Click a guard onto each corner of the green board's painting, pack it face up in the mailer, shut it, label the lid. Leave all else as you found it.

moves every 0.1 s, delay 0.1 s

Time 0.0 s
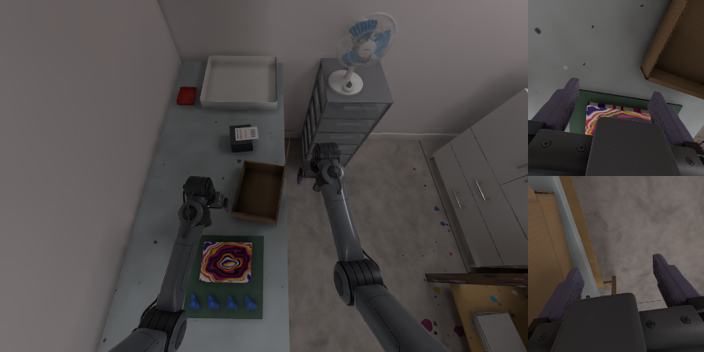C564 R547693335500600500600500497094e555640244 L449697308500600500600500497094e436650218

hold
R502499496501501500500 L499500498501500500500
R505499491503503499500 L498500495503500500500
R511499480506506498500 L497500489505501500500
R516498469510509498500 L495500484508502500500
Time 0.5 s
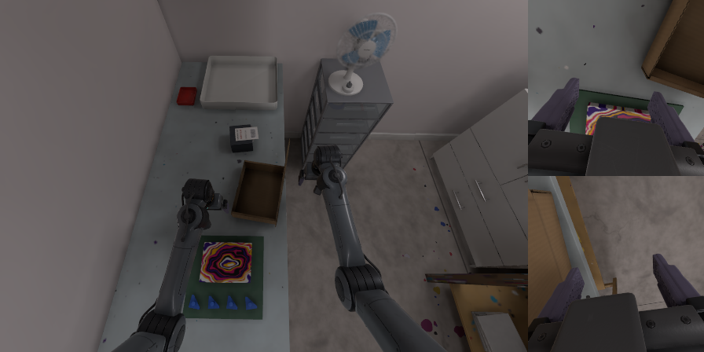C564 R550693330502600505600499492094e557644237 L449697305500600505600500496094e435651214

R521496460513512498500 L492500479511502500500
R524495454515514498500 L491499476513502500500
R525494451516515498500 L491498475514502501500
R526494451516514499500 L491498475515502501500
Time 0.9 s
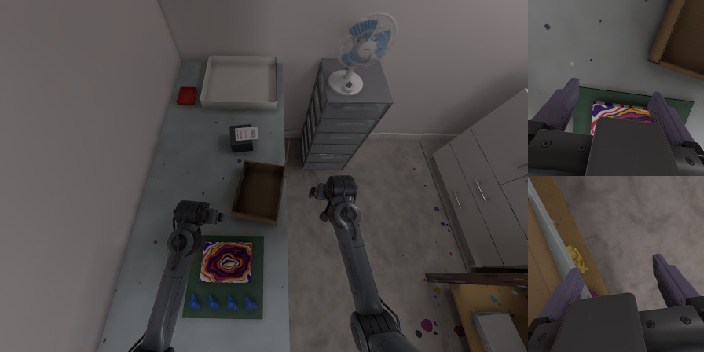C564 R560690311508596526596500472094e568651208 L445697295500597523600502493094e430650193

R526494451517514500500 L491498475515503501500
R526493451517514501500 L490498475514503501500
R525493451517513502500 L491498475514502501500
R525493452518513502500 L491497475514502501500
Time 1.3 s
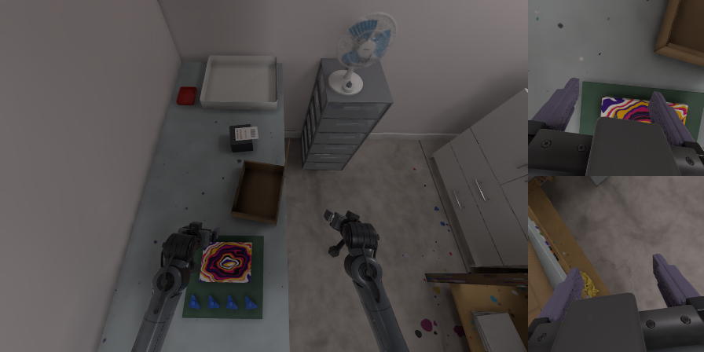C564 R571687289514587548588511453094e578644174 L441696284500590544599505490094e421643172

R525493454517512503500 L490497476513502501500e484474458
R525493456516511503500 L492497478513502501500
R519495464513509502500e498464451 L494498483511501501500
R513496475510506502500e502472469 L495498487507501501500
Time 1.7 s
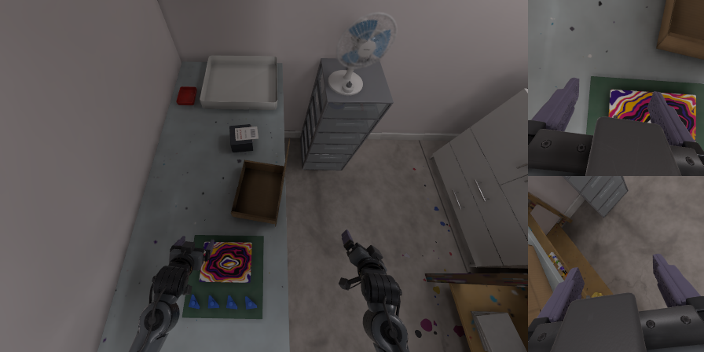C564 R580684269520574564578527444094e576628146 L437694274501580560599508489094e415632156

R508497488506503501500 L497499494504501500500
R503500495 L499500498502500500500
L499500500
hold
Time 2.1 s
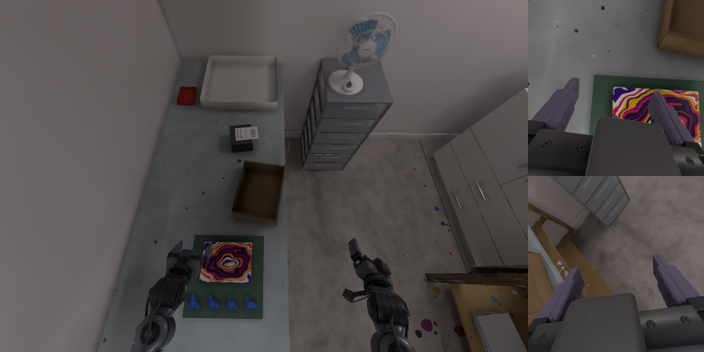C564 R583683266522571567577531443094e577624142 L436694273501577563599509488094e414630153

hold
hold
B501499502
B502495507
B505490515
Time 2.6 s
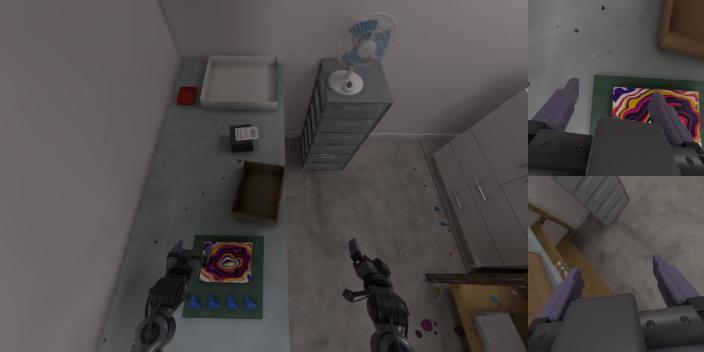C564 R582684266521571567577531443094e577624142 L436694272501577563599509489094e414630153

B508484523
R501499501 B511479530
L501500501 B513475536
B515471543
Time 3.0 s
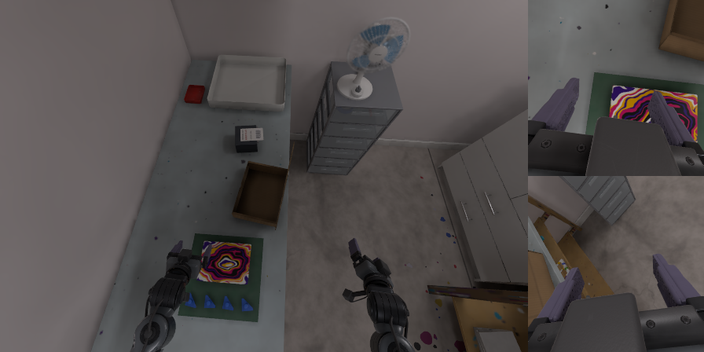C565 R584681269519571568579531447094e585621147 L437691270498577563599509492094e422627149

B517467549
B520463555
B523460560
B524457565
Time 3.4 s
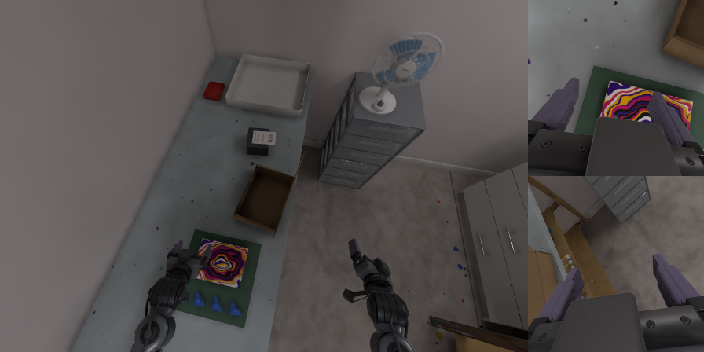C564 R588683272520571568578530446094e585623147 L441693274499578563599509491094e422629154

B526454569
B527452573
B529450576
B530448578
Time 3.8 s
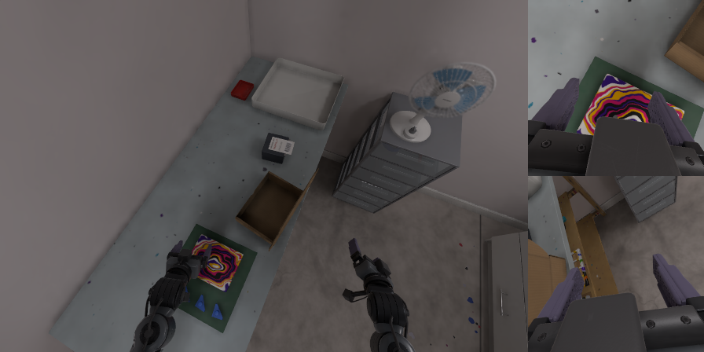C564 R584683277517571569580530448094e591624157 L438694274497577563600509495094e428630153

B530447580
B531447581
B531446581
B531446581
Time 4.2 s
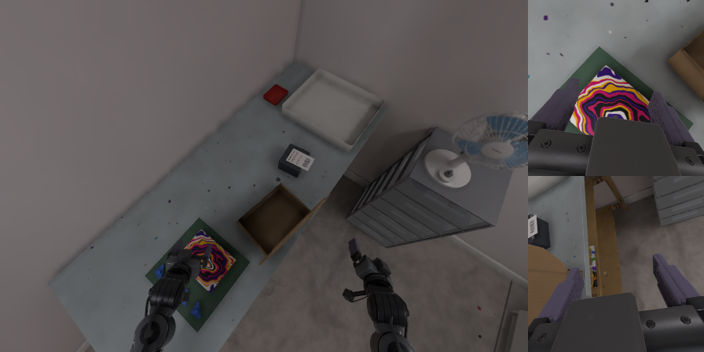C564 R587683276517571568580530448094e593624156 L440694273497578563599509495094e430630151

B531447580
B530449578
B529450576
B527451574
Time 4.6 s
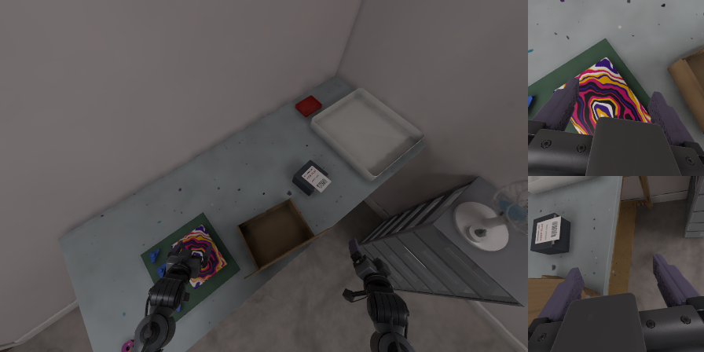C563 R589681283516571569581530450094e597622162 L442692277496577563600509497094e434627155

B526454570
B524457566
B522460561
B520463555
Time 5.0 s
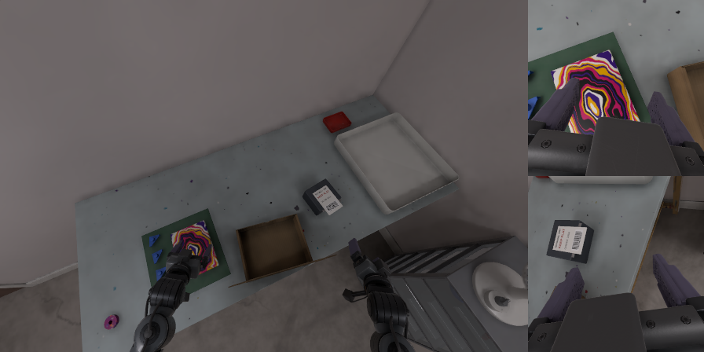C565 R586684275518571568580530448094e590624154 L439694273497577563599509494094e427630152

B518466549
B516471543
B513475537
B510479531
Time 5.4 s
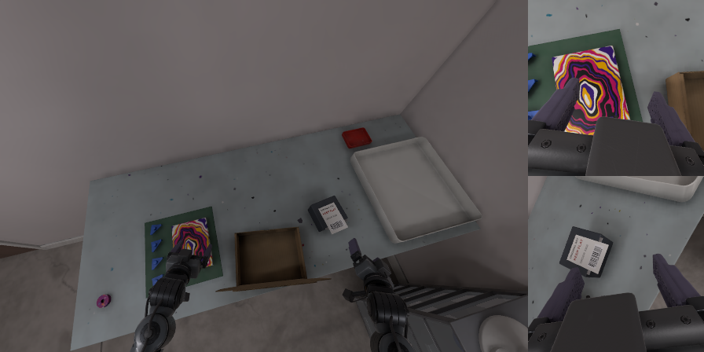C565 R583688269519571568579530447094e584629146 L436699269498577563599509493094e421634148

B508484524
B506489516
B503494508
hold
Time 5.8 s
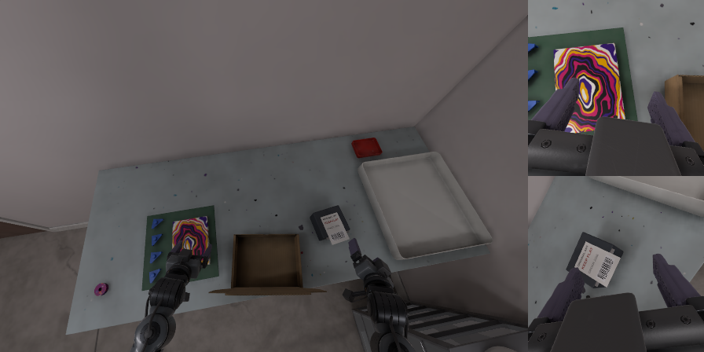C564 R584682271521571567577530444094e579622146 L438692277500577563599509489094e416628157

hold
hold
hold
hold
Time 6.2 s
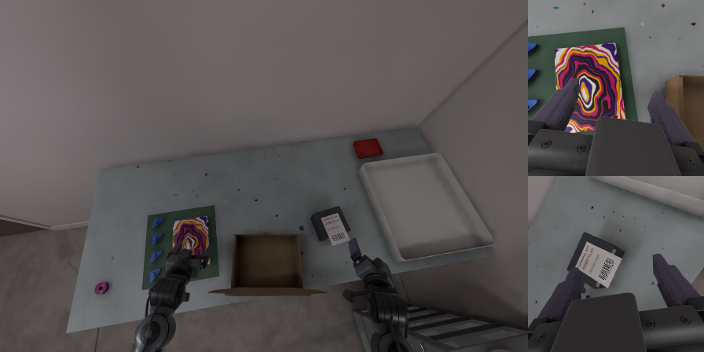C564 R584682270521571567577531444094e578622146 L437692277500577563599509489094e415628157

hold
L502500500499505504460
L505501499497511508460
L510501499494519514460
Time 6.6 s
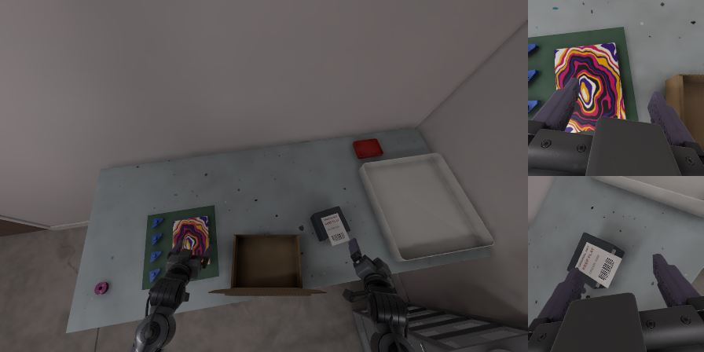C564 R584682270521571567577531444094e578622146 L438692276501578562598513483094e414629158

L513501499492528520500
L516501499491536523500
L518502498490541525460
L519502497489543524460
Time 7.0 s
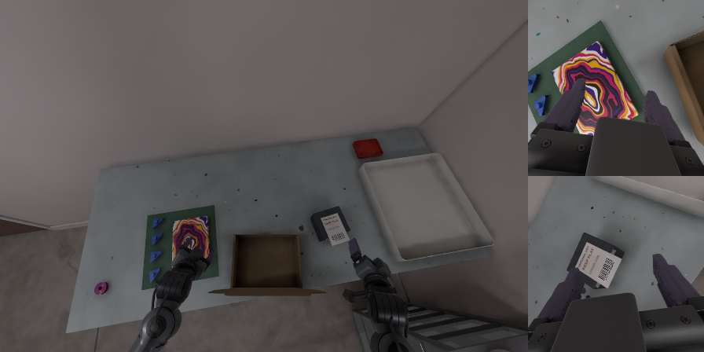C564 R584682270521571567577531444094e578622146 L444693276502586552571535439064e403632170

L519502497489544522467
L518502497489545520500
L518501497489546519500
L520501497489547516500
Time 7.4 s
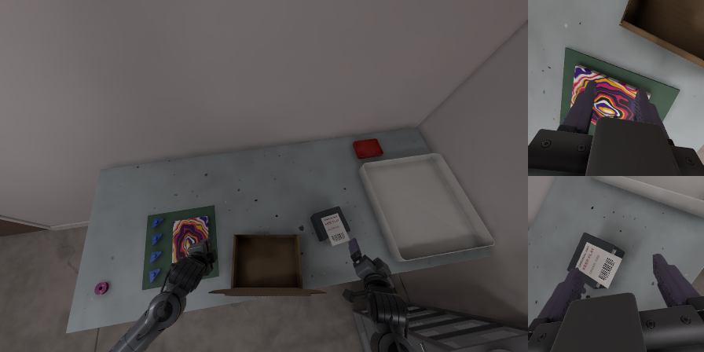C564 R584682270521571567577531444094e578622146 L452694274501593536502536407037e397636185

L520502497489547514500
L520502496489548512500
L518501498489549510500e558516501
L519501497489549507500e556511504
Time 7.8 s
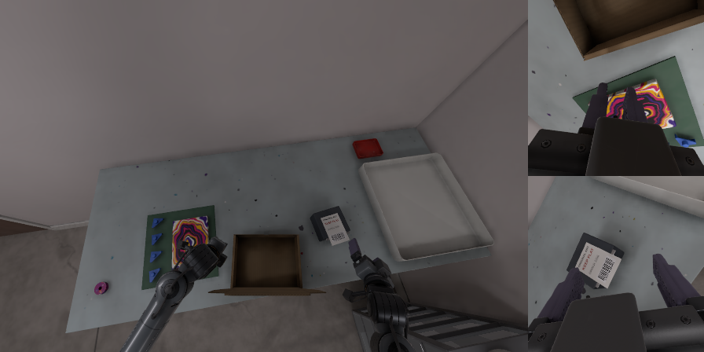C564 R584682270521571567577531444094e578622146 L461694273501598519432514428024e422645184

L518502497490547506500e550508509
L515505498491541504500e538505512
L511509499493533502500e525503511
L507511498496521501500e512502508
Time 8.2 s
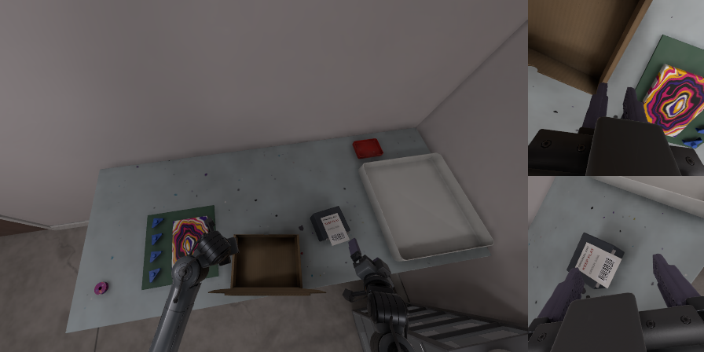C564 R584682270522571567577531444094e578622146 L468696272501600503401501485024e439647188

L504510499498511501500e502502506
Le499501503
L500502500
hold
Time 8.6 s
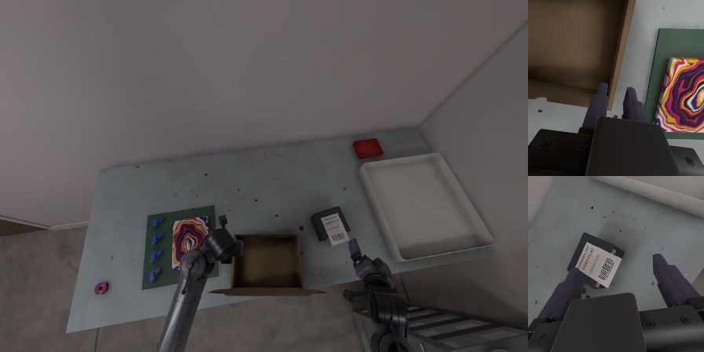C564 R584682270521571567577531444094e578622146 L470699272500600500400500500024e439647190

hold
L500509501
L500520501
L499527501500501500500
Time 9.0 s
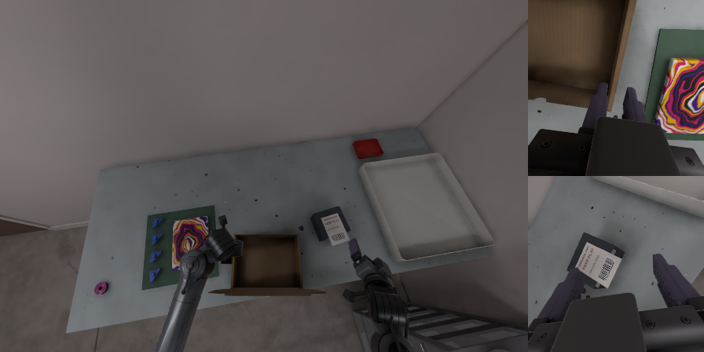C564 R584682270521571567577530444094e578622146 L470703272500600500400500500024e436648191

L500530501
L500526501
L500518500
L500509500
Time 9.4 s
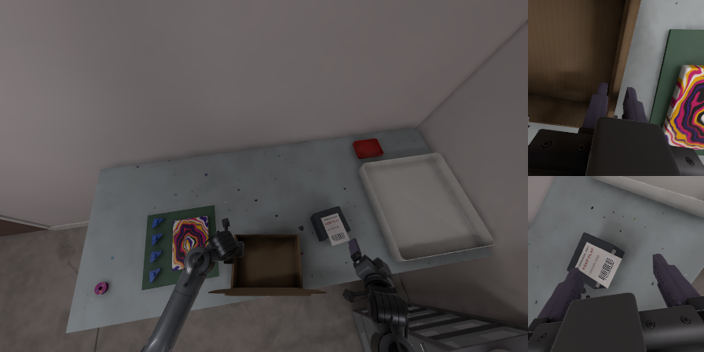C564 R584682270521571567577531444094e578622146 L469714272500600500400500501024e428648196

hold
L501500500
L501500500500500500496
hold
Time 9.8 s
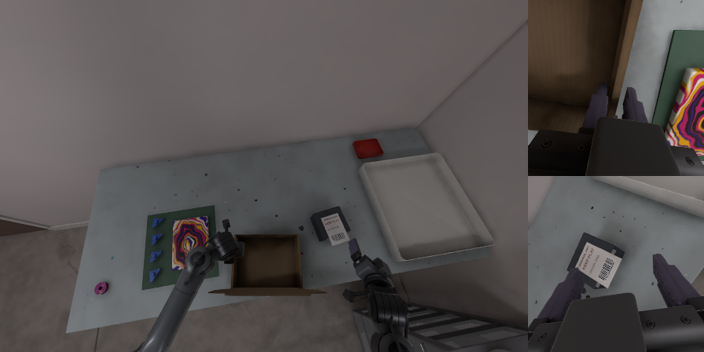C564 R584682270521571567577531444094e578622146 L469716272500600500400500501024e428648196

hold
L500500500500500500496
L500500500500500500496
L500500500500500500496
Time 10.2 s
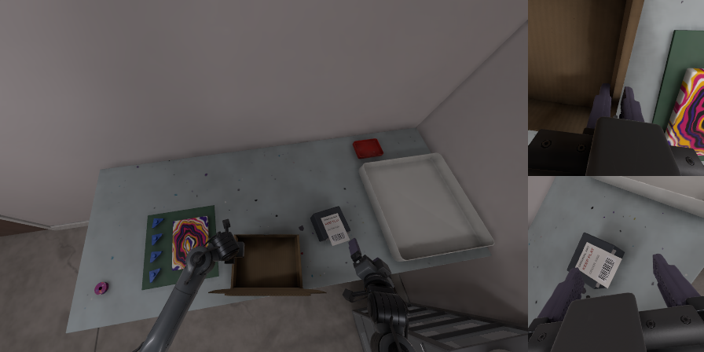C564 R584682270521571567577531444094e578622146 L470716272500600500400500501017e428648196

L500500500500500500496
L500500500500500500496
hold
L500500500500500500497
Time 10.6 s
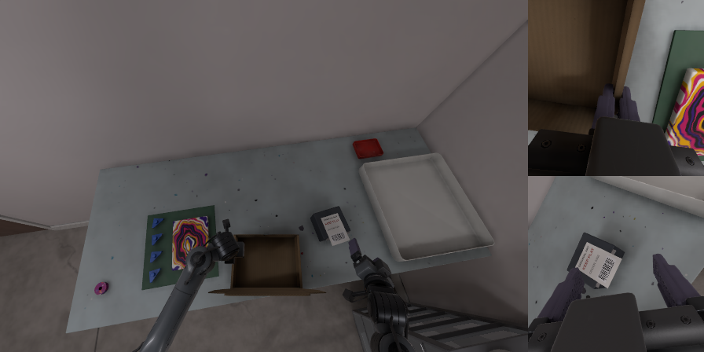C564 R584682270521571567577531444094e578622146 L470716272500600500400500501010e428648196

hold
hold
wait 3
Le502500503
Le502501507
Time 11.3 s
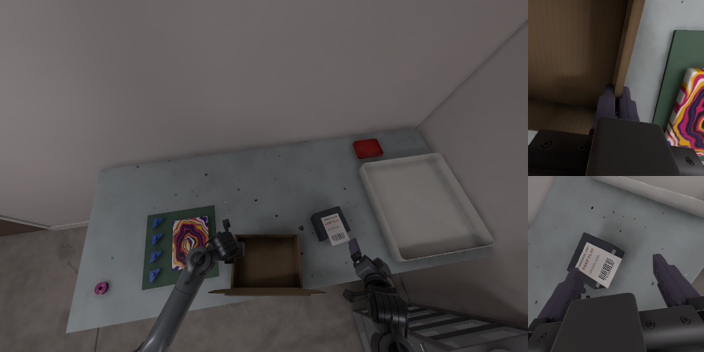C564 R584682270521571567577531444094e578622146 L470716272500600500400500501009e428648196

Le502501510
Le502501511
Le501501511
Le500501515
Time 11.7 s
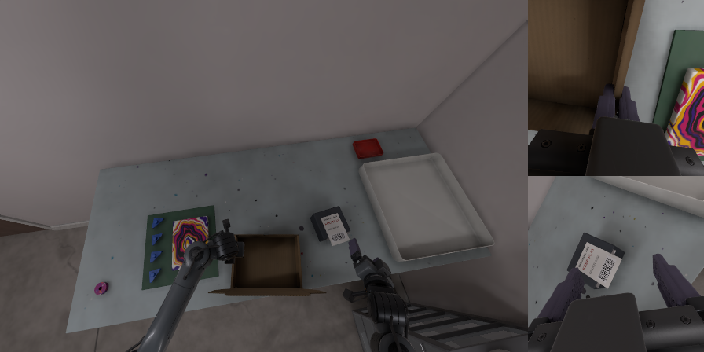C564 R584682270521571567577531444094e578622146 L470716272500600500400500501009e428649199

L499500498500498500500
L499500493500494500500
L499500486500488500500
L499500480500482500500
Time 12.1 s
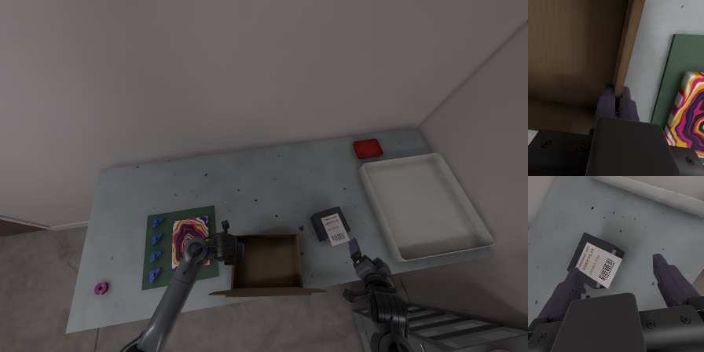C564 R584682270521571567577531444094e578622146 L469716270500600500400500494009e426649199

L500500474500477500500
L503500470500474500500
L506500469500472500500
L508500469500471500500
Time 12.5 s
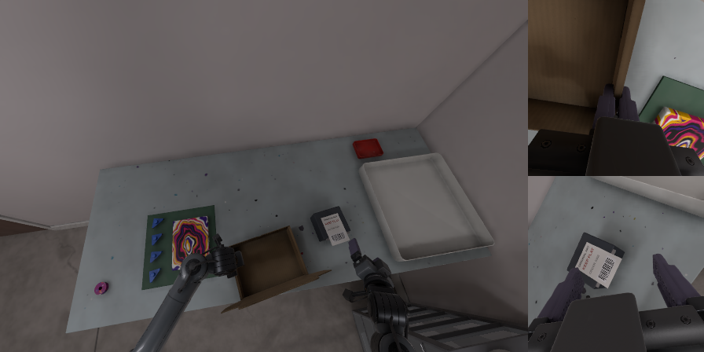C564 R584682270521571567577531444094e578622146 L470716258500600500409500458009e418645190

L512500470500471500500
L515500472500471500500
L519500474500472500500
L522500477499472500500
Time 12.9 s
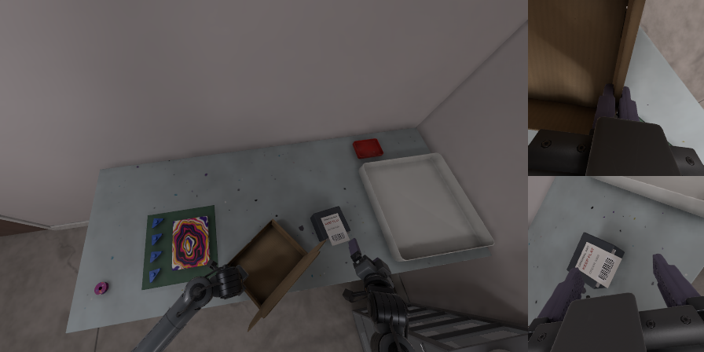C564 R584682270521571567577531444094e578622146 L476716245500600501437500423009e408643190

L524500479499471500500
L526500481500471500500
L528500484500472500500
L530500488500472499500
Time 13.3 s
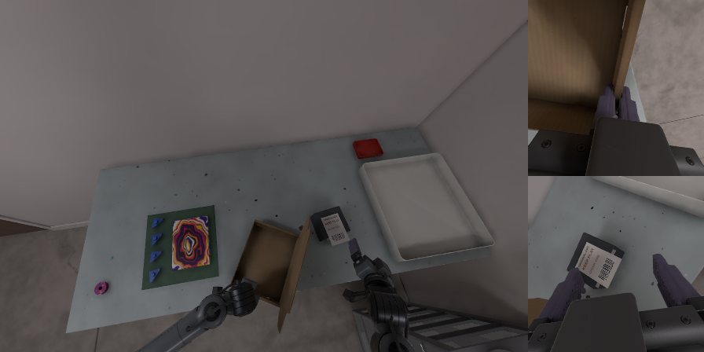C564 R584682270521571567577531444094e578622146 L485716237499600500471500404009e407643195

L532500491500471499500
L533500494500471499500
L533500498500472500500
L533500502499472500500
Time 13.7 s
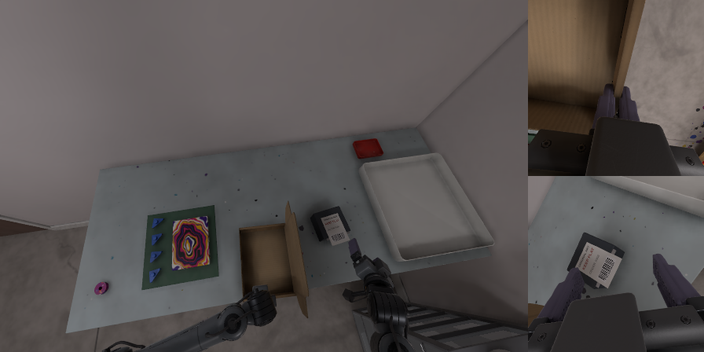C564 R584682270521571567577531443094e578622146 L499716232500600500516501401009e415647202

L532500506500472499500
L531500509500472499500
L529500512500471499500
L529500516500471500500
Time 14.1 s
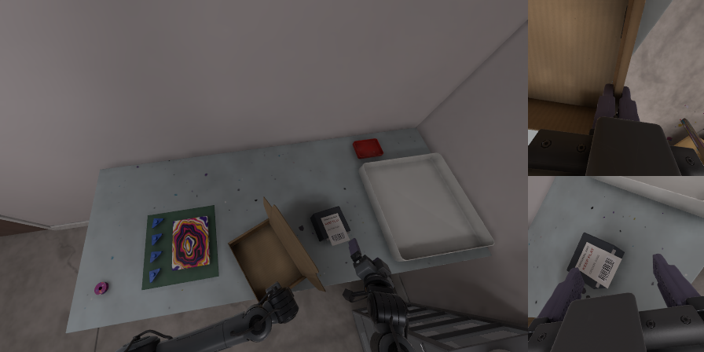C564 R584682270521571567577531444094e578622146 L515716235500600500562500421009e432650207

L526500519500472500500
L524500522501472499500
L521499524501472499500
L519499526500472500500
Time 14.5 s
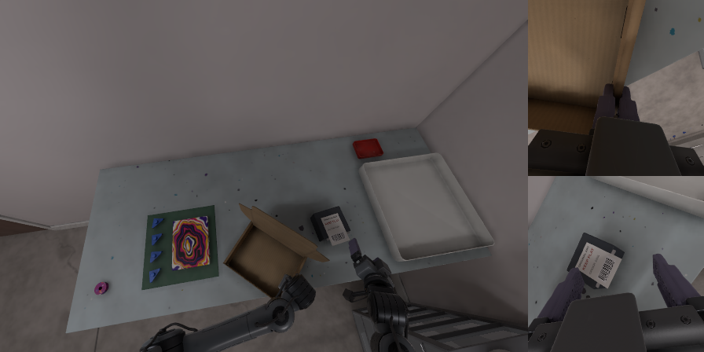C564 R584682270521571567577531444094e578622146 L526716244500600500590500456009e446649211

L515500525500474500500
L511500522500478500500
L507500516500485500500
L504500510501491500500
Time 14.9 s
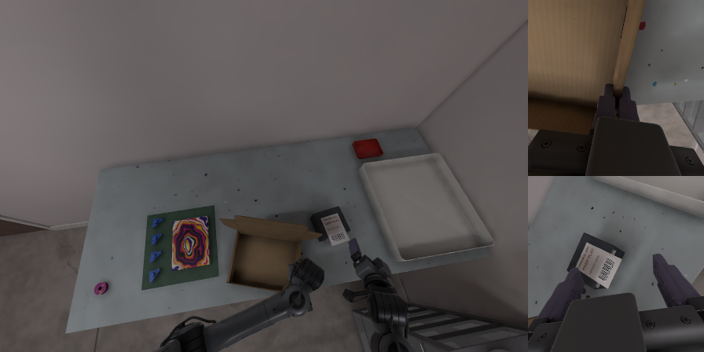C564 R584682270521571567577531444094e578622146 L532716254500600499600500492009e456647214

L502500504501496500500
hold
hold
hold
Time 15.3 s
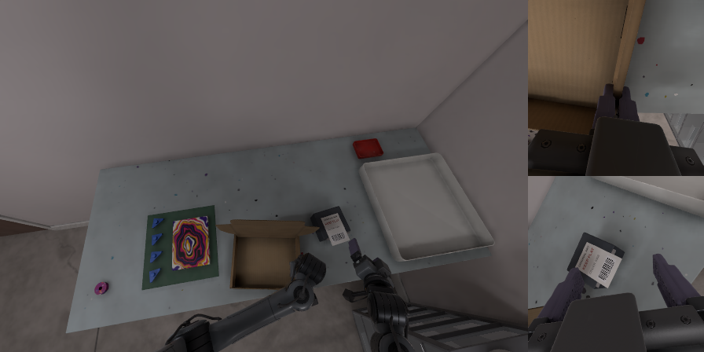C564 R584682270521571567577531444094e578622146 L533716256500600500600500497009e457647214

L500500501500500500519
hold
hold
hold
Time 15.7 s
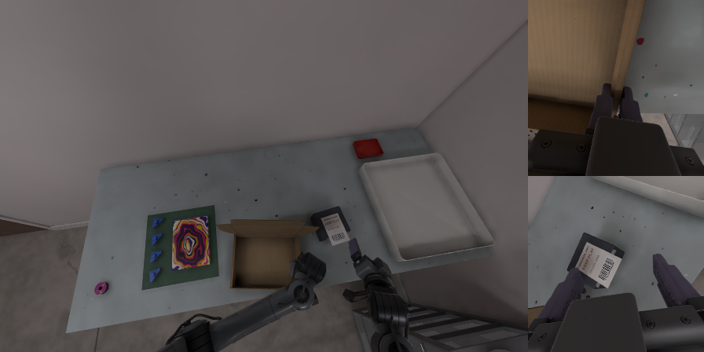C564 R584682270521571567577531444094e578622146 L533716256500600500600500497028e457647214

hold
hold
L500498500
L500493500
L500486500
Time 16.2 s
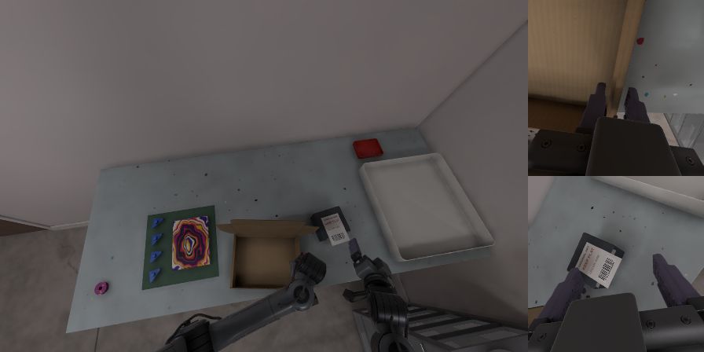C564 R584682270521571567577531444094e578622146 L533715256499600500600501497028e457647214

L500476500
L500468500
L500468500
L500473500
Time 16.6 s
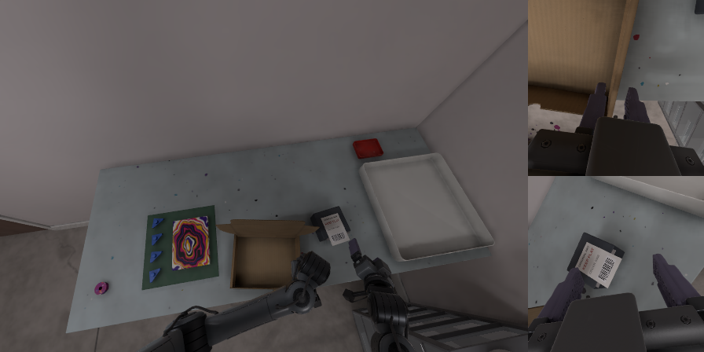C564 R584682270521571567577531444094e578622146 L533704256500600500600500497028e454647219

L500483500500500500500
L500492500
hold
hold
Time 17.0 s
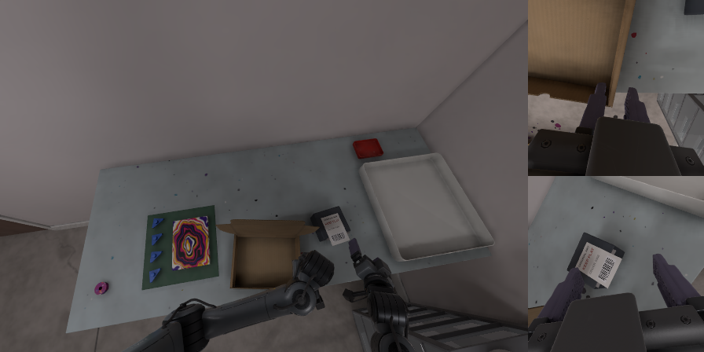C564 R584682270521571567577531444094e578622146 L533697256500600500600500497028e453647223

L500500500
R500498500 L500497500e498498496
R500491500e500491500 L500491500e498492496
R500484500e500484500 L500484500e500484499
R500477500e500479500 L500478500e500480501
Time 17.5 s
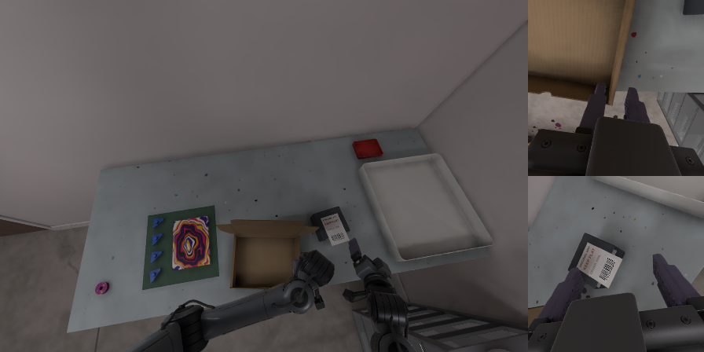C564 R584680270521571567577531444094e578619146 L533695256500600500600500497028e452645222

R500475500e500478499 L500475500e499479502
R500477500e500479500 L500477500e500480501
R500480500e500480500 L500479500e500480500
R500481500e500480500 L500481500e500480500
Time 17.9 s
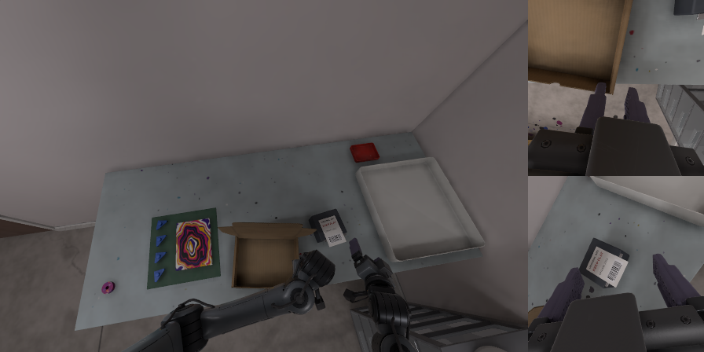C565 R583679270521571567577531444094e578620146 L533694256500600500600500498028e452645222

R500481500e500480500 L500481500e500480500
R500482500e500480500 L500482500e500480499
R500486500e500481501 L500486500e501480497
hold
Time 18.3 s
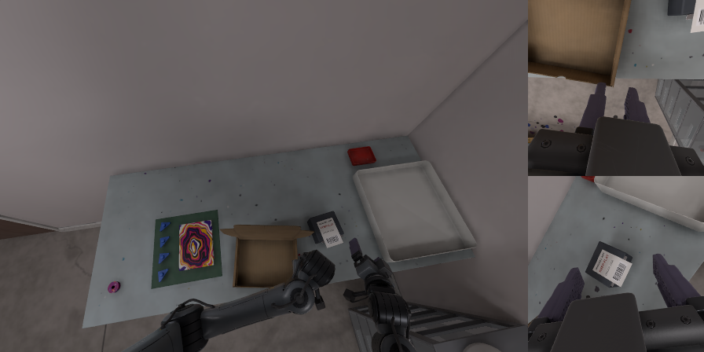C564 R582684272521571568577531444094e577624147 L531700258500600500600500498028e450650223

hold
hold
hold
hold
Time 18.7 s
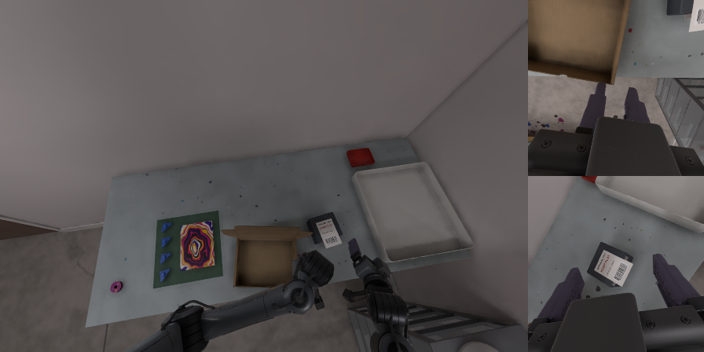C564 R584685268521571567577531444094e578625144 L533700254500600500600500497028e452651220

B501500499
B509501491
B521502480
B528502473
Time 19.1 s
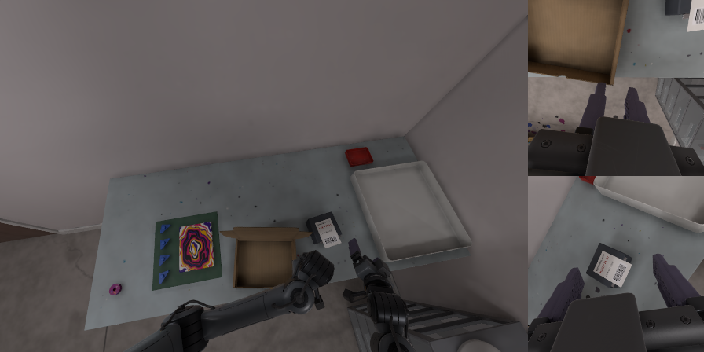C565 R588682267522571567576530443094e582622143 L537698254500600500600500496028e456648221

B524502477
B511501489
hold
hold
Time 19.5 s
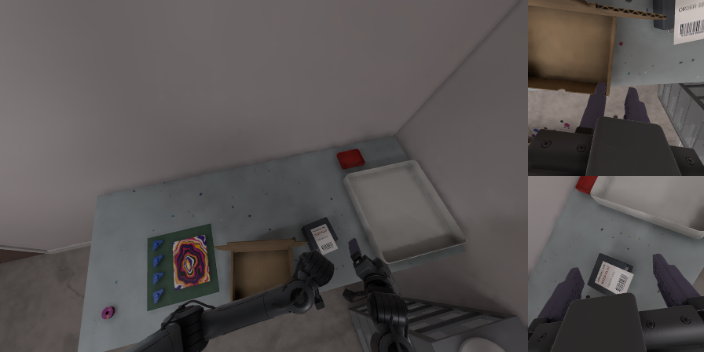C565 R580686269521571568577531444094e576627145 L530702255500600500600500498028e449652220

hold
hold
hold
hold
Le499501496
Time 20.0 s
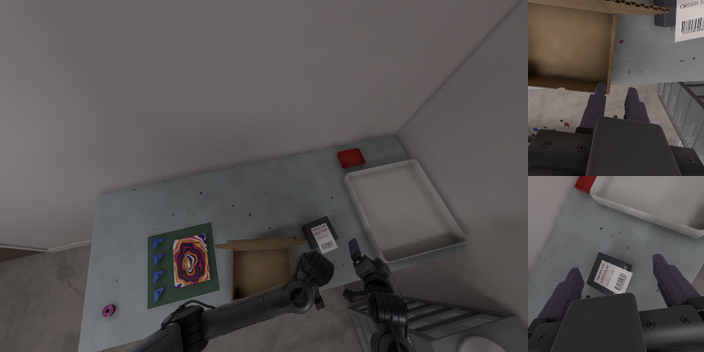C565 R581686269521571567577531444094e576627145 L530702255500600500600500498028e449652220

hold
Le498501492
hold
Le500501492
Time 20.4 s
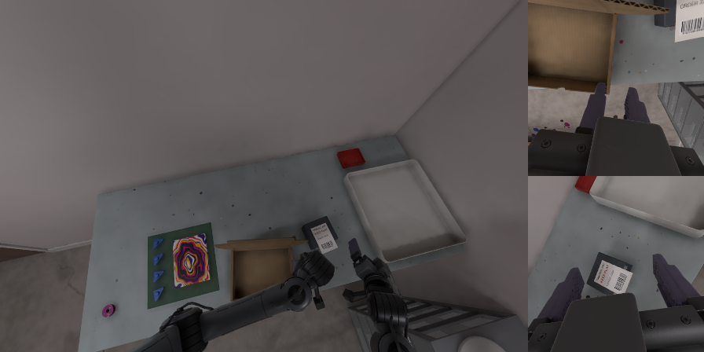C565 R581686269521571567577531444094e576627145 L530702255500600500600500498028e448652218

hold
Le502501493
hold
Le505500494
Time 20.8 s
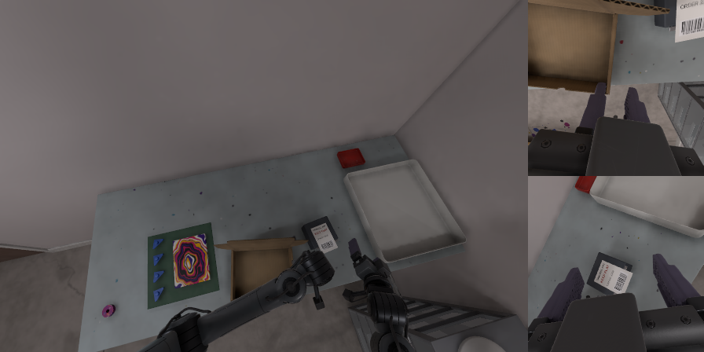C565 R581686269521571567577531444094e576627145 L530702255500600500600500498028e449653215

L497501500500500500508
L490502499500498500500
L479504499500496500500
L467507499500494500500
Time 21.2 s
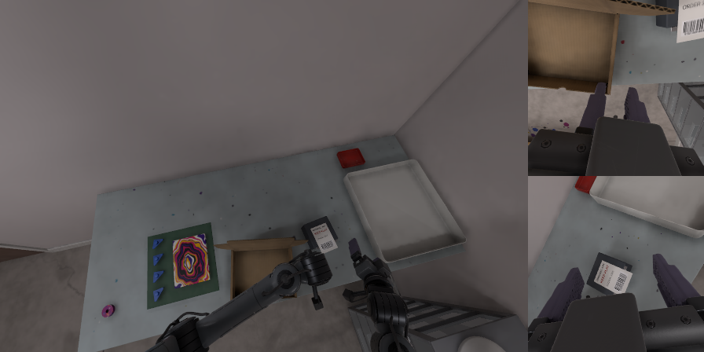C565 R581686269521571567577531444094e576627145 L527702255500600500600500500033e446653212

L456510498500492500500
L448512498500491500500
L444512498500490500500
L443512498500490500500
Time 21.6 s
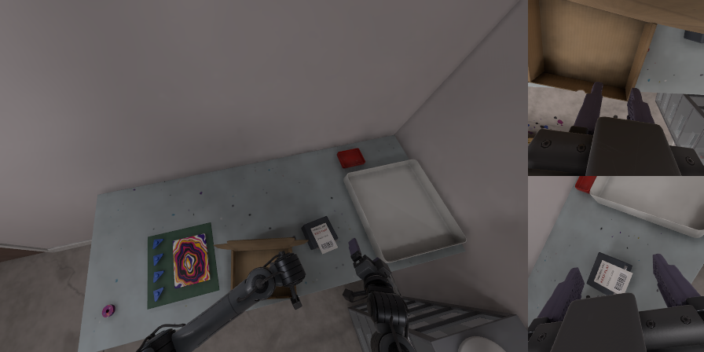C565 R581686269521571567577531444094e576627145 L506707254500600500599500513036e429654202

L444512498500490500500
L444513498500490501500
L444512498500489501500
L444512499500489500500
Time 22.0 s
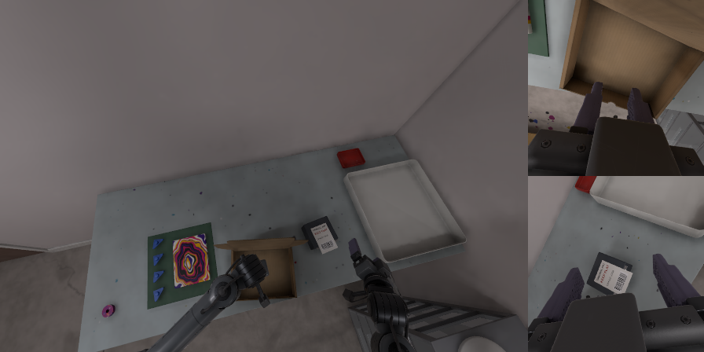C565 R580686269521571567577531444094e576627145 L484712253500600500596500527036e418651191

L444512498500490500500
L444512498500490500500
L444512499500489500500
L444512499500489501500e520491475
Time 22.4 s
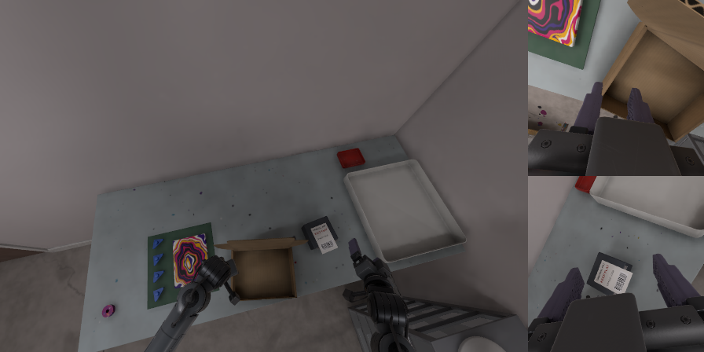C565 R580686269521571567577531444094e576627145 L455717252501600500590500544036e420645170

L444512499501490501500e525495484
L443512499501490500500e532498491
L443513498500489500500e535502501
L443512499500489501500
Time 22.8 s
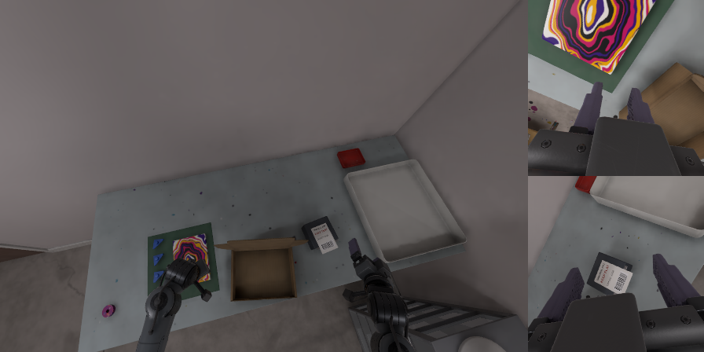C565 R581686269521571567577531444094e576627145 L430723251501600500582499558036e434644166

L443512499500490501500
L443512498500490501500
L444512498500489500500
L444511499500489500500
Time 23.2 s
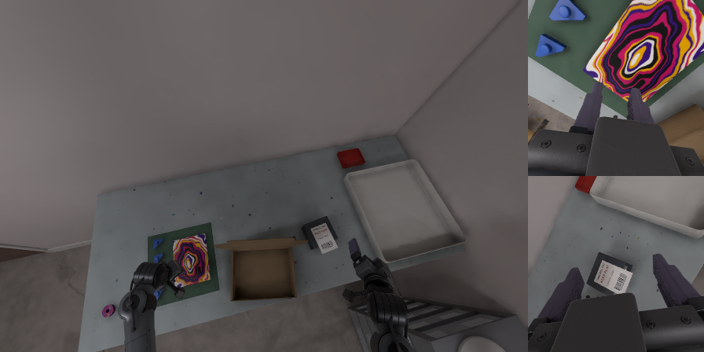C565 R581686269521571567577531444094e576627145 L405729250500600500571500570036e443648177

L449510500500491501500
L457508499500493501500
L469506499500494501500
L483503500
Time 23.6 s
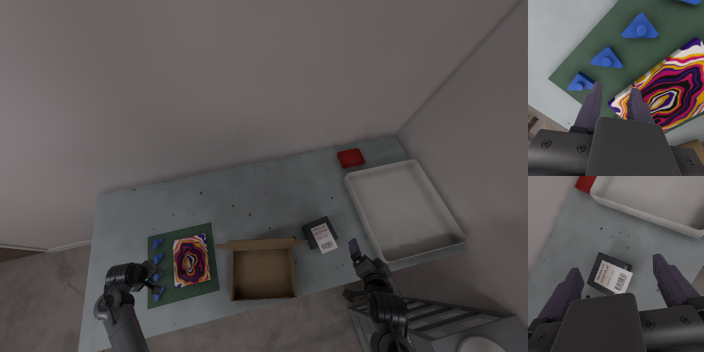C565 R580687269521571567577531444094e576627145 L384733250500600501561499579036e438652187

L492501500499499500500
hold
hold
hold
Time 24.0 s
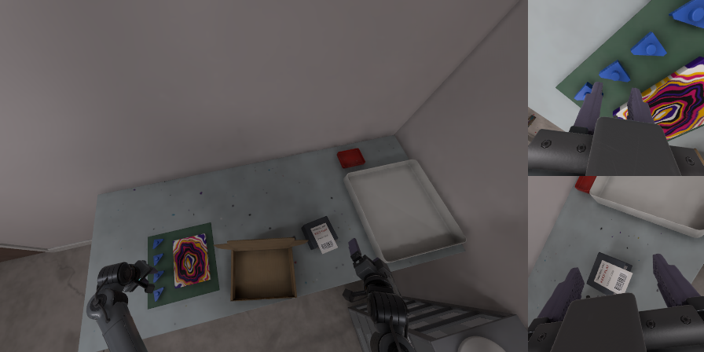C565 R580686269521571567577531444094e576627145 L381734250500600500560500580036e437652188

L500510500e490499494
L499522500
L498529499
L500530499
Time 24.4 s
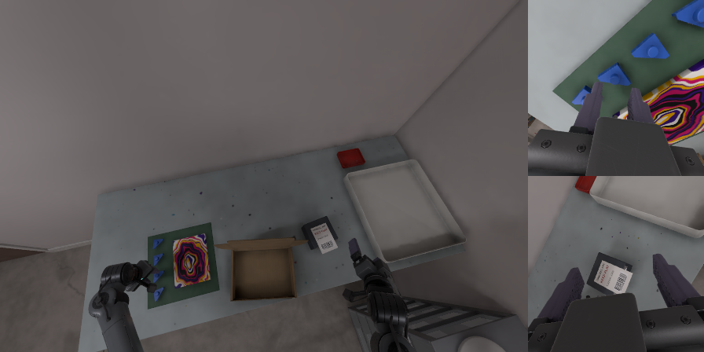C565 R580687269521571567577531444094e576627145 L380740250500600500560500580036e431652187

L500522499
L500513499501500500464
L500506501
hold
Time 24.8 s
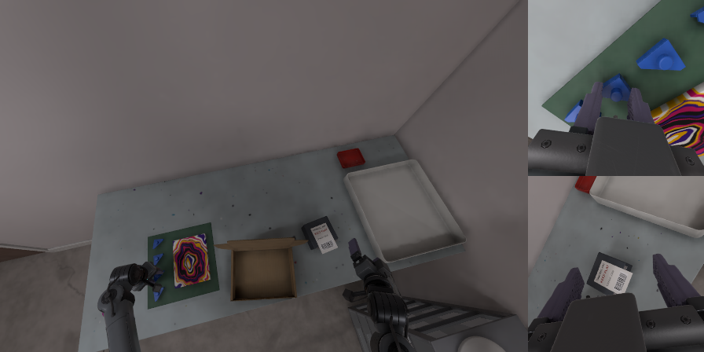C565 R580686269521571567577531444094e576627145 L380749250500600500560500580036e428652188

hold
hold
hold
hold
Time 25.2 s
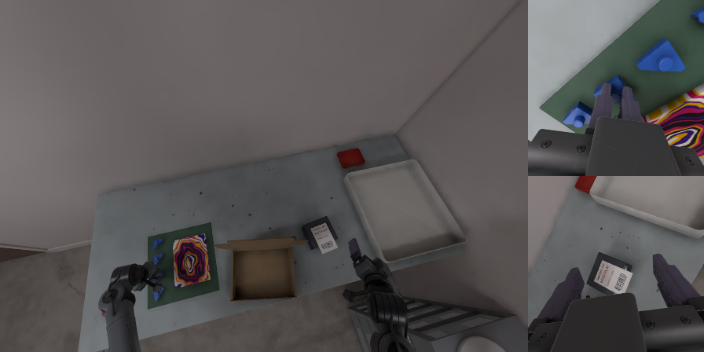C565 R581686269521571567577531444094e576627145 L380749250500600500560499580014e428652188

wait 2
L500496500
L501490501
L506485505500505500500
L512482511499512500500
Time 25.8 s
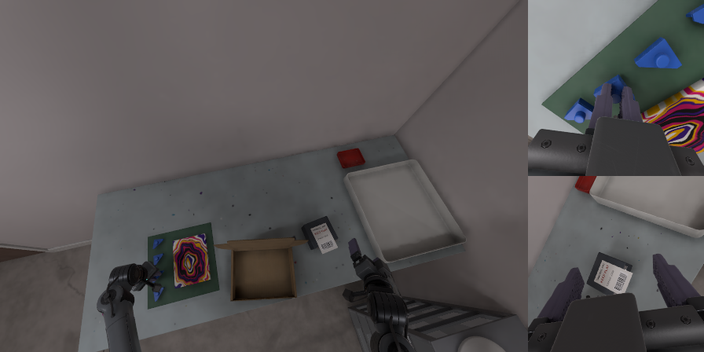C565 R581686269521571567577531444094e576627145 L382745251500600501562499578014e429652187

L521483521500521500500
L530487530500529500500
L537492535500535500500
L540496539500539500500
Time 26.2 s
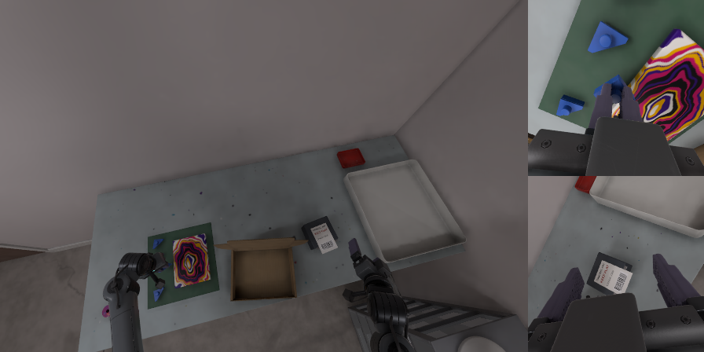C565 R581686269521571567577531444094e576627145 L394739263500600500589500546014e426652188

L542499540500541500500
L542501540500540499500
L541502540500539499500
L539503538500538500500
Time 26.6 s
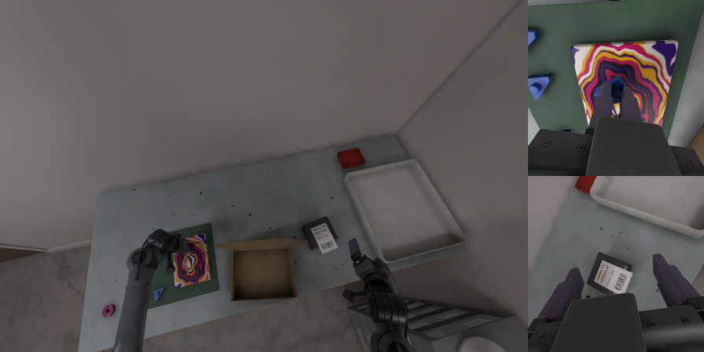C565 R581686269521571567577531444094e576627145 L413739281500600500599500485014e417652200

L532503531500532500500
L524503523500524499500
L515502514500514499500
L507501507500506500500
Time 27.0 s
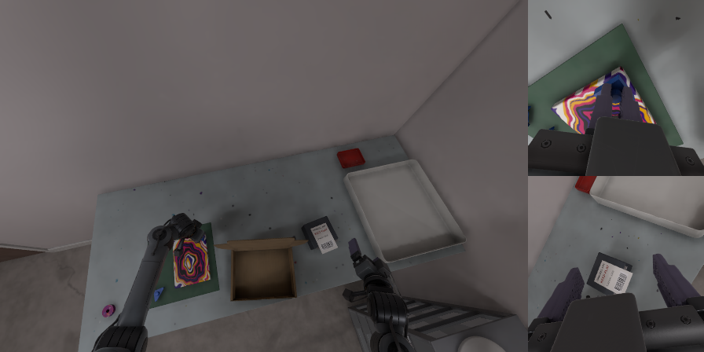C565 R581686269521571568577531444094e576627145 L424741291500600500586500449014e413652212

hold
hold
hold
L501505500
L501511499
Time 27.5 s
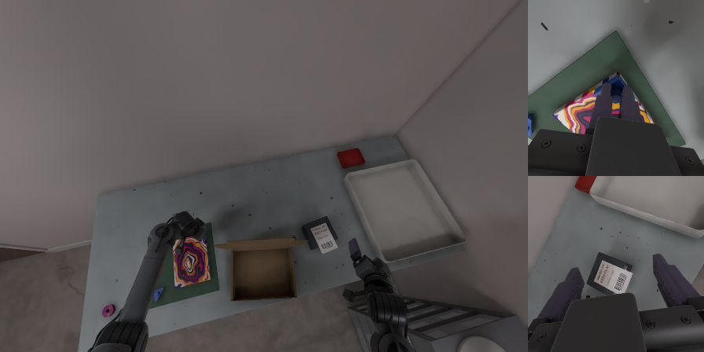C565 R581686269521571567577531444094e576627145 L424741292500600500585500448014e413652213

L499513498
L498513498
L499511498
L499508499
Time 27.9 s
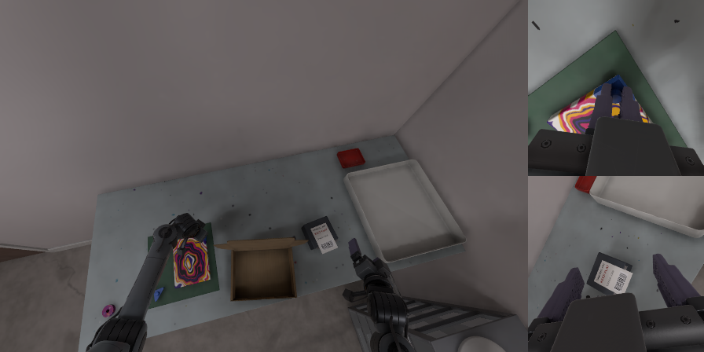C565 R580686269521571567577531444094e576627145 L424746291500600499585500448014e412651215

L499508499
L499509499
L500511498
L500513498
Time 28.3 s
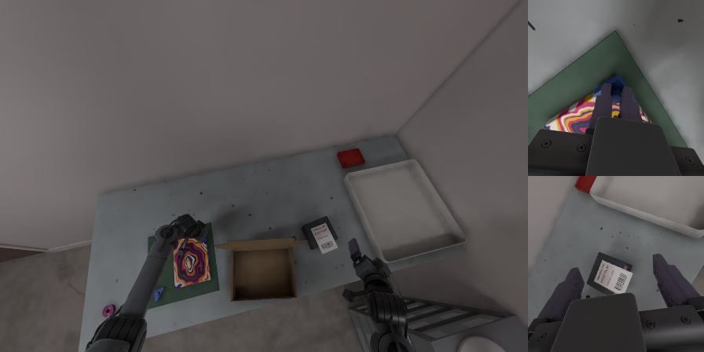C565 R580687269521571567577531444094e576627145 L424748291500600499585500448014e412651215

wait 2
L499510498
L500507499
L500504499
L500501500
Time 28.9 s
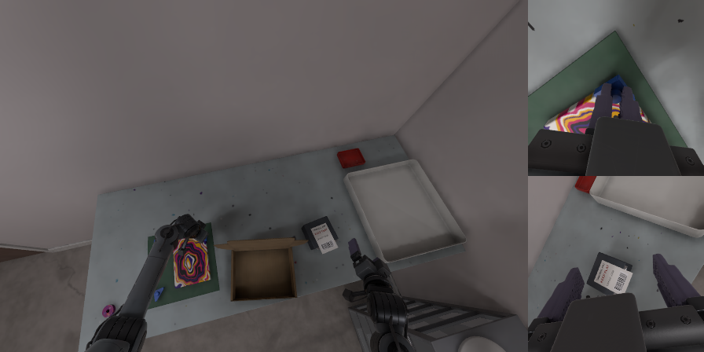C565 R580687269521571567577531444094e576627145 L424748291500600500585500448014e412651215

L500500500
L500499500500500500522
hold
hold
hold
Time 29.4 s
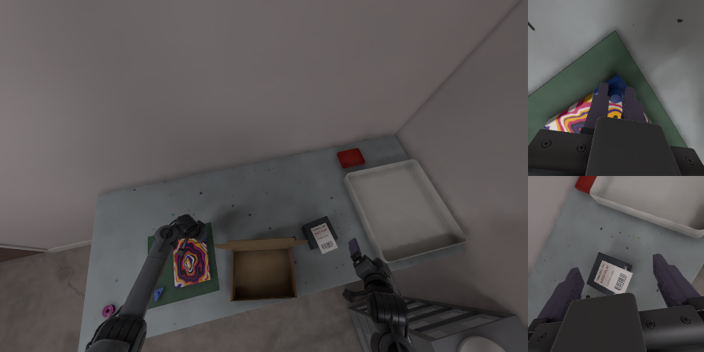C565 R581686269521571567577531444094e576627145 L424748291500600500585500448035e412651215

hold
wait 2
L500496500500499500500
L498490499500497500500
L490485495500490500500
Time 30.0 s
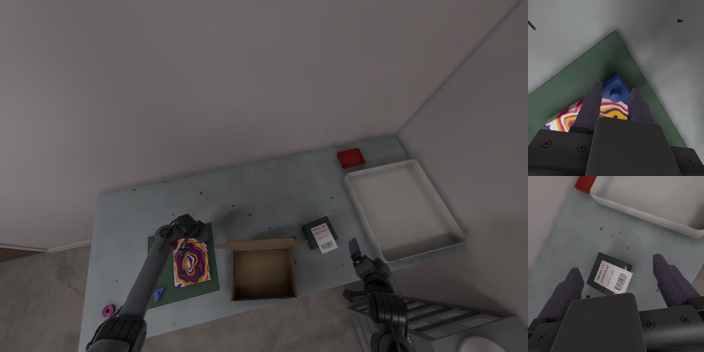C565 R581686269521571567577531444094e576627145 L424746291500600500586500449036e412651214

L480483490500481500500
L468485483500470500500
L458489479500460500500
L452492475500454500500
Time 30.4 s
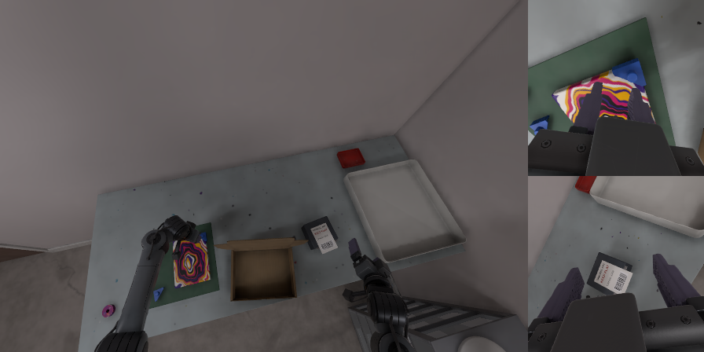C565 R581686269521571567577531444094e576627145 L413739286500600500599500483036e417653203

L450493475500451500500
L449493474500451500500
L449494475500452501500
L456495478499458501500
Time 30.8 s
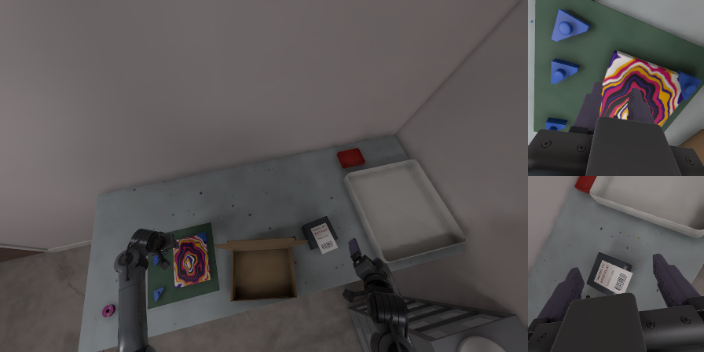C565 R581686269521571567577531444094e576627145 L391736274501600500584499555036e427654198

L464495483500465500500
L476497490500477500500
L487499495500488501500
L495499498500495501500
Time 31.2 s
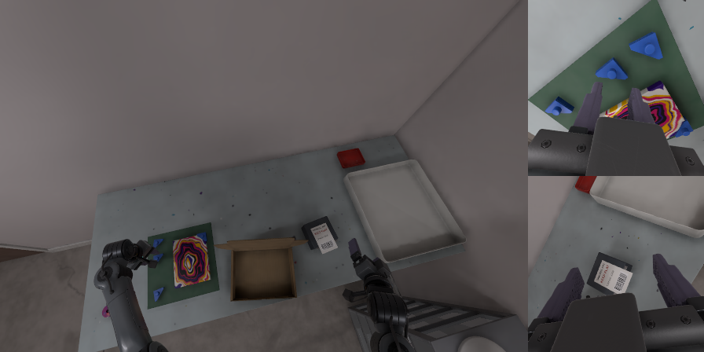C565 R580686269521571567577531444094e576627145 L377734267501600500551499586036e430654200

hold
hold
L500500501500500500500
L500502500
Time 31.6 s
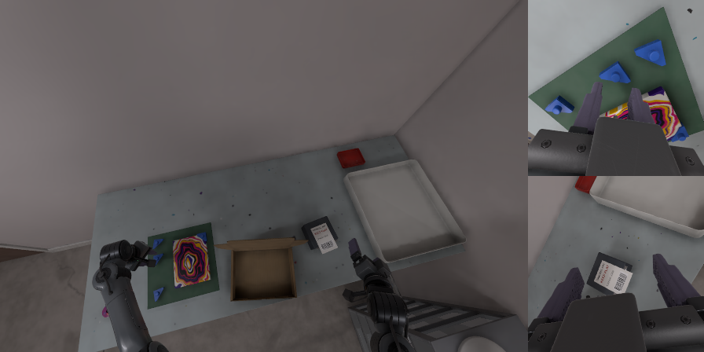C565 R581686269521571567577531444094e576627145 L376734267500600500548500588036e430654200

L500511501
L500521501
L499527500
L500529500500499500500
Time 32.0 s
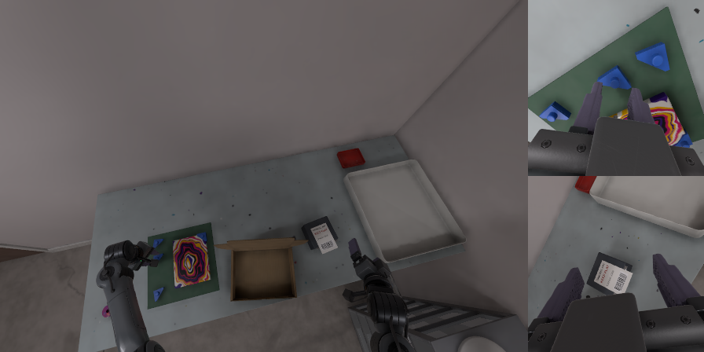C565 R580686269521571567577531444094e576627145 L376742267500600500548500588036e426654201

L500521500
L500512500
L500505500
hold
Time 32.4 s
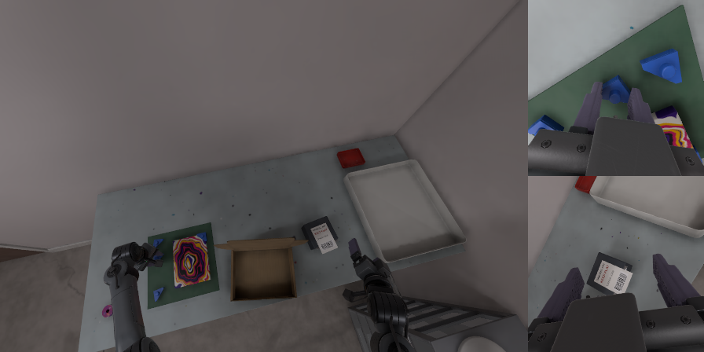C565 R580686269521571567577531444094e576627145 L376749267500600500547500588036e423654202

hold
L500500500500500500464
L500501500
hold
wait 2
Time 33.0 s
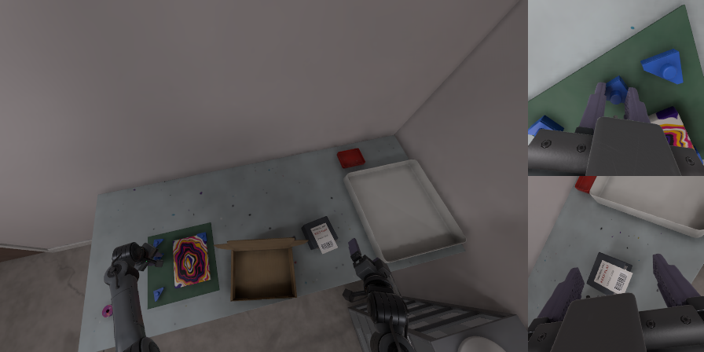C565 R580687269521571567577531444094e576627145 L376749267500600500547500588015e423654202

hold
hold
hold
L501496501
L501490501e500500496
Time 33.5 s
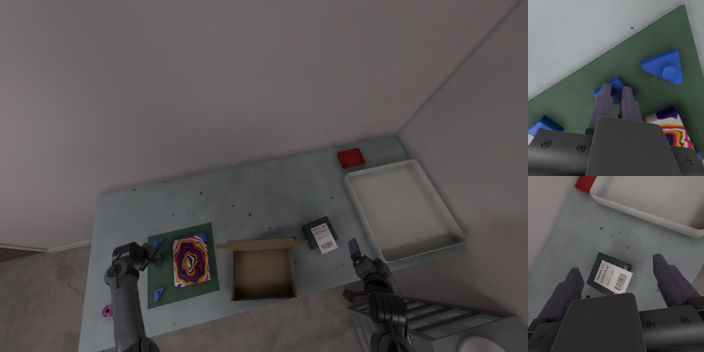C565 R581686269521571567577531444094e576627145 L376748267500600500548500588014e424654202

L505484505500501500500e503500496
L510481511
L521484521500502500500
L527489529500503500500
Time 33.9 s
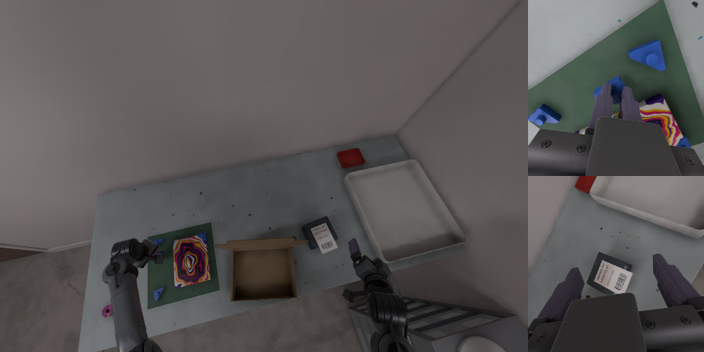C565 R581686269521571567577531444094e576627145 L381741272500600500549500587014e426654202

L528495530500502500500
L525500526500502500500
L517503517
L509503509500501500500
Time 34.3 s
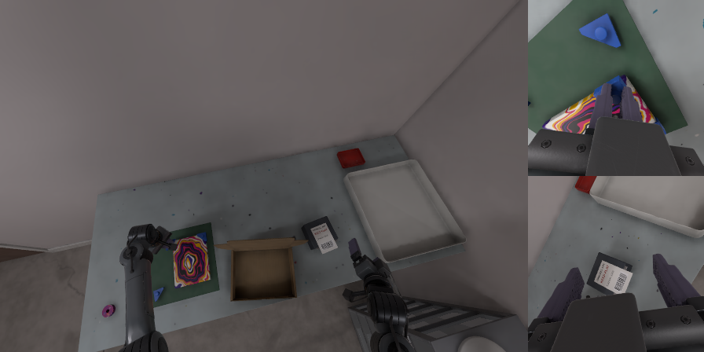C565 R581686269521571567577531444094e576627145 L392740283500600500552500585014e426654206

L503501504
hold
hold
hold
L500506499500499500500
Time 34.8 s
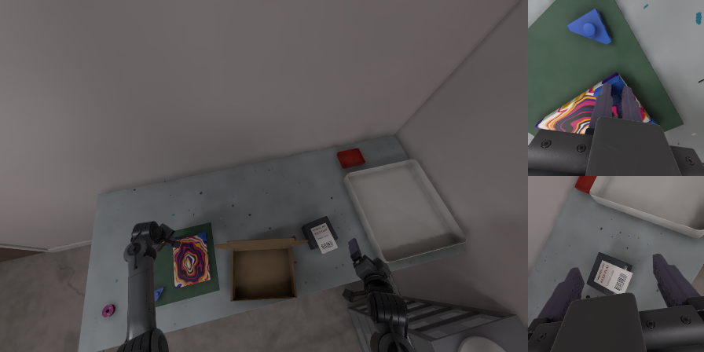C565 R581686269521571567577531444094e576627145 L393741284500600500552500585014e426654207

L500512499
L501514499500499500500
L502513499500499500500
L502510499500499500500
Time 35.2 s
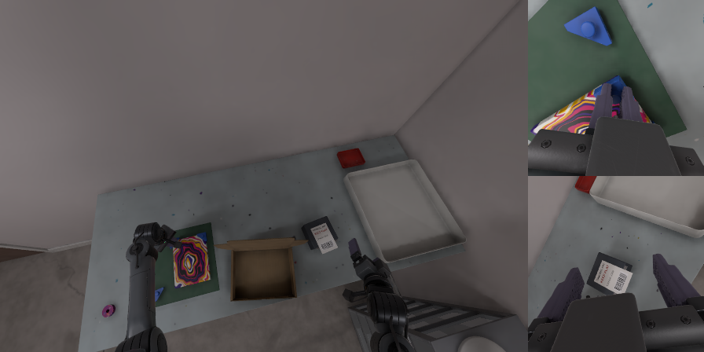C565 R580686269521571567577531444094e576627145 L393746284500600500551500586014e425654208

L501508499
L501508500
L501510499
L501512499
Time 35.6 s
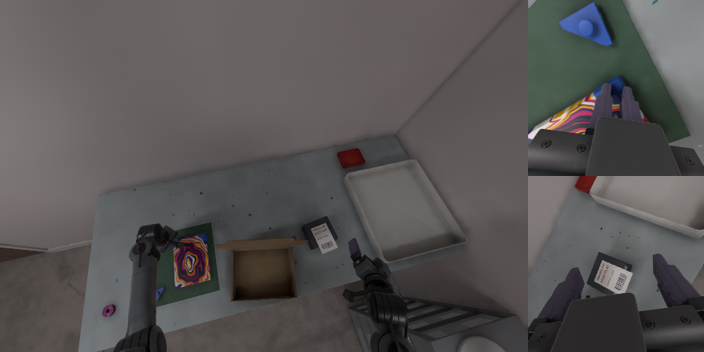C565 R580687269521571567577531444094e576627145 L393748284500600500551500586014e424654209

L501514499
hold
hold
L501511499
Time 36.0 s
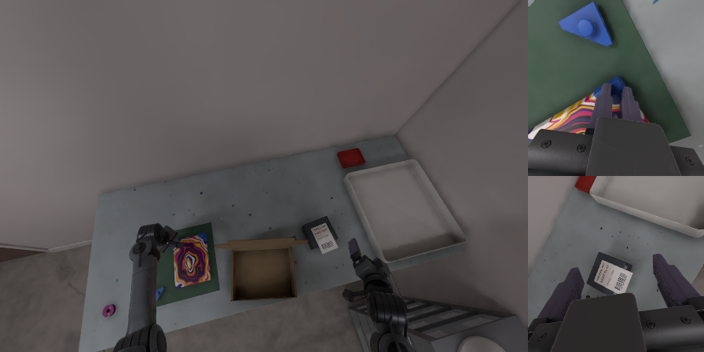C565 R580687269521571567577531444094e576627145 L393748284501600500551500586014e424654209

L501508499
L500505500
L500502500
L500500500
L500500500500500500522
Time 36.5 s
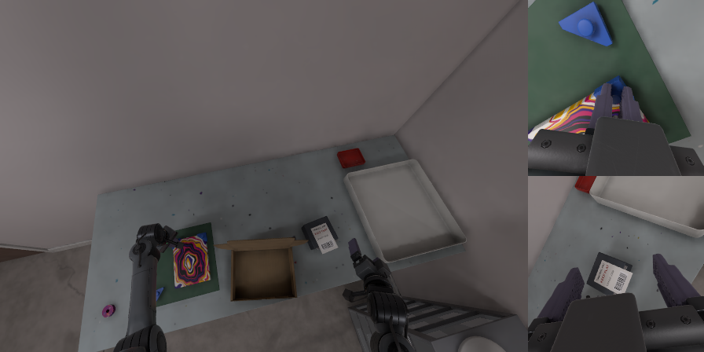C565 R581686269521571567577531444094e576627145 L393748284500600500551500586014e424654209

hold
hold
hold
hold
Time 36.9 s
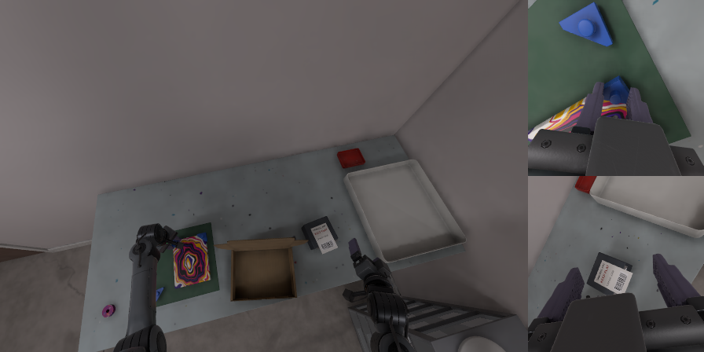C565 R581686269521571567577531444094e576627145 L393748284500600500551500586036e424654209

hold
L500499500
L499495500
L497490500
L489484500500503500500
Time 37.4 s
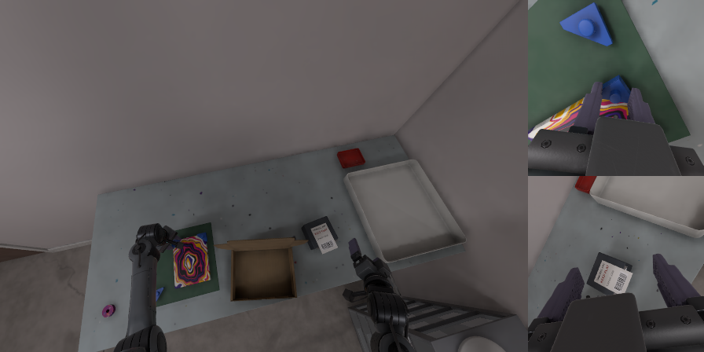C565 R581686269521571567577531444094e576627145 L393746284500600500551500586036e425654208

L479479500500506500500
L468479501500508500500
L461482501500510500500
L464486501500509500500
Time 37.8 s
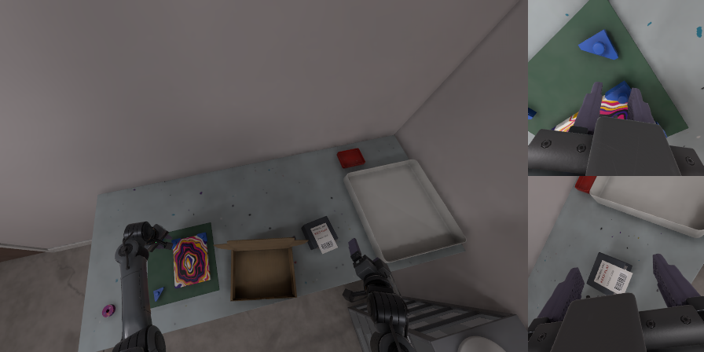C565 R581686269521571567577531444094e576627145 L382738284500600500559500581036e421654210

L473491500500507500500
L486496500500504500500
L495499500500502500500
hold
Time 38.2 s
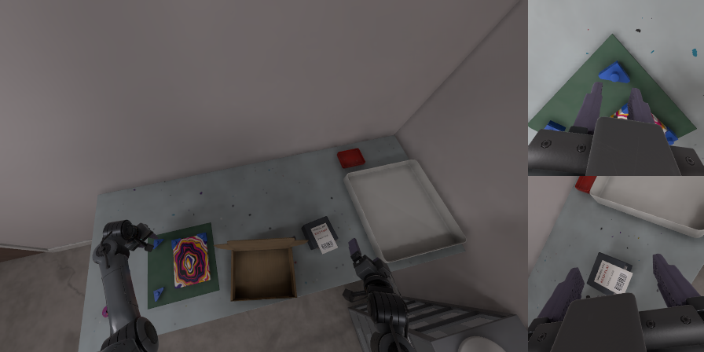C565 R580686269521571567577531444094e576627145 L372734284500600500566500575036e418653213

L500500500
hold
hold
L500511500500499500500
L500522500
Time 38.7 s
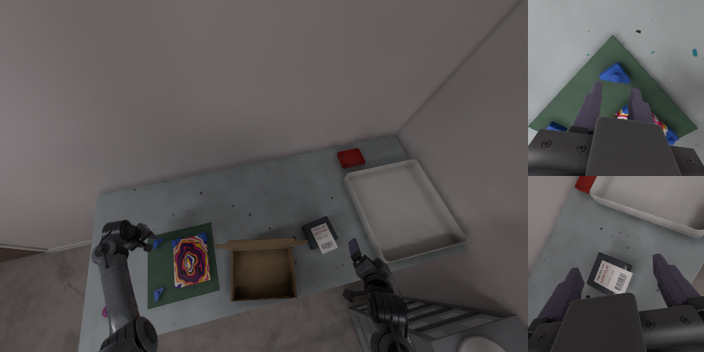C565 R581686269521571567577531444094e576627145 L372736284500600500566500575036e417653213

L500528500500499500500
L500529500
L501522499
L500512499
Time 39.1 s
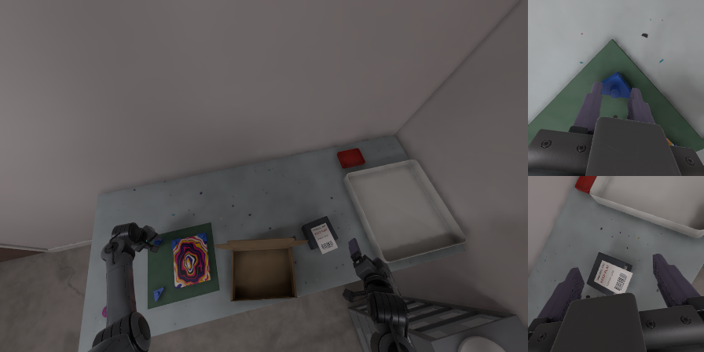C565 R581686269521571567577531444094e576627145 L372748284500600500565500576036e413652216

hold
L500501501
L500500501500500500464
L500500500
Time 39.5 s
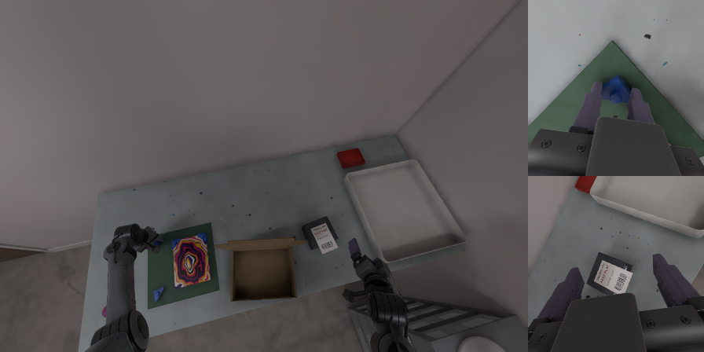C565 R581686269521571567577531444094e576627145 L372749284500600500565500576036e413651217

L500501500
hold
hold
hold
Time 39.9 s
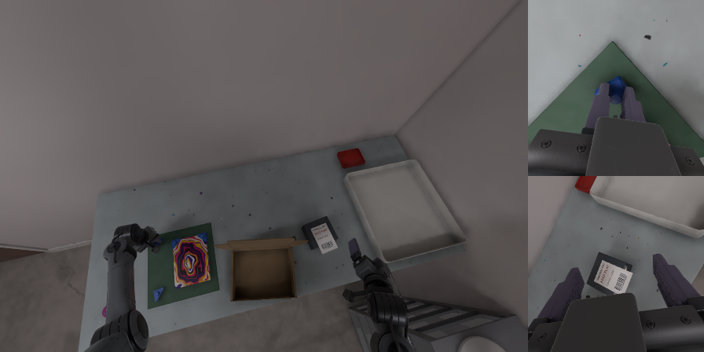C565 R580687269521571567577531444094e576627145 L372749284500600500565500576015e413651217

hold
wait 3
L501496500
L502491499500501500500
L505485497500506500500
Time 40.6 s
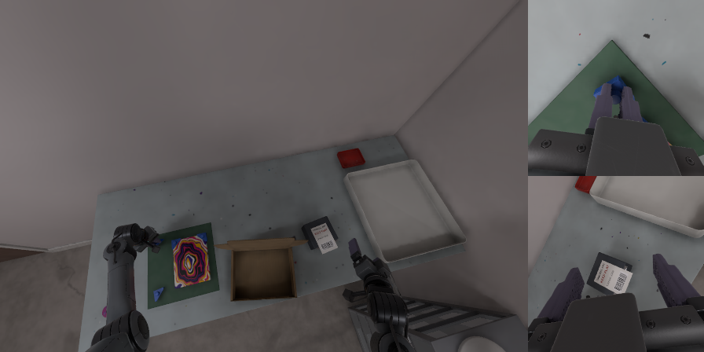C565 R581686269521571567577531444094e576627145 L372747284500600500566500575014e414652216

L510482494500514500500
L519484488500526500500e503502477
L527488484500537500500
L533493481500545500500
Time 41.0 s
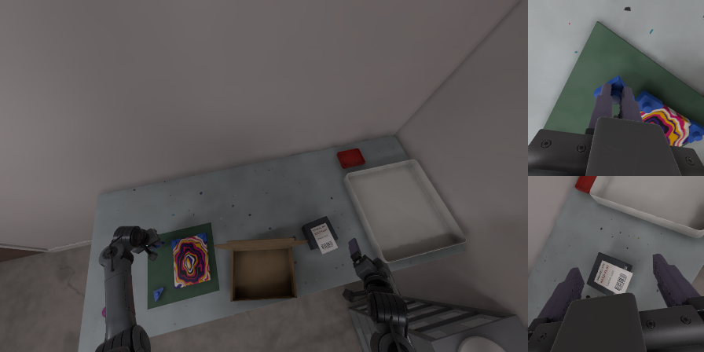C565 R580687269521571567577531444094e576627145 L380740279499600500589500545014e415652205

L537497479500550499500
L537498478499552499500
L537499478499552500500
L538500479500552500500
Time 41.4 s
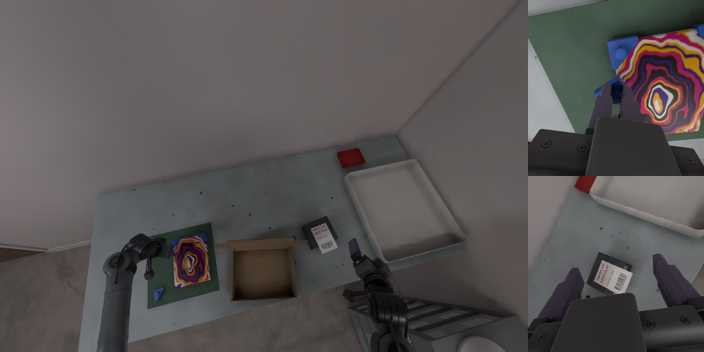C565 R581686269521571567577531444094e576627145 L395739271499600500598501479014e412651196

L538500478500552499500
L537501478500551499500
L537502478500551499500
L538502478500551500500
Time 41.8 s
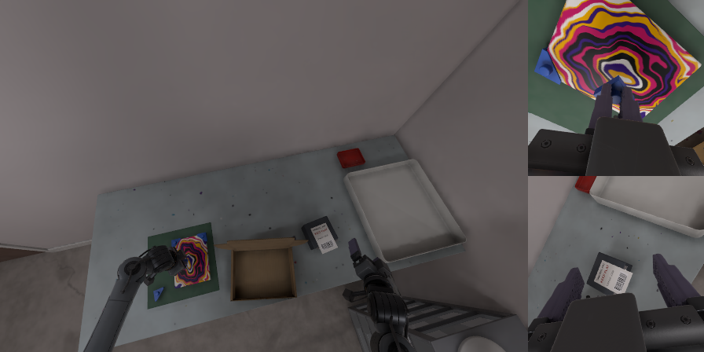C565 R581686269521571567577531444094e576627145 L414739260500600500544500410014e396643187

L538503479500551500500
L536503480499549499500
L532503481499546499500e485494514
L526503485500536500500
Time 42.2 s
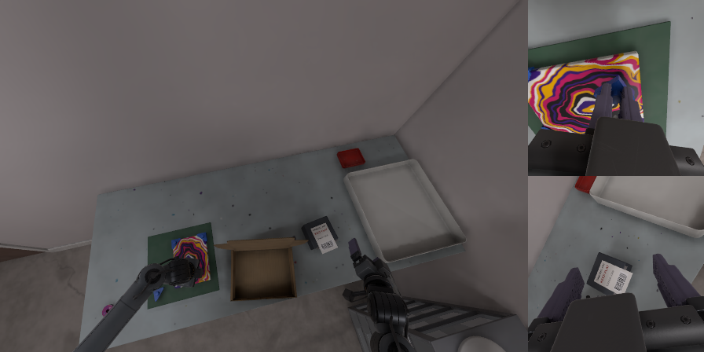C565 R580686269521571568577531444094e576627145 L430740251500600500470500405014e386638192

L519502489500525500500
L509501495500514500500
L503500498
hold
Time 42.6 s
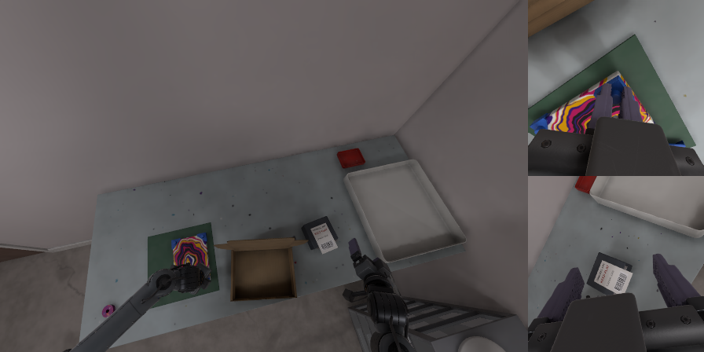C565 R580686269521571567577531444094e576627145 L435741248500600500448500415014e384638195

L501500500500500500500
hold
hold
L499506500
L499511500
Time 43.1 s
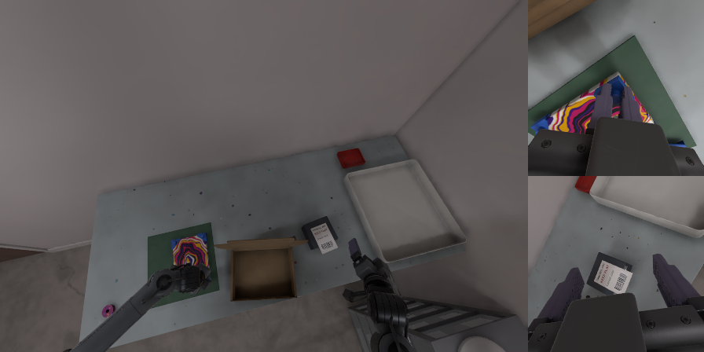C565 R580686269521571567577531444094e576627145 L435742248500600500447500415014e385638196

L499513500
L498512501
L498510501
L499509501
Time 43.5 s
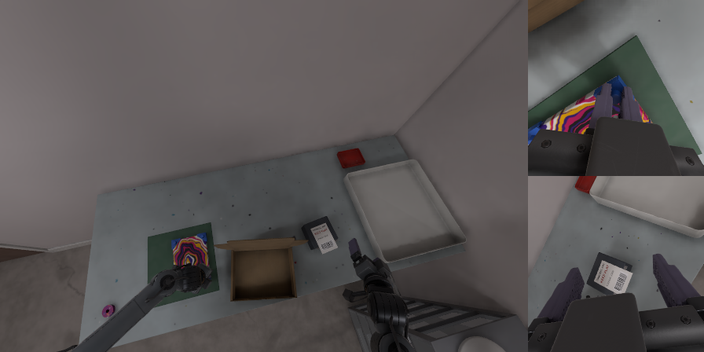C565 R581686269521571567577531444094e576627145 L435746248500600500448500415014e386639197

L499508501
L499509500
L499512500
L499513500
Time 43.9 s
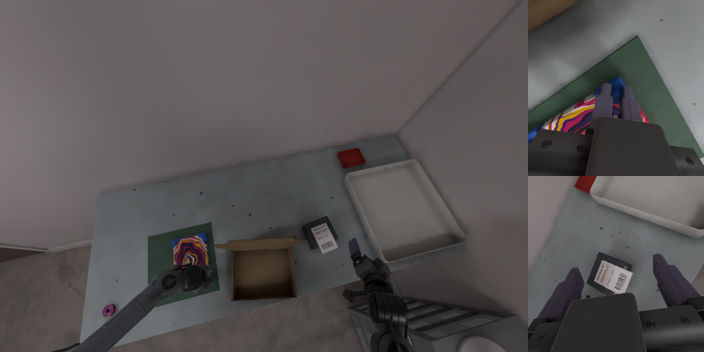C565 R580687269521571567577531444094e576627145 L435748248500600500447500415014e386639198

L499512500500499500500
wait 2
L499510500
L499507500
L500504500
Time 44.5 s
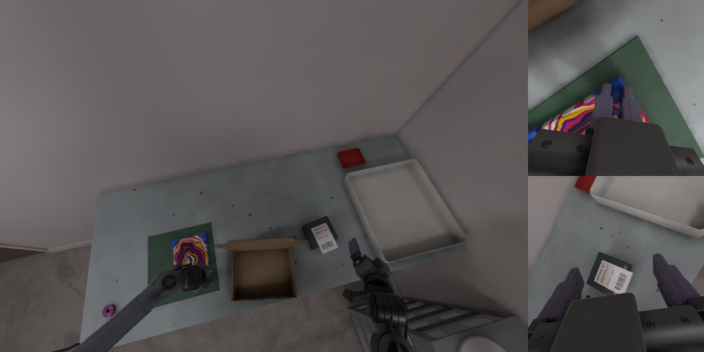C565 R580687269521571567577531444094e576627145 L435748248500600500447500415014e386639198

L500501500
L500500500
L500499500500499500522
hold
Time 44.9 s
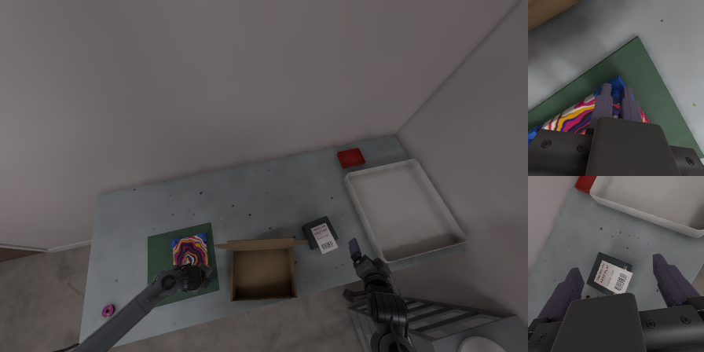C565 R581686269521571567577531444094e576627145 L435748248500600500448500415014e386639197

hold
L500500500
hold
hold
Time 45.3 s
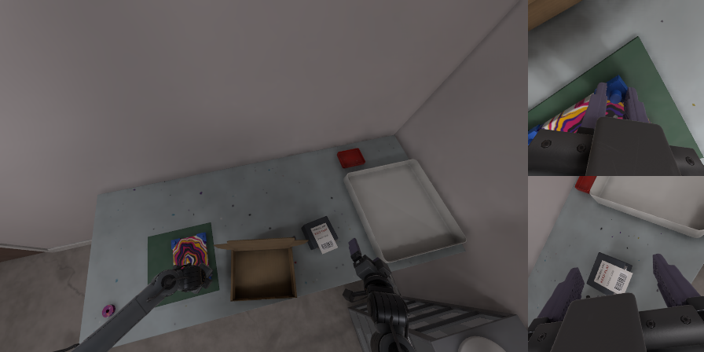C565 R581686269521571567577531444094e576627145 L435748248500600500448500414033e386639197

L500499500
L499495500
L497490499
L489486497
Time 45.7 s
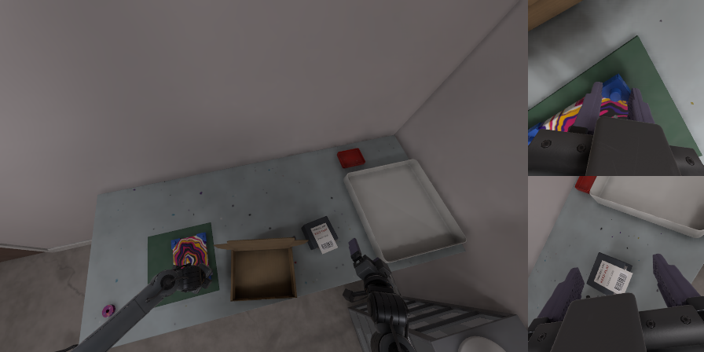C565 R581686269521571567577531444094e576627145 L434745248500600500448500415036e385638197

L479484494500499500500
L466485489500497500500
L455488486500496500500e474473486
L448491485500496500500
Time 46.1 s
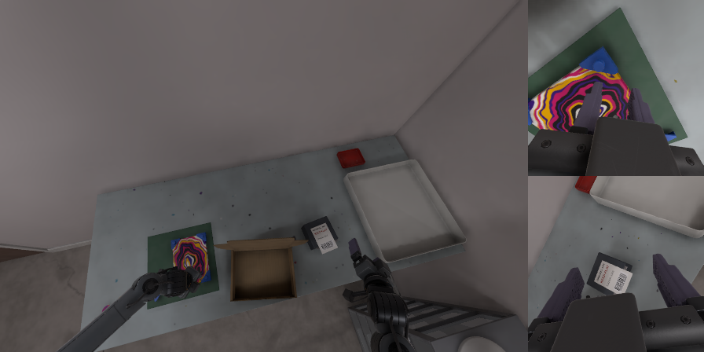C565 R581686269521571567577531444094e576627145 L423739244500600500451500413036e378632194

L446493484500496500500
L445493484500496500500
L447493485500496500500
L454494487500496500500
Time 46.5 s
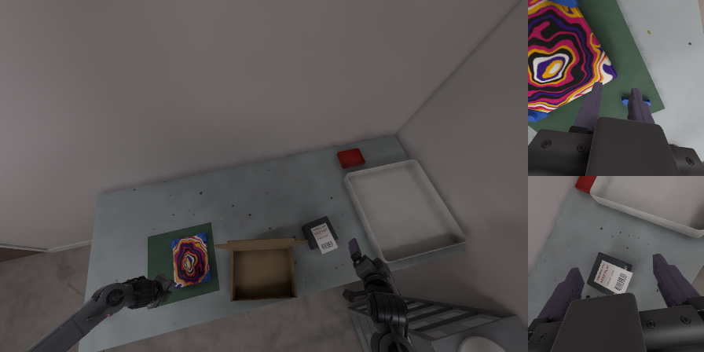C565 R580686269521571567577531444094e576627145 L396736236500600500457500410036e363614190

L464496490500497500500
L478498493
L489499496
hold
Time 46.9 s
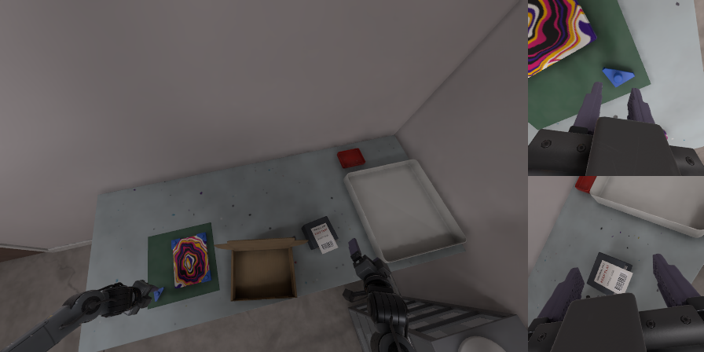C565 R581686269521571567577531444094e576627145 L385734233500600500459500409036e359607190

L499500500
hold
hold
L500511500500499500500
L500522499
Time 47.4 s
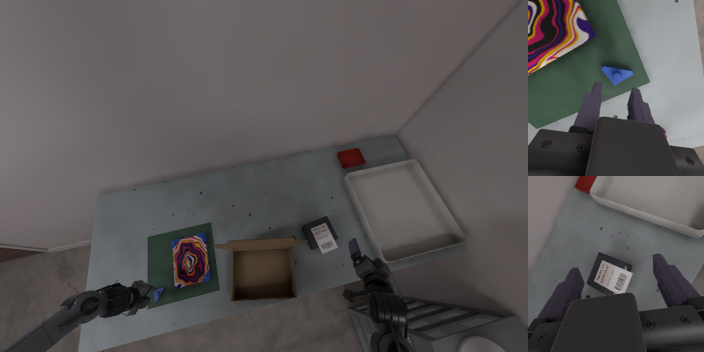C565 R580686269521571567577531444094e576627145 L384735233500600500460500409036e359606190

L501528499
L500529500
L501522500
L501512499
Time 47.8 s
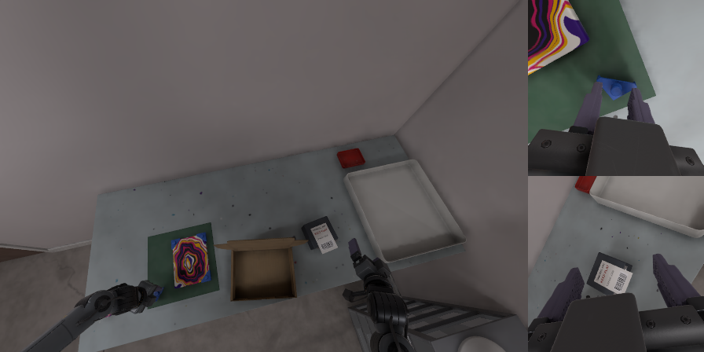C565 R581686269521571567577530444094e576627145 L385748233500600500460500408036e366618189

L499505500
hold
hold
L500500500500500500464
hold
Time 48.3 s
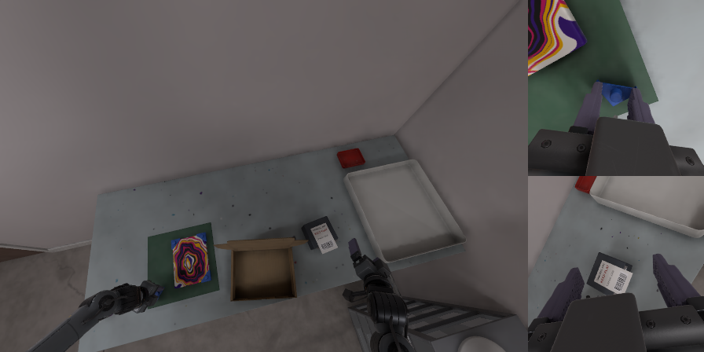C565 R581686269521571567577531444094e576627145 L385749233500600500460500408036e367619189

hold
hold
hold
hold
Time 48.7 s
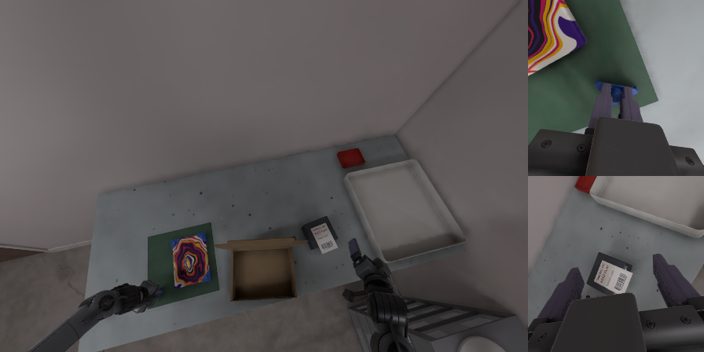C565 R581686269521571567577531444094e576627145 L384749233500600500460500408014e367619189

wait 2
L500496500
L501490500500499500500
L503484501500493500500e496492493
L506481502500485500500
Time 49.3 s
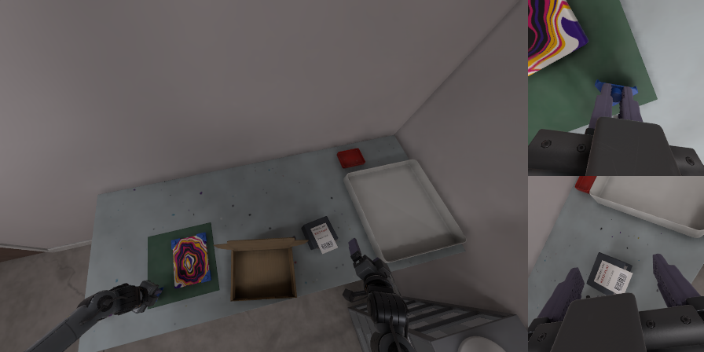C565 R580686269521571567577531444094e576627145 L385746233500600500462500407014e365616188

L512484504500474500500
L517487507500463500500
L522493508500455500500
L524498509500451500500
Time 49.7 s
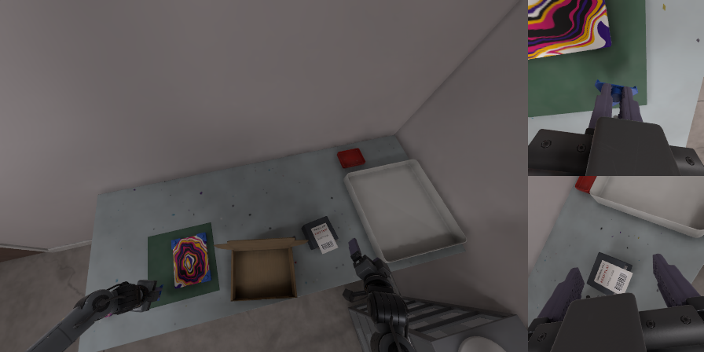C565 R581686269521571567577531444094e576627145 L390739235500600500499500400014e367617184

L524501510500450500500
L522503509500453500500
L517504507500462500500
L512504505500472500500
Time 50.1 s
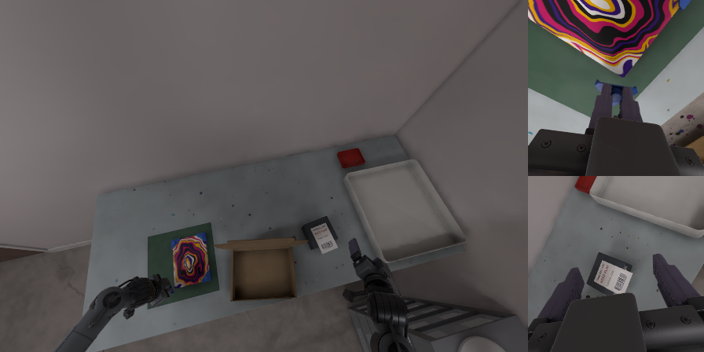C565 R581686269521571567577531444094e576627145 L400739239500600500567500426014e380628176

L507503503500484500500
L503501501500493500500
hold
L500500500
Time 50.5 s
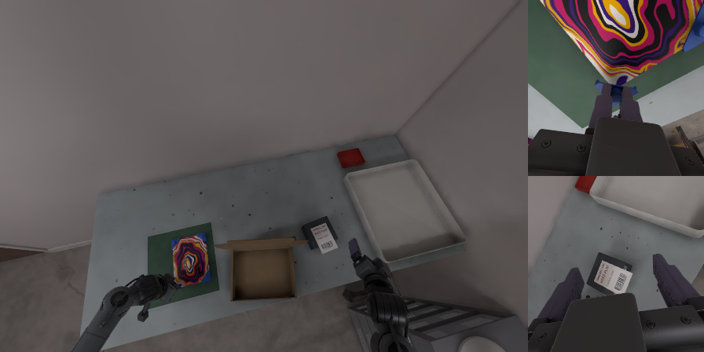C565 R580686269521571567577531444094e576627145 L403741240500600500586500448014e387632174

hold
hold
L500506500
L500511500
L500513501
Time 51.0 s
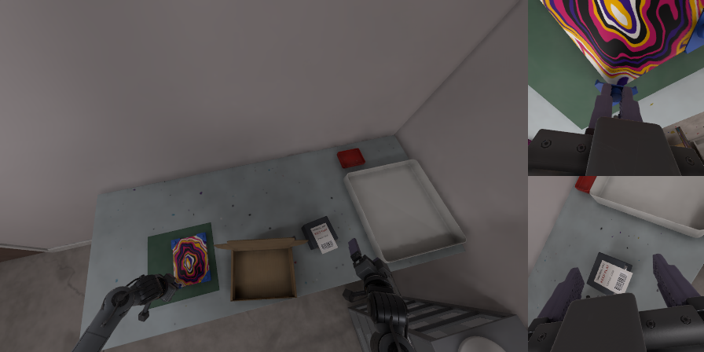C565 R581686269521571567577531444094e576627145 L404743240500600500585500448014e387633175

L500512502
L501510501
L501509502
L501508501
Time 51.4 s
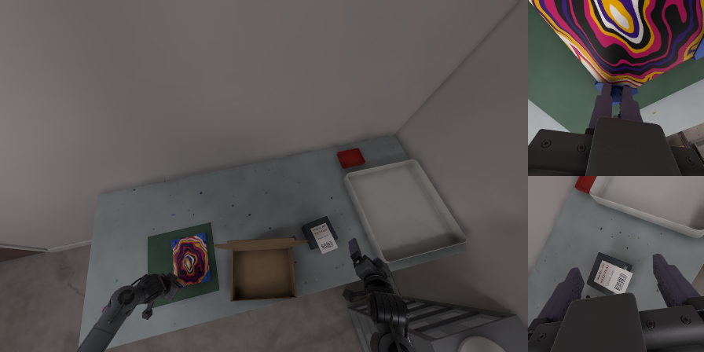C565 R580686269521571567577531444094e576627145 L404748241500600500585500448014e389635177

L501509500
L501511500
L501512501
hold
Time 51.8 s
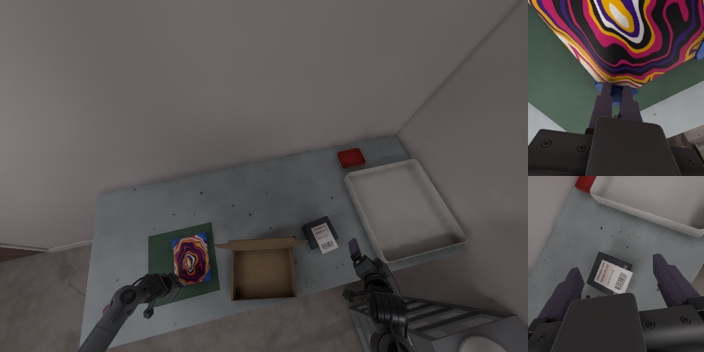C565 R580687269521571567577531444094e576627145 L404748241500600500585500448014e389635177

hold
R502501501 L501508500
R502504501 L501502500
R501512500 L501488500
R500522499 L501471500e498491487
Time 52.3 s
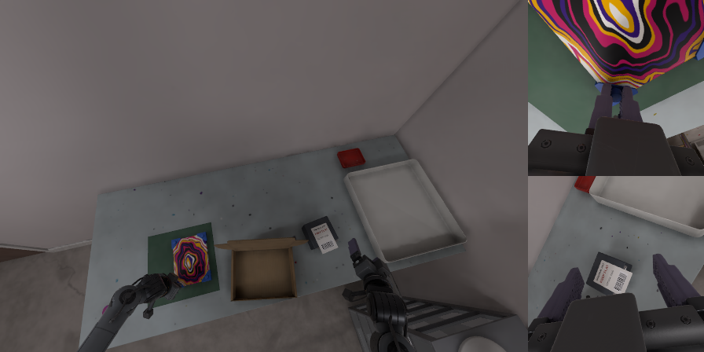C565 R581688270521571568577531444094e575628146 L404747241500600500585500448014e388634176

R499531500 L499457500
R499538500 L499451500
R499535500 L499456500
R499528499 L500466500
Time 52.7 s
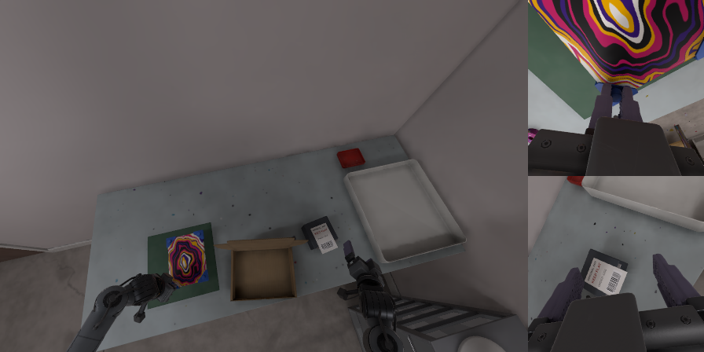C565 R580703269521571568577531444094e573631149 L404729241500600500585500448014e387630170

R500517499 L501479500
R501508500 L500490501
R501503500 L500496501
hold
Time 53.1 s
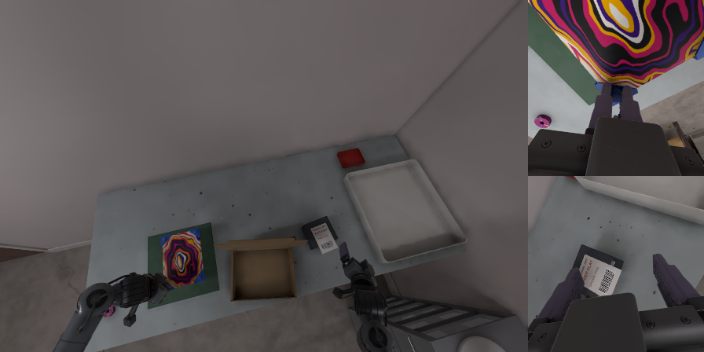C565 R580709269521571568577531444094e573633150 L404721241500600499585500448014e386629170

hold
L500500500
R499500500500500500460 L501500500501499500500
R496499501500495501460 L507500498501496499500
R492497502501489501460 L515500496501493499500
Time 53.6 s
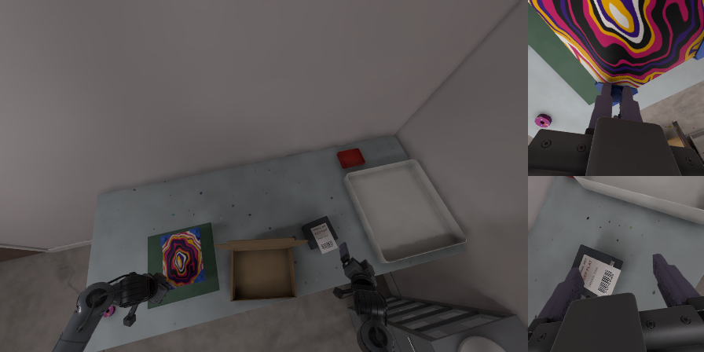C565 R580710269520571568577531445094e574632150 L404721241500600500586500449014e387629169

R486493503503479501500 L528500493501486500500
R478490504505469502460 L540500490501480500500
R474487504507462502461 L550501487501476499500
R469485503510458502500 L555501486501473499500
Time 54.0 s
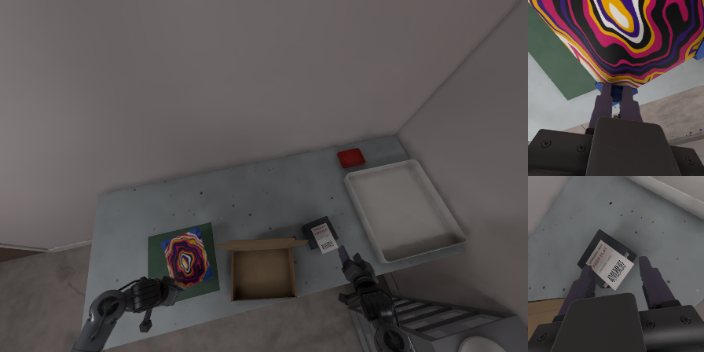C565 R573706271492567574591534479045e594625153 L419721237500600500596500472014e399632162

R467484502514457503500 L556501487501471500500e507496491
R468483502517458503500 L556500486500471500500e487497505
R469482502521461504500 L554500486501472499500
R470482500523464505500 L553500486501473499500
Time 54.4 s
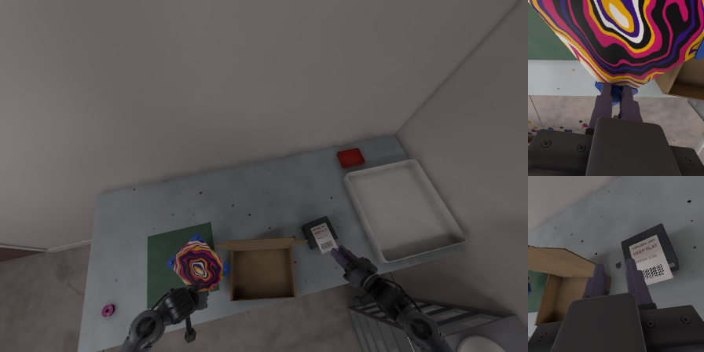C565 R558699272444549567583534544028e613620167 L444721230500600500599500517014e396632163

R472482499526466507500 L552501485501473500500
R473482500528468508500 L553501486500473500500
R474481500530470510500 L552501487500475500500
R474481498532472512500 L554501488500477499500
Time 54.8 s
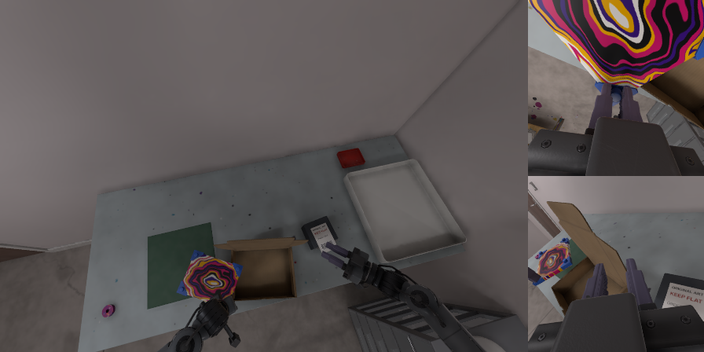C565 R546691271412518543546513588028e620624188 L467722224500600500583500556014e395641183

R476482502527475511500 L550501496501482500500
R476483506518477508500 L548501503500489500500
R478487512505481501500 L545501511500495500500
R480492516494484494500 L543501514500498500500
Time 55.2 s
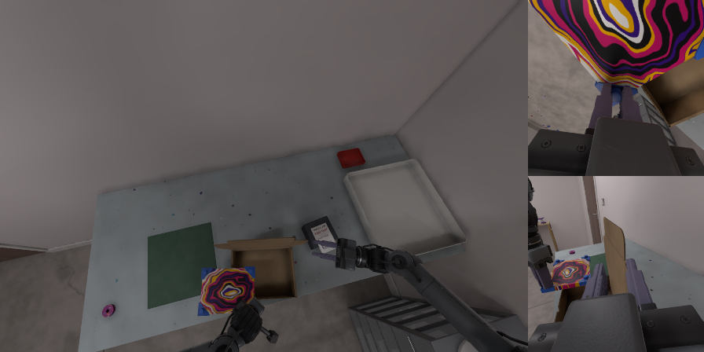C565 R535683273401495511511485598028e619627213 L489723223500600500568500574014e410650196

R484495515489488491500 L542502515
R489497513489493491500 L542502516
R494499506493497494500 L539501515
R497500501498499497500 L533501513
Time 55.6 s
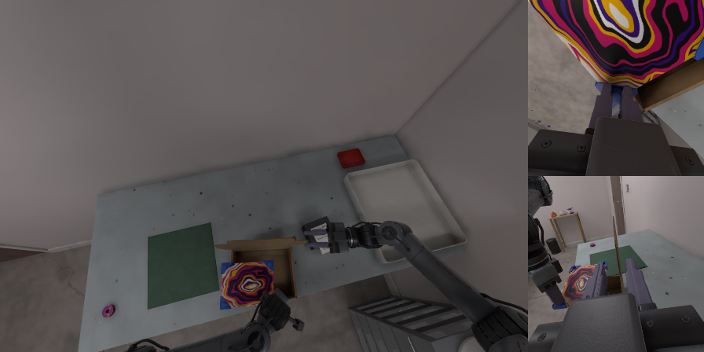C565 R529681279400508496496499600028e617626223 L508724230500600500567500574014e428654202

R499500500 L525501510
L516500506
L507500504
L502499502
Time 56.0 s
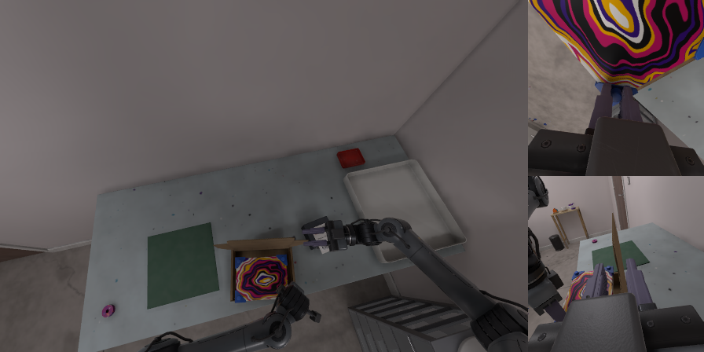C565 R529681279401509495495500600028e617626223 L518724234500600500567500574014e437654203

hold
hold
R497500500 L499503503
R494500500 L499507506500500501500
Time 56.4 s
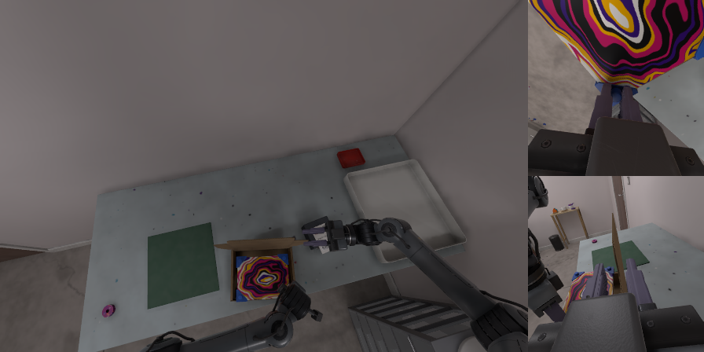C565 R528681279401509495495500600028e617626223 L518725235501600500567499574014e437654203

R489501500 L499512508
R485502499 L500518509e506499498
R482502499 L500525508
R483501499 L499530507
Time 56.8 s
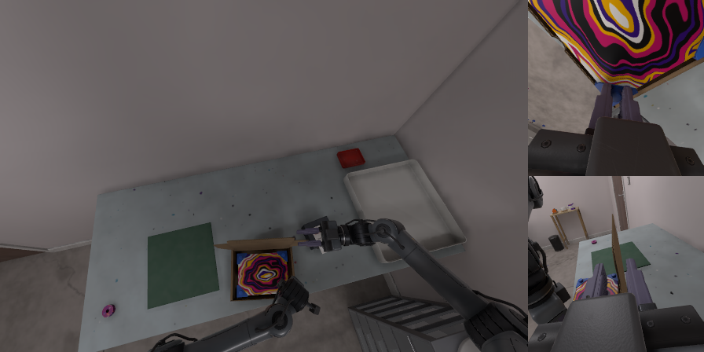C565 R522682279401509495495500600028e615629223 L518733238500600500567500574014e440654202

R485501499 L500531505
R489501499500500500482 L500528503
R492500500 L500522502
R495501500 L499516501
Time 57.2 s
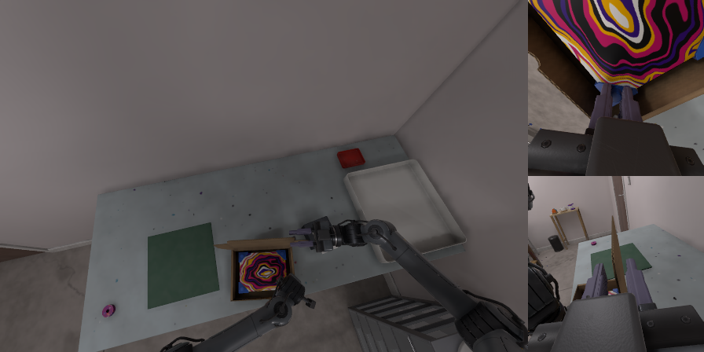C565 R517682278401509495495500600028e613631223 L518745240500600500567500574014e445653201

L499510501
L500506500
L500503500
hold
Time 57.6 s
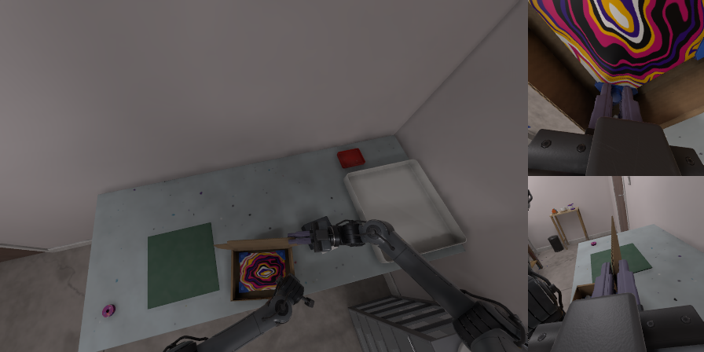C565 R516683278401509495495500600010e612631223 L518749240500600500567500574014e448653201

hold
R500499500500500500497 L500502500500500500504
R500499499501500500500 L500503500
R500500499502500500500 L500504500
R501501499503500500500 L500506500
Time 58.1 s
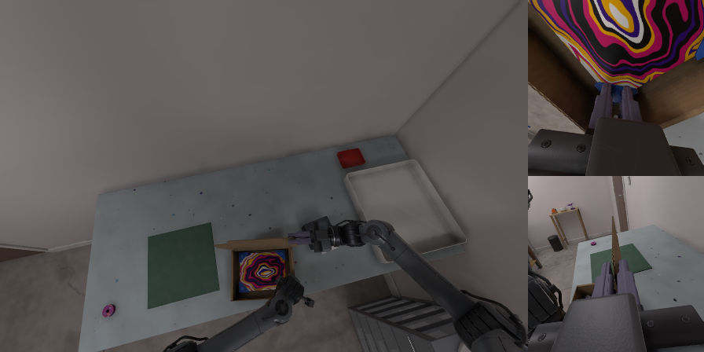C565 R516683278401509495495499600010e612631223 L518749240499600500567500574014e448653201

R501500498507500501500
R501501496513500501497 L500507500
R501502494526500501500
R501504491539500502500
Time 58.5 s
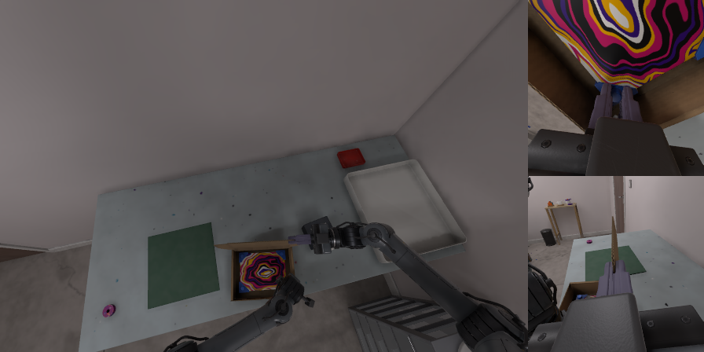C565 R516683276400508497495476597002e614630221 L518749240499600500567500574015e448653201

R501507489547500502500
R501510489551500502500
R501512491553500502504
R501513494553500502500
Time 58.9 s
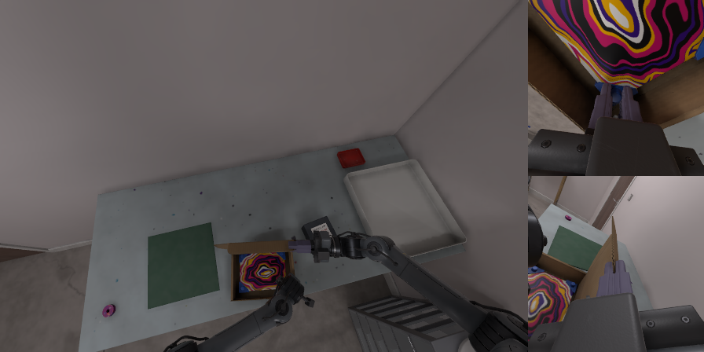C565 R517686271400504502498416555002e617628219 L518749240499600500567500574015e448653201

R501515497553500502500
R501515499552500502500
R500514502551500502500
R500513503546500502500
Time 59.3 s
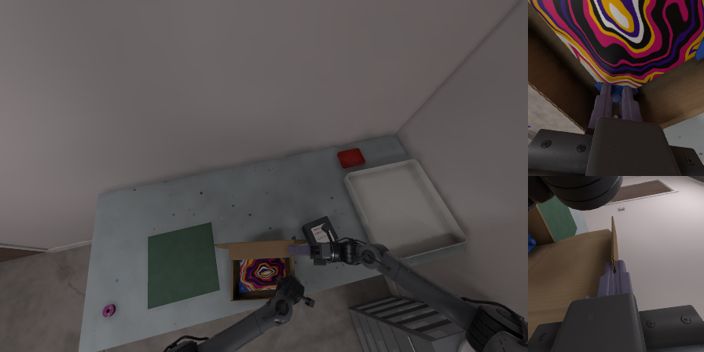C565 R517692270400499504501401488002e615629222 L518749240499600500567500574015e448653201

R500508503531500501500
R500503502512500500522
R500497500488500499500
R501492498468500498500
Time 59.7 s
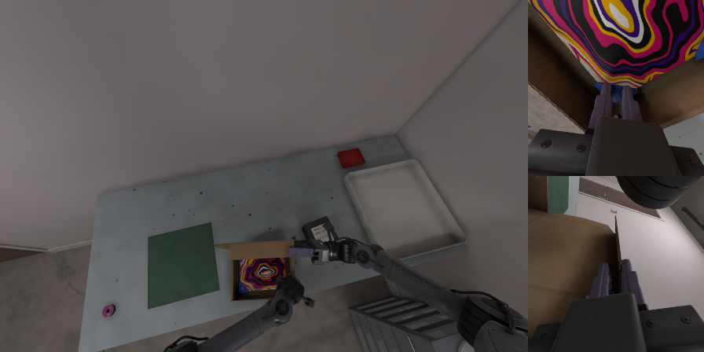C565 R517694271400496503503410456023e613630226 L518749240499600500567500574015e448653201

R501488498457500497500
R503487499455500497500
R510489500461500498500 L500506500
R518491501469500499500 L500505500500500499510
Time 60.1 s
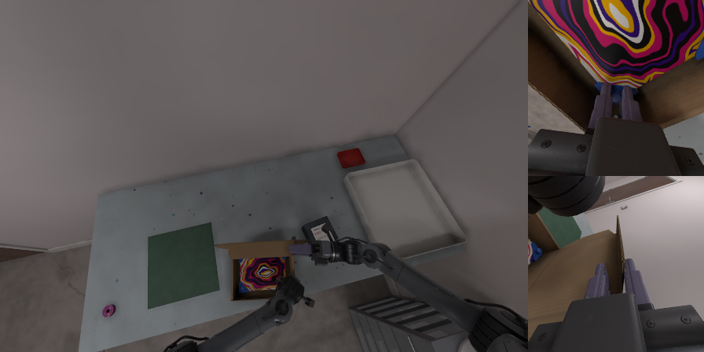C565 R518689270400502504499403524024e617627220 L518749240499600500567500574015e448653201

R528493501478500498500 L500503500500500499507
R534496501483500497495 L500501500
R532500500479502491500 L500499500
R525504499472503485500 L499494499
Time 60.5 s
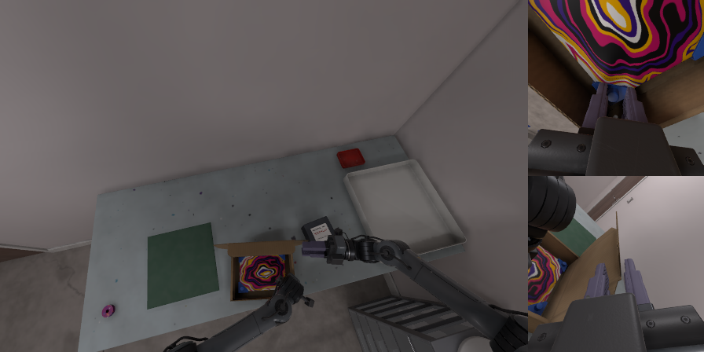C565 R532687271401511503492417555024e624621217 L518749240500600500567500574022e448653201

R518506499466505481500 L500482499
R514508499462509477500 L499470500500501500500
R513509499461513475497 L494463502501504498500
R513508501464515476500 L487462504503508496494
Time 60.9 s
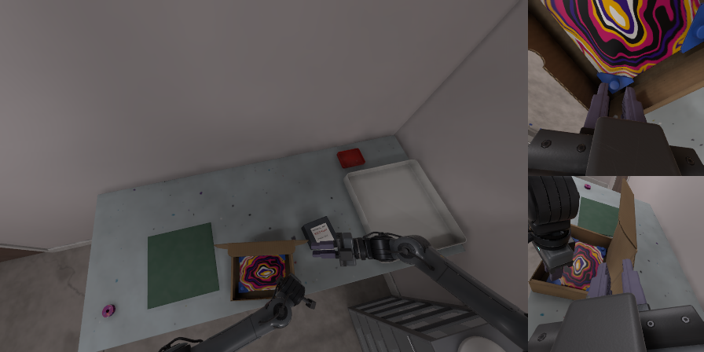C565 R539690270411545500483465592016e629613214 L517736240502600501569498573022e441654200

R507508509471514480500 L473468506507517492500e446500491
R502509517479511485500 L462474509512525487500
R496509521489506492500 L452477512516529486500
R495507519496502497500 L451478513519531486500
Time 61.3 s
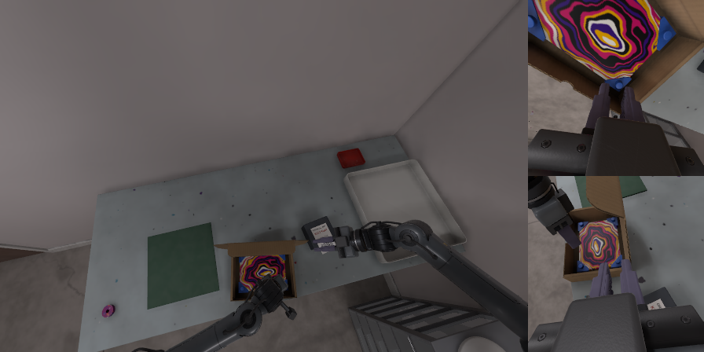C565 R541694276423564496494499600016e626615220 L501724244521597514587475544016e414651191

R497503512499501499500 L450479513522532487500e424468485
L449478513525531487500
L450477512527530489500
L450476511528528490500
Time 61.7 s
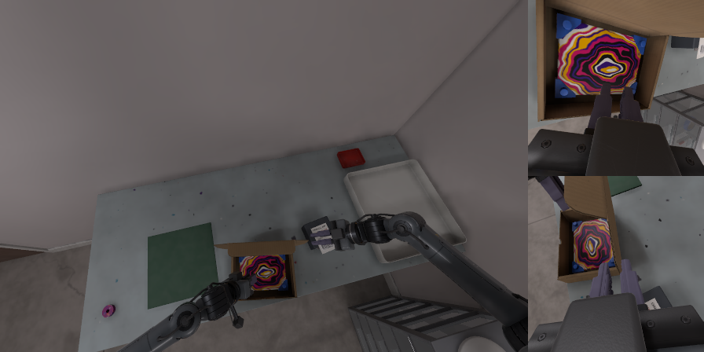C565 R540695279423564496495500600016e625617223 L480714250548582531588453487016e381634189

L449476512530526491500
L448476513533524493500
L449476512535521494500
R500501500 L449476512535519495500
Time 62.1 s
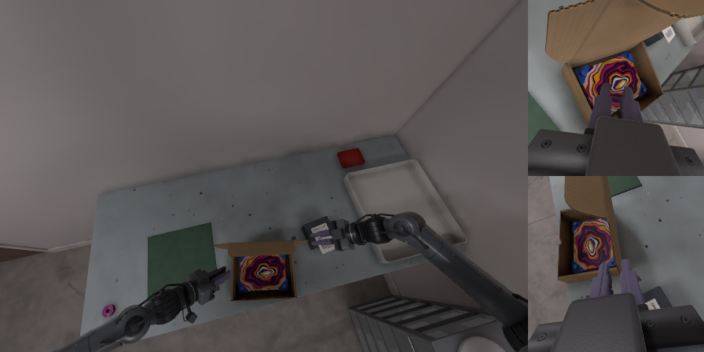C565 R540695279423564496495500600016e625617223 L460704254567561542571461442016e365617193

L453478513533519497500
R500500500 L462481517529519501500
L482488524518522507500
L500495528507525514500
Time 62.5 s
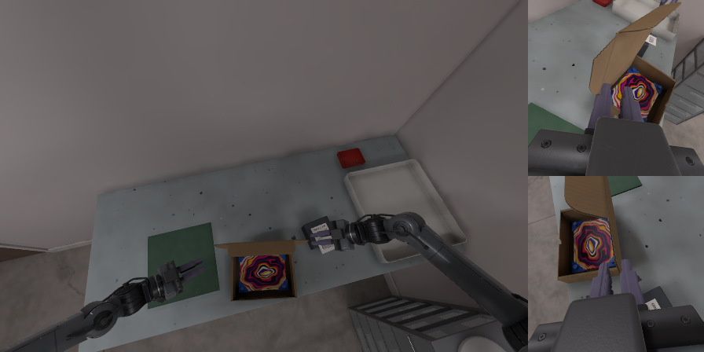C565 R540695279423564496495500600016e625617223 L442695262582542538544495410016e355602202

L509499530500526517500
L511501527497525518500
L508500520497519514500
L505500511498512508500
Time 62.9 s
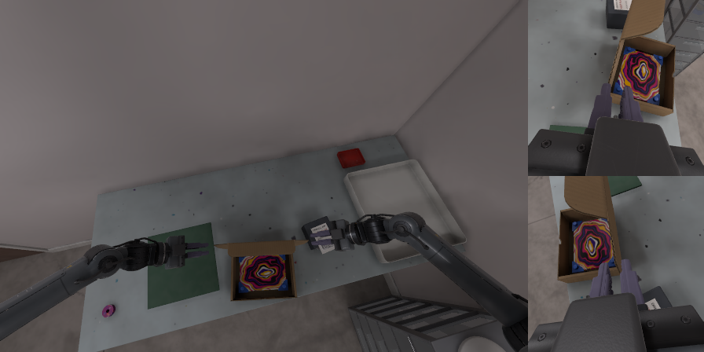C565 R540695280423564496495500600016e625617223 L446695274578562509511501401016e358606216

L502501504498506504500
hold
hold
hold
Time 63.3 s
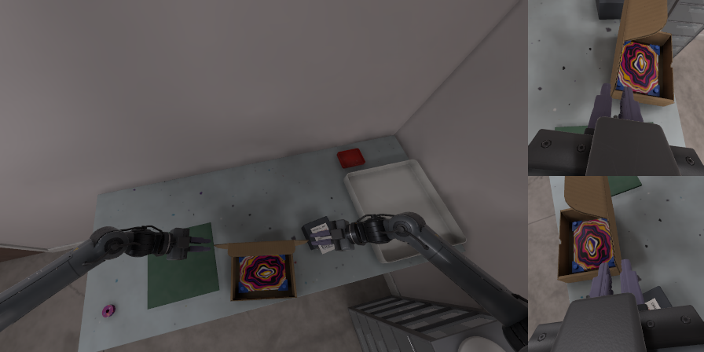C565 R540695279423564496495500600016e625617223 L447695275576564504505500400016e359608219

R494505500 L507505500
R488511499 L513510501
R484514498 L517513501
R484514499500500500497 L517514502501501500497
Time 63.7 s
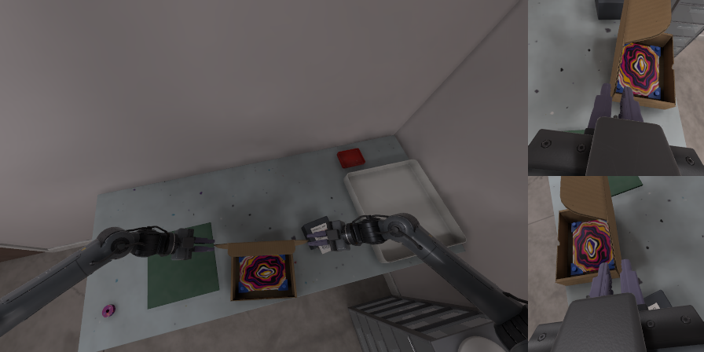C565 R535699279423564496495500600016e622621224 L452699275576564504505500400016e362613220

R487511499 L514511501
R493507500 L508507500500500500500
R497503500 L503503500
hold
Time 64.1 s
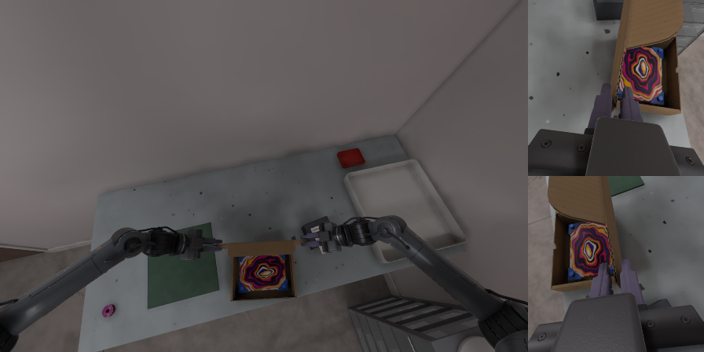C565 R532702279423564496495500600013e619624224 L456702275577564504504500400013e365617221

R500500500500500500497 L500500500500500500497
hold
R500500499500500500497 L500500500500500500497
hold
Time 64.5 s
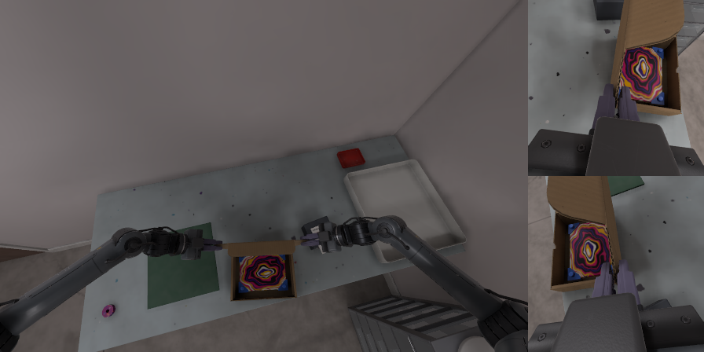C565 R532702279423564496495500600004e619624224 L456702275577564504505500400003e365617221

R500500500500500500497 L500500500500500500497
hold
hold
R500500497500508499500 L501500497500492501506
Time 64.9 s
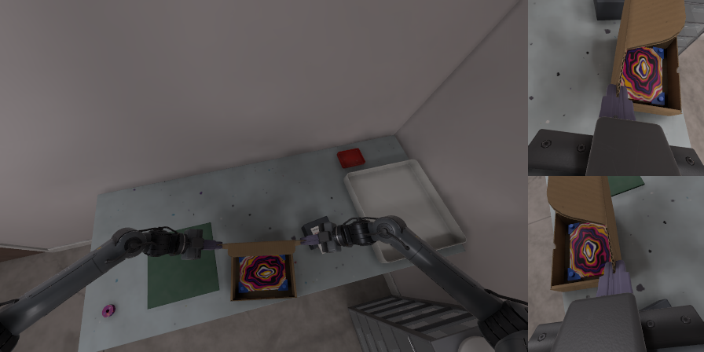C565 R532702279423564496495500600002e619624224 L456702275577564504505500400002e365617221

R499501494501516498500 L501500494501484501500
R498502488502523498506 L503502488502477502500
R497501488502529498500 L504501488502471502500
R496501487502532499500 L506501487501468501500
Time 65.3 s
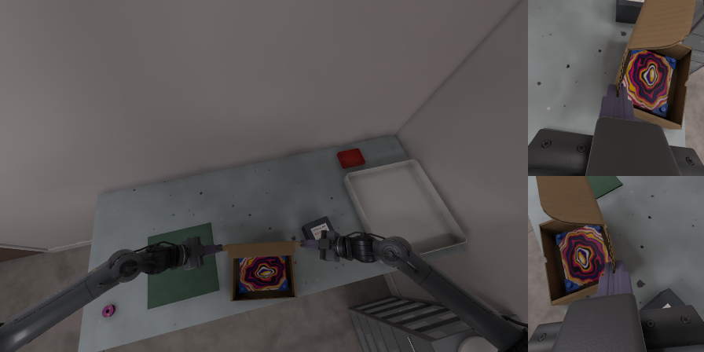C565 R531702276426564519522498597002e623622213 L456702272572564526531503405002e362615212

R495502488502533499500 L507501489502467500500
R493502489502532499500 L508502490502468500506
R492502488502532500506 L509502489502468499500
R491502488502532501500 L509502489502468499500e539531454
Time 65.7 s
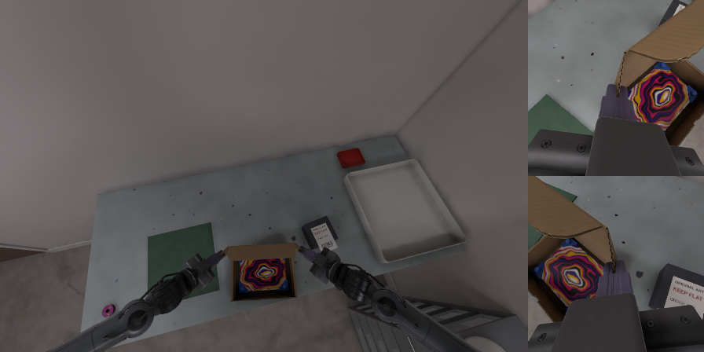C565 R529702270448563558571495570003e619625187 L458703267547563562577505436003e369621189

R491503487502531502500 L510503488502468498500
R491504489502531503500 L510504489502469497500
R491505488502531503500 L510505488502469497500
R491507486503530504500 L510507486503470496500
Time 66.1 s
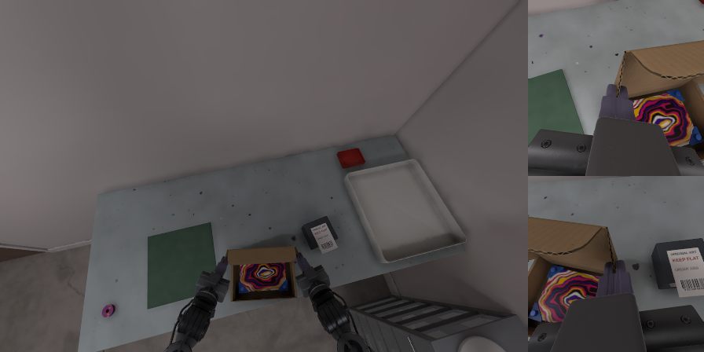C565 R526703265479558579596496528003e595635166 L462703262514558580598503481003e394634169

R492510483504527505500 L510510484504473495500
R495515479507520505500 L508515479507480495500
R498520476510511505500 L505520476511489496500
R500524475512505503506 L503524475513495498506
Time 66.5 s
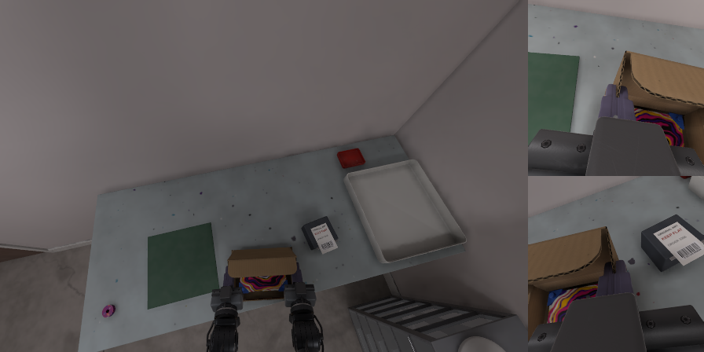C565 R524708256500546589600503499003e575637157 L465708254491545589599498511003e417638160

R501525478513502502500 L501526478513499499500
R501524482512500501500 L501525482511501499500
R501521486509499500500 L500522486509501500500
R501514492505499500500 L500514492504500499500
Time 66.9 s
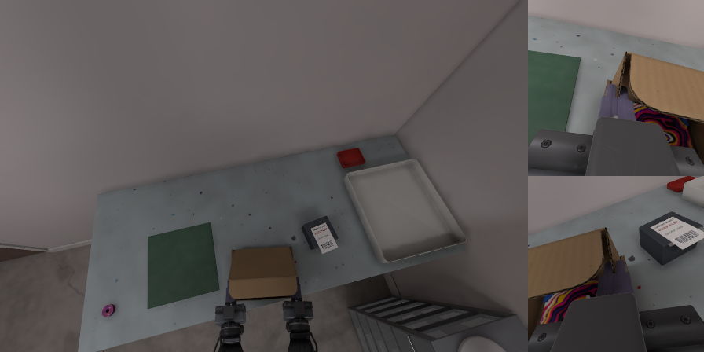C565 R524717248499527596600505499003e567639158 L466717245491526596599496510003e428640161

L500507498500500499500
hold
L500502501
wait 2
L500500500500500500500
hold
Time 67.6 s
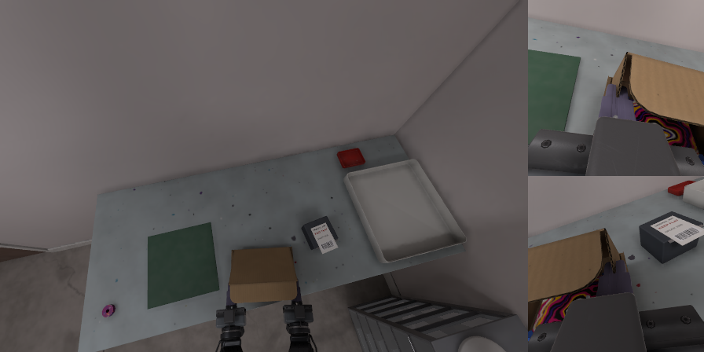C565 R524719247499525597600505500002e566640158 L466719244492525596599496510003e429641161

hold
hold
L500500501500500500513
hold
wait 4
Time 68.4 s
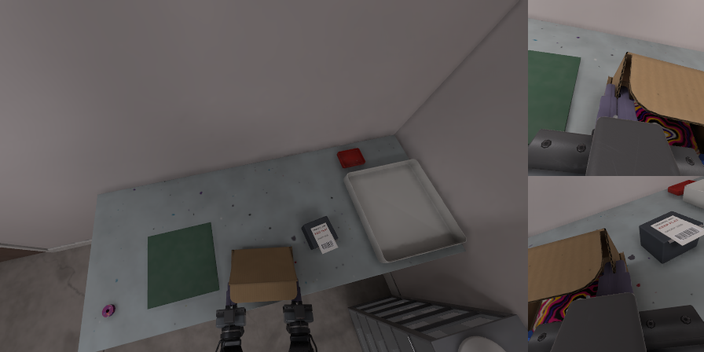C565 R524719247499526597600505500002e566640158 L466719244492525596599496510013e429641161

L501500499
L501500496500500499500
L500499490499500499500
L499497482
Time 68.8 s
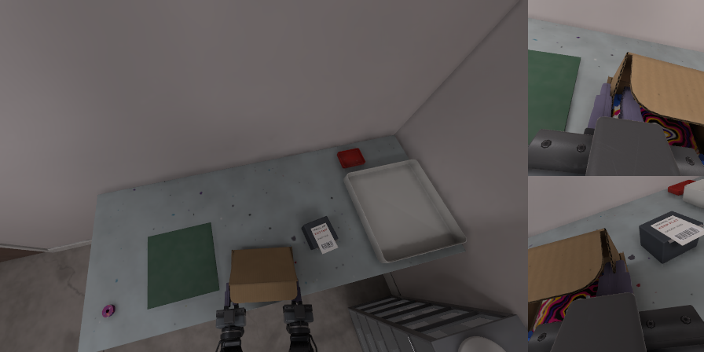C565 R524719247499526597600505500002e566640158 L466719243492525596599495510016e429640161

L495495475
L487493474500501501500
L479492478498503504500
L474492490495507510500
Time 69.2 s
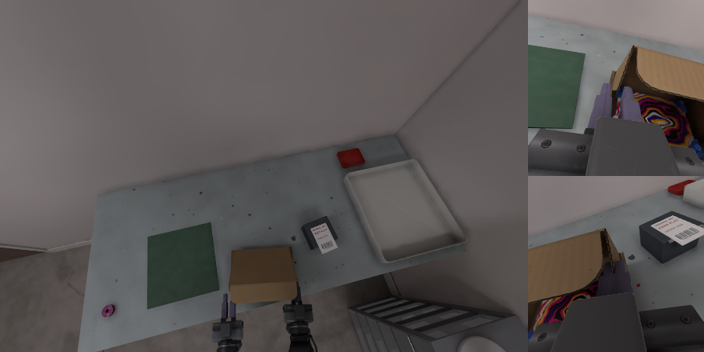C565 R524719247499526597600505500002e566640158 L463716234492526596599496509016e426636156

L475492503493513517540
L481491515491520525540
L487490521489525530540
L492491523489529532540
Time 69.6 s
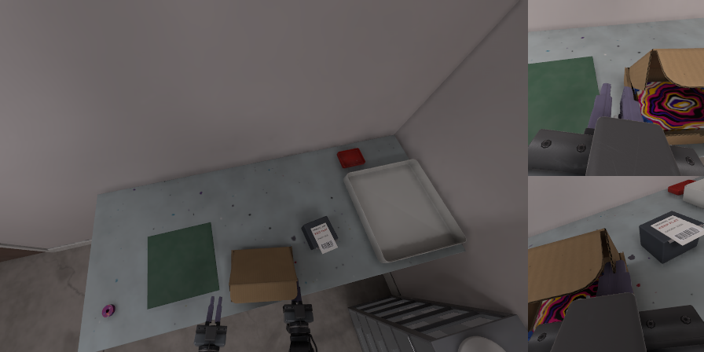C565 R524719247499526597600505500002e566640158 L452712235505538592595527484027e397629160

L496492523491532531540
L498493523494534530527
L500494522496535529500
L503496521497537526500
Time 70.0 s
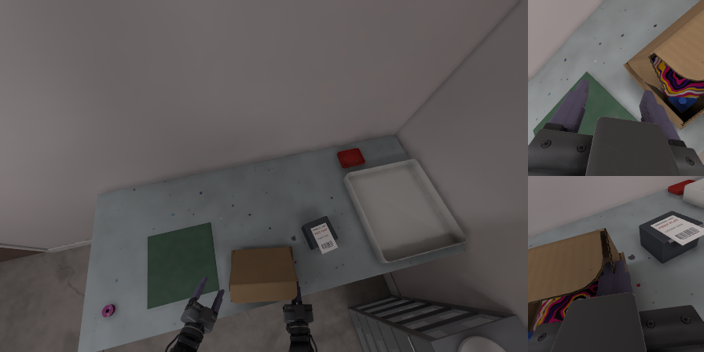C565 R524719247499526597600505500002e566640158 L451709245525557578554559440075e375622177

L505497520499539524500
L506498520501540522500
L509499519503541520500
L511500518504542517500
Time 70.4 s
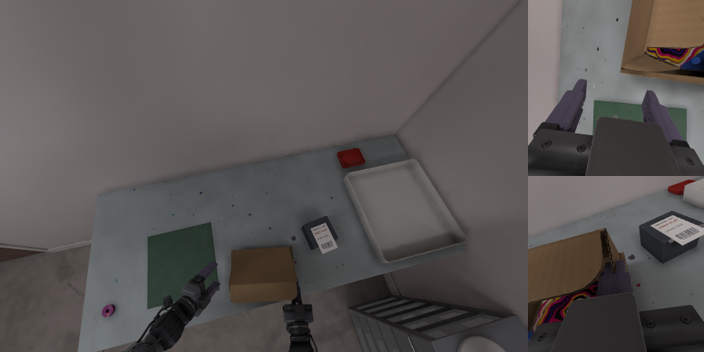C565 R524719247499526597600505500002e566640158 L453707254543570557487567427075e363615196

L514501517505543514500
L516502516507543511500
L518504516508544508500
L521505515509544505500
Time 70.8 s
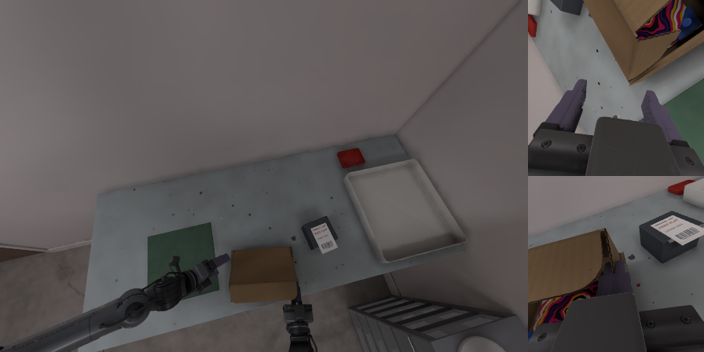C565 R524719247499526597600505500002e566640158 L460708261557576530434565462075e362616212

L523505515510544502500
L526506514511544499500
L528507514512544496500
L530509513513543494500
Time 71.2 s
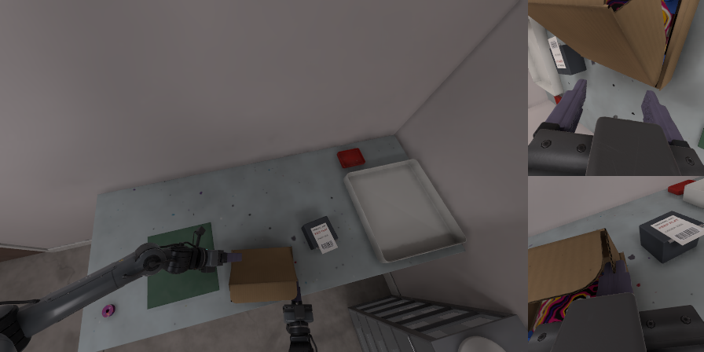C565 R524719247499526597600505500002e566640158 L470711268566575501427564524075e372624230

L531510512513542491500
L532511510513541488500
L530513510512536487500
L525518507509529489500
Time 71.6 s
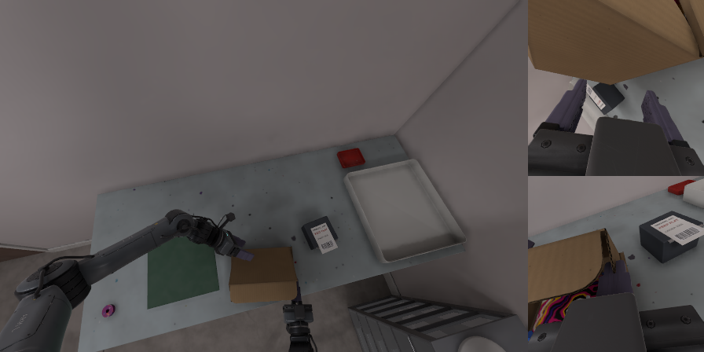C565 R524719247499526597600505500002e566640158 L484715273569567472469562572075e392629252

L517521503507520492500
L509523500504510496500
L502522498502504499500
L500517499
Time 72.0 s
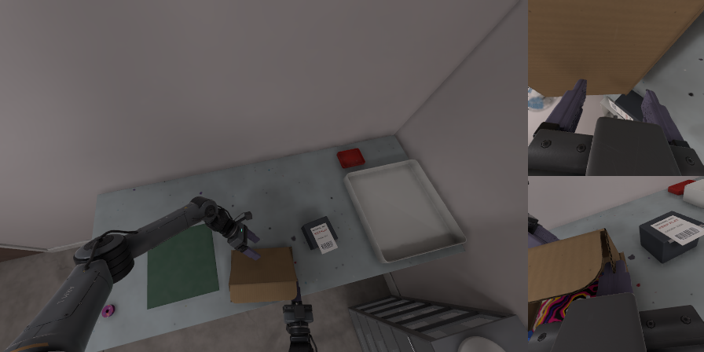C565 R524719247499526597600505500002e566640158 L490725274567563460495558582075e408631260

L500510500500500500500
L500504499
hold
hold
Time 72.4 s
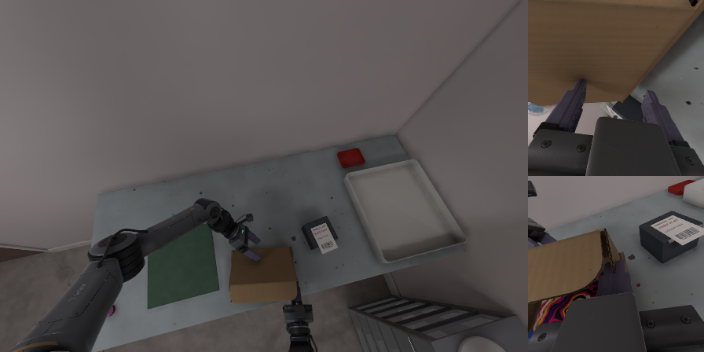C565 R524719247499526597600505500002e566640158 L490728274567562459496558582076e410632260

R499501500499500500513
hold
hold
hold
hold
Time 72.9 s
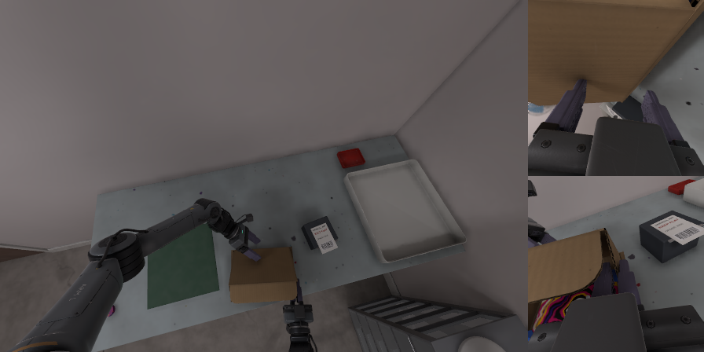C565 R524719247499526597600505500016e566640158 L490728274567562459496558582076e410632260

hold
hold
R500499498
R501498494
R503496486 L500502499
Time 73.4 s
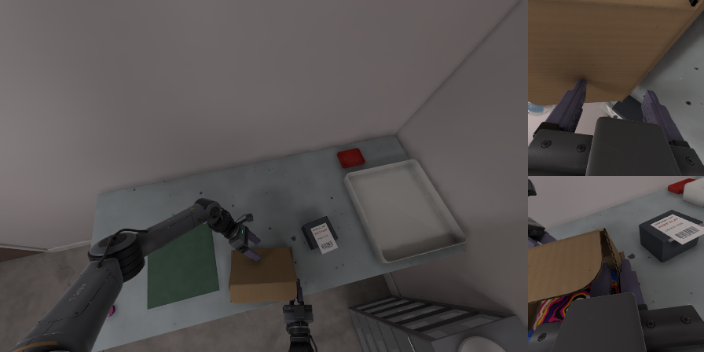C565 R524718246499526596600505500015e566639157 L490728274567562459496558582076e410632260

R506495478
R514494474500499500500 L500503498
R522493473498498501497 L500505497
R523494472492496503500 L500507496
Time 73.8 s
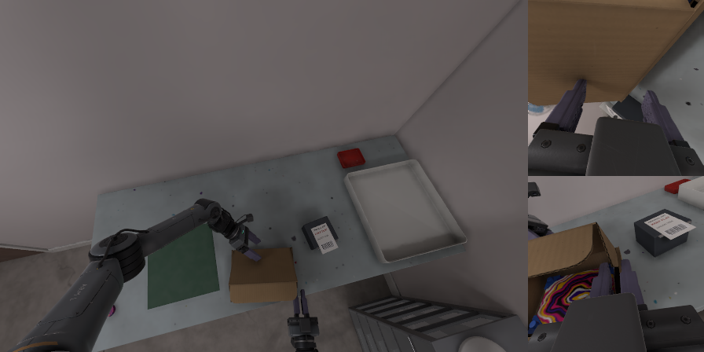C565 R530716235497528596600506501015e573633151 L490729273567562459496558581076e410632260

R517496470485493505500 L500508495501499501500
R503498469478490508500 L500507496
R488500467471487510497 L500507496
R472502469467486511497 L500507496
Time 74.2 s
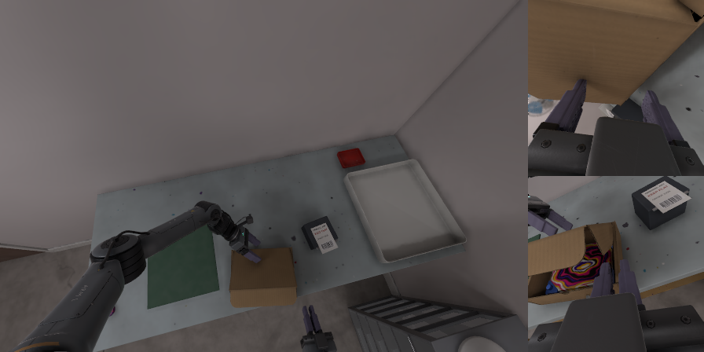C565 R532715221479556580597519512011e595621149 L490731272567562459496558581076e411633259

R460505472466486511500e531493518 L500507496
R449508479465487510497 L500507497
R442510486464487509500 L500508497
R443510493469489507497 L500507497
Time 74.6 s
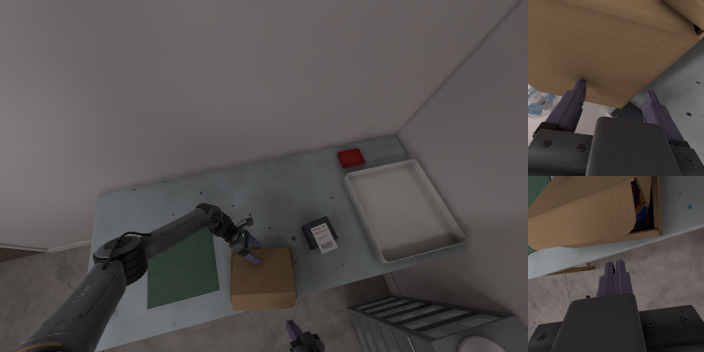C565 R510718211456583535590542514002e602624157 L490733270567562459496558581076e412634258

R452509498475491505500 L500506497
R466507500482494503500
R481505502490497501500
R491503501496498501500
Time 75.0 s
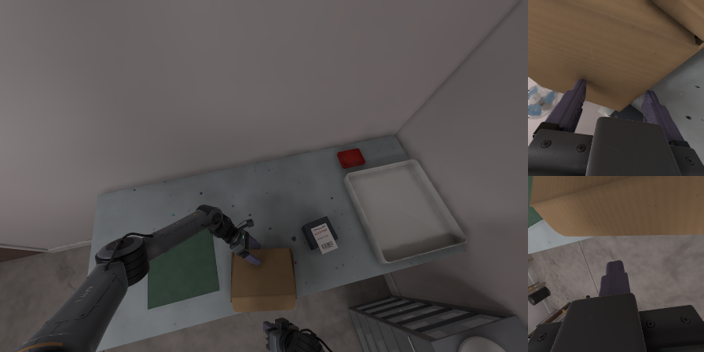C565 R496721210451587508587549510000e595634164 L491734270567562459495558581076e413635258

hold
L500503499
hold
hold
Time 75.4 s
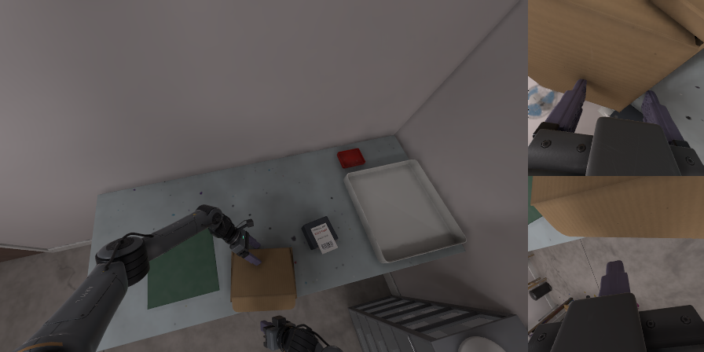C565 R495721211450586506586549511000e593636165 L490734270567562459495558581076e413634258

R499506505499501500500 L500502498
R498513510497501500500 L500502497501501500500
R497514515
R498513517499501500500
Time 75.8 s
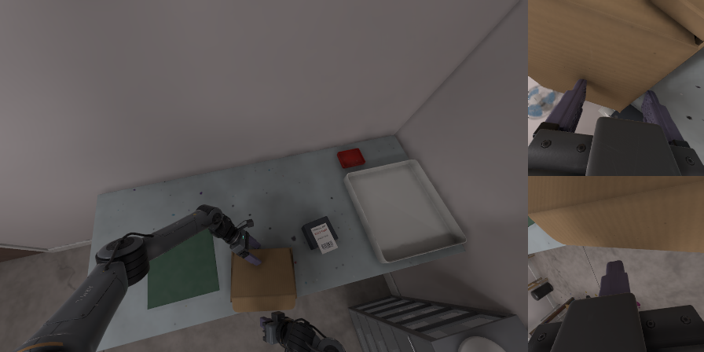C565 R494726215450586504586550508000e590639168 L491734270567562459496558582076e413634258

R499514515500501500500 L499502497
R499514513502500500500
R499513513504500500500
R499512514505500500500
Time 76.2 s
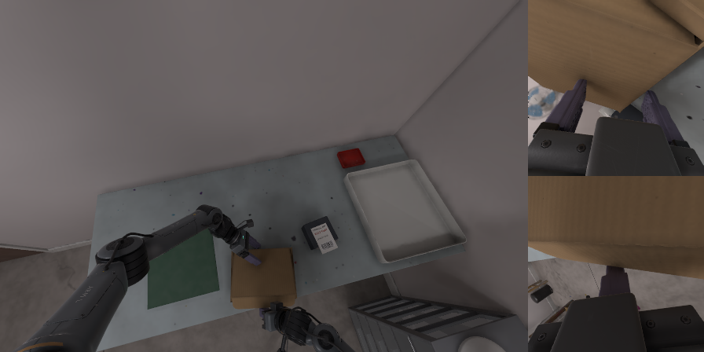C565 R493731220450586506586550509000e587642171 L491734270567562459496558582076e412634258

R499511516505500500500
R499510516504500500500 L499503497
R500507512503501500500 L499506497
R500503507 L499508497
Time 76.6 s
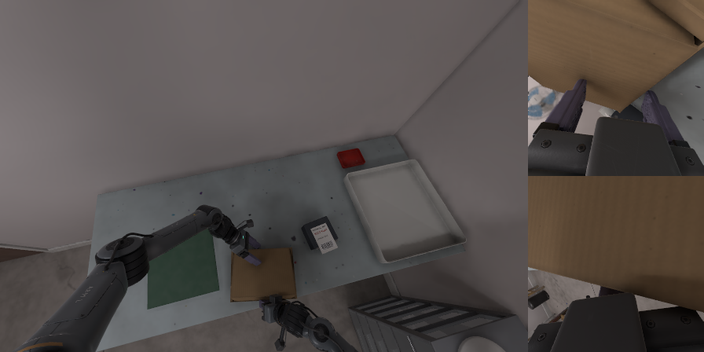C565 R493736227450586512586549512000e585644175 L491734270567562459496557582076e412635258

R500501503 L499511497
L499514497
R500498501 L499516497
R500496500 L499518497
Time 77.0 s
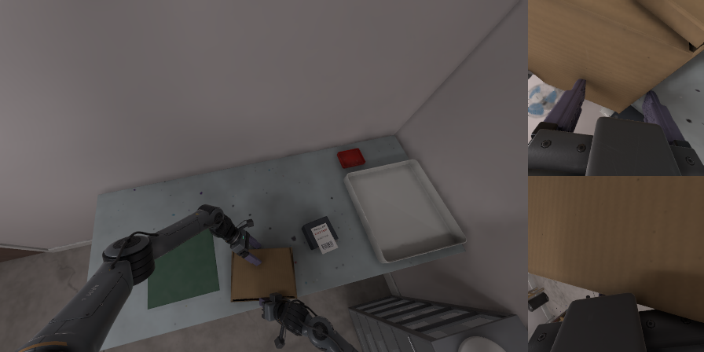C565 R493737227450586512586549512000e584644175 L491736270568560458497559580078e417635259

R500496498 L499519496
R501496496 L499517494
R501495493 L500512494
R501494491 L500511494
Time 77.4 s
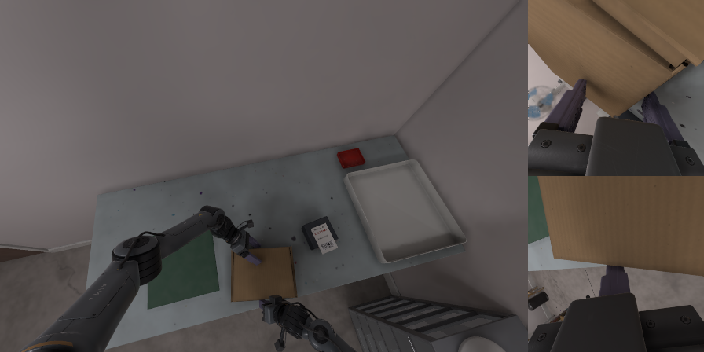C565 R493735225450586512586549512000e585643174 L490740270567562459497558582076e420636259

R500493488 L500510494
R500494486 L500509494
R500494490 L500508495
R501494492 L500508495
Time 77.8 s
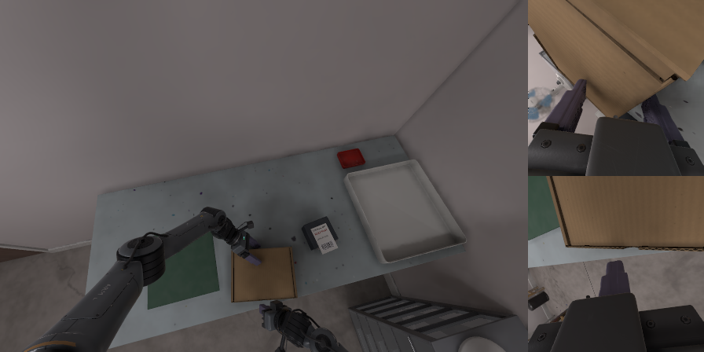C565 R493733221450585513586549512000e587641171 L491742270567562459497558582076e423636259

R501496495 L500509495
L500508495501500502497
hold
hold
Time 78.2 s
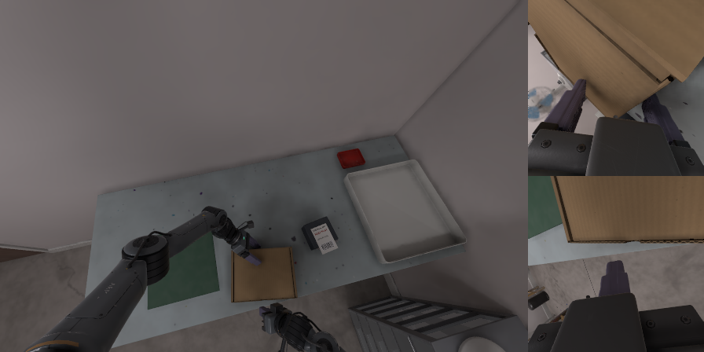C565 R493732220450586513586549512000e587641170 L491742270567561458497559581077e425636259

L500508495502500501500
hold
R501500498
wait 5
R501500497
hold
hold
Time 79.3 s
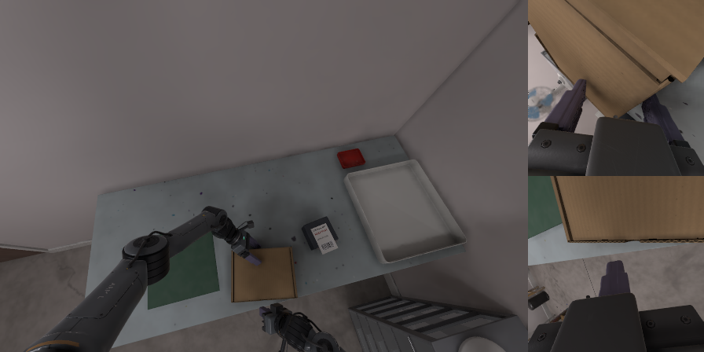C565 R493732220450586513586549512000e588641169 L491742270567561458497559581077e425636259

hold
L499506496502500501513
L499503497
R500496498 L499496499
R500491498499500500500 L499485502
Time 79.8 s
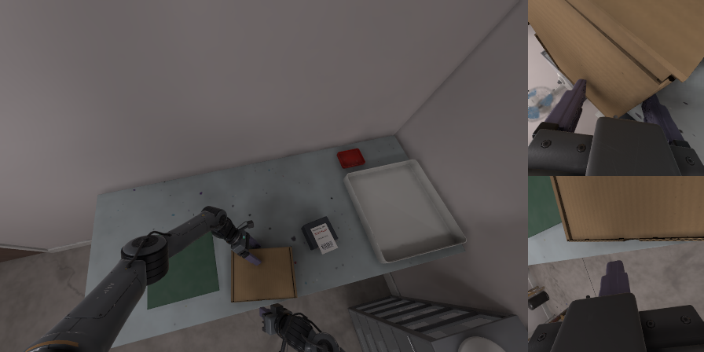C565 R494731220450586513586549512000e588641170 L490742270567561458497558581076e424636259

R500484497498500500500 L500472506
R500478498 L500462510
R503476498499501501500e512493497 L499456508
R508477500500503501540 L499456505
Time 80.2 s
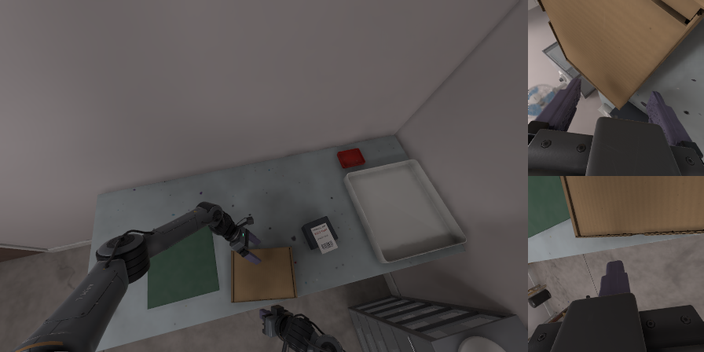C565 R494723218450586511586549511000e591638168 L490728273566563459496557582090e407631260

R517483507502508502500 L500464504
R528491514504514504500 L501475502
R540500522506520507500 L501487500
R548506527507523509500
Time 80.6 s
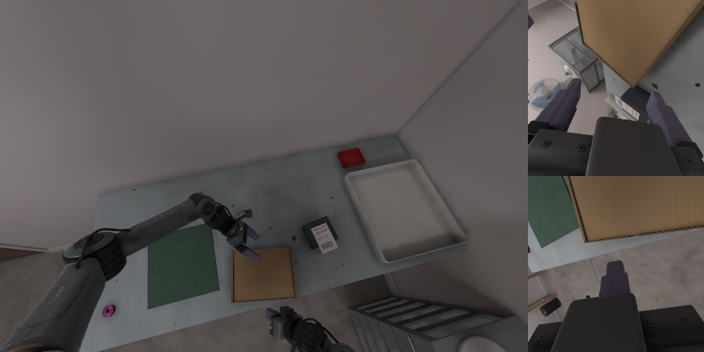C565 R503717223448582523584554499000e600630163 L490714274566563459496557582090e400627260

R551508529508524510500 L500500500
R552508529508524511500
R552508528508523513500
R552508529509522514500
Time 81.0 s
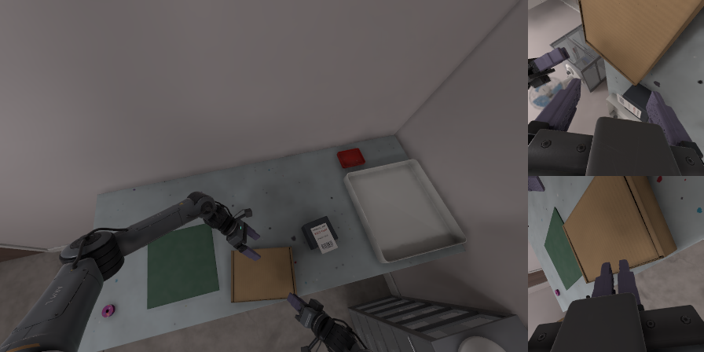C565 R526720236449570551570568477025e605623160 L490713274567563459496557582090e400627260

R552507529509522515500
R552507528509521516500
R553506529509520517500
R552506529510518518500
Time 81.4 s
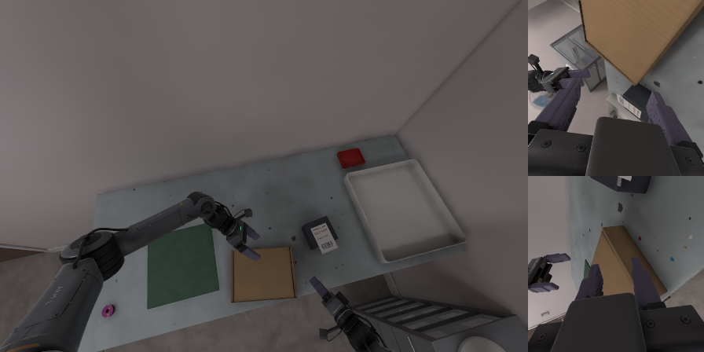C565 R550723248455550575542585468040e601626159 L490713274567562459496557582090e400627260

R545510527509516517500
R537514526508513514500 L500500500
R524517523506509510500
R513517519503505506500
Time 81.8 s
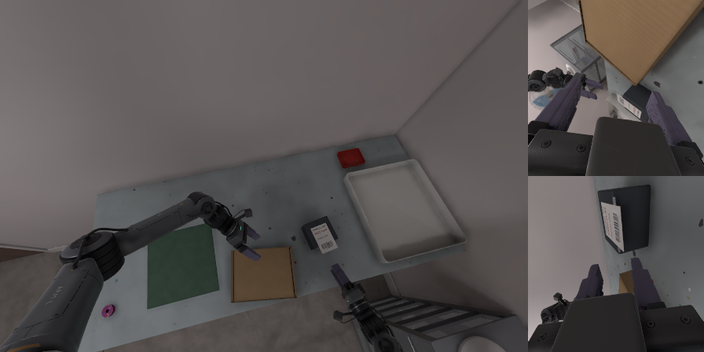C565 R569728260464529589513596474040e593636166 L490713274566562459496557582090e400627260

R504513511
R500508505500501500500
hold
hold
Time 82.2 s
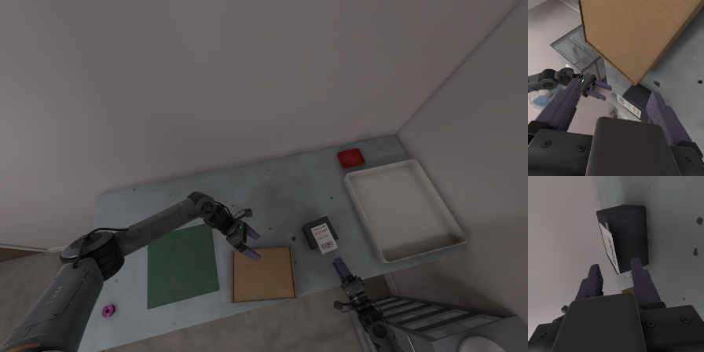C565 R571733265466526590509597475040e590640171 L490713274567562459496557582090e400627260

R500500501
hold
R499500501
R497501507
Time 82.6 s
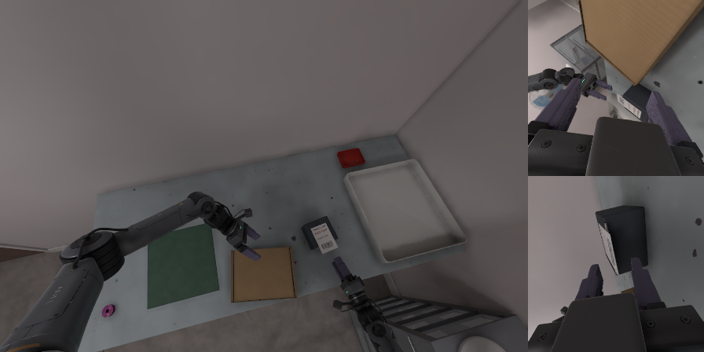C565 R571733265466526590509596475040e590640171 L490713274567562459496557582090e400627260

R494502516
R492502522
R491502523
R493502519
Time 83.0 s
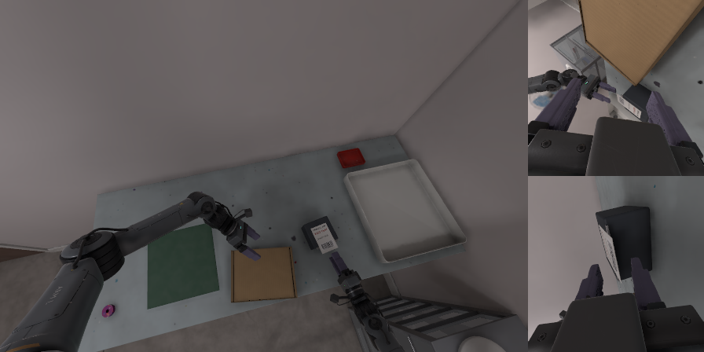C565 R568734272466526590509597476040e588643176 L490713274567562459496557582090e400627260

R495501514
R497500508
R498500503
hold
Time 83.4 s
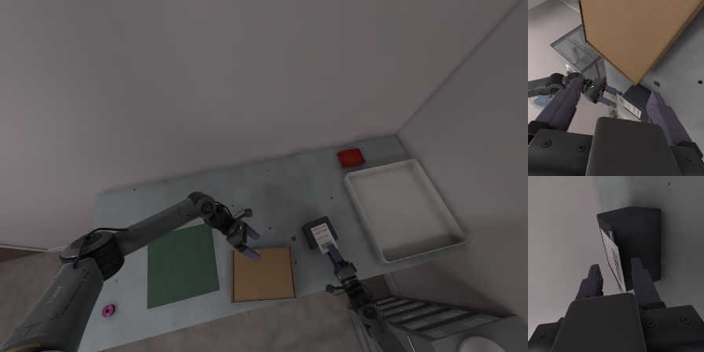C565 R566734278466526590509596475040e588644178 L490713274567562459496557582090e400627260

hold
R500500500500500500460
hold
hold
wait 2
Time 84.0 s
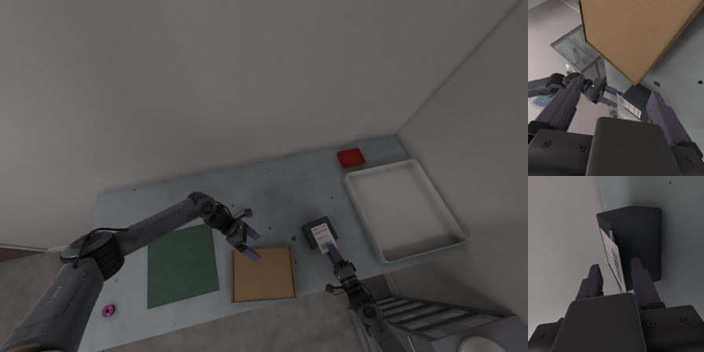C565 R566734278466526590509596475026e587644178 L490713274567562459496557582090e400627260

hold
hold
hold
hold
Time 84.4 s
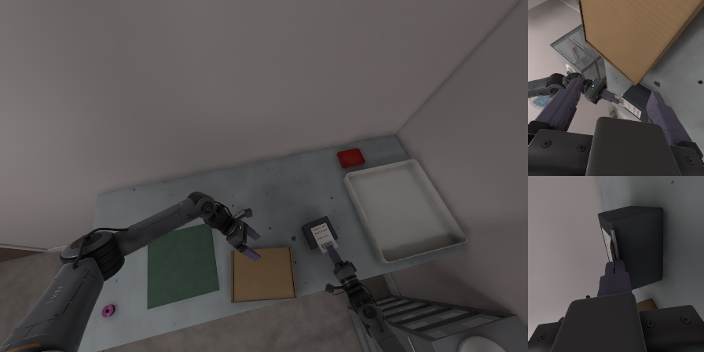C565 R566734278466526591509597476000e587644178 L490713274567562459496557582090e400627260

hold
R501500498
R501497497
R502493494e508493492
R504489490
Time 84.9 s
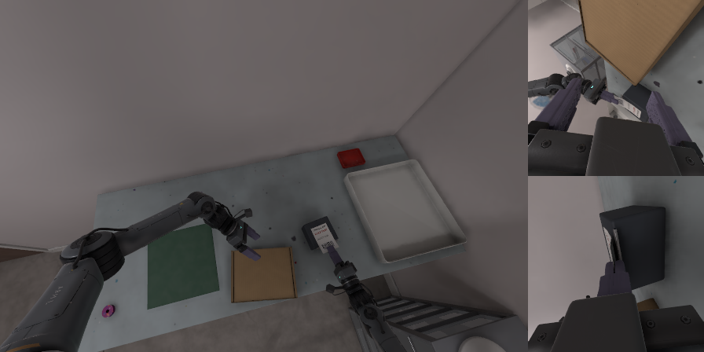C565 R566732277466526590509597475000e589643176 L490713274567562459496557582090e400627260

R505483488
R505479487
R503476485500499500500 L500500499501500501500
R499475484500496500500 L500500498502501502460
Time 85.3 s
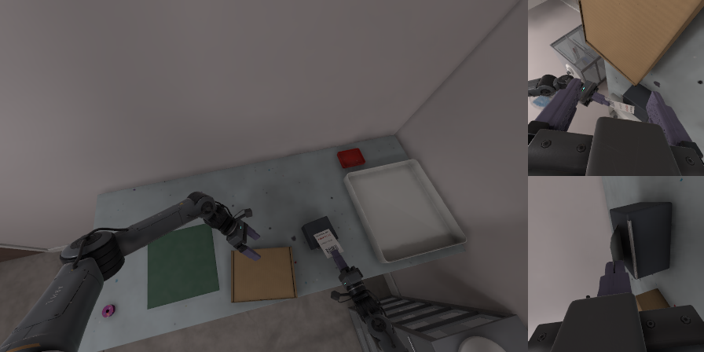C565 R568723271466527590509596475000e594636167 L490713274566563459496557582090e399627260

R486478485499490499500 L498499494504501505460
R472483488498484498500 L496498490507502509460
R456491490498478498500 L494497485511503513500
R447498490497472497500 L494496483513504515500
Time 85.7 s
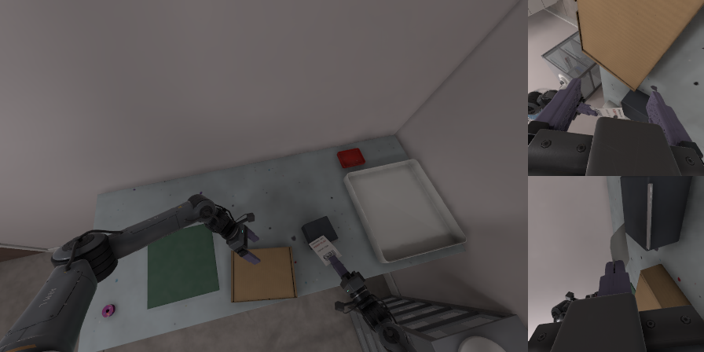C565 R556716265447530579518595475000e604629167 L489713270556575465492547588077e395626258

R442500489497469497500 L493495481513504516460
R443501488498468498500 L492495481513504517468
R442502487499468499500 L492494481514505518500
R443501487499468500500 L492494481513505518500
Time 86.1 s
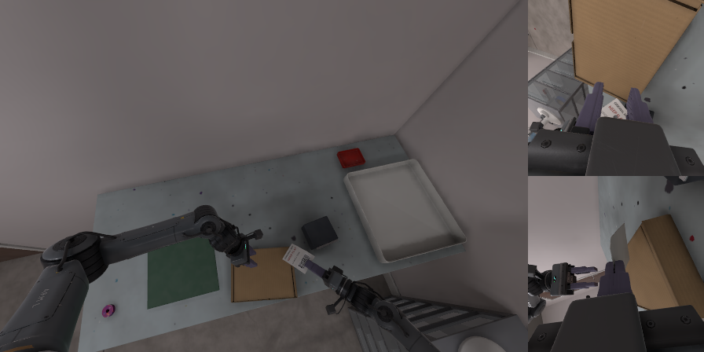C565 R530716260418534545531594485000e611632184 L485710261532593480489525596030e394624259

R445501487499468501500 L492494481512505518500
R448500488499470502500 L493494483512505517500e530501517
R456500490500474502500 L494494486510504515500e533496522
R467500493500480502500 L495495489507503512500e532493522
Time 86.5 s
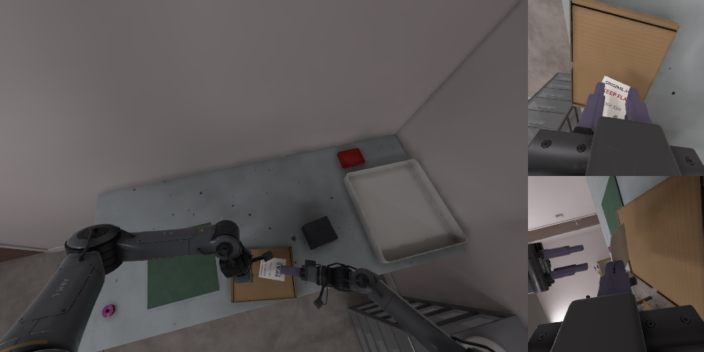C565 R510716254406533510532595497000e607638201 L482708254510599494491507599030e402625264

R480500496500488501500 L497497493504502507500e523494516
R490500498500494501500 L498499497502501504500e513495510
hold
R499499501
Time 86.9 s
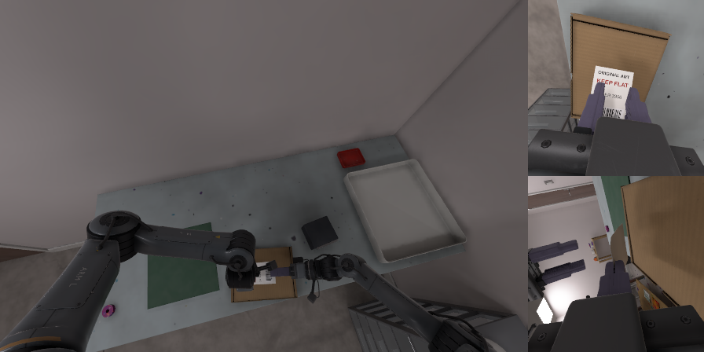C565 R502716253405531494531595502000e601641213 L481706252500600500494500600030e412622271

hold
hold
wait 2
R499500501
R499500502
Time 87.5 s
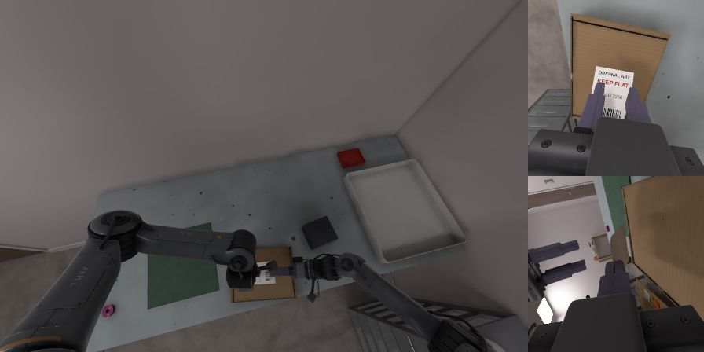C565 R502716253405531494531595502000e601641213 L481707252500600500494500600030e412622271

hold
hold
hold
R500505500 L503507500e504497504
R501511500500500499500 L506515500e509496507
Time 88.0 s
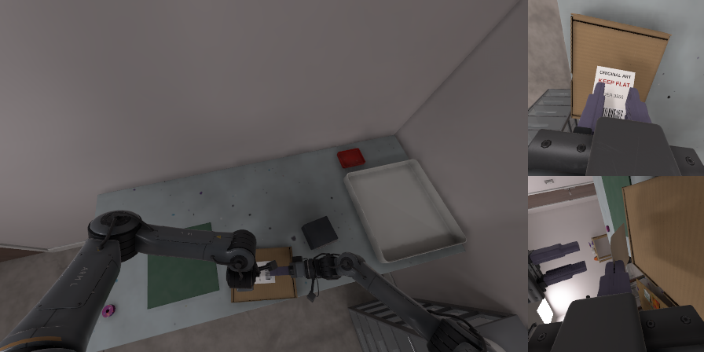C565 R502717253405531494531595502000e601642214 L481707252500600500493500600030e413621272

R503519500 L510524501e512503502
R505525500500500499500 L513531501
R505525500500500499500 L513532500
R506523500 L511529501e508514489
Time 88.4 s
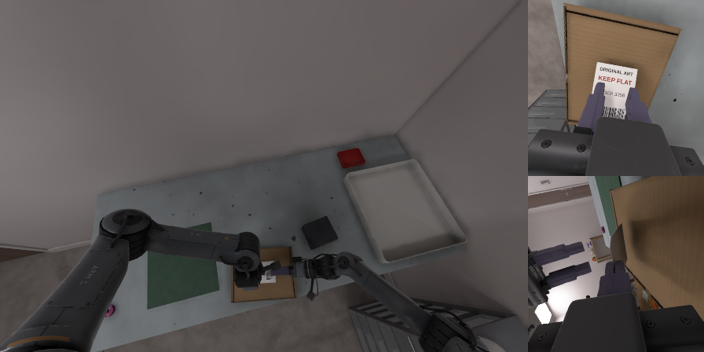C565 R503726253405532494532595502000e596644218 L486719252500600500493500600030e419625270

R506518501 L508527500e505514488
R505514500 L505526500
R503508500 L503524500
R502504500 L502522500
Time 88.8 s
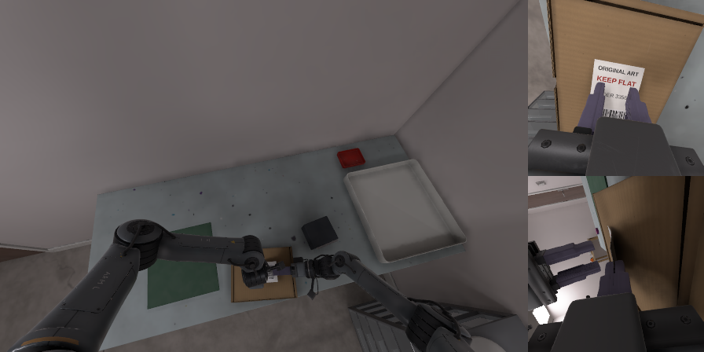C565 R506733253405532494532595502000e592645221 L489731252499600500494500600030e423630266

L501518500
L500514500
R500498500 L500509500
R500497500 L500507500
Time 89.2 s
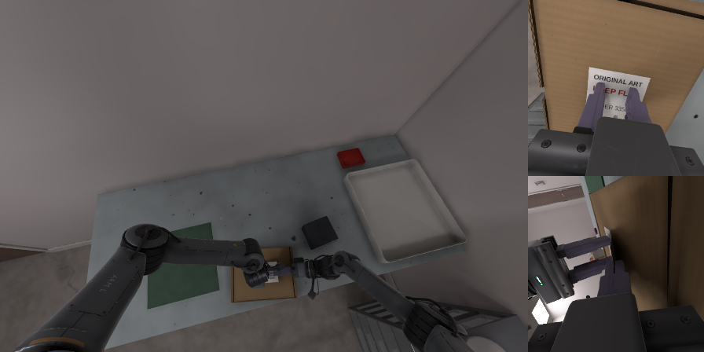C565 R506734253406532494532595502000e592645221 L490738252500600500494500600030e424631265

hold
R500498500500500500510
R500498500500500500509
hold
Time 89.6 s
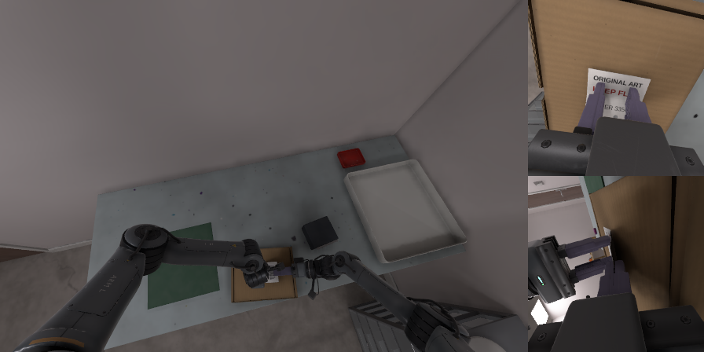C565 R506733253406533494533594502000e593645221 L490738252500600501494499600030e424631265

hold
hold
hold
hold
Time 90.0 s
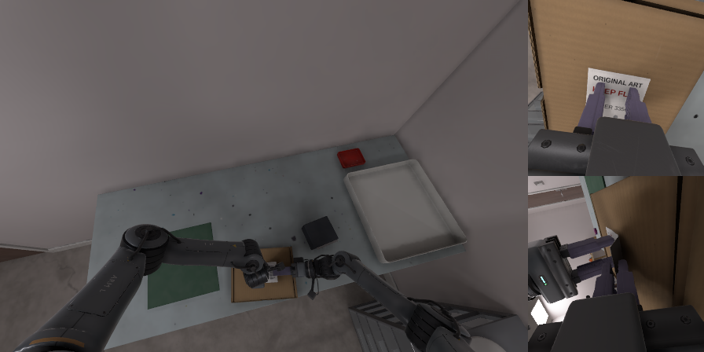C565 R506733253406533494533594502008e593645221 L490738252500600501493499600030e424631265

R505500500
R511499500
R519497501 L500504500
R526494501 L501501500
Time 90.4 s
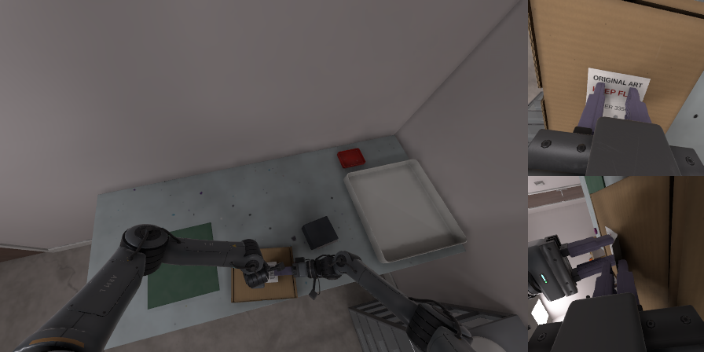C565 R509733253406533494533594502008e595644221 L490738252500600501493499600030e424632265

R532489502 L503493500
R536485502 L508486501
R537481502e528481497 L518485502
R536480502 L526491501
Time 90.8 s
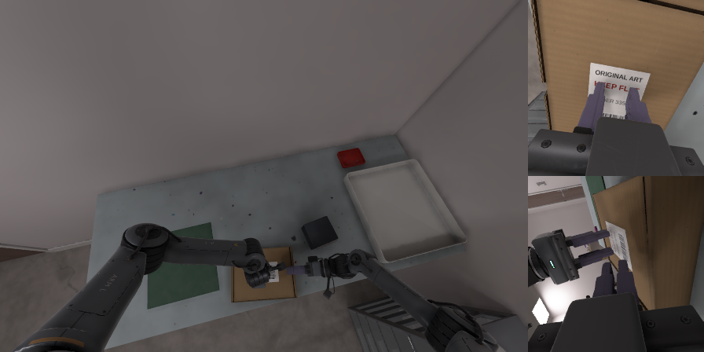C565 R523727254406533494533594502008e606637219 L492734253500600500493500600030e427631266

R532483502 L528500501
R522488501 L523507501
R511493500 L514512501
L506514500
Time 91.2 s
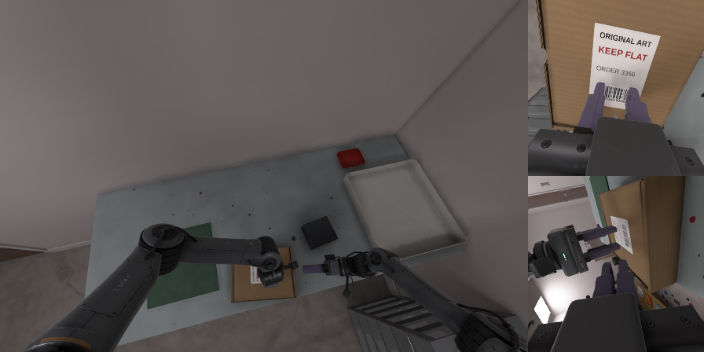C565 R535720255406533494533594502008e613632217 L503735253500600500494500600030e437632264

L500511500
L500507500
hold
R501500500 L500506500
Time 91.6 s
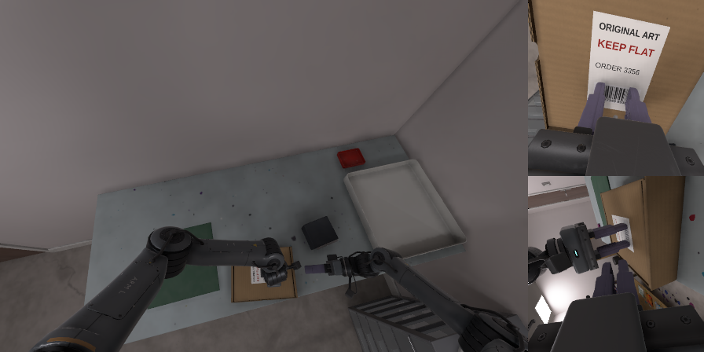C565 R536720255406533494533595502008e613632218 L504738253500600500494500600030e438633264

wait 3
R501500500
R502500500
hold
hold
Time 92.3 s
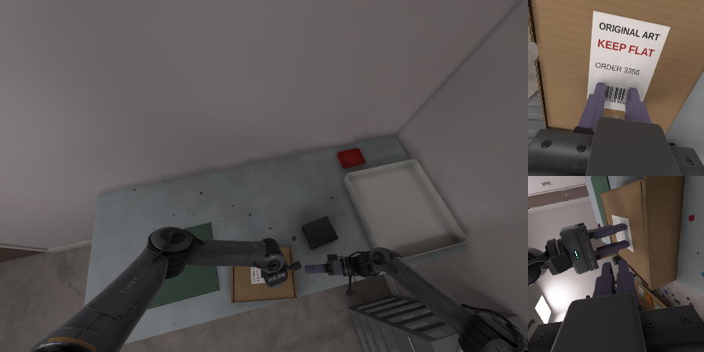C565 R536720255406533494533595502008e613632218 L504738253500600501494499600030e438633264

hold
L500501500
R501499500 L499496500
R503497500500500499500 L499483500
R506494500500500498540 L498469501500500500540
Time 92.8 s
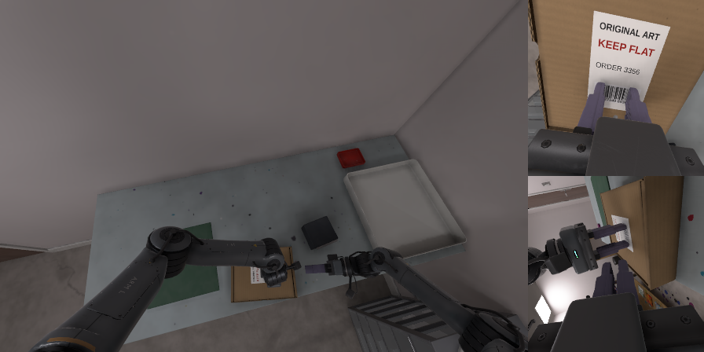C565 R536720255406533494533594502008e614631217 L504736253500600500494500600030e437632265

R510490501500500496540 L497458500
R513487501500500495540 L496452500
R513488501500500495540 L496456500e496482517
R511490500500500496540 L496465500e502476521
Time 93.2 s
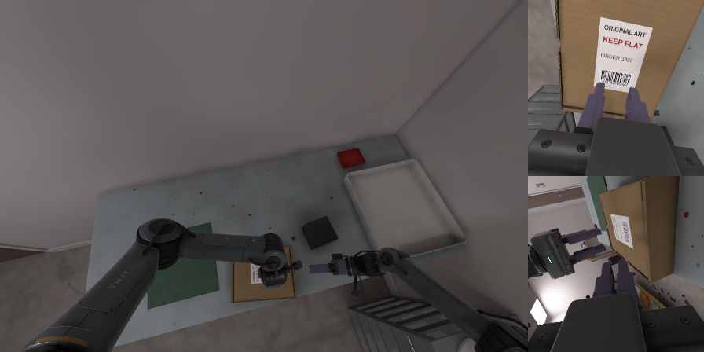C565 R540716255408538494538593502008e618627215 L503720253500600501493499600030e434629269

R506493500500500497540 L497479500e504480517
R503497500500500499533 L499490500e504488510
Le502494505
hold
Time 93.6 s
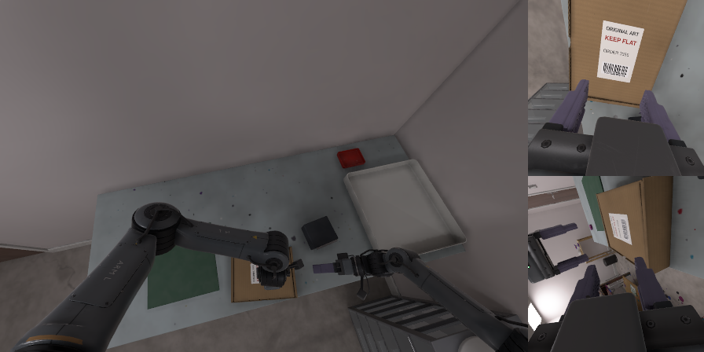C565 R544713255409542494542591502063e622624213 L501709253500600501493499600070e435620276

hold
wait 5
R499500500
hold
hold
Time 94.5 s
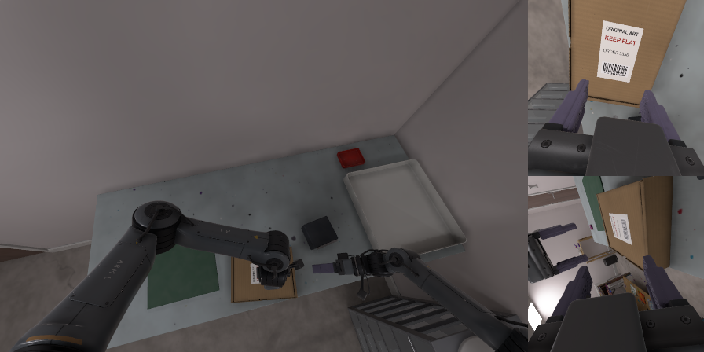C565 R543713255409542494542591502070e622624213 L502709253500600500494500600070e435620276

L499500500
hold
hold
hold
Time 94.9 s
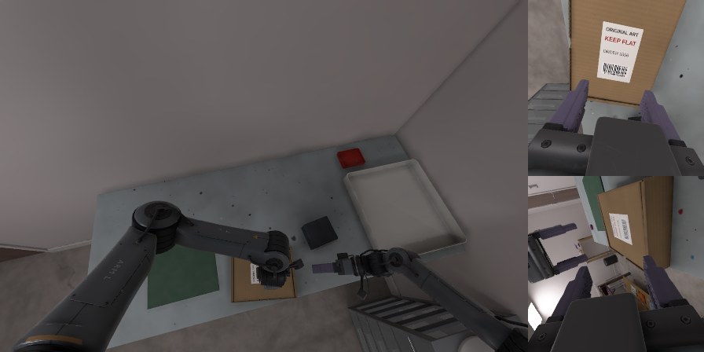C565 R543713255409542494542591502070e622624213 L501709253500600500494500600070e435620276

hold
hold
hold
hold
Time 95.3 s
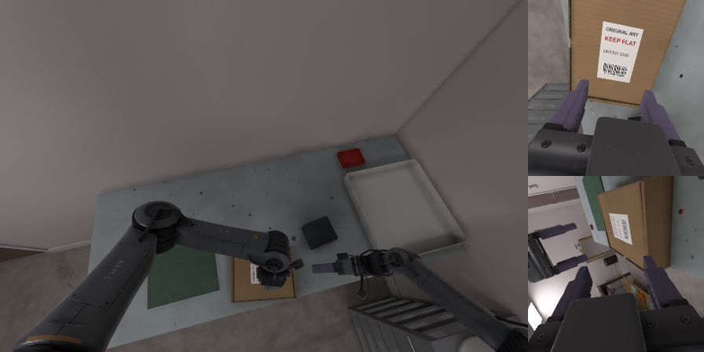C565 R543713255409542494542591502070e622624213 L501709253500600500494500600070e435620276

hold
hold
hold
hold
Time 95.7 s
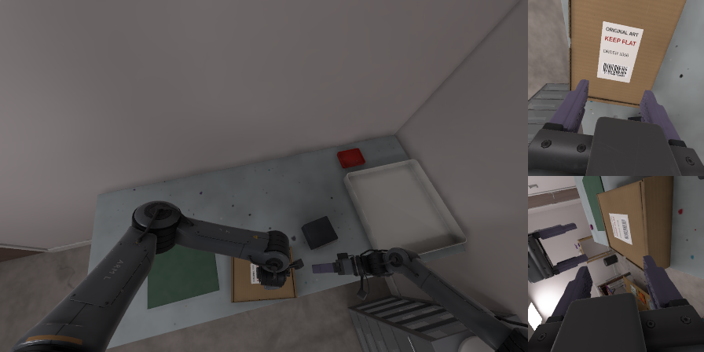C565 R543713255409542494542591502070e622624213 L501709253500600500494500600070e435620276

done
